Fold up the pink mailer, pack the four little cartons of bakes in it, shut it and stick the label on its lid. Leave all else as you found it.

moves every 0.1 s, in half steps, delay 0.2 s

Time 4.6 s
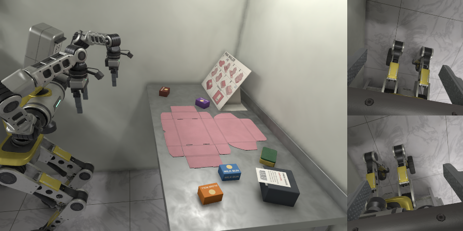C530 R413626469500600500513500401110e375591411 L430630549500600500513500401110e375588594

hold
R500498500 L500498500
R500490500e500490500 L500490500e500490500
R500482500e500480500 L500480500e500480500
R500472500e500470500 L500472500e500470500
R500466500e500464500 L500466500e500464500
R500456500e500458500 L500456500e500460500
R500450500e499456503 L500450500e501458497
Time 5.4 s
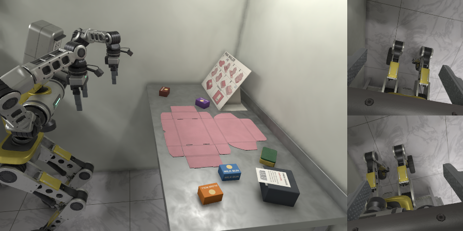C530 R413621469500600500513500401110e375585411 L430625549500600500513500401110e375582594

R500450500e499456503 L500452500e501458497
R500454500e501458502 L500454500e499458498
R500458500e500458500 L500456500e500458500
R500458500e500458500 L500458500e500458500
R500462500e500458500 L500462500e501460502
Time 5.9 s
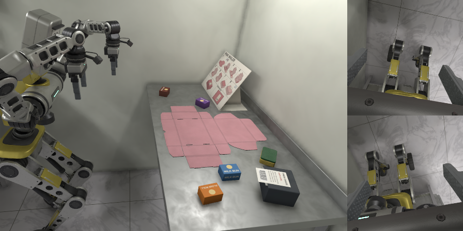C530 R413608469500600500513500401110e375573411 L430612549500600500513500401110e375571594

R500460500e500460500 L500460500e500460500
R500460500e500460500 L500462500e500460500
R500458500e500460500 L500458500e500458500
R500460500e500458500 L500460500e500458500
R500458500e500458500 L500458500e500458500
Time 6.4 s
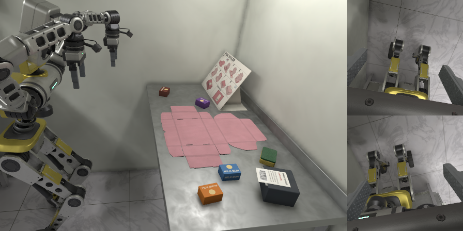C530 R413597469500600500513500401110e375562411 L430601549500600500513500401110e375560594

R500460500e500458500 L500460500e500458500
R500458500e500458500 L500458500e500458500
R500460500e502460499 L500460500e500458500
R500460500e500460500 L500460500e500458500
R500460500e500458500 L500460500e500460500
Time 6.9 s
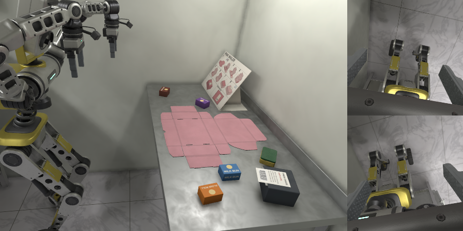C530 R413585469500600500513500401110e375551411 L430590549500600500513500401110e375548594

R500458500e500458500 L500458500e500460500
R500460500e500460500 L500460500e501460502
R500460500e500460500 L500460500e500460500
R500460500e500460500 L500460500e500460500
R500460500e500460500 L500460500e500460500
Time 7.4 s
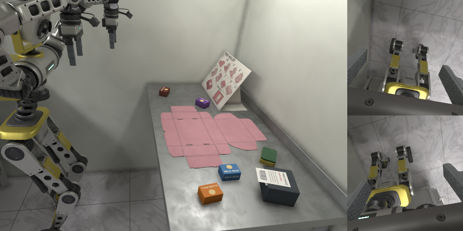C530 R413575469500600500513500401110e375540411 L430579549500600500513500401110e375538594

R500462500e500460500 L500460500e500460500
R500462500e500460500 L500462500e500460500
R500466500e501462497 L500466500e499460503
R500474500e501464495 L500474500e500462504
R500484500e501476497 L500484500e499476503
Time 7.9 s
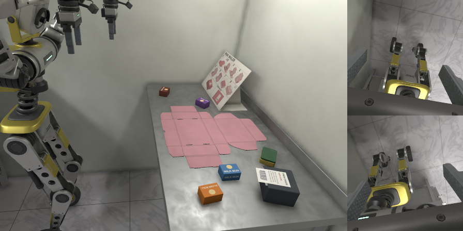C530 R413564469500600500513500401110e375529411 L430568549500600500513500401110e375527594

R500492500
L500498500
hold
hold
hold
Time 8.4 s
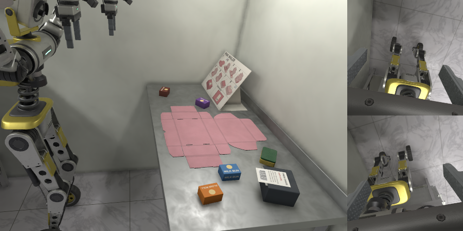C530 R413561469500600500513500401110e375526411 L430566549500600500513500401110e375524594

B501500497
B503500489
B507500476
B512500462
L503500498 B516499450
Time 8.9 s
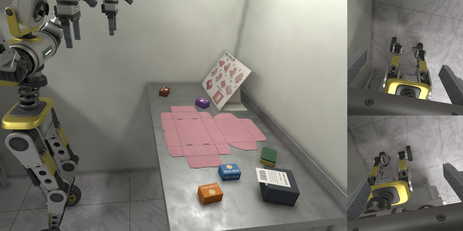C530 R413561466500600500510500400110e373526410 L432565546500600500510500401110e379524593

B518499441
R501500497 B520499433
R498500497 B522499427
B523498425
L501500497 B523498425
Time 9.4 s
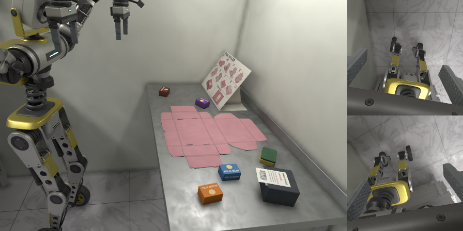C530 R412561450500600500487500401110e360526404 L449565524500600500487500401110e407524581

B522498428
B520499433
B518499440
B515499450
B511499462
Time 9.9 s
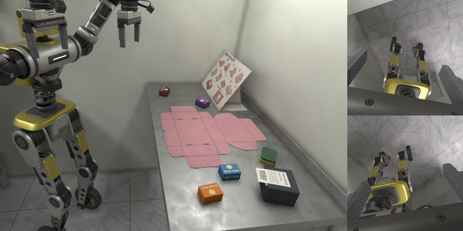C530 R406561433500600500462500408110e343526402 L460566494500600500462500407110e435524561

L499498503 B507500475
R499498503 B504500489
R502498503 L500500504 B504500503
B510500518
B518501533
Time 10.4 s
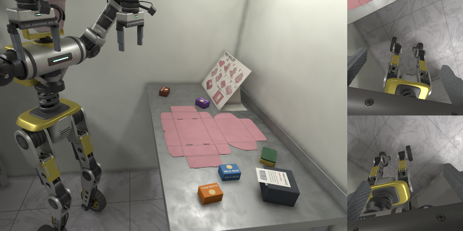C530 R404561428500600500455500411110e339526402 L463565485500600500455500411110e443524553

R505502501 L505502501 B527501546
R505502501 B534502557
B539502566
R503500501 B541503571
L501500502 B542503574
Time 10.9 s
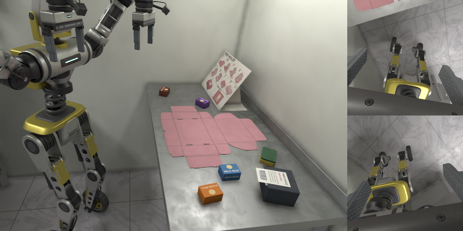C530 R430561431500600500472500404110e372526394 L478565498500600500472500404110e447524562

B542503573
B540502569
B536502561
B530502552
L497498499 B522501540
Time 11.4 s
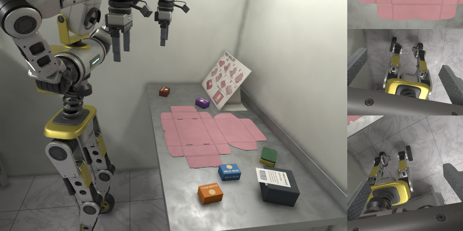C530 R468561444500600500497500400110e421526393 L497566521500600500498500400110e449524574

B514501526
R495500496 B506500511
L497498495
hold
L499500498
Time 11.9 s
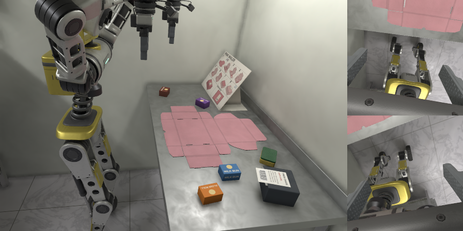C530 R479561450500600500506500400110e436526395 L501565529500600500506500400110e449524578

hold
hold
hold
hold
hold
R501500497500502500500
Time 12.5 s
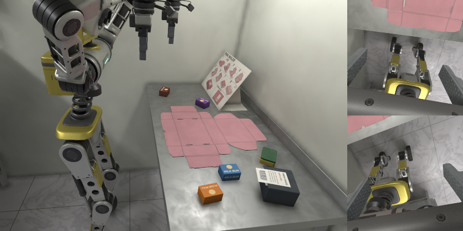C530 R478561450500600500506500400110e436526395 L500565529500600500506500400110e449524578

R502500492502504499500
R505500485502506496500
R505500478502510496500e484506489
R507500473502514496500e478506487
R508502467505516497500e476510484
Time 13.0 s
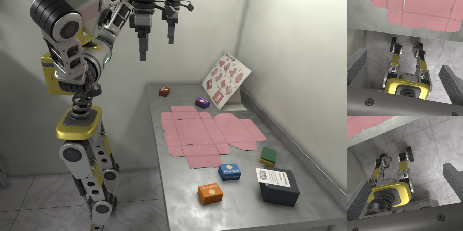C530 R479561447502600502501502400110e434527393 L501565529500600500506500400110e449524578

R510504462507516496500e475514478
R510506454508518493500e473518474
R510508450508522493500e469522472
R509510445509524495500e469528472
R508514444511524496500e468532470
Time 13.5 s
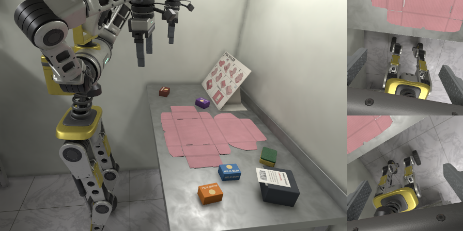C530 R482562436507599507484508402110e427532387 L500565529500600500506500400110e449524578

R507520442514524496500e469536467
R507526442514524496500e470542466
R507532442514524496500e473546467
R507538446515522498500e476552468
R507544454516520500500e481556469
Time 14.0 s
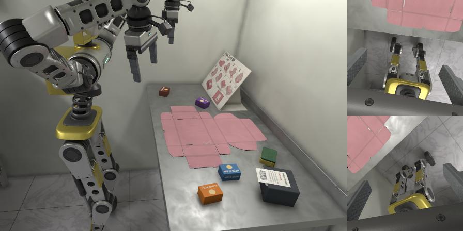C530 R484568420513598517463521409110e418543378 L500565529500600500506500400110e449524578

R509550460517518501500e487558471
R511556468518516503500e492560472
R513560478518512503500e501564474
R515564491516508504500e507564477
R516566504517506506500e515568479
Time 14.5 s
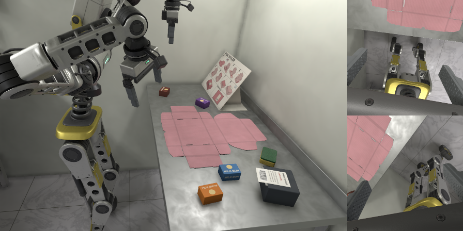C530 R486582410516594532449535421110e415559370 L500565529500600500506500400110e449524578

R518568515516502507500e525566483
R520566525513498506500e532560488
R522564536510496505500e539556491
R522560548509492507500e548552494
R520556556506488506500e552544501
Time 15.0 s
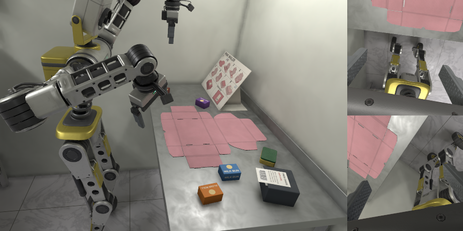C530 R491600415511589544447543427110e423576366 L500565529500600500506500400110e449524578

R517554562503486505500e554538505
R514548566500486504500e558528507 Le501498502
R512544567498484504500e560518511 Le501502502
R509540569494482501500e564510513
R504538565491482501500e561504517
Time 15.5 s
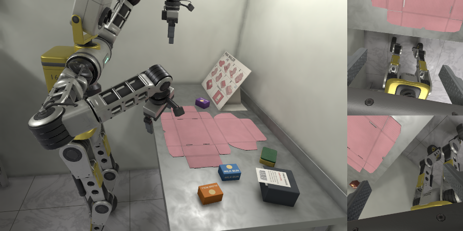C530 R496614432501588547454542422110e438585367 L500565529500600500506500400110e449524578

R499534557488482500500e557496517
R499532552487482498500e556488520
R499530545485482498500e551480523 Le500502500
R497528537485484498500e547474523 Le500504500
R495526531484486496500e543474525
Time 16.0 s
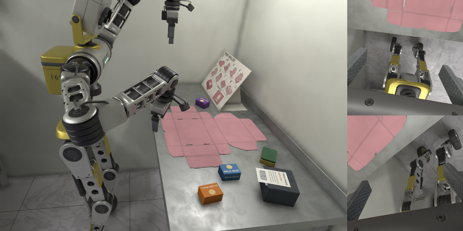C530 R496623447494593536469533411110e454583373 L501565529500600500506500400110e449523578

R495524522481486495500e537470522
R495522515481486495500e533466524
R498520508483488494500e529470525
R499516505484492496500e524470521
R498514501484492496500e521470520
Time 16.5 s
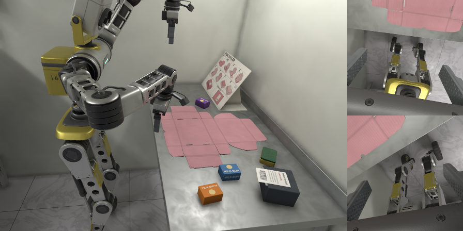C530 R495630453495598519482518403110e464575379 L501565529500600500506500400110e450524578

R499514498485492495500e516470519
R501512495485494495500e512470516
R500508493488496496500e508476514
R500506493491496496500e506478513
R501506495491498496500
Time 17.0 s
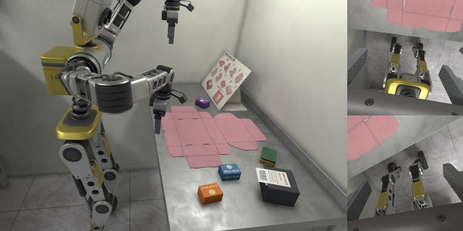C530 R495633452498600505488505401110e468568384 L501565529500600500506500400110e450524578

R501504495493498497500
hold
R501500497497500499500
hold
R500500500500500500500
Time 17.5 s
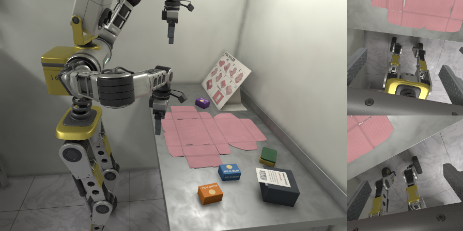C530 R495634451500600500490500401110e469565385 L500565529500600500506500400110e450524578

hold
hold
R478530530497492490500e522494522 L523548496501498497500
R456562559493484481473e552494555 L545598494501498495500
R448574573490480476500 L555620495500498496500
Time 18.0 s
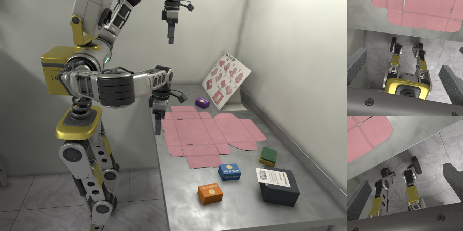C530 R494636453503600499492499400110e470565387 L502569528501600500507500400110e451525578

R448572573490480476460 L555618495500496496500e544528495
R447570571491480477472 L554616493500496493500e544528488
R446570570491480477460 L553616491500496493496e549540489
R447570571490482476460 L554616493500496493500e559554493
R450566568489484478475 L555616495500498493500e561564496
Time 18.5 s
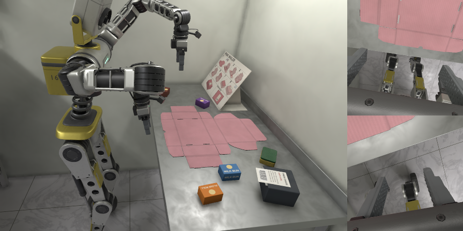C530 R480656472525596492510489401025e491570417 L517601526506600501510501400106e463534576

R468540545494490487500 L554616493500498493500e556564488
R489514516 L553616491500496493500e555576486
R500500500 L555614490500496493500e551578483
R502498499500500500500 L556616492500496493497e547578474
L555616495500496493500e543588474
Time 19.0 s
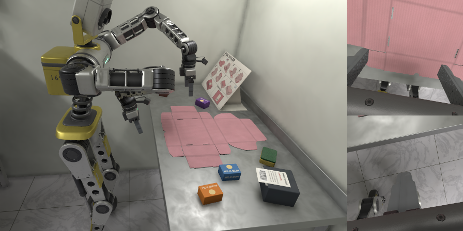C530 R473665481536593490515483403000e496580440 L531632524511599502513501401106e479552573

R500500500 L554616493500498493497
L556616492500496493500
L551608492500496493500
L533566497
L513522499
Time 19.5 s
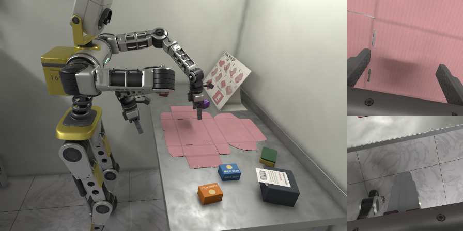C530 R473665481536593490516483403000e496580440 L545663523516599503516500401100e488576563

hold
hold
L502528503
L502554503
Re500502500 L501558502e501548497
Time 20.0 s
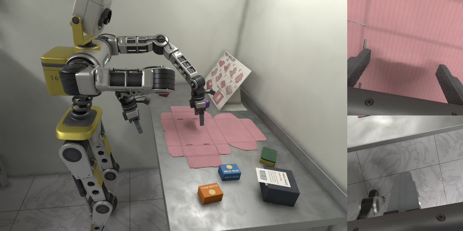C530 R473665481536593490516483403000e496580440 L547668523517598503516500401100e488580562

R500506500 L497542499e497544507
R499532498 L477522497499500503500
R500558500 L454520493500500507500
R500558500 L437520491497500511500
R500542500 L428520489497500514500
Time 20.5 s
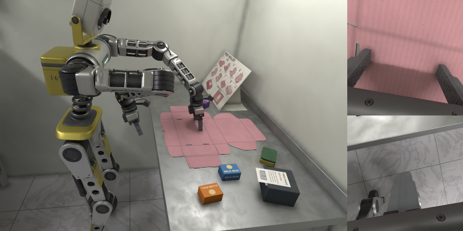C530 R473671481536593489515483403000e496585441 L544675522517599503516500401100e488586563

R500534500 L431520490498500515500
R502532499 L430520488498500515500
R500520500 L431520490498500515500
L429520491498500515500
L429520491497500514500
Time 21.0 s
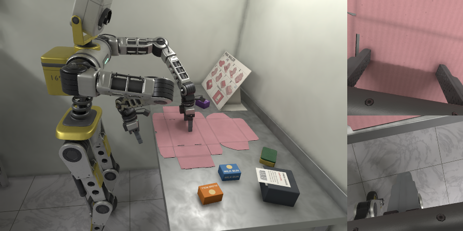C530 R472680481536593490516483403000e495592443 L529675520508600502516500401100e487583568

R500500500 L504500500500500500500
hold
hold
L498500501
hold
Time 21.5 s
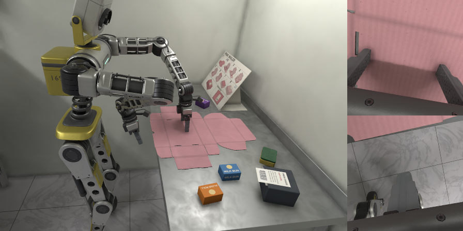C530 R472680481536593490516483403000e495592443 L527675519507600501515500401100e487583568

L500502500
L498508501499496503500
L495514499500494507500
L482514497498494508500
L466514495498496508500
L456514494
L456516494499500505500
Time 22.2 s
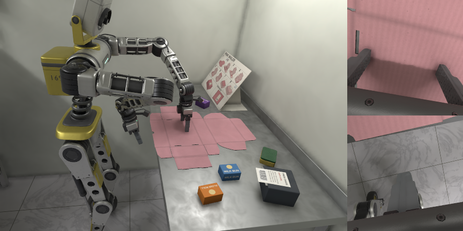C530 R472680481536593490516483403000e495592443 L526675519504600501518500402100e487583568

L466520495
L479524496
L485526498
hold
hold
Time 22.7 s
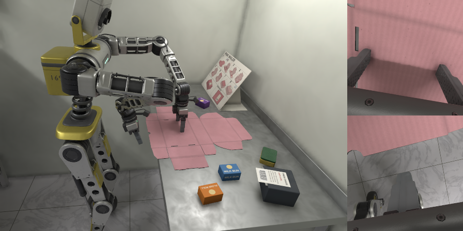C530 R472680481536593490516483403000e495592443 L521676518502600501519500402100e487582569

R525500499500496500500
R547500497500494500500
R554494496503494501500
R546486498505494501500
R536470502508496502500
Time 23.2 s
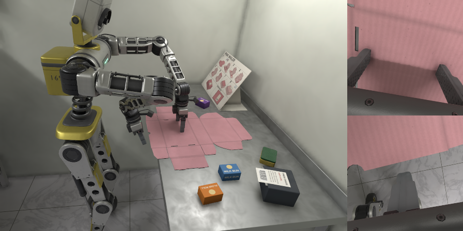C530 R479680481536593491519484403000e496588439 L521676518502600501519500402100e487582569

R528458504513500502500
R536452509516500500500
R542454512516500500500
R549458515514500501500 L486526499
R553464515515500502500
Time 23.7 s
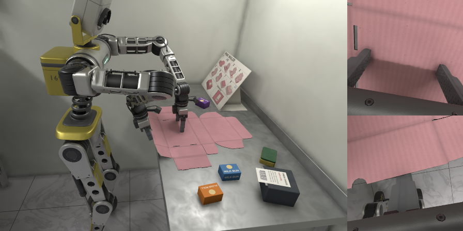C530 R486670481533594502520495402000e494578427 L521675518502600501519500402100e487582569

R559472513515500505500
R561478512512500509500
R564492513512500512500
R564504513514500512500
R558518512514500512500
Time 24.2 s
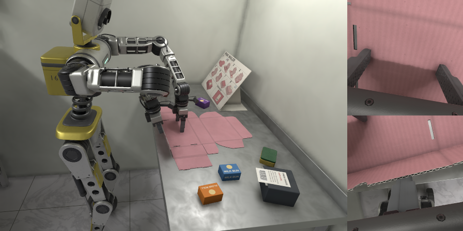C530 R500664484526596513521508402000e491571417 L521676518502600501519500402100e487582569

R551528511513500511500
R537532508510500508500
R522526501507498508500
R492508479499498505500e493512481
R469494456488500503500e487500466
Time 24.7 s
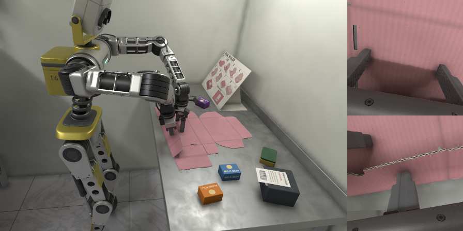C530 R510668487517596524521520404000e491576414 L521676518502600501519500402100e487582569

R455484441483502503500
R451480438481502504500
R459490431475500506500e483492468
R468504424472500508500e485502472
R474512418471500510500e487508478
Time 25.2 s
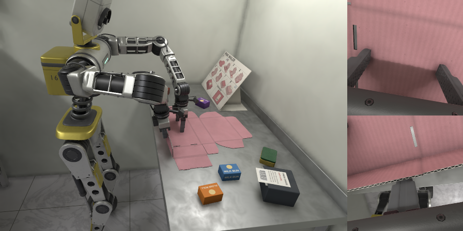C530 R499665472514599510520507402000e486574405 L521676518502600500519500402100e487582569

R479514422471500510500e487516475
R487510452481500507500e492518484
R497504483
hold
hold
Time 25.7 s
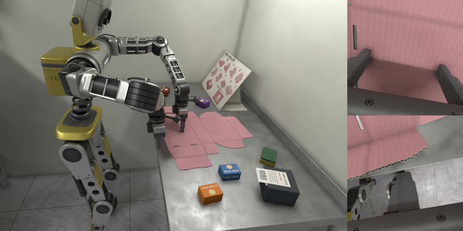C530 R495667457508599491520490403000e484576400 L521676518502600500519500402100e487582569

hold
hold
R503502501
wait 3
R524506497493496504500
R546508495488494507500
R557502498492494507500
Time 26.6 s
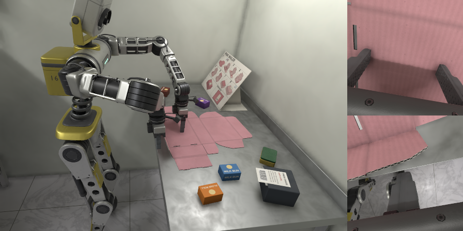C530 R497667457507599489521488403000e485577401 L521676518502600501519500402100e487583569

R557492501503496505500
R556486508512498504500
R554486519519500505500
R547488535524500504500
R538492545525500506500
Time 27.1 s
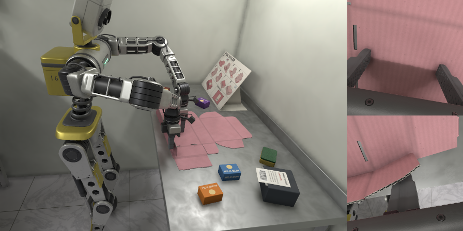C530 R511666458501600494525494403000e486577403 L521676518502600501519500402100e487582569

R527494556527500507500
R517498562530500508500
R500504563532500506500
R486510558533500508500e500522496
R473514551533500508500e494528490
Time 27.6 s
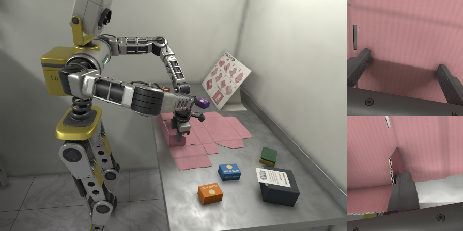C530 R517664473495598520524520405000e487583404 L521676518502600500519500402100e487582569

R461516544528500509500
R451518532519500505500
R453510519511502503500
R474472504500500500500
R501430490491500496500
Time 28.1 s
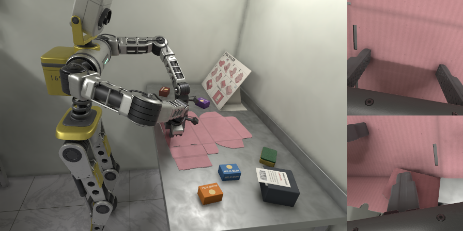C530 R506668483490591540522541412000e485589400 L521676518502600500519500402100e487582569

R525416476485500495500
R542430461484502493510
R562460444484504489508e490466487
R574488432485504486521e490480487
R574510425486504485500e491492489
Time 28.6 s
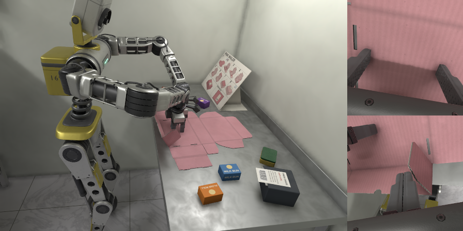C530 R513651475497595530523529407007e483578398 L521676518502600500519500402100e487582569

R566524420485508486516
R555538418485512486500
R545550419486512488533
R540556420487514489500
R536552424488514491500
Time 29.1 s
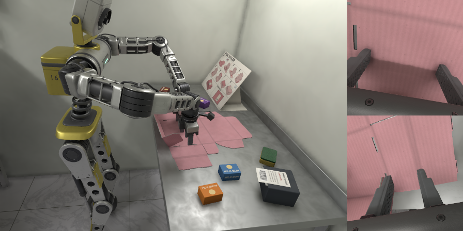C530 R529658454511598516519514403066e480579393 L521676518502600500519500402100e487582569

R522534452
R507514484496502498500
R503502501
hold
R501504502
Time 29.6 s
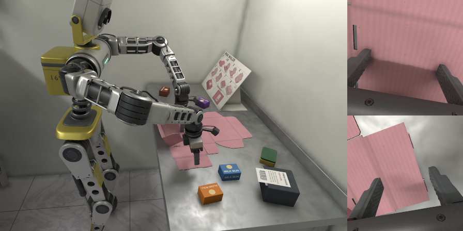C530 R534665443516598509513507401070e479582392 L521676518502600500519500402100e487582569

R498532501
R497558502e509522511
R498552504e510518513
R499530510e510510513
R497514518
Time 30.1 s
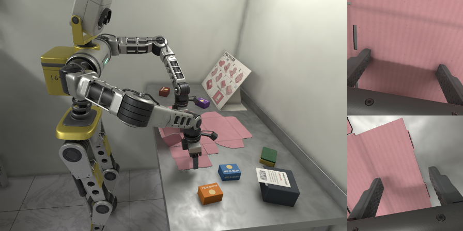C530 R534674444516598509513507401070e480585394 L521676518502600500519500402100e487582569

R495504526
R496502524
hold
R497496514
R498492515
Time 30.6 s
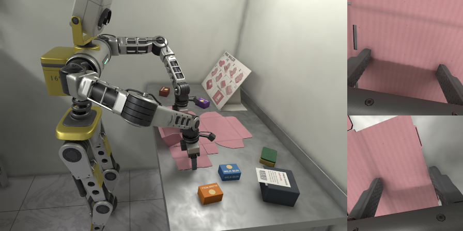C530 R533675446516598507513505401072e482586396 L521676518502600501519500402100e487582569

R499484514
R499476514
R498468520
R498466524
R495464531505500501500
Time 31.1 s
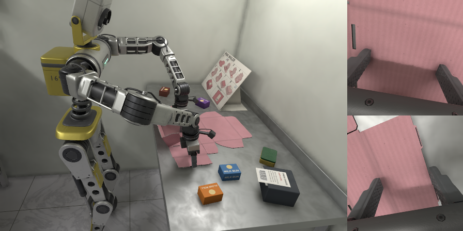C530 R532671447516598507513505401072e481583395 L520676518502600500519500402100e487583569

R495466534
R493472539
R493478542
R490482546
R491488547
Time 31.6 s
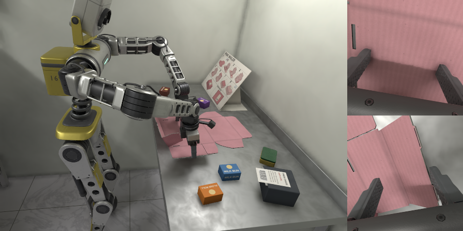C530 R531662452516598507512505401072e482579397 L520676518502600500519500402100e487583569

R491496547
R491502547
R490508553510498501500
R488516558514498503497
R490528550514498503500e511512519
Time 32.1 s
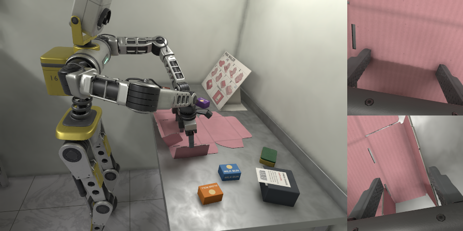C530 R528657463516598508512506401070e485577401 L520676518502600500519500402100e487583569

R495530531514500503484e505512509
R513498487511500503500e489504478
R537458457507500500481
R568458466
R593484491499498498507
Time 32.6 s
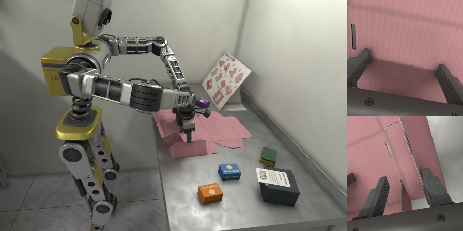C530 R530656466514598517512515402032e485577401 L520676518502600500519500402100e487582569

R606506506496498500500
R603520513495500499531
R582550520492500498500
R558572526489500497500
R528554520491500496500
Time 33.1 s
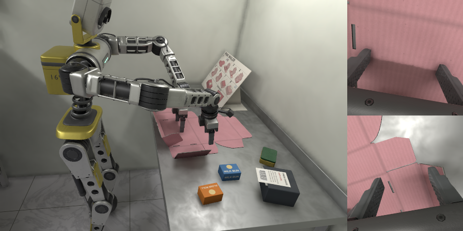C530 R554658467514598513513511401070e492584417 L520676518502600500519500402100e487582569

R511520510
hold
R502502499
hold
hold
R501534502
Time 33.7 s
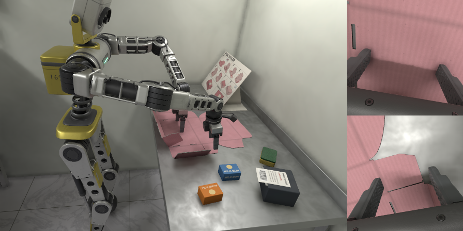C530 R558665469516598509513507401070e494588424 L520676518502600500519500402100e487582569

R500562504
R499558505
R501532509
R499514517
R496506524
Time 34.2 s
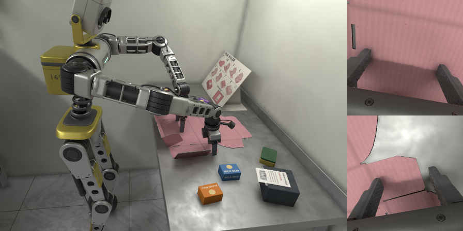C530 R558675470516598509513507401070e494594427 L520676518502600500519500402100e487582569

R495504519
R498502508
R498498508
R498492508
R499482510
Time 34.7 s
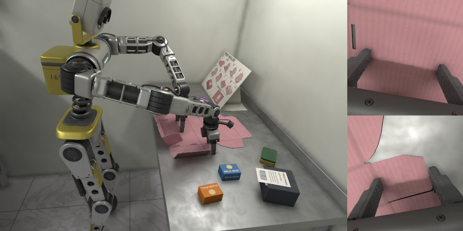C530 R557675472516598508513506401071e494594429 L520676518502600500519500402100e487582569

R497476511
R496470516
R495464522
R493464527
R492466533504500502500
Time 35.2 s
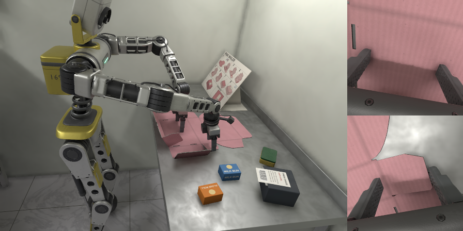C530 R557668474516598508513506401071e495590428 L520676518502600500519500402100e487582569

R490472538
R490476541
R489484544
R488490547e503488521
R488498549
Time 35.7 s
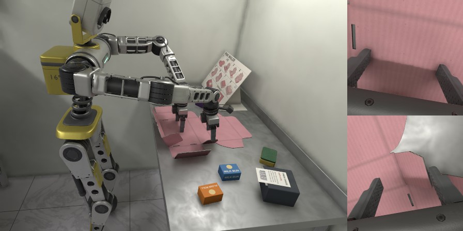C530 R555659481516598507512505401071e495585430 L520676518502600500519500402100e487582569

R488504549
R487510552512500504500
R488516549520500506500
R490526541523500507500
R491534531522500505489
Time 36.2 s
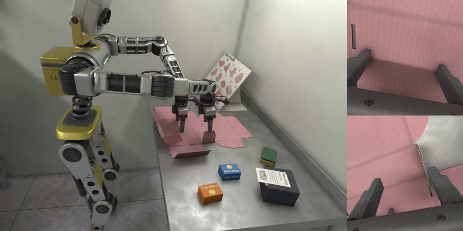C530 R552656493515598513512511401069e496584436 L520676518502600500519500402100e487582569

R494544520522500505500
R495550515523500507486
R498540515522500505500
R497538514518498503484
R497544511514500503500
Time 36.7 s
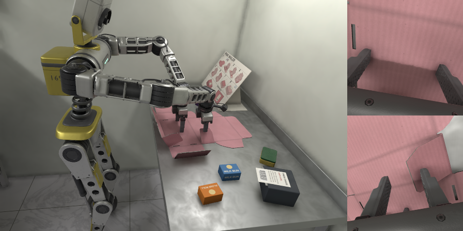C530 R550664499510595531511530405046e495592434 L520676518502600500519500402100e487582569

R499546510508500502500
R500530507
hold
hold
R501470490494498501500
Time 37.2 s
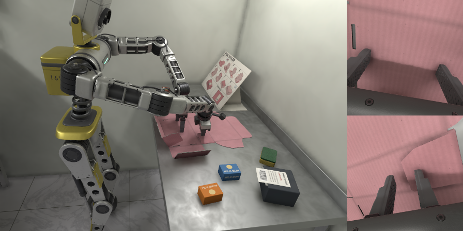C530 R549671501509592537511536407029e494598434 L520676518502600500519500402100e487582569

R497438479488494500500 L489518502
R481430476485492498500 L484484508499498503500
R460450480479490496517 L479442515499494503488
R441478487476490491500 L484404519498492501500
R430506493475492489533e499456494 L475402520500494500474e489464525
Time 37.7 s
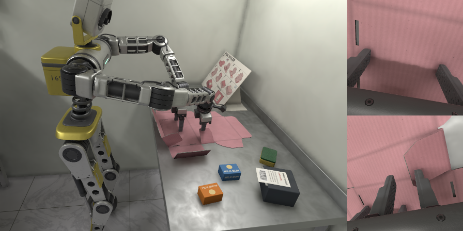C530 R545659497508596527517525405044e495588429 L518670519500600500521500402100e486578573

R430532496475492489500 L453424523503496501500e473436537
R435548497476492491524 L429446529505496501480
R452566498483496494500 L411470530508498502500
R474576499489498497500 L401488529509500504480
R489568502495500499500 L400496528510500505500
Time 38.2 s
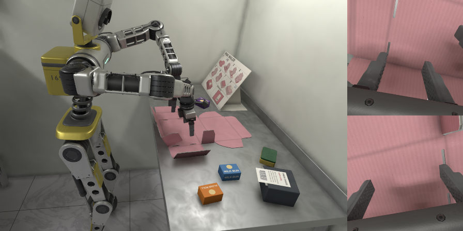C530 R528668495516598507524503403099e495582431 L503652526500600504525504403054e479563583

R497548502 L400500528512500504481e485478514
R500528500 L405514529511500503500e491486505
R499528498 L421536531509500504485e501508502
L449566528509500504500e515556510
L474582523508500505500e518592515
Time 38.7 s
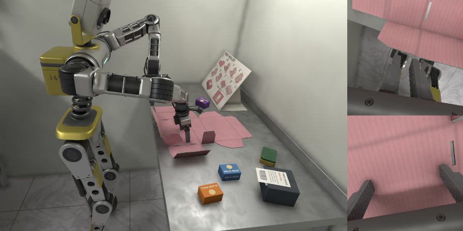C530 R527675496518598505525500403099e496586434 L477654534498599513525514404000e476560586

L492558514e509572511
hold
hold
L504500500500500500500
L505504501
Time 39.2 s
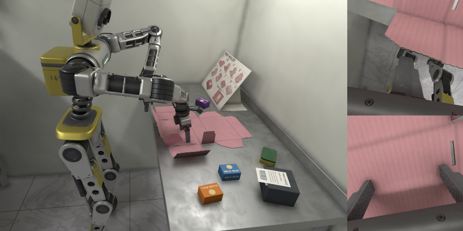C530 R527675496518598505525500403099e496586434 L473665537496598517525517405000e478573589

L520514509e496518512
L537522520e489530525
L546512526495500499500e478518537
L548494525489500497500
L554490524486500497500
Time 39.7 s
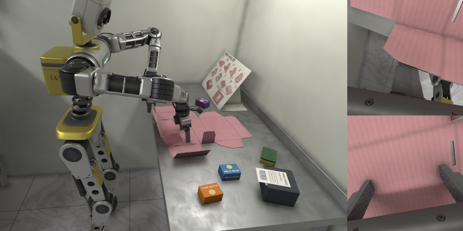C530 R527675496518598505524500403099e496586434 L479667539496599515524515404000e475576593

L558488514482500497500
L557486494478500495500
L557484478475500494500
L552490462473500493500
L543496451470500492500
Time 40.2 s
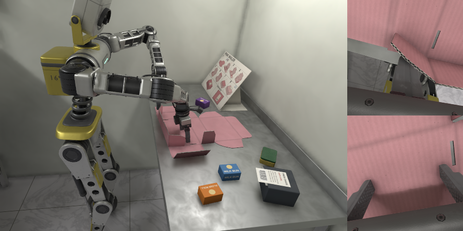C530 R527675496518598504524500403099e496586434 L493663540501600497524497403000e469576602

L530504445469498491500
L519510442467500492500
L507518442467500492500
L493524446470500492500e499528503
L478526452479500496500
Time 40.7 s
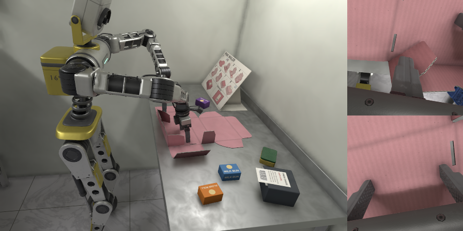C530 R527675496518598504524500403099e496586434 L499665526508595469523468408000e468583603

L472518461490500499500
L482478483500500500500
L499432505508500502500
L515416528515498502500
L527428542517498501510
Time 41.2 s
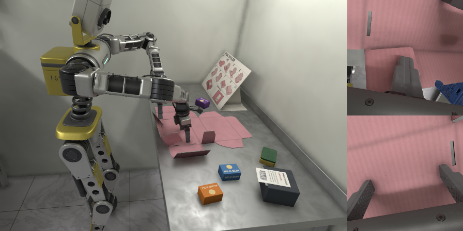C530 R527675496518598504524500403099e496586434 L494661519510592462523461411000e468582603

L543458560515498498507
L557486575514498496515e478484518
L565500585514498496500e482490513
L568506583516498495516
L570516574516494495500
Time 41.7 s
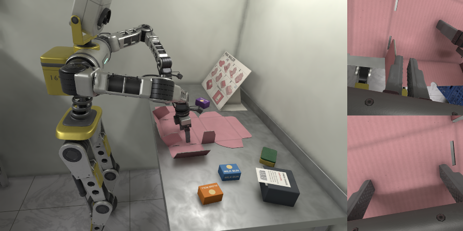C530 R527675496518598504524500403099e496586434 L506650536513596476524473407015e463574607

L576528564517492497515
L579542550518490499500
L582550539515488498530
L582554535515486498500
L577552531515486498500e542522454
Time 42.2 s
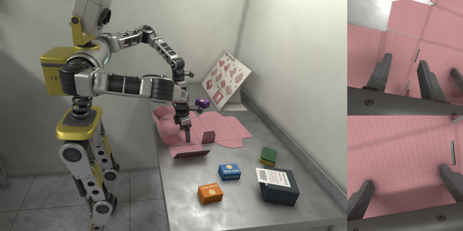C530 R527675496518598504524500403099e496586434 L525658551517598491530487406068e468578602

L548534518e529510466
L519514505503498498500e511500487
hold
hold
L503502501
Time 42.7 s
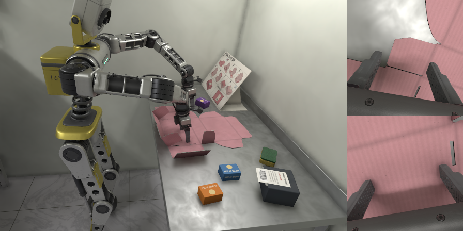C530 R527675496518598504524500403099e496586434 L535665556518598499536493407070e474580596

hold
L505504501
hold
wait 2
L504536500
L503564498
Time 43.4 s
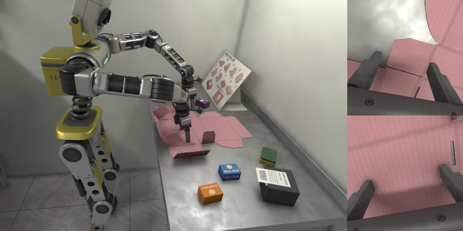C530 R527675496518598504524500403099e496586434 L536665556518598499536493407070e474580596

L503558498
L505532492
L507514484
L507508477
L508506479
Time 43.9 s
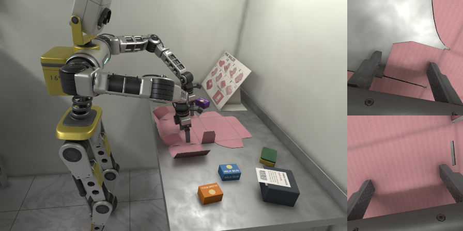C530 R527675496518598504524500403099e496586434 L536675555518598500536493407070e477586592

hold
L505500490
L505494490
L504484488
L505476485
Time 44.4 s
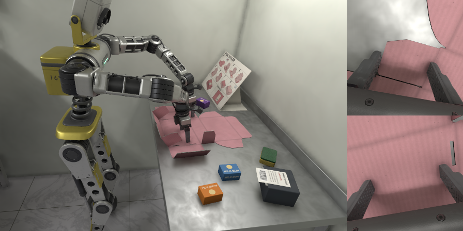C530 R527675496518598504524500403099e496586434 L537675553518598501536494407071e477586591

L508468481
L509464476
L510462470
L511466463
L510472459
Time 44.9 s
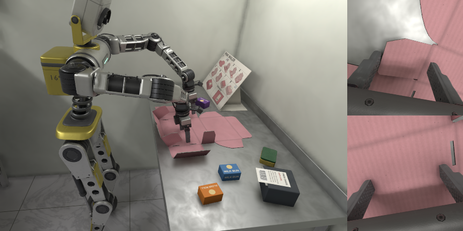C530 R527675496518598504524500403099e496586434 L537667551518598501536495407071e477582591

L513478455
L513486452
L513492452
L514500450
L514508450
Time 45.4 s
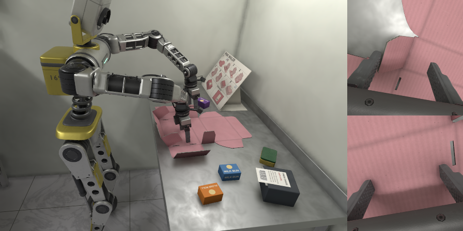C530 R527675496518598505524500403099e496586434 L539658544518598502536495407071e480578586

L514514450486500497500
L513520452479500496500
L511528461476500496500
L508536470477500497489
L505546481479500496500
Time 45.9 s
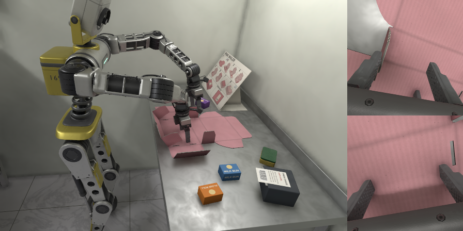C530 R527675496518598505524500403099e496586434 L542656531520598494536487408069e483580581

L505550485479500496489
L509540483478500495500
L506540487481500495485e493526511
L504544491486500497500
L504544491
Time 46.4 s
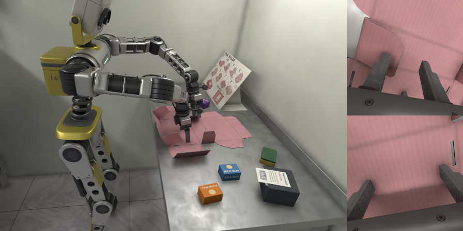C530 R527675496518598504524500403099e496586434 L543665525524594476535469412032e481588584

L503530493497500499500
hold
hold
L500464516498496515500
L499420533495488531500
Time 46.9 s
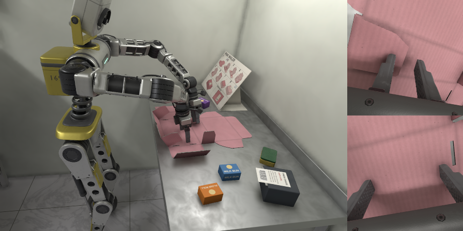C530 R527675496518598504524500403099e496586434 L543671524526592472534464413030e481591584

L498412539496474535500
L495434534500460535503
L495462531504450530500
L497482525507444526519
L496494524510440524500
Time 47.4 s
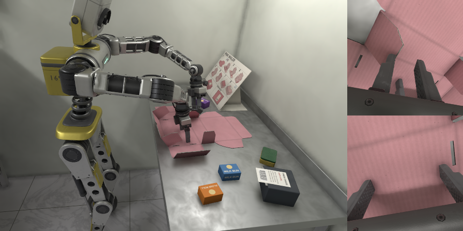C530 R527675496518598504524500403099e496586434 L542654532507596474562475425033e481583585

L496498524512440523515
L495498522512440521500e504480488
L495500522513440518514e504480488
L497498523514440515500e503480489
L496500524514440515529e504484488
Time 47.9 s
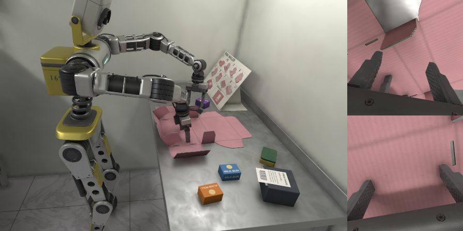C530 R527675496518598504524500403099e496586434 L540652538499599485595496469080e482578583

L495500522515438514500e503486489
L495500519516442511500e504494491
L498500513511464507500e501498495
Le499498498
hold
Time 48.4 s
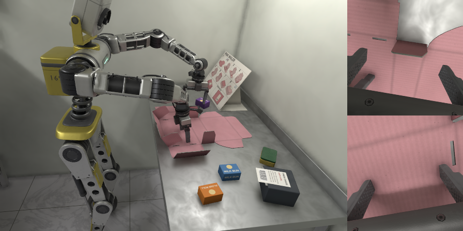C530 R527675496518598504524500403099e496586434 L538651544493600496597508522110e483576580

hold
hold
hold
L503504498
hold
hold
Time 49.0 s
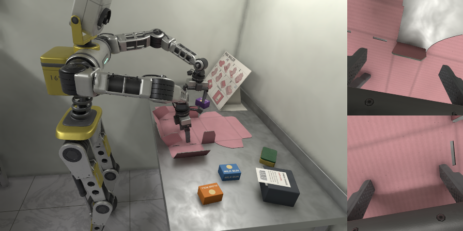C530 R527675496518598504524500403099e496586434 L538651544492600497597508524110e483576580

hold
L502530499
L502554496
L501564497498500501500
L500558496
L488538496
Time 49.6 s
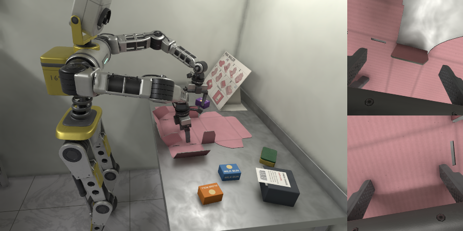C530 R527675496518598504524500403099e496586434 L538658543492600497597509524110e484580579

L477514493
L474490495
L474478495499500503500
L470476492498500508500
L465476493498500513500
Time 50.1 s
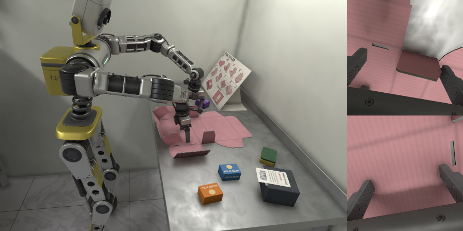C530 R527675496518598504524500403099e496586434 L533663542493600496597508524110e482579582

L462478490497500514500
L457482491497500514500e495480508
L454488490498502515500e493486509
L452494489498502515500e493494511
L452502489497500514500
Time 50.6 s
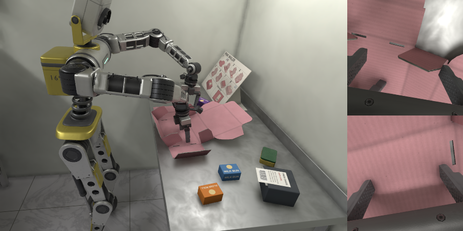C530 R527675496517598505525500403099e496586434 L524655540486599494596515524110e480574586

L452510489498500513500
L452518489
L453526491
L459534494495500508500
L467538496496500505500
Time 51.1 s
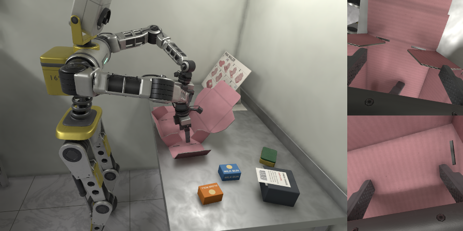C530 R527675496518598505525500403099e496586434 L514653537483598494595518524110e477572589

L479538501498500501500
L492538502501500497500
L504536507502500499500
L512534509502500499474
L517536509504500495500
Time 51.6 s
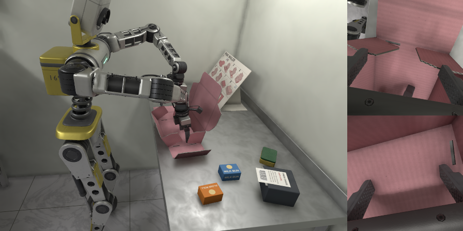C530 R527675496518598505525500403099e496587434 L508656535491599493597511524108e475571592

L513538506505500492500
L508530505503500493500
hold
hold
hold
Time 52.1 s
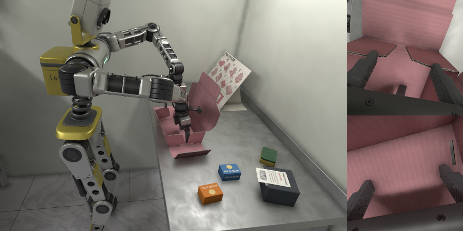C530 R527675496518598505525500403099e496586434 L511657536501600496597500524080e475570592

hold
R499476498498502508500
R496424498497502514486
R500384493498502513500
R499388475497500511467
R505426434499500505500
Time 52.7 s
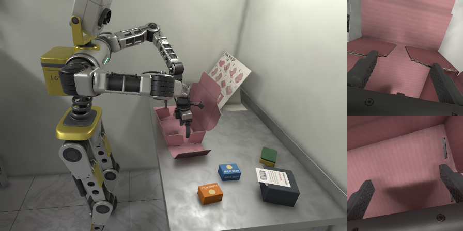C530 R526661495511599503524500403099e495579431 L512657536501600496597500524080e475570592

R508468397502500499460e474466406
R509492375503500493460e464478393
R511498374502500492460
R511500374500500493466
R515506377501500495471
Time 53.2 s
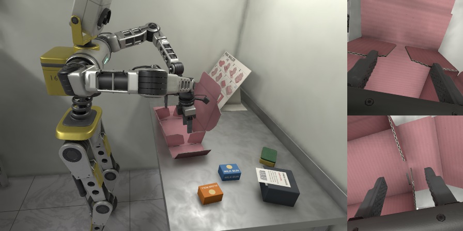C530 R527650468513599504524501403029e487571407 L512657536501600496597500524080e475570592

R526530388506500499500
R535550407510500501500
R527540444
R512516481
hold
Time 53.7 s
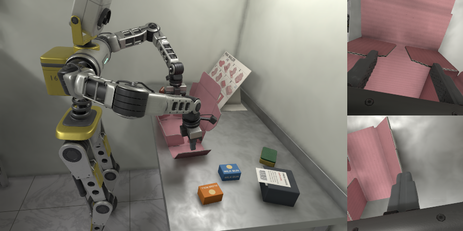C530 R532657442516598509524505403000e476577390 L512657536501600496597500524080e475570592

hold
hold
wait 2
R505504504
hold
hold
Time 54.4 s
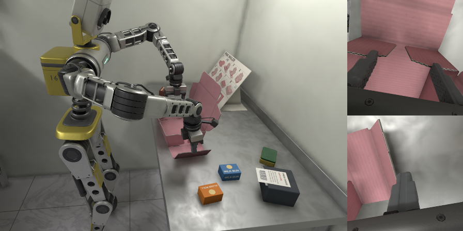C530 R532657442516598509524505403000e476577390 L512657536501600496597500524080e475570592

R503502501
hold
R504524500503500501500
R509560499505496501500
R507584503508496502500e515538514
R501582513512498504500
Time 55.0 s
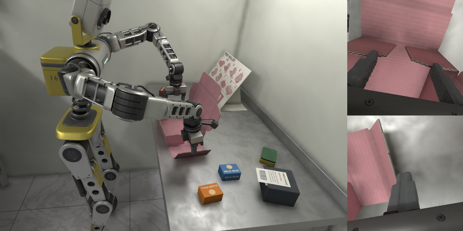C530 R533663442515598511525507403000e477580390 L512657536501600496597500524080e475570592

R496556528517498506500
R495526543527500507500
R497502549533500508500
R498488548536500509500
R502474543534502503510
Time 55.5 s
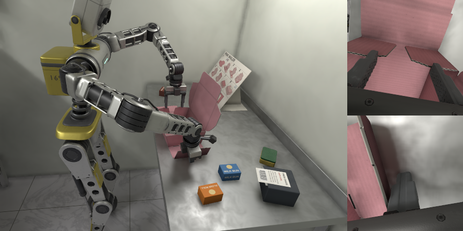C530 R531675450510595531525527407000e478589392 L512657536501600496597500524080e475570592

R506456536529506494506
R503448545523508488512 L492530502500498504500
R506448548517510485500 L489528502501496502500
R501460556511508487540e502478499 L487528501502496499484e502498496
R493476562505506490527 L489532502502496496500
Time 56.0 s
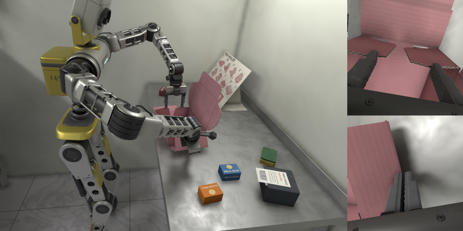C530 R532663459517584551523547415020e474590387 L512657536502600496597499525080e475570592

R487488564502504492516 L495530503
R484496563499502494500
R488500561494502494500 L496522505501500502500
R488502558491504493500
R484508551483502491500
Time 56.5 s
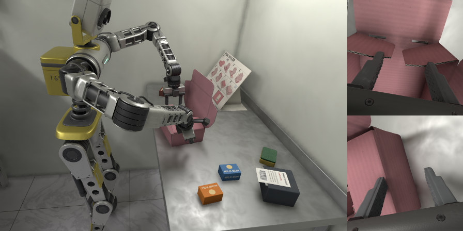C530 R530658474526582552523546415057e478585392 L511658536506600497596495527064e475569592

R487518533472500489500
R493528516467500487496
R495538508464500487500
R499546498464502487493
R505544485468504486500e522508540
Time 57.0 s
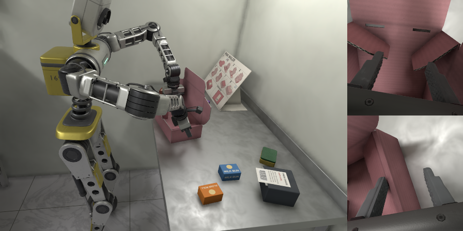C530 R527659482536587534527525407054e486582402 L510660537506600498596495527064e475569592

R508544474472504484486e517508532
R511540468475504482500
R509526469482504483470
R510516470
R506510480
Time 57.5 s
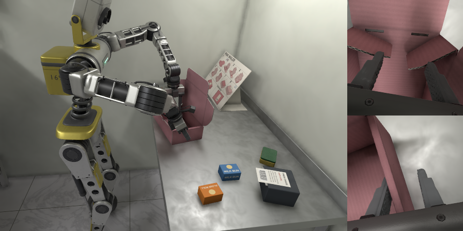C530 R528666480550585517528503404012e489584408 L511659536507600497596494527063e475569591

hold
R509510483495506499496
hold
hold
R509526483495508499505
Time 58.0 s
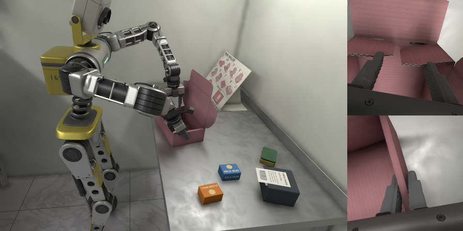C530 R528666479550585518530503405010e489584407 L511659536507600497596494527063e475569591

R509540483
R509554483
R508560481493508504505
R506556483
R507546484
R506544483
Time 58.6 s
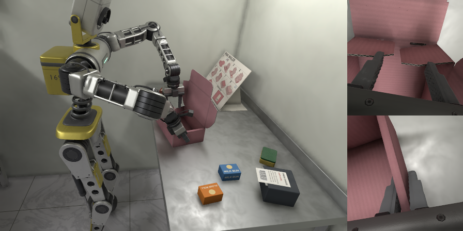C530 R528671479550584518529503404012e489588408 L511659536507600497596494527063e475569591

R507544484
hold
R507538484493508497510
R507540484493508497504
R506542487
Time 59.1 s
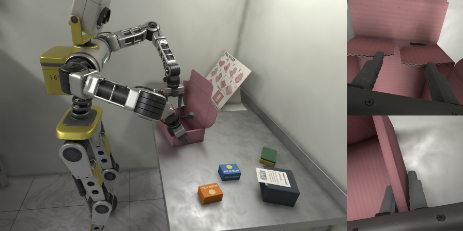C530 R528673479549585518529503404011e489588409 L510659536507600497596494527063e475569591

R506542487
R507544489
R507544489
hold
hold
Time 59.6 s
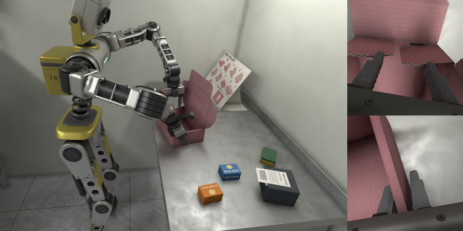C530 R528673478548586515528501404016e490588410 L510659536507600497596494527063e475569591

R507524491 L482476520500508504500
R506506494 L462440542502522503496
R507504496 L456444566503542501500e429486576
R505504497501502490491 L457474584504560500484e421514582
L484498578503568498500
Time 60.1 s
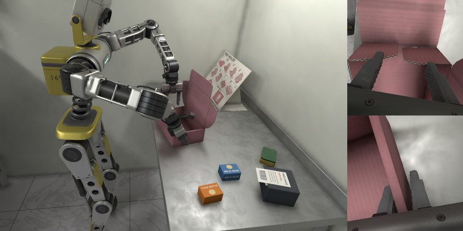C530 R528673478548587514527501404016e490588410 L505651542505600497599495516059e466566601

R504508495500504496500 L514504555504570495500
R503508486500514496500 L536510537504570495500
R504508476500522496496 L545512529504570495507
R503508470500526496504 L549512524505570492500
R500508469498526497500 L548514522505570492511
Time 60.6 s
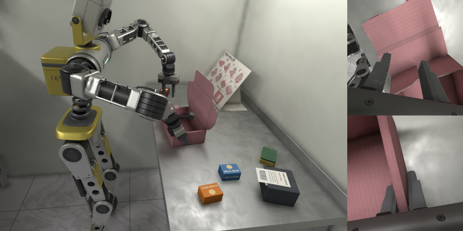C530 R528673477550586512522501402010e489589409 L506651558507600497589492455043e458570610

R501508478498516497500 L547522521507570491500e514508492
R503508489500506496500 L547536521507570489514e515512491
L545558520510570485500
L539572518510564485500
L523550512507540491500
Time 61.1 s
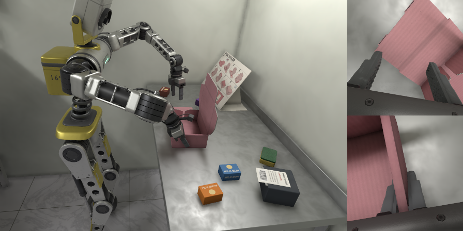C530 R528673473551586504507501400009e489590409 L519657564513599496543490410070e461575608

L508520502502514496500
L502502499
hold
L500504500
L501530502e503526501
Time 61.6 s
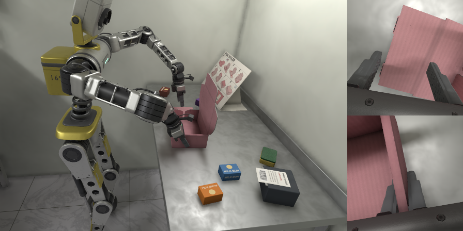C530 R528673473551586504507501400009e489590409 L523666566518598496519492402070e463578607

L500556504e509538495
Re501502502 L499554503e510530494
L500532493e509518495
L504510479
L503506470
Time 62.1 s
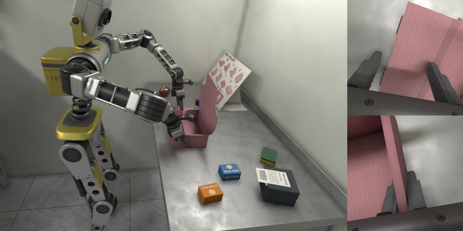C530 R528673473551586504507500400009e489589409 L523675566518598496519492402070e464584606

L502506473
L501504483497500499500
L501500486
L501494486
L501484486
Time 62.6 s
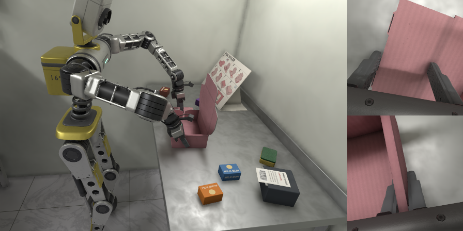C530 R528673472551586504507500400009e489589409 L523675563518598499520495402071e467584604

L501476486
L501470483
L501466478
L503464470
L503466466
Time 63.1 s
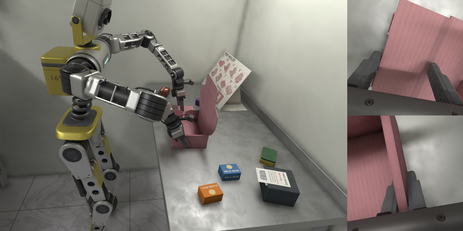C530 R528673472551586503507500400009e489589409 L523670562518598498520494402071e466581605

L502470461
L503474458
L501482455
L502486457
L503490458
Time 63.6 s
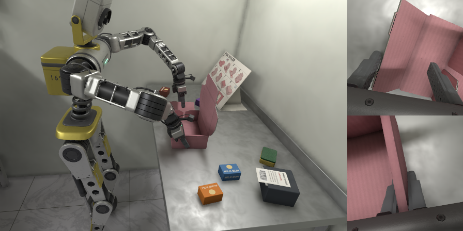C530 R528673472551586503507500400009e489589409 L524662556518598498520495402071e468578603

L505492457
L503498451494500501500
L503504447490500499497e519498477
L503514454488500500500e516508481
L502516468490500499484e506510494
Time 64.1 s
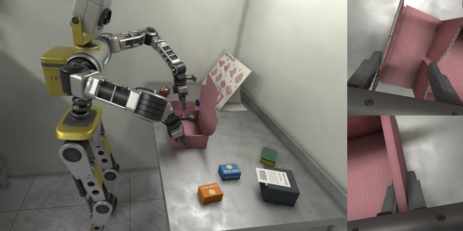C530 R528673472551586503507500400009e489589409 L524659544518598495520491402070e473577597

L505490504492500498500
L506456541495500499484
L501452567498504501500
L494470579504508502485
L488488584507512503500
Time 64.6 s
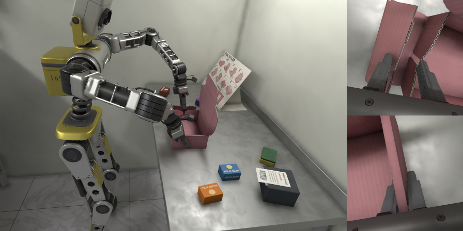C530 R528673472551586504507500400009e489589409 L525655545519598488519485403036e468576602

L483500585509514504479
L484520582510512501500
L489534572510508497500
L494528544
hold
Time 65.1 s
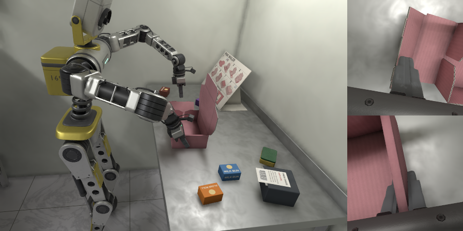C530 R529673472551586504508500400009e489589408 L521655566516598493509491401000e457578612

L500500500502500499500
L502500499
Le500494500
hold
hold
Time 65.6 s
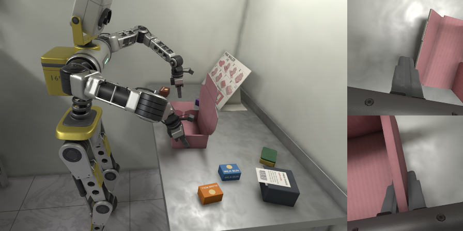C530 R529673472551586504508500400009e489589409 L521657570518598495508493401000e456578612

hold
hold
L500500500
hold
L500500500
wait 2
L497538495497500499500
L496576489
L497586483493498500500
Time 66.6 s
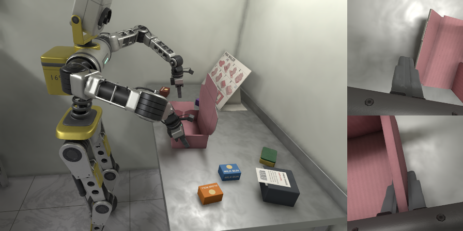C530 R529673472551586504508500400009e489589409 L521658570518598495508493401000e457579612

L502570476486498499500
L505540462476500498500e509520495
Re499512498 L510512450467500496500e500516500
L514490450465500496500
L514480457465498493500
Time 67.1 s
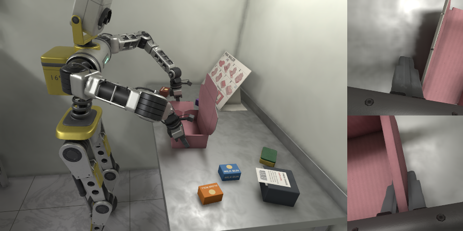C530 R528673472551586504508500400009e489589408 L521675562519596481508479403000e460587610

L513466464471496487500
L514450466478494483520
L517444459486492480500
L519450451491492482538
L516468441495494484500
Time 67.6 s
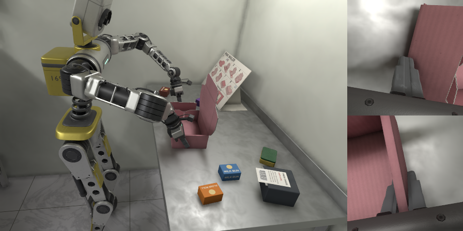C530 R529673471551586503506500400009e489590408 L524666553530586459508455411018e455587614

L513486436498496489513
L511498437503496493500
L512500439507496496500
L510502443511496496500
L506506440514496496500
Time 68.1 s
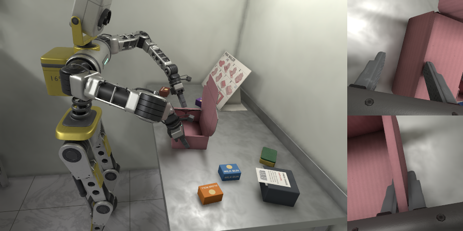C530 R529673471551586502505499400009e489590408 L527658539541581459507452413057e461586609

L504510460524496497500e548492455
L501516483534498498494
L502520496538500498500
L502524503537498499496
L501524509533498497500
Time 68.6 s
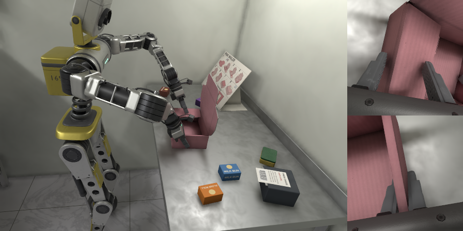C530 R529673472551586504507500400009e489589408 L528660528544587477508471405052e473584598

L501526513526498493487
L500526519523498488500
L497524518521500488471
L499514517514500492500
L499510510503500498500
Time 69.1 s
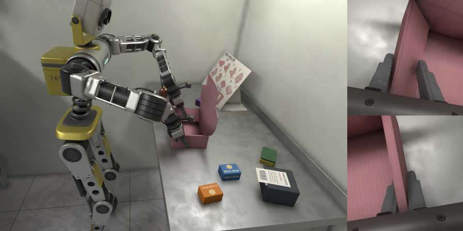C530 R529673472551586504507500400009e489589409 L528666531551586502509497400025e478586590

L500510507
hold
hold
hold
hold
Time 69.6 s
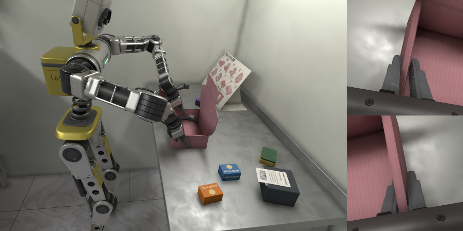C530 R529673472551586504507500400009e489589409 L528666533553585503508499400013e478586591

L500522504501498502505
L500538504
L499550503
L499550503501500502505
L498544501
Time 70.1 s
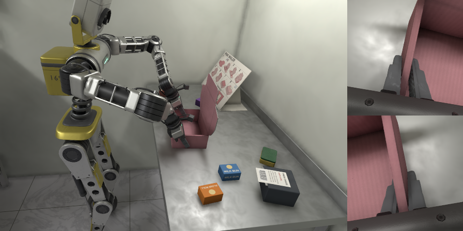C530 R528673472551586504507500400009e489589409 L528669533554584504508500400011e478588590

L498542501
L498542501499498503505
L500540500500500500500
L502540499501500497505
L502538499501502497510
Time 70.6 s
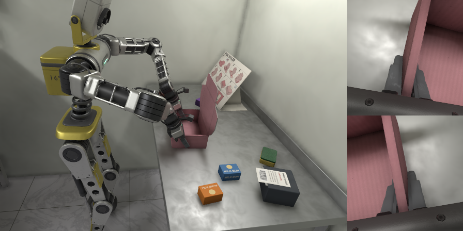C530 R528673472551586504507500400009e489590409 L528672534552586504509499400010e478590590

L502538499501500497506
L503538501
L503538501
L503542501
hold
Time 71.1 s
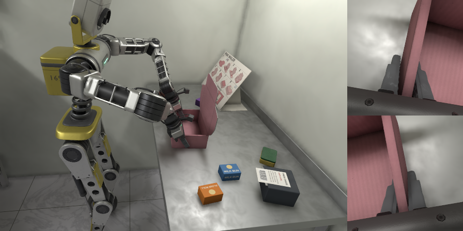C530 R528673472551586504507500400009e489590409 L528673533550586503508499400016e478590590

hold
hold
R503504501 L504518502
R503502501500500496523 L504498502505498492516
R502500499 L505494501
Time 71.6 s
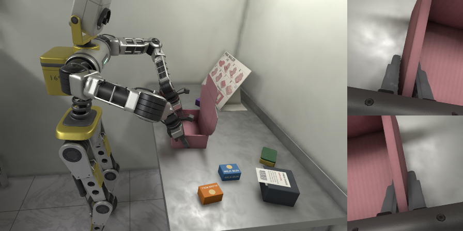C530 R528673472551586504507500400009e489590409 L527673533550587502508498400016e478590590

hold
hold
R502498499500500500500 L500496500501500497500
R499464498499500510500 L493462500498500508500
R497424499498500520503 L488424500498500520503
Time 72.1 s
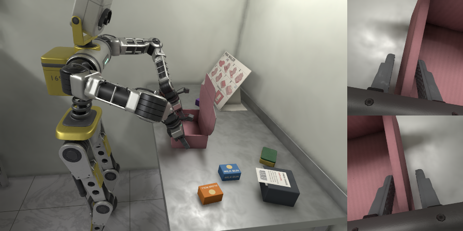C530 R528672472552585504507500400032e489589408 L528672533552585504508500400032e478589590

R496402500498498524500 L483402499498500527500
R493408500498498524500 L483408499498500527500e491436505
R496444500499498517500 L490444499499500517500e493458504
R497482499 L497482499
R500502500
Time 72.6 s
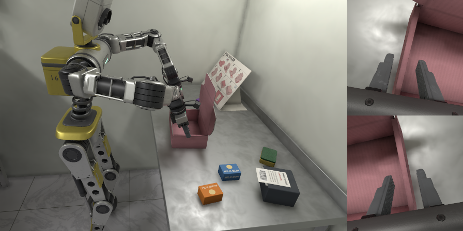C530 R527652472536593503508500400035e487575406 L524652533535594503508500400035e476575592

hold
L500500500
hold
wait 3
R498500497
hold
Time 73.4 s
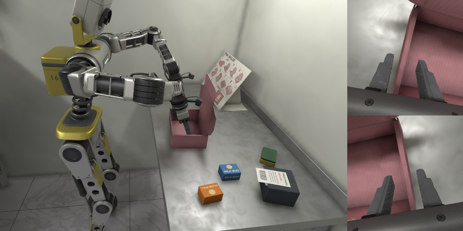C530 R527652472534594503509500400035e487575406 L524652533534594503508500400035e476575592

hold
hold
R500488461500498500500 L487492545498482504500
R503480419500496500523 L472482589497462507506
R522484401500496500500 L461486614497452507500
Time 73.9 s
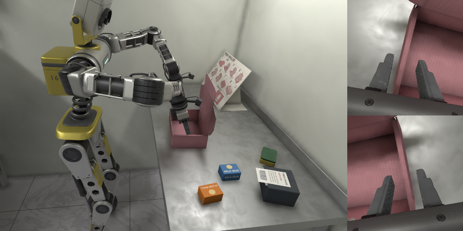C530 R527651469534594503509500400035e485574403 L523651537533594504513500401035e474574595

R546496405500494500527e458498446 L458498621497450507512
R572504415 L461504626499448505500
R589504430500496500500 L461504626500446504507e425506557
R598504438 L460502624502446503500e427502546
R600504442498498501500 L459502622504448502506
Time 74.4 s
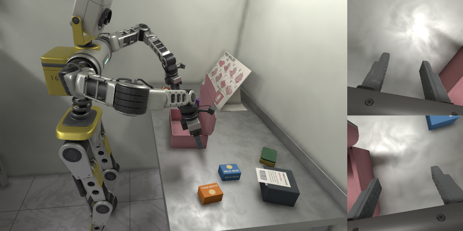C530 R541649445534594505513501401076e477575391 L513649569524596515557499418054e455575613

R601502444500496500500 L459504622503448501500
R597508448499496498500 L460504624504448500507
R579536460 L461502626506448499500
R555562471 L463506620507450496510
R528548485 L468534598507458496500
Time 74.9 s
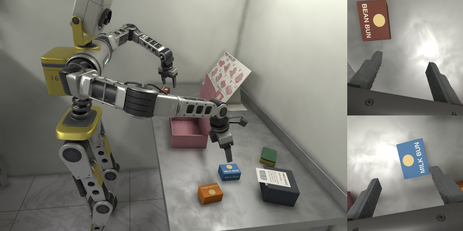C530 R566653431533594506516500401076e484582400 L502650602513595527589501454067e434580622

R510518497 L477560570505470497500
R501502502 L488548538504484500500
hold
hold
hold
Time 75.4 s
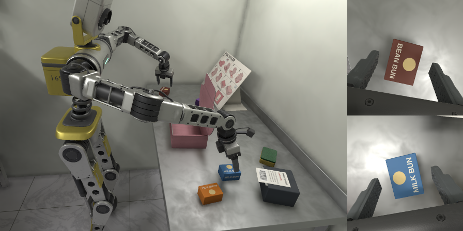C530 R570659429534594505516500401076e486586403 L497659619508594533597500477077e429583624

L500500500
hold
hold
R501498502
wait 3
R499530503
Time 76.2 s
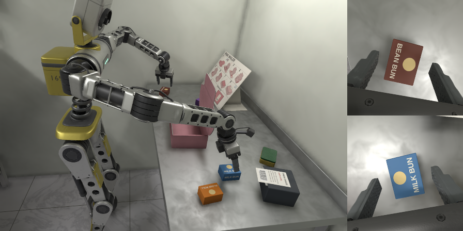C530 R570659429534594505516500401076e486586403 L497659618508594534597500476077e429583624

R500558504
R499568503
R500556500500500500497
R500532500
R500510500500500500497
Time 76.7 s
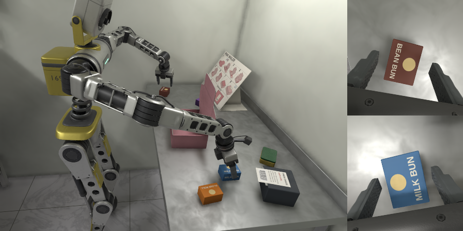C530 R570671430533594505516500401073e487593406 L497659618508594534597500476077e429583624

hold
R499502498500500500497
hold
R500500500500500500497
hold
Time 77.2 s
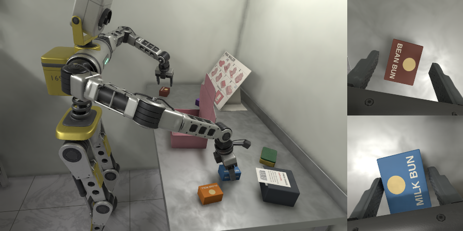C530 R570673429534594505516500401067e488594407 L497659618508594534597500476077e429583624

R500500500500500500497
R500500500
R500500500500500500497
hold
R500500500500500500497
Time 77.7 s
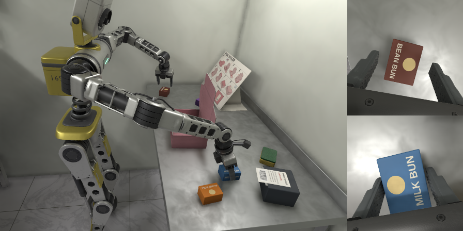C530 R570673430534594505516500401058e488594407 L497659618508594534597500476077e429583624

hold
R500500500500500500497
hold
R500492500
R500448500500500500497
R498402501
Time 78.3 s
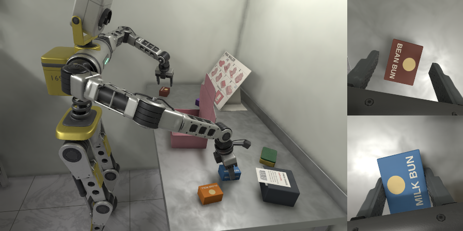C530 R570672430533594506516500401054e488594407 L497659618508594534597500476077e429583624

R485386509e485430467 Le500502500
R460404519500500500497e477430462
R430442535500502500500e469446456
R406480549501504502500
R392500558501504502500
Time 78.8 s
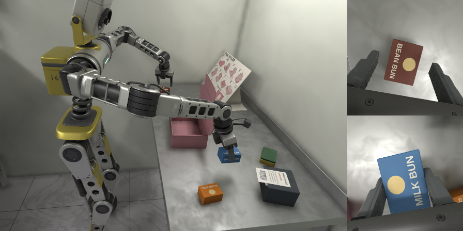C530 R562649434534594505515500401053e482578397 L497659618508594534597500476077e429583624

R392502560500504500500
R399502568500504500500
R412500579501504502500
R442502598501504502500
R475502613500504500500
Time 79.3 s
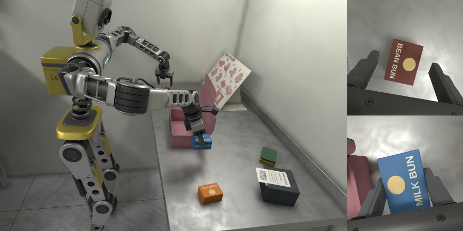C530 R535649451534594504511500401053e478574392 L497659618508594534597500476077e429583624

R505502621500504500500e559494598
R526502620501504502500
R537500616501504502500
R534500608501504502500
R521500569
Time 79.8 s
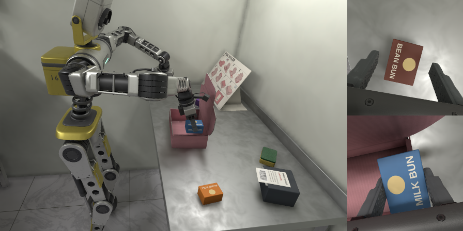C530 R536649482534594503507500400053e492574418 L497659618508594534597500476077e429583624

hold
R502500499
hold
R500506500
R496536498
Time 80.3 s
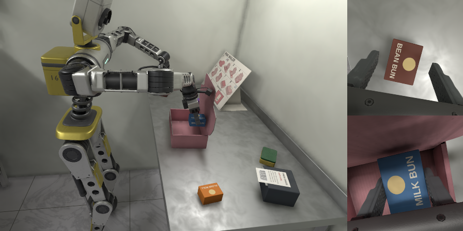C530 R539649491533594502506500400053e494575426 L497659618508594534597500476077e429583624

R493570497 L500504500
R495584499499500498500 L501530497500502500500
R498578501 L500556496500504500500
R500562500 L498564497
R500544500500500500510 L499554498499502498497
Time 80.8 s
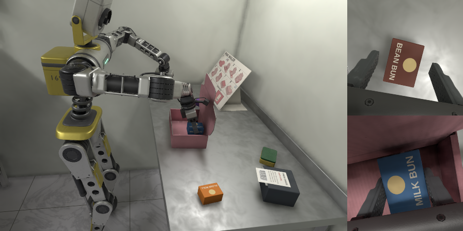C530 R538665491534594502506500400053e495584428 L497665618508594533597501475077e431584623

R499524498 L500532500
L500512500500500500497
hold
L500498500500500500497
hold
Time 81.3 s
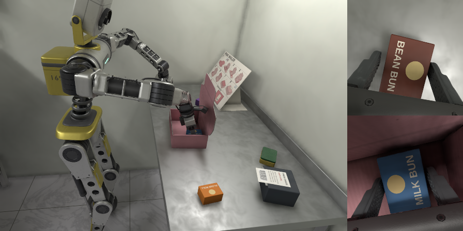C530 R538672491534594502506500400063e495588430 L497673618509594533597500474071e434586623

L500498500500500500497
hold
L502500499500500500497
hold
L500500500500500500497
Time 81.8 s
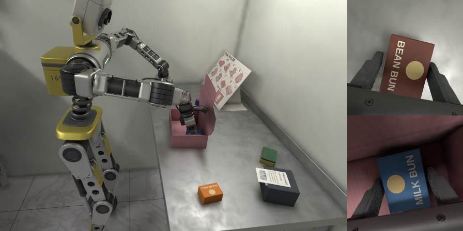C530 R538672491534594502506500400063e495588430 L497673618509594533597500474062e433586623

hold
L498500501500500500497
hold
L500500500500500500497
hold
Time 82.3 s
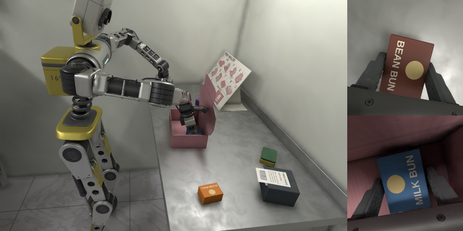C530 R538672491534594502506500400063e495588429 L497673618509594533597500474056e433586623

L500500500500500500497
hold
R500492500 L500492500500500500497
R500448500 L500446500
R500400496503502501500 L504396495500502500500
R493388476504512502500e490430464 L511386472498510501500
R483406452507524508505 L521408445497518502500
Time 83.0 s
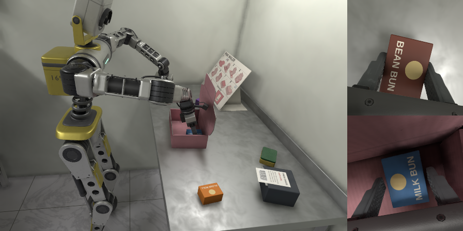C530 R538661490534594503506501400063e495581427 L497661617509594533597500474054e429584624

R474448418512538512500 L536448413496530505500
R465484391515552517517 L548482385496540505500
R465502376516560519500 L551500371495544503500e584484473
R470504376513560518511 L551502371494544501500e588482464
R483506375510558517500 L550502374496544500500e586482457
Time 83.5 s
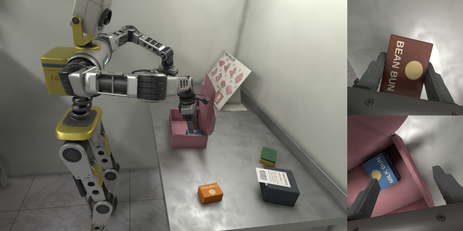C530 R531648467524597502468510406080e486573405 L507649593515595526585501447054e442580620

R499506374509556515505 L551502376497544499500
R518506375507552515500 L553500375497546499500
R532508378506548513500 L550500374499546498500
R540508380503546512500 L550500374499544498500
R543508381502544511500e492506491 L550500374500544496500
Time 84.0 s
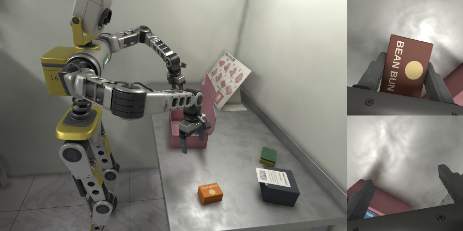C530 R532649434511599501425509435096e474577387 L520649559524596516556500417054e465577606

R544506383502544511500 L550500374500544496500
R543510385502542511500 L550500374501544495500
R535540407501534509500 L550498374502544492500e552502408
R524564432499524505500 L547498383502540492500e543502409
R513548464497512502500 L529498429501526495500
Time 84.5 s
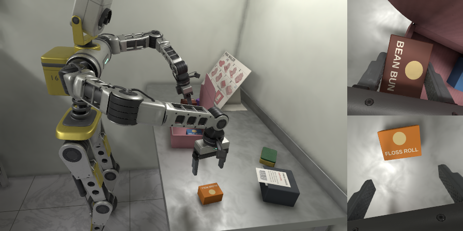C530 R543654404501600501405501468096e474581388 L534649525532595505518500402054e482579583

R505518490498504501500 L511500475
hold
hold
hold
hold
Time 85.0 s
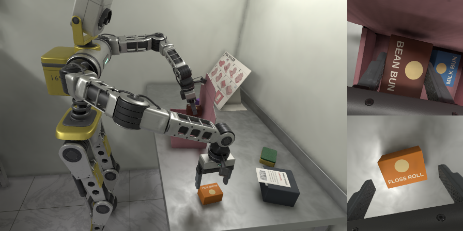C530 R545660400499600500404500474096e477584390 L538649515534594502506500400054e485579575

L499498503
hold
L501498502
hold
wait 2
L497538502
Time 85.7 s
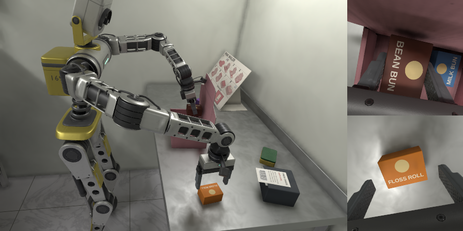C530 R545660400500600500404500474096e477584390 L538649516534594502506500400054e485579575

R500504500 L495574503
R503530501500496500500 L496588500
R504556500500490500500 L499576498
R503564501500492500500 L500562500
R501554502500498500497 L500544500500502500510
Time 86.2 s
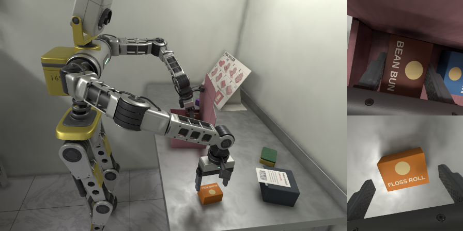C530 R545666400499600500405500470096e478587391 L537666516534594502507500400054e486588574

R500532500 L500524500
R499512498499500498497 L498508501500500500500
L500500500
R500498500500500500497
hold
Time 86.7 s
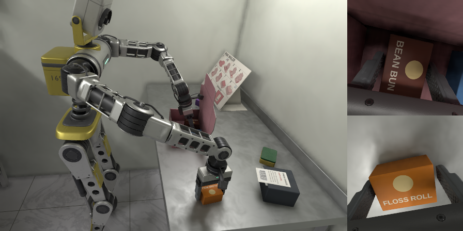C530 R545674400500600500405500469090e479591393 L537672516534594502506500400064e486591573

R500500500500500500497
hold
R500500500500500500497
hold
R500500500500500500497
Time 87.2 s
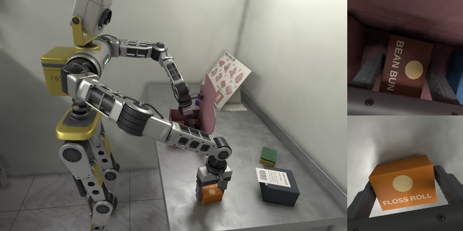C530 R545674400500600500405500469081e479591393 L537672516534594502506500400064e486591573

hold
R500500500500500500497
hold
R500500500500500500497
hold
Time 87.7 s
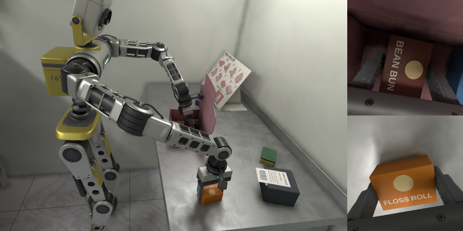C530 R545674400500600500405500469075e479591393 L537672516534594502506500400064e486591573

R500492500500500500497 L500492500
R500444500 L500446500
R499394505500498500500 L498398504
R489384528500490500500 L487386524
R476408554500480500500e482448483 L475408552500500500506
R464448587500468500497e489464490 L464448584
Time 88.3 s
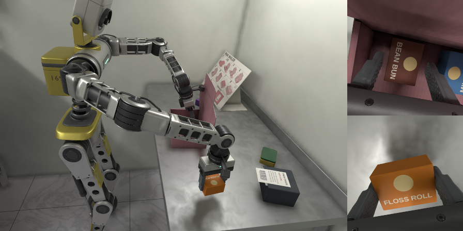C530 R544657402500600500406500466074e476583389 L536655518535594502506500400064e484582578

R453482612500460500500e497476499 L454484609501500502516
R449500624500456500500 L457502622499494503500
R450500626501456502500 L472504624498488504513
R451500625501454502500 L505506621495476508500
R452500627501452502500 L541506615495462510503
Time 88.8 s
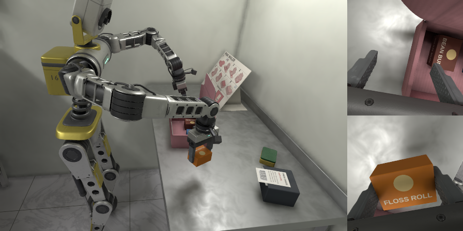C530 R533650431500600500424500435074e476577390 L526648546533594502510499401094e468577602

R461502629500448500500 L574508603494452513500
R469502626500446500500e545494566 L590508588495448515500e535504465
R476500619501446502500e542496570 L590506572496450512500
R483500608501448502500e538496575 L583504564498454508500
R487502603502448499500 L572518557500460507500
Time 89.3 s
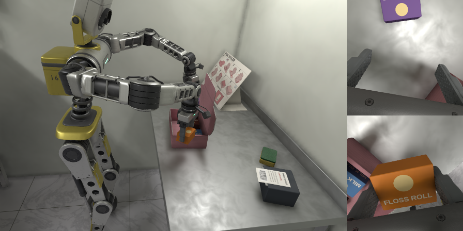C530 R523650464500600500463500407074e487576405 L544650572520598508550497413097e471579600

R489502607502446499500 L560544546501468506500
R489500602500450500500 L546558533500474504500
R493500565500468500500 L526542517501484502500
R497500523 L509516504
hold
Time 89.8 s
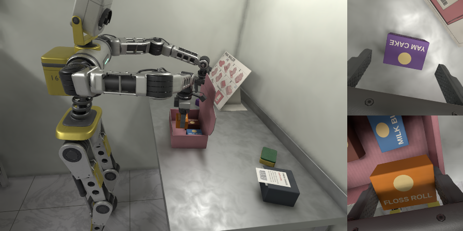C530 R520650490500600500506500400074e494577425 L558659584511599512572500430097e482589584

hold
hold
hold
R502536499
R502574499 L500504500500502500500
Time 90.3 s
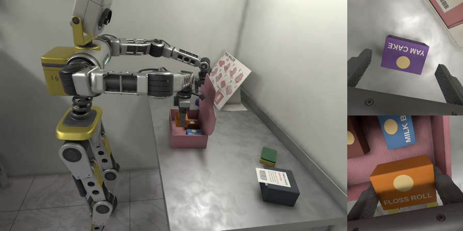C530 R520650490500600500506500400074e494577425 L558659584512598513572500431097e482589583

R502588499 L504530502500506500500
R502578499 L506556506500510500500
R500560500 L502564503500508500500
R500544500500500500510 L500556500500504500497
R500524500 L500534500
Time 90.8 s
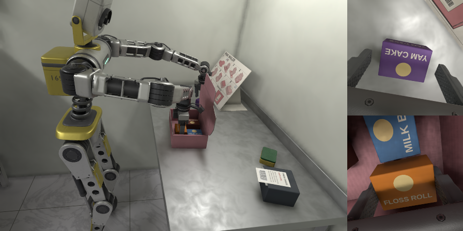C530 R520670490500600500506500400074e495588428 L559669584512599512568500427097e482595580

L500512500500500500497
hold
L500500500500500500497
hold
L500500500500500500497
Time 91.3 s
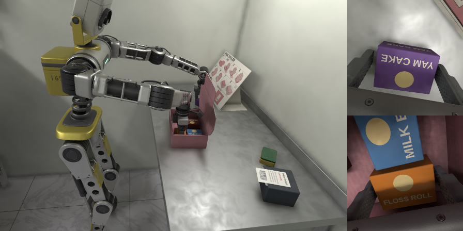C530 R520673490500600500506500400084e495590428 L559673584513599512568500427088e483598578

hold
L500498500500500500497
hold
L500500500500500500497
hold
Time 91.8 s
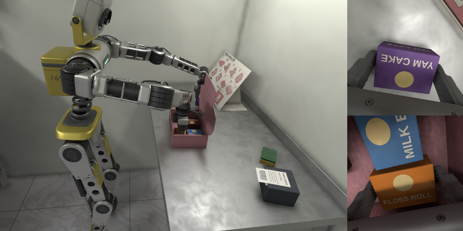C530 R520673490500600500506500400084e495590428 L559673584513599512568500426082e483598578

L500500500500500500497
hold
L500500500500500500497
hold
R500492500 L500492500500500500497
R500448500 L500448500
R501400497 L497402499500500500497
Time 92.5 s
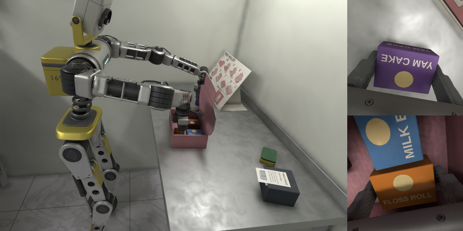C530 R520673490500600500506500400084e495589428 L559673584512599512568500426075e483598578

R499384479501504497500e492428467 L482386490
R499398456501512497497 L465402472500500500500
R502432426501522495500 L442442453
R504464402502528492497 L421480438500500500497
R505480385502532492500 L406500428e465474547
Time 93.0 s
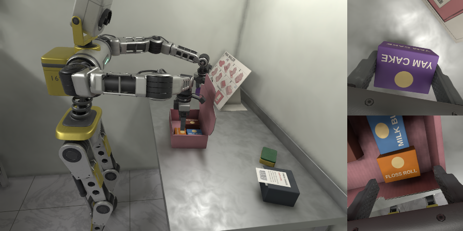C530 R520649483502600501500501400081e491574416 L554650580513598512568500426074e477582592

R506480378502534492497 L403502423e471476534
R505480376503534489500 L406502417498504501500
R502482380503532489497 L411502411499510503500
R503484419503522493500 L428500399499522503500
R501494467501510497497 L445502386499534503500
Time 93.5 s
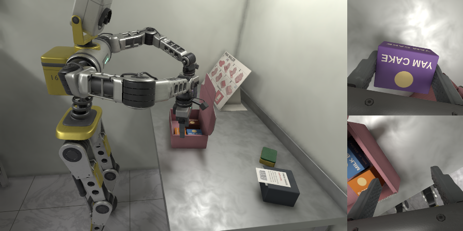C530 R522643452512599501470505405073e475572389 L529649560514598512566500425074e470577600

L469504379499548503500
R501502502498500501497 L489504376498558501500e545498435
L496502374498564501500e547498423
R500500500500500500497 L500500376499564498500
L501500416499542498500
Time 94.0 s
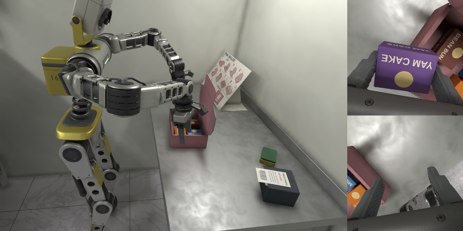C530 R522641445514599501463506407067e472573387 L519650529516599505531500405074e480576586

R501500502500498500497 L500500465500516500500
hold
R501500502500500500497
R500500500
R500500500500500500497
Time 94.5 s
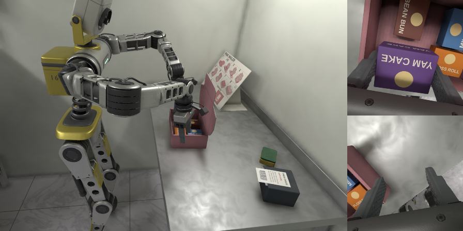C530 R522641445514599501464506407058e473573387 L519650515517599501506500400074e484577578

hold
R500500500500500500497
L500502500
R500500500500500500497 L500526500
L500562500
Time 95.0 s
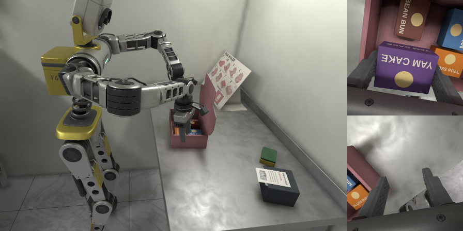C530 R522641445514599501464506407052e473573387 L519650515517599501506500400074e484577579

R500500500500500500497 L501582502500502500500
L500582500
R500500500500500500497 L500566500499500498500
L500550500499500498510
R500500500500500500497 L500530500
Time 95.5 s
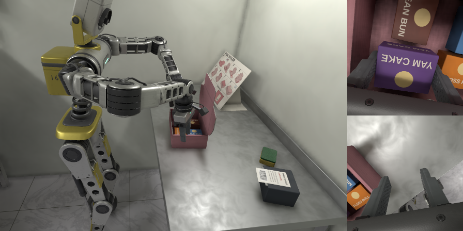C530 R522641445514599501464506407043e473573387 L519667515517599501506500400074e485587576

hold
hold
hold
L500466500
L500422500
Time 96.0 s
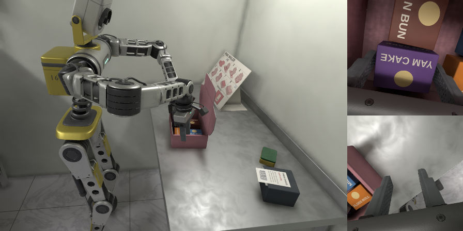C530 R522641445514599501464506407040e473573387 L519672515517598501506500400084e485589576

L500394500
L500392500
L500424500
L500468500
hold
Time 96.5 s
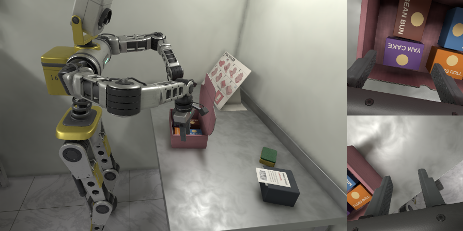C530 R522641445514599501464506407040e473573387 L519649515518598501506500400084e483577579

hold
hold
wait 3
R510464517509524504500 L504470537490472503500e480482537
R522428533519548508500 L508438575483442506488
R529414544521558511500 L509422593479430508500
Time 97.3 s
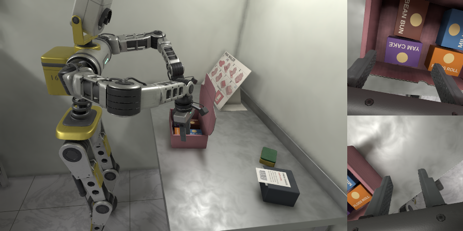C530 R523639446513599503458508410040e473572387 L520647517516599500513498401084e482576582

R533422539520560514500 L508426591480432510478
R545438532518560515500e524476537 L511426584480432510500
R554452528516558516500e529478544 L516430581481432511488
R563468527515558517500 L527438568483432515500
R573482524513560518500 L541450552484432516492
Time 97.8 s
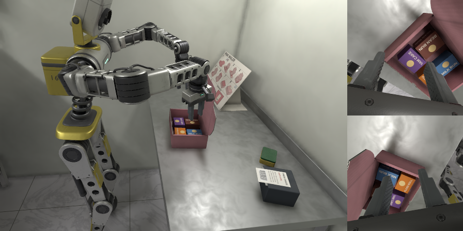C530 R533620455506599515416513448040e479565396 L523626541512599490570485431048e468570600

R580492520510560520500 L561464528484432516500
R577492519509554518500 L576478510485432518500
R547494512504534511500 L582488497487434522500
R517498501502512503500 L584490492489440521500
L556494492493460511500
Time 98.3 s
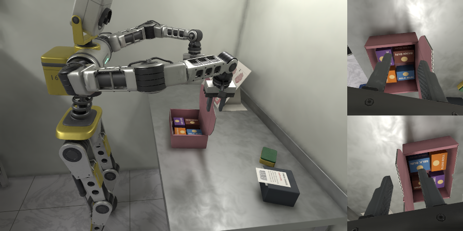C530 R551616461498597522400500494040e489567413 L539617548503598480599494488040e474569593

L521498497
hold
hold
R500500500 L502500499
L502500499500500500500
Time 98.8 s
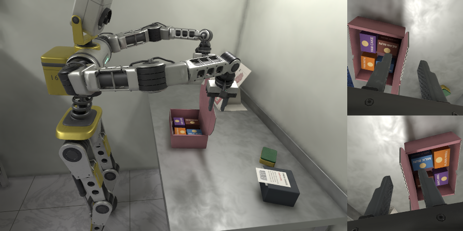C530 R551616461499597523400500494040e489567413 L546617547502597478600499506040e479569586

R502514503 L501514497
R503546510 L501546490499500503500
R504570514498500501497 L505568485499500503496e508526493
R502572515 L505570485e508524493
R500552512 L500552488
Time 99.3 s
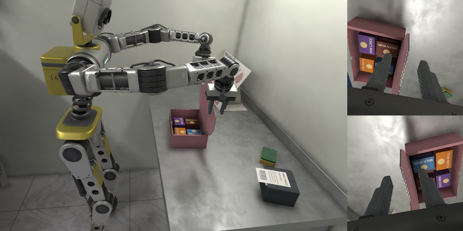C530 R552625462499597522400500494037e490570414 L547625545501597477600501506039e480573585

R499526505 L499526494
hold
hold
R500500500500500500463 L500498500500500500464
hold
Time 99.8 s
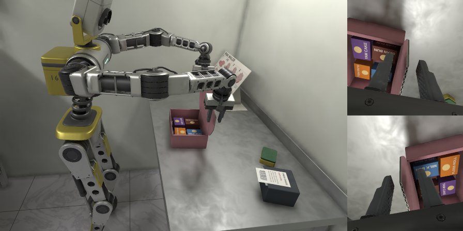C530 R552632464499598522400500494037e491574415 L547632544501597477600501506036e480575585

hold
L500500500
R498500501500506500500 L497500499500494500500
R492500502500522500500 L492500498502478499500
R488500503500534500500 L486500497502466499500
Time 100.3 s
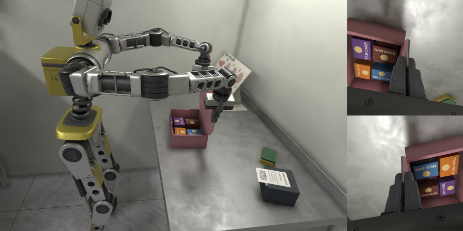C530 R552632464499598522400499496002e491574415 L547632544501597477600501508002e480575585

R486500504500538500500e488480479 L485500495502462499500
R484500505500538500500 L487500494501462502500
R485500507500540500500 L487500494501462502500
R485500507500540500500 L486500492500462500500
R485500507501538497500 L485500490502462499500
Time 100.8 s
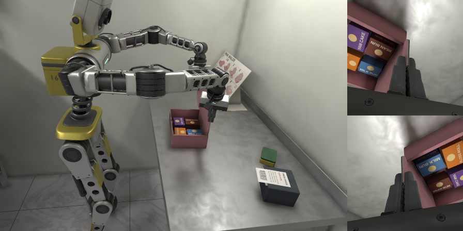C530 R548632464506598521404500529002e488570409 L543632543509597479592500540002e477573591

R485500509501538497500 L487502489502462499500
R485500509501538497500 L487502489501462497500
R486500511501538497500 L486502488501462497500
R486500511502538496500 L486502488499462498500
R486502511502538496500 L486502488498462497500
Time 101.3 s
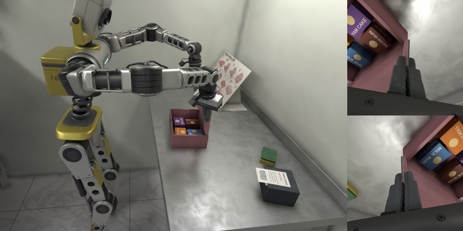C530 R544632466515597518420502560002e485566406 L540632541518597484572498570002e474570594

R486502511501538495500 L485502486500464496500e496480498
R486502511503538493500 L486504485499464494500
R487504513502538492500 L486504485499464494500
R485504514504538491500 L486506485498464492500
R485504514504536491500e497478511 L486506485498464492500
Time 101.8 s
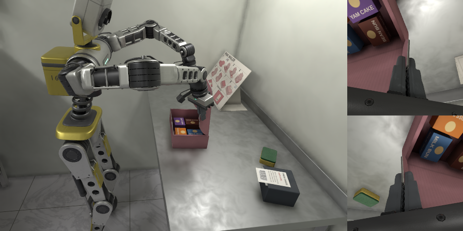C530 R540633469526596512446504584002e484562406 L536632537528596491544496590002e472566594

R487504513505536490500e498478513 L486506485497464490500
R487506513505536490500 L486508485496464489500
R487506513506534487500 L486508485496464489500
R487508513508534486500 L488510484494466487500
R485508514510534485500 L487510487493468485500
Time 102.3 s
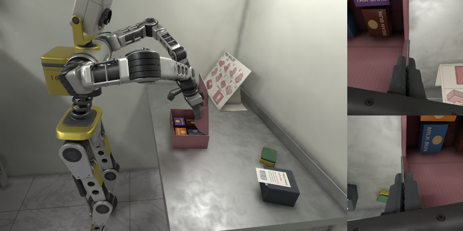C530 R536634472539592506477503597002e484557409 L532634534540592499511497599002e473564593

R484510512509534483500 L486512485492468484500
R483514510509528480500 L484516489493472481500
R480520505507518473500 L479522492496482474500
R477524500504508467500 L476526496498492469500e507516496
R477528497502502464500 L476530498501498467500
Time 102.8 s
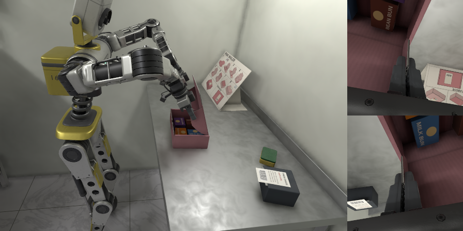C530 R531638475557582501503497600002e486558413 L528637530557582506486503599002e475565590

R480530498500498465500e519534519 L478532502503502466500
R482530497499496463500e521540527 L479534503504504465500
R485524498499498471500 L482528501504504472500
R493512500501500486500
L497504499499500498500
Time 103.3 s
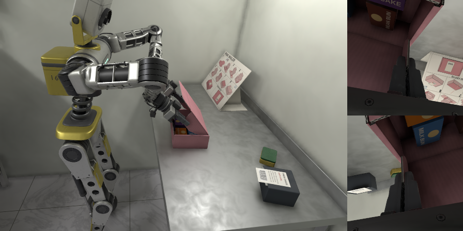C530 R526645474580560503499495600002e490567417 L523645530580560506489504599002e478575588

L500502500
hold
R500498500500500500528
hold
R500500500
hold
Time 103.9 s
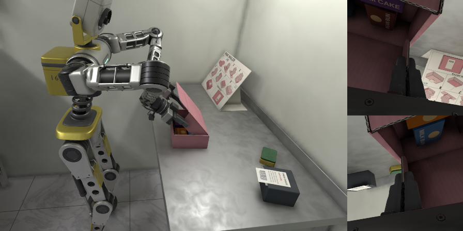C530 R526645474581559504499495600028e490568417 L522645530581559506489504599002e479575588

R489492497497498502500
R464474491494494506500
R454456478491492512500
R468446463492492521500e452460424
R491440461494496529479e442464411
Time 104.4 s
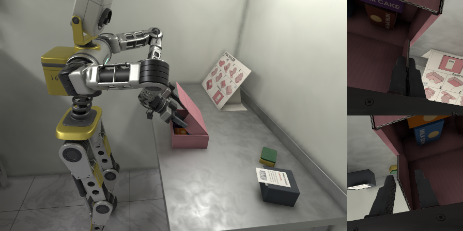C530 R521642473579561504497498600030e488562413 L522645530581558506489504599002e479575588

R511434475497498534500
R524428497498500536474
R531424516498500539500
R524432539498500536500
R506452571499500529500
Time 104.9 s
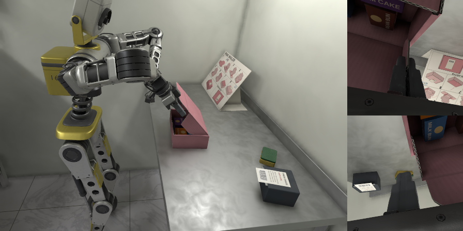C530 R522624467558581503494500600000e476551401 L522645530581559506489504599002e479575588

R489472595498500524500e531476586
R483484604498500520500e530480596
R477494593499500514500
R470508567501500509500
R466522537501500506500
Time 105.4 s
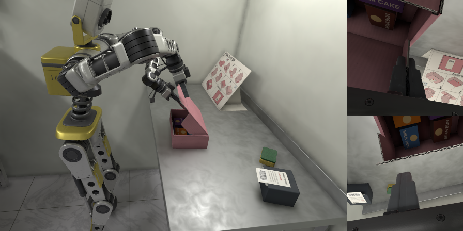C530 R521614489538593502494500600000e482545422 L522645530581559506489504599002e479575588

R466532513
R471538501 L500502500498500501528
R476544498
L488490500500502504500
R504490500 L463470501505506509500
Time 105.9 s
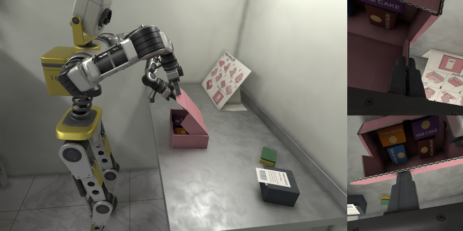C530 R513621496534594502494500600000e484547427 L522646530581558506489505599025e479576588

R512468500 L449456517507508512500e473454528
R507476500 L457456549505506516500e445450559
L480464568502502522490e424462579
L513472560499500529500e429482568
L540476539499500533500
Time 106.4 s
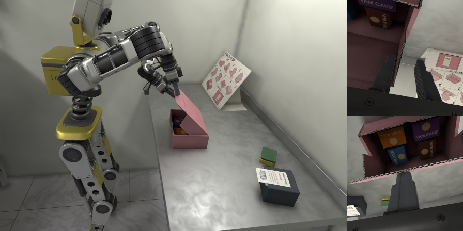C530 R514619496534594503494499600000e484546427 L513637537575566505493500600030e468566600

L557476517498500536500
L563478504498500539508
R500500500 L566480498498500539500
L566488481497502537510
L563508457497502530500
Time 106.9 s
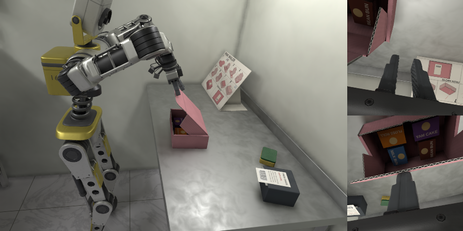C530 R514619496534594503494500600000e484546427 L526630544550587504493500600028e465560600

L560526433499500522517
L553538417498500513500
L549544410500500507517e556528403
L547546411500500504500
L547546411500500504517
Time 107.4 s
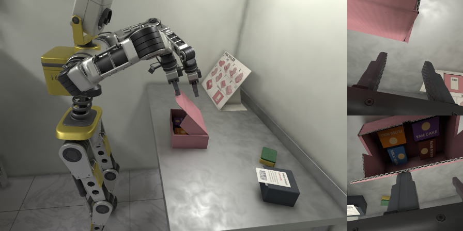C530 R514619496534594502494500600000e484546427 L542635528530596501494501600068e482565578

L545548412499498505500
L541554424499498503517
L529566447501500497500
L514570473501500490505
L502562492503500482500
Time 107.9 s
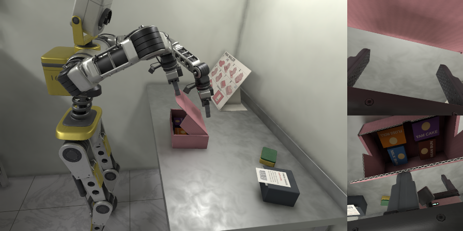C530 R514619496534594503494500600000e484546427 L553649506525597501493500600105e489579552

L496542500502500480500
L494520501
hold
hold
R494478501501500486500
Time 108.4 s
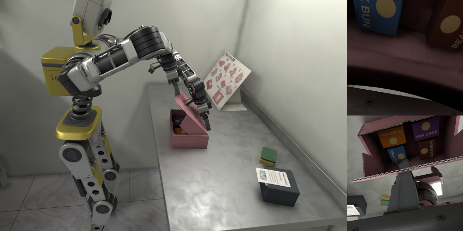C530 R514619496534594503494500600000e484546427 L553660504536593502494500600110e489582552

R489458502500500472500
R488468503501500467500
R487494501502500468500e480468517
R487510498502500468500
R488514500502500468500
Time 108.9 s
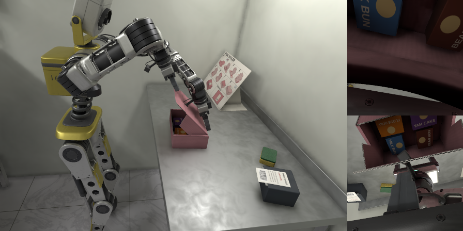C530 R512613496551586503494500600000e479539428 L553660504535594502493500600110e489582552

R498518501502500480500
R510520501
R504522500
R490524499
R481544500
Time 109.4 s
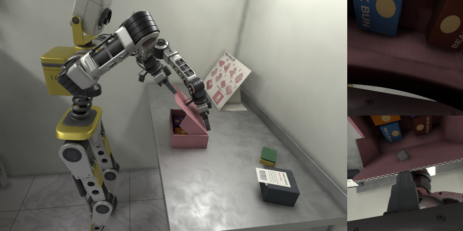C530 R511617496566575504494500600000e479538433 L553660504535594503494500600110e489582552

R478562499
R489566497e521528532
R503558498
R516550500
R524548502
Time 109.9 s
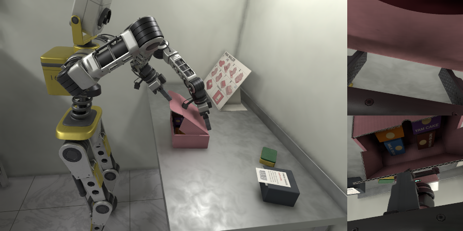C530 R504628496565576505493500600000e484543439 L554659504537593503493500600110e489582552

R529542501
R531534500
R533522501500500507500
R535512500498500515500e501504486
R533504501497502523500e498496480
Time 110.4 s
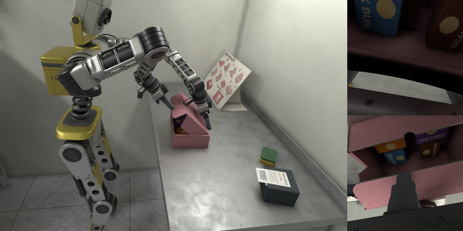C530 R510639497565576505493500600000e488550440 L554659504537593503493500600110e489581553

R531496500497502523500
R523494500499500514500
hold
hold
hold
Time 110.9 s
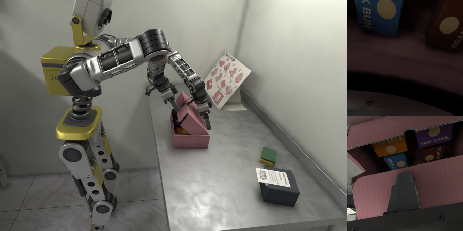C530 R515640497551586503494500600000e487550436 L554659504535594502493500600110e489582553

L493488500500500493500
L488470503501500490500
L480466502501500502500
L474472499499500522500
R504502500 L471476499498500532500
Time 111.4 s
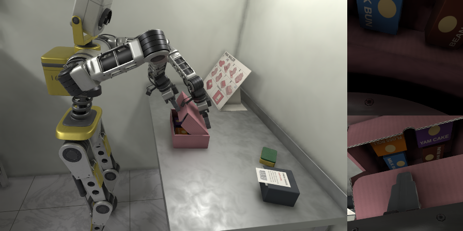C530 R516639497552586503494500600000e487550436 L552655504538593503493500600110e489577555

L470480497497500534500
L467480496497500534500
R502504499501500502500 L466484495496500533500
R497516499501500509500 L470500497
R493530500499498514500 L475516497500500504500
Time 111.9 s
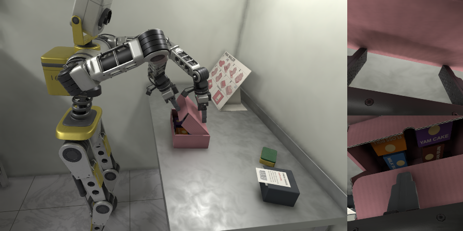C530 R516639497552586503494500600000e487550436 L545648504511599501493500600110e489578553

R491538501499498517500 L480524498501500497500
R490538499499500517500 L485526498
R492540498499500517500 L489522497499500498500
R492540498498500515500e510524505 L489522497499500498500
R495542499e509520511 L492522498501500497500
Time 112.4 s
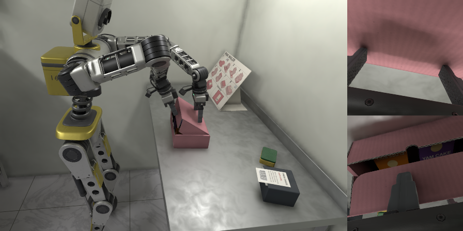C530 R512647497539592503493500600000e490556436 L540650504508600501493500600110e489578555

R496540500 L492522498501500497500
R497524499 L495520499
R500508500 L496516498499500498500
R490500499 L497512499
R478494495 L497512499
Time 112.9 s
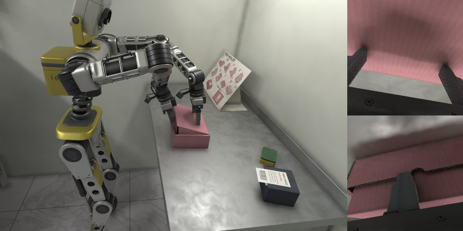C530 R509656496534594502493500600000e492560438 L539654504511599501493500600110e489578557

R462474476 L497516499500500500500
R458454453 L497520499501500497500
R472446435e470450431 L498522501e499502498
R491448426501500502540e463454419 L498522501
R502450422 L500518500
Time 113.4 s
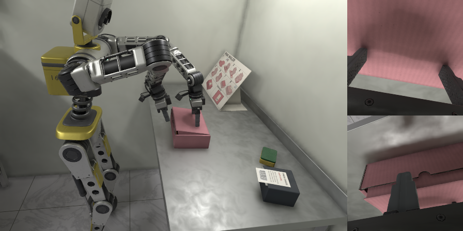C530 R502649490535594503493500600000e488553429 L538656503513599501493500600110e489578556

R505454427e458482406 L500516500
R503472454e473498439 L500514500
R502490485
hold
hold
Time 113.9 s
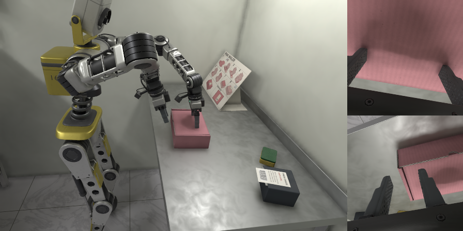C530 R501639473534594503492499600040e480548411 L538657503513599501493500600110e489579556

hold
hold
R502502499
R503502498
hold
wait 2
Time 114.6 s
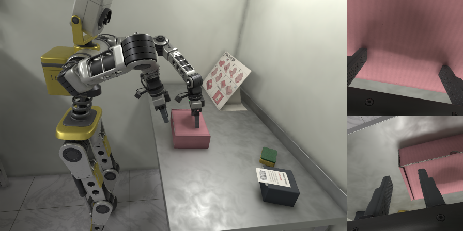C530 R502639473534594503493500600040e480548411 L538657503513599501493500600110e489579556

R541504468490482495500e500536461 L496464512500504500500
R580506435479462489500e492562428 L487422529502510499500
R596508419476454487500e482566420 L474424565503524498500
R594506420473454486500e480558435 L452462599504536500500
R595506422471456487500e481550449 L446484619504542500500
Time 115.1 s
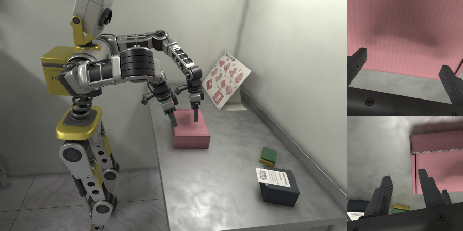C530 R516640462539592500471512595040e478558399 L535646510514599501502498600110e487571565

R595506422471456487500e481538460 L446490619505544501500
R594506420471456487500e484532470 L445490617507544500500
R594508420469456488500e489530478 L444490620507544500500
R595506422468456489500e496522489 L444490620505544501500
R596504423468458489500e499520494 L448492611505540501500
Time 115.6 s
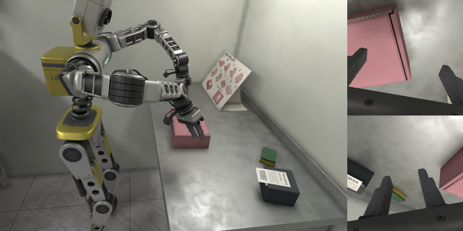C530 R541642441550586495440539570040e474569389 L520642541514599501541493591110e471566596

R596504423466458490500e503524498 L467496569505524501500
R594506423466458490500e511518507
R595508422464460491500e520512518 L501500502
R590504429466464490500
R555500460478476495500 L501502502500500500500
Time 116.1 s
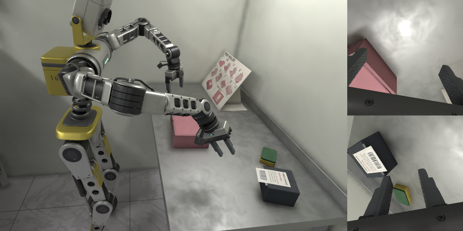C530 R566644419560579490425560527040e476574390 L513641556514599501557491581110e459567608

R521498488
L500500500
R499500503
hold
hold
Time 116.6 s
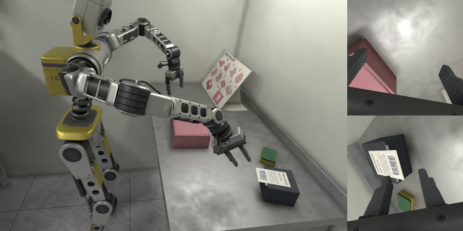C530 R573644414563577489424564513040e478575392 L513641557514599501558491581110e459567608

hold
R499500503 L501498502
hold
R498500501
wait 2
B504500500
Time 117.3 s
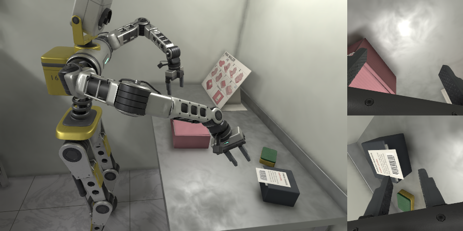C530 R573644414563577489424564514040e478575392 L513641557514599501557491581110e459567608

B516500500
B527500500
B530500500
B521500500
hold
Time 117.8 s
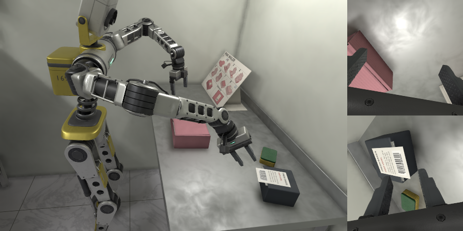C530 R583644414563577489424564514040e487575392 L523641558514599501557491581110e468567608

hold
hold
hold
hold
hold
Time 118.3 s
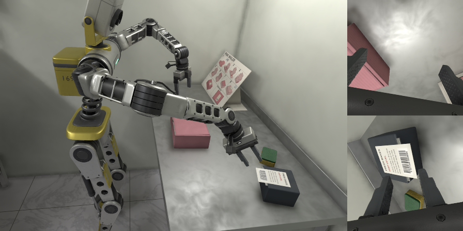C530 R584644415563577489424564514040e489575392 L524641558514599501557491581110e470567609

hold
R518534499
R535566496
R539570495
R534546494
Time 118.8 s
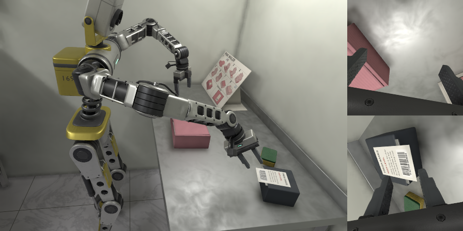C530 R588651414563577489424564514040e492579396 L524641558514599501557491581110e470567609

R527520495
R523500496
R518490499
R511486498500500500482
R506486499
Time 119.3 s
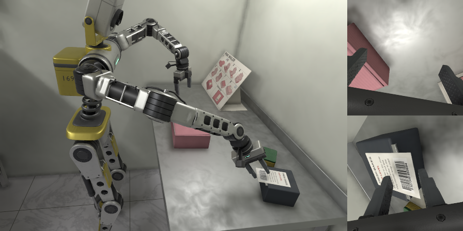C530 R595656413563577489424564514040e496585402 L524641558514599501557491581110e470567609

R510482497501500497474
hold
hold
hold
R498498501
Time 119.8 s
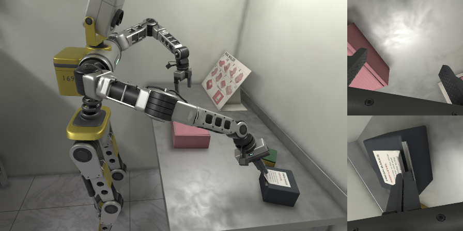C530 R596653413563576489425564514000e497584402 L524641558514599501557491581110e470567609

R504484500
R508468498
R512452497
R514444496
R513428499
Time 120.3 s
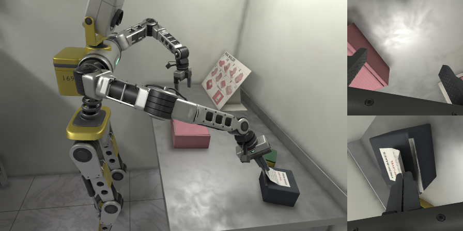C530 R598648412563577489425564514000e496582402 L524641558514599501557491581110e470567609

R512420500
R508418505
R494426517500498500500e492456498
R463454550500496500500e480454482
R434484580500494500500e474462472
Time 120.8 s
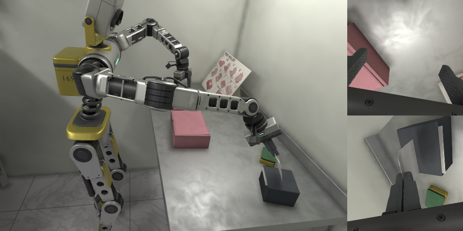C530 R600627414564577490425564513000e496573402 L524641558514599501557491581110e470567609

R420500595499492498500e476468475
R417504599499492498500e482472485
R417506599500492500500e487476494
R417506599502492499500
R417504599502492499500
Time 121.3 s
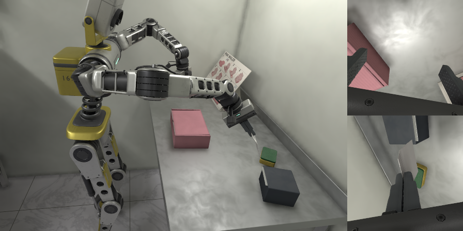C530 R579625438565576493425565508000e490564397 L524641558514599501557491581110e470567609

R417502599500490500500
R417504599500490500500
R417504599499492498500e519482540
R417504599499492498500e524482551
R419502598501492497500e526486559
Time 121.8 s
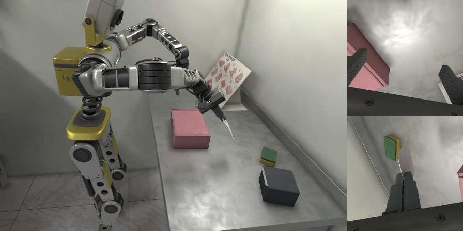C530 R557626464566575499425566502000e493561403 L524641558514599501557491581110e470567609

R419504598502492499500e527488568
R419504598500492500500
R417504599499492498500
R422504591499492498500
R451502555
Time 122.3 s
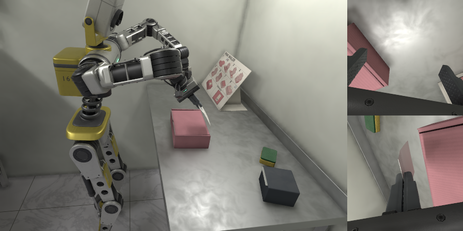C530 R535627491568573503427568496000e500557423 L524641558514599501557491581110e470567609

R484500519
R500500500
hold
hold
hold
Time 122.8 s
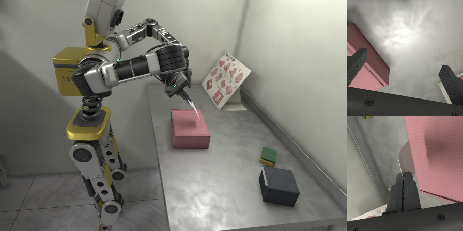C530 R528627498568573505427568495000e501557430 L524641557514599501557491581110e470567609

R503524501502498499500
R505546501501498497500
R503548501500500496500e511524519
R500538500500500496500
R495534499
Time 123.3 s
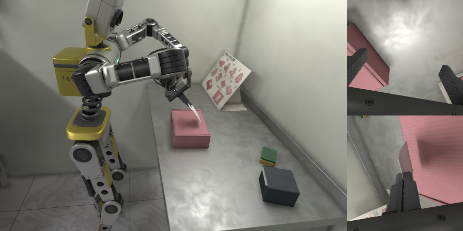C530 R529634498569572505428569494000e503562432 L524641558514599501557491581110e470567609

R490534499
R487536498501500502500
R486538499500500504500
R486542499500500507500
R488540500500500507500
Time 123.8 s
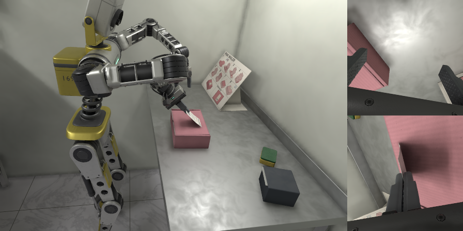C530 R526644498569572506428569494000e505568435 L524641558514599501557491581110e470567609

R490538499500500507500
R490532499500500507520
R495518499499500505500
hold
R500500500
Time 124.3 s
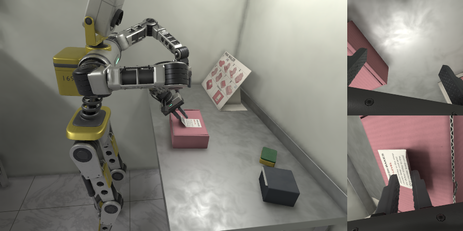C530 R524653498564576505424564494020e506573436 L524641558514599501557491581110e470567609

R497496499501500502500
R483480499499500514500
R468462498498500524500e491462482
R474470499499500517500e493468488
hold
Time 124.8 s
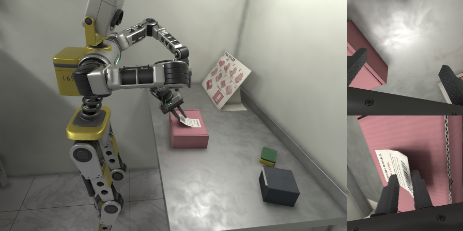C530 R520649497557582505418557493020e505569433 L524641558514599501557491581110e470566609

hold
hold
R500500500
hold
R500500500501500502500
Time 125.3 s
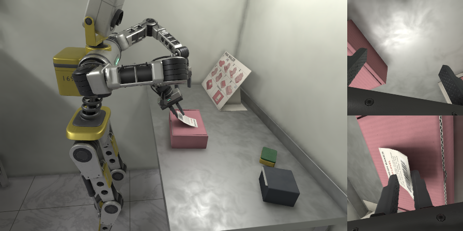C530 R519647497555584504417555493020e505568433 L524641558514599501557491581110e470567609

R513506502507498519500
R531512505517494544500
R543512509524490560500
R545508513528490562500
R538514512528492553500
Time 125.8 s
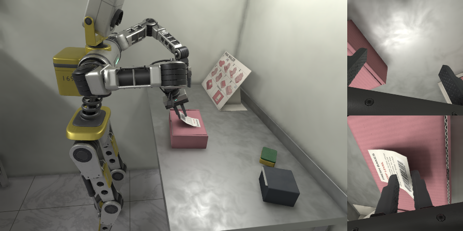C530 R524649498530594515405531495020e504571423 L524641558514599501557491581110e470567609

R528524509520492541500
R516532504513494525500
R505536504504498511497
R498528501
hold
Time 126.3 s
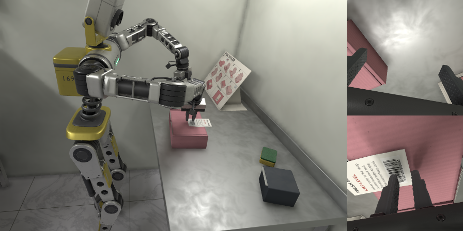C530 R531656501497595531400499492017e504584420 L524641558514599501557491581110e470567609

R499494498
R501480497
R502476499
R500486500500500500540
R498506501500500500540
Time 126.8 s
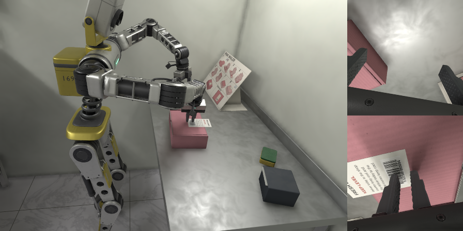C530 R531654500497595531400500492017e504583420 L524641558514599501557491581110e470567609

R500524500500500500540
R500526500500500500519
R500514500
R500496500
R500482500
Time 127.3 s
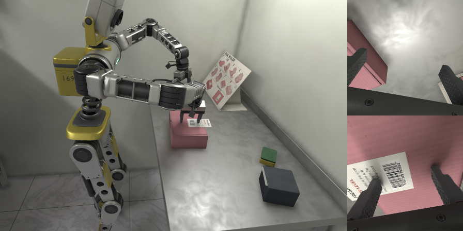C530 R531657500498595531400500492075e504584420 L524641557514599501557491581110e470567609

R500478500
hold
hold
hold
R492454491
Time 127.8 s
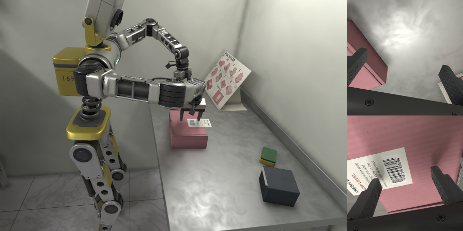C530 R531654500497595531400500492076e504583420 L524641558514599501557491581110e470567609

R481412476500500500503
R471406452e473446439
R460428430500500500510e462456425
R456446415e451468415
R452456408500498500521
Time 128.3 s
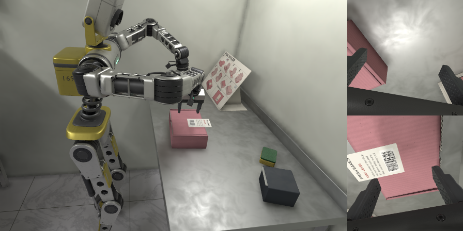C530 R525636491498595531400500493089e499573408 L524641558514599501557491581110e470567609

R449460404
R452464412
R470478446
R489492481
hold
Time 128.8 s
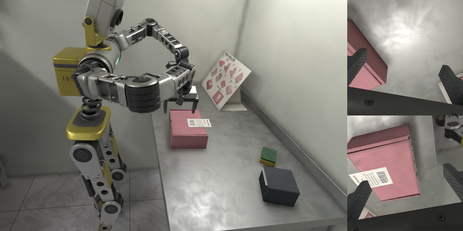C530 R513626469498595531400501492110e483570387 L524641557514599501557491581110e470567609

hold
R535524472507516526500 L494502464501528497500
R569546447512530551477 L491506431500558493488
R578554436512534558500 L493508418500566493500
R573548442508530556460 L491506424500562493486
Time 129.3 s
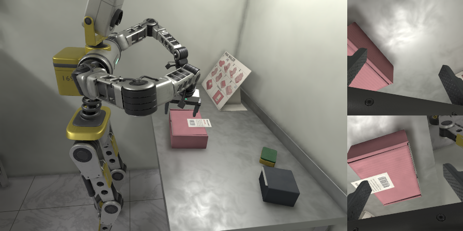C530 R520631464484592536402482502110e484575388 L523642551516599498573489568099e473567607

R563540453504524549460 L490504436500554493500e525496476
R553534461501520541470 L493504446502544492500e522494478
R547530462500518535500 L494504452502540492500e518496480
R542526465500516531500 L493504450500540493488e518500480
R525514480500508519500 L492504437501552490500e525500471
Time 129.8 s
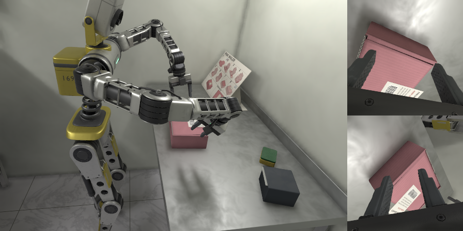C530 R536641451456577547421442521040e495585399 L521643534520597491595483526085e480566600

R509504495 L489506423503562486488
L487506417506566483500
L489504416505566481487
L492504416506566480500
L490506417508566479488e530496442
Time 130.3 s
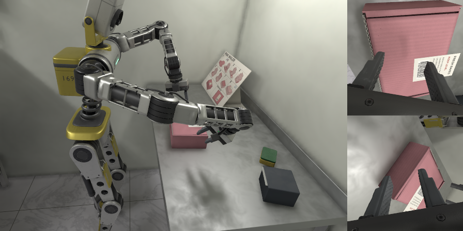C530 R539643449451573548427435523040e498588405 L519644514526595482591470472048e488567589

L489506416508566479500e528496439
L490506417509564476488e526498438
L490506417511564475500e523496433
L490506417510564473476e519496430
L489504416511562472500
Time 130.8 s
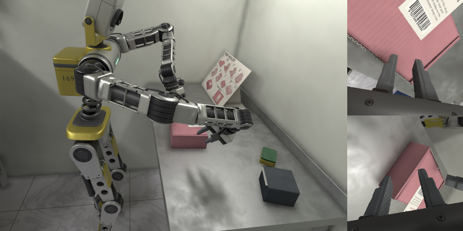C530 R539643449451573548427436523040e498588405 L516646491531591472550459423024e495566572

L490504425511556475500
L492502456507534484500
hold
hold
hold
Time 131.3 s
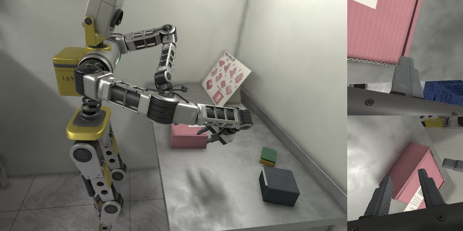C530 R539643448451573548427436523040e498588405 L514647476535587466510461409000e498565559

B500500501
B503500510
L500500500 B507500526
R502500503 B511500542
R503502505 L504502502 B515501555
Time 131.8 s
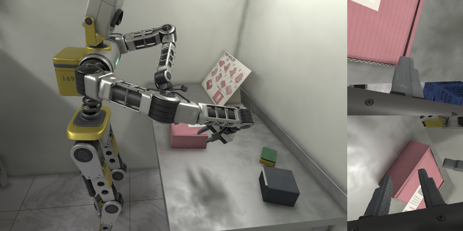C530 R542643452450573547426436521040e502588408 L515647480536587467513461409000e497565562

B517501564
B518501569
L499500503 B518501568
R500498500 B517501562
B514501552
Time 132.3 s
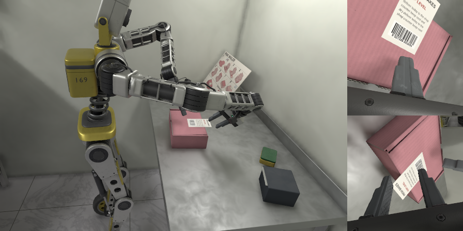C530 R558643485440573534424436503040e529588432 L525647505543587476534460415000e488565580

B510501538
R498500497 L500498496 B506500522
hold
R501500495
R501500497
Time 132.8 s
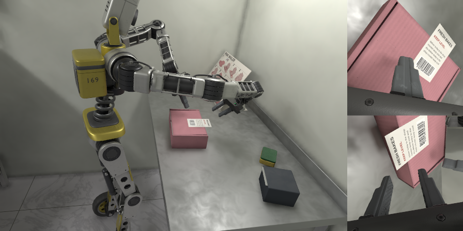C530 R562643503436573526424436494040e541588447 L528647519545587482544460420000e482565589

hold
hold
hold
R488534496500502500500 L502530492
R474568492500504500500 L503556486
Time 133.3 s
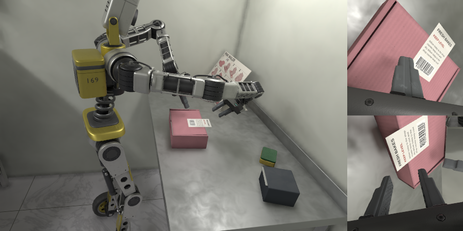C530 R562643502437573526424436494040e540588446 L528647518545587482544460419000e482565589

R469570491500504500500 L504554488
R469546495 L502534496
R471520499 L497516499
R476502498
R485490498
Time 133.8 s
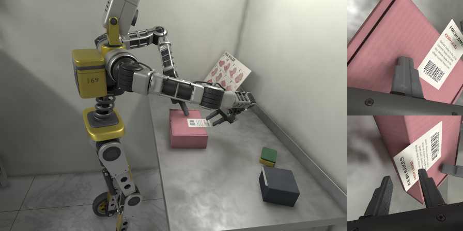C530 R555656501437573527423436496040e539593440 L529657516546587482544460420000e485573586

R490484499500500500482
R493484500
R496488500500500500468
R498494501
hold
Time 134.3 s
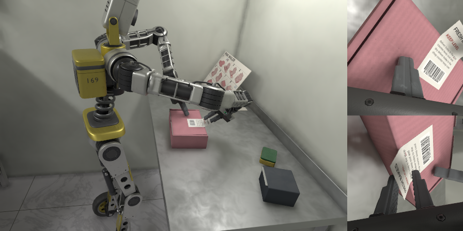C530 R552653501437573527424436496000e539591436 L529657516546587482544460420000e485573586

hold
R501498502
R498492501
R493486500
R490484499
R488486500
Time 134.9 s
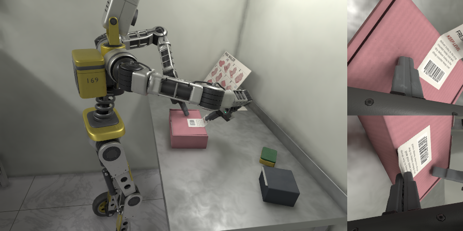C530 R551652501438573528423436496000e538590435 L529657516546587482544460420000e485573586

R494490501
hold
hold
hold
R495486499
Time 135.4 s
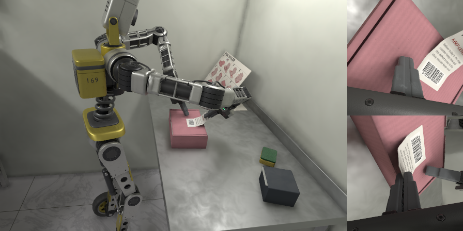C530 R550649501438573528423436496000e538589434 L529657516546587482544460420000e485573586

R487470498
R485460498
R485458498
R480454498e495474484 Le500500500
R476450498499498503500
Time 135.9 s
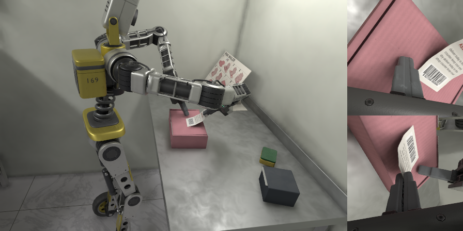C530 R547643500438573528423436496000e537586430 L529657516546587482544460419000e485573586

R464458494500498504500
R450470490499498505500
R442480488500498507500
R444484489500498507500
R465492493500498504500
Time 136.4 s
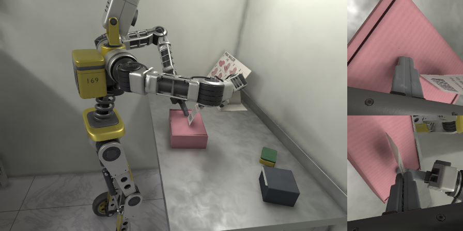C530 R537632499435572526425434495000e534581423 L529657516546587482544460420000e485573586

R487498498
hold
hold
R502520499499500503500
R502538499499500505500
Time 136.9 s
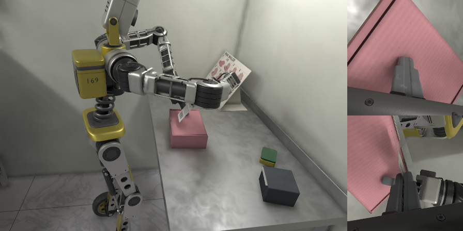C530 R531631498433570526427432494000e533581421 L529657516546587482544460420000e485573586

R503542501
R507538500499500503500
R513538502500500500500
R517540501501500497500e506508513
R517542501501500495500e504508511
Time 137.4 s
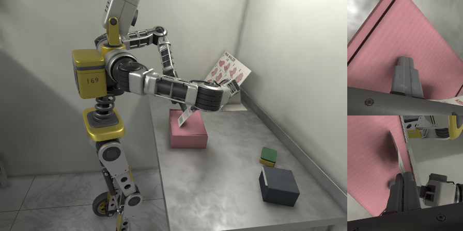C530 R532640498431568525429430495000e535586424 L529657516546587482544460420000e485573586

R515544502502500492500e503508510
R513542502501500490500e501510506
R512536500501500490500
R507522500
hold
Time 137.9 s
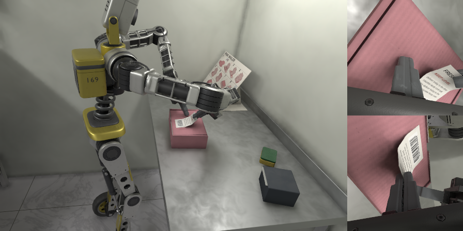C530 R536651498435572526425434494000e535588426 L529657516546587482544460420000e485573586

hold
hold
L478484464
L458466427
L449476407
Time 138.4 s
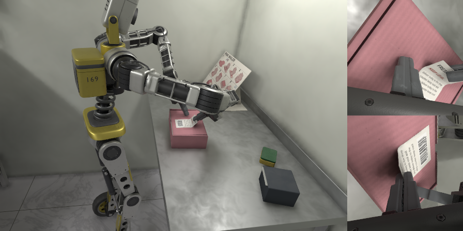C530 R536653498436573526424435494000e535589426 L529656516546587482544460420000e486572584

L455502413
L471524445
L490532480
L499524498
R500500500500500500520
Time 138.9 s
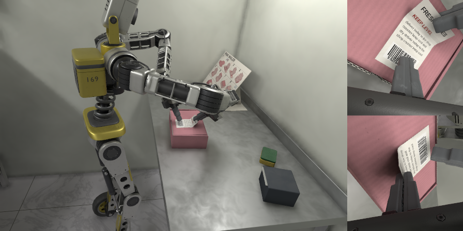C530 R536653498436573526424436494000e535589426 L518656497545587482544461419000e491576571

hold
hold
hold
R502498499
R512488500501500497500
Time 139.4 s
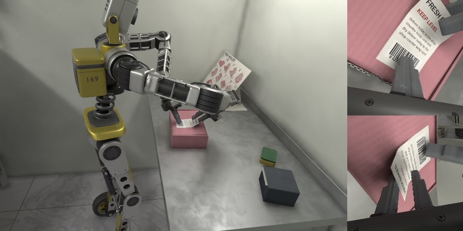C530 R536653498436573526424436494020e535589426 L518657497546587482544460420000e491576571

R524474502500500493500
R542454503501500486500
R556440504500502481500 L494510501499500503500
R536458502500500488500
hold
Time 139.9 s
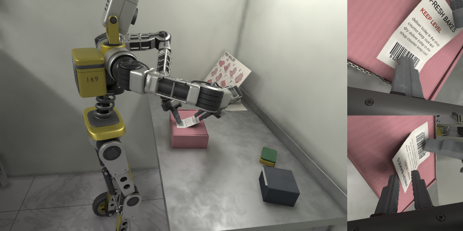C530 R543645499442577526419441493020e536584426 L519657497546587482544460420000e491576571

hold
hold
R504474456500498493500 L498508501
R507450407499494482508 L500508500504502502500
R500458376494486466500 L511492503519512505500
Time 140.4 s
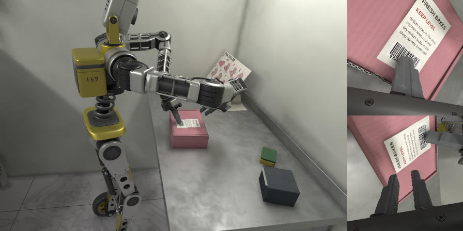C530 R546641498445579526417444493020e534582424 L519657497546587481544459420000e491576571

R488486367489478455535 L526478505536526509510
R481498364486474450500 L544478506545536513500e503470451
R481498364485472448540 L542494503546540514524e506502452
R483496363481470449540 L525516503530528510500e508532474
R484496372481472453525 L508530502512512504500e506542494
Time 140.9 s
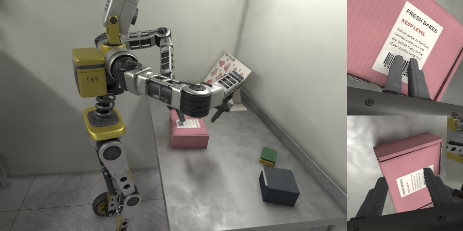C530 R544634464474596513405477481069e513580396 L525654497537593497528485405023e492571561

R490498422487482471500 L501524502e503528501
R495500473 L504508502e501512502
R502502496 L527494502
R503502501498500501500 L550482505
L539496502
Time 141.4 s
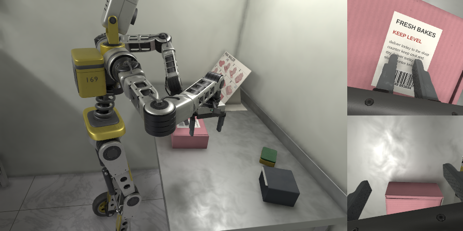C530 R541633443501600501406501467110e497584386 L527657498534594503520496402024e492577560

L514518501
L502522499
L505510501
L527496502
L549484503
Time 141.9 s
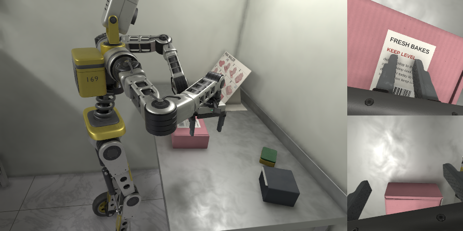C530 R541633443500600500406500467110e497584386 L534657498534594503520496402024e492578559

L539498502
L513518502
L500520500
L500512500
L500498500
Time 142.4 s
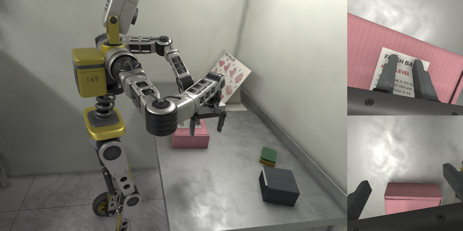C530 R541634443500600500406500467110e497584386 L541656499534594503520495402024e493580558

L500482500
L500480500
hold
hold
hold
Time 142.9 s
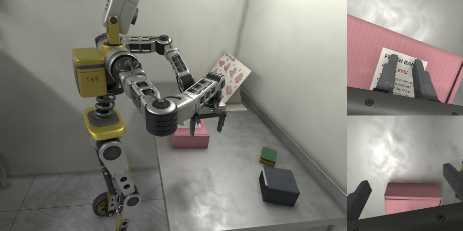C530 R541634443500600500406500467110e497584386 L541654499534594503520495402024e493578559

hold
L471466522499496505500
L444434547497492511540
L439432574496488512540
L448450592494486513540
L459466606494484513533
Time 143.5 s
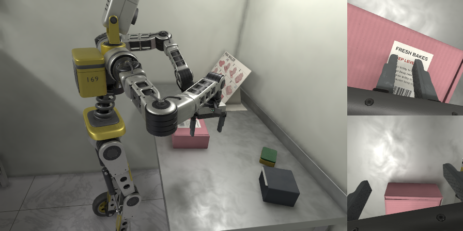C530 R541634443500600500406500467110e497584386 L534645505530596502524495403038e490570570

L465474612496482512530
L464478615497482511500
L466480614496482509516
L467480616496482509500
L469482607497482511500e432490573
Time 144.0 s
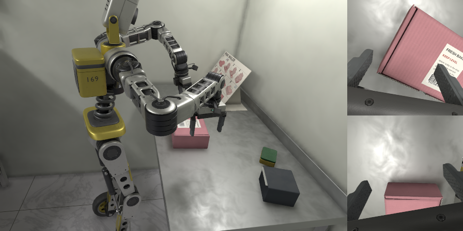C530 R541634443500600500406500467110e497584386 L523637534520598501539493408107e477566597

L479488566
L493496523
hold
hold
hold
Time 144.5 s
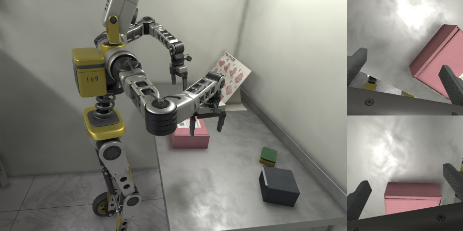C530 R541634443500600500406500467110e497584386 L518634552514599501548494412110e467564608

L500500500500498500500
hold
hold
hold
hold
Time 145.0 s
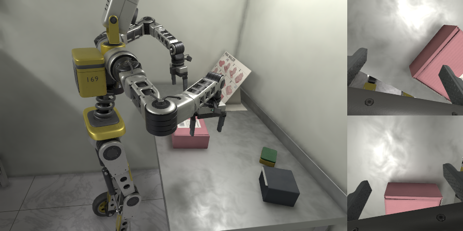C530 R541634443500600500406500467110e497584386 L518634552514599501549494413110e467564607

hold
hold
hold
hold
hold
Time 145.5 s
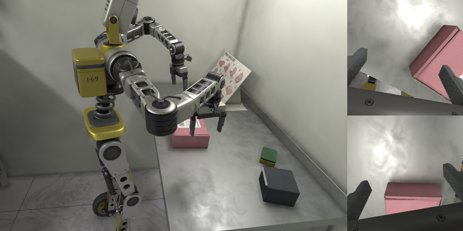C530 R541634443500600500406500467110e497584386 L518634552514599501549494413110e467564607

hold
hold
hold
hold
hold
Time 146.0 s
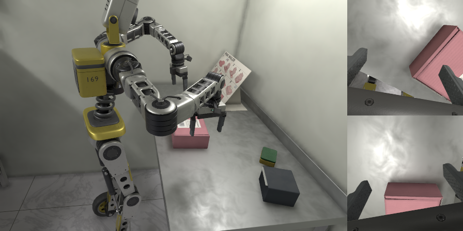C530 R541634443500600500406500467110e497584386 L518634552514599501549494413110e467564607

done
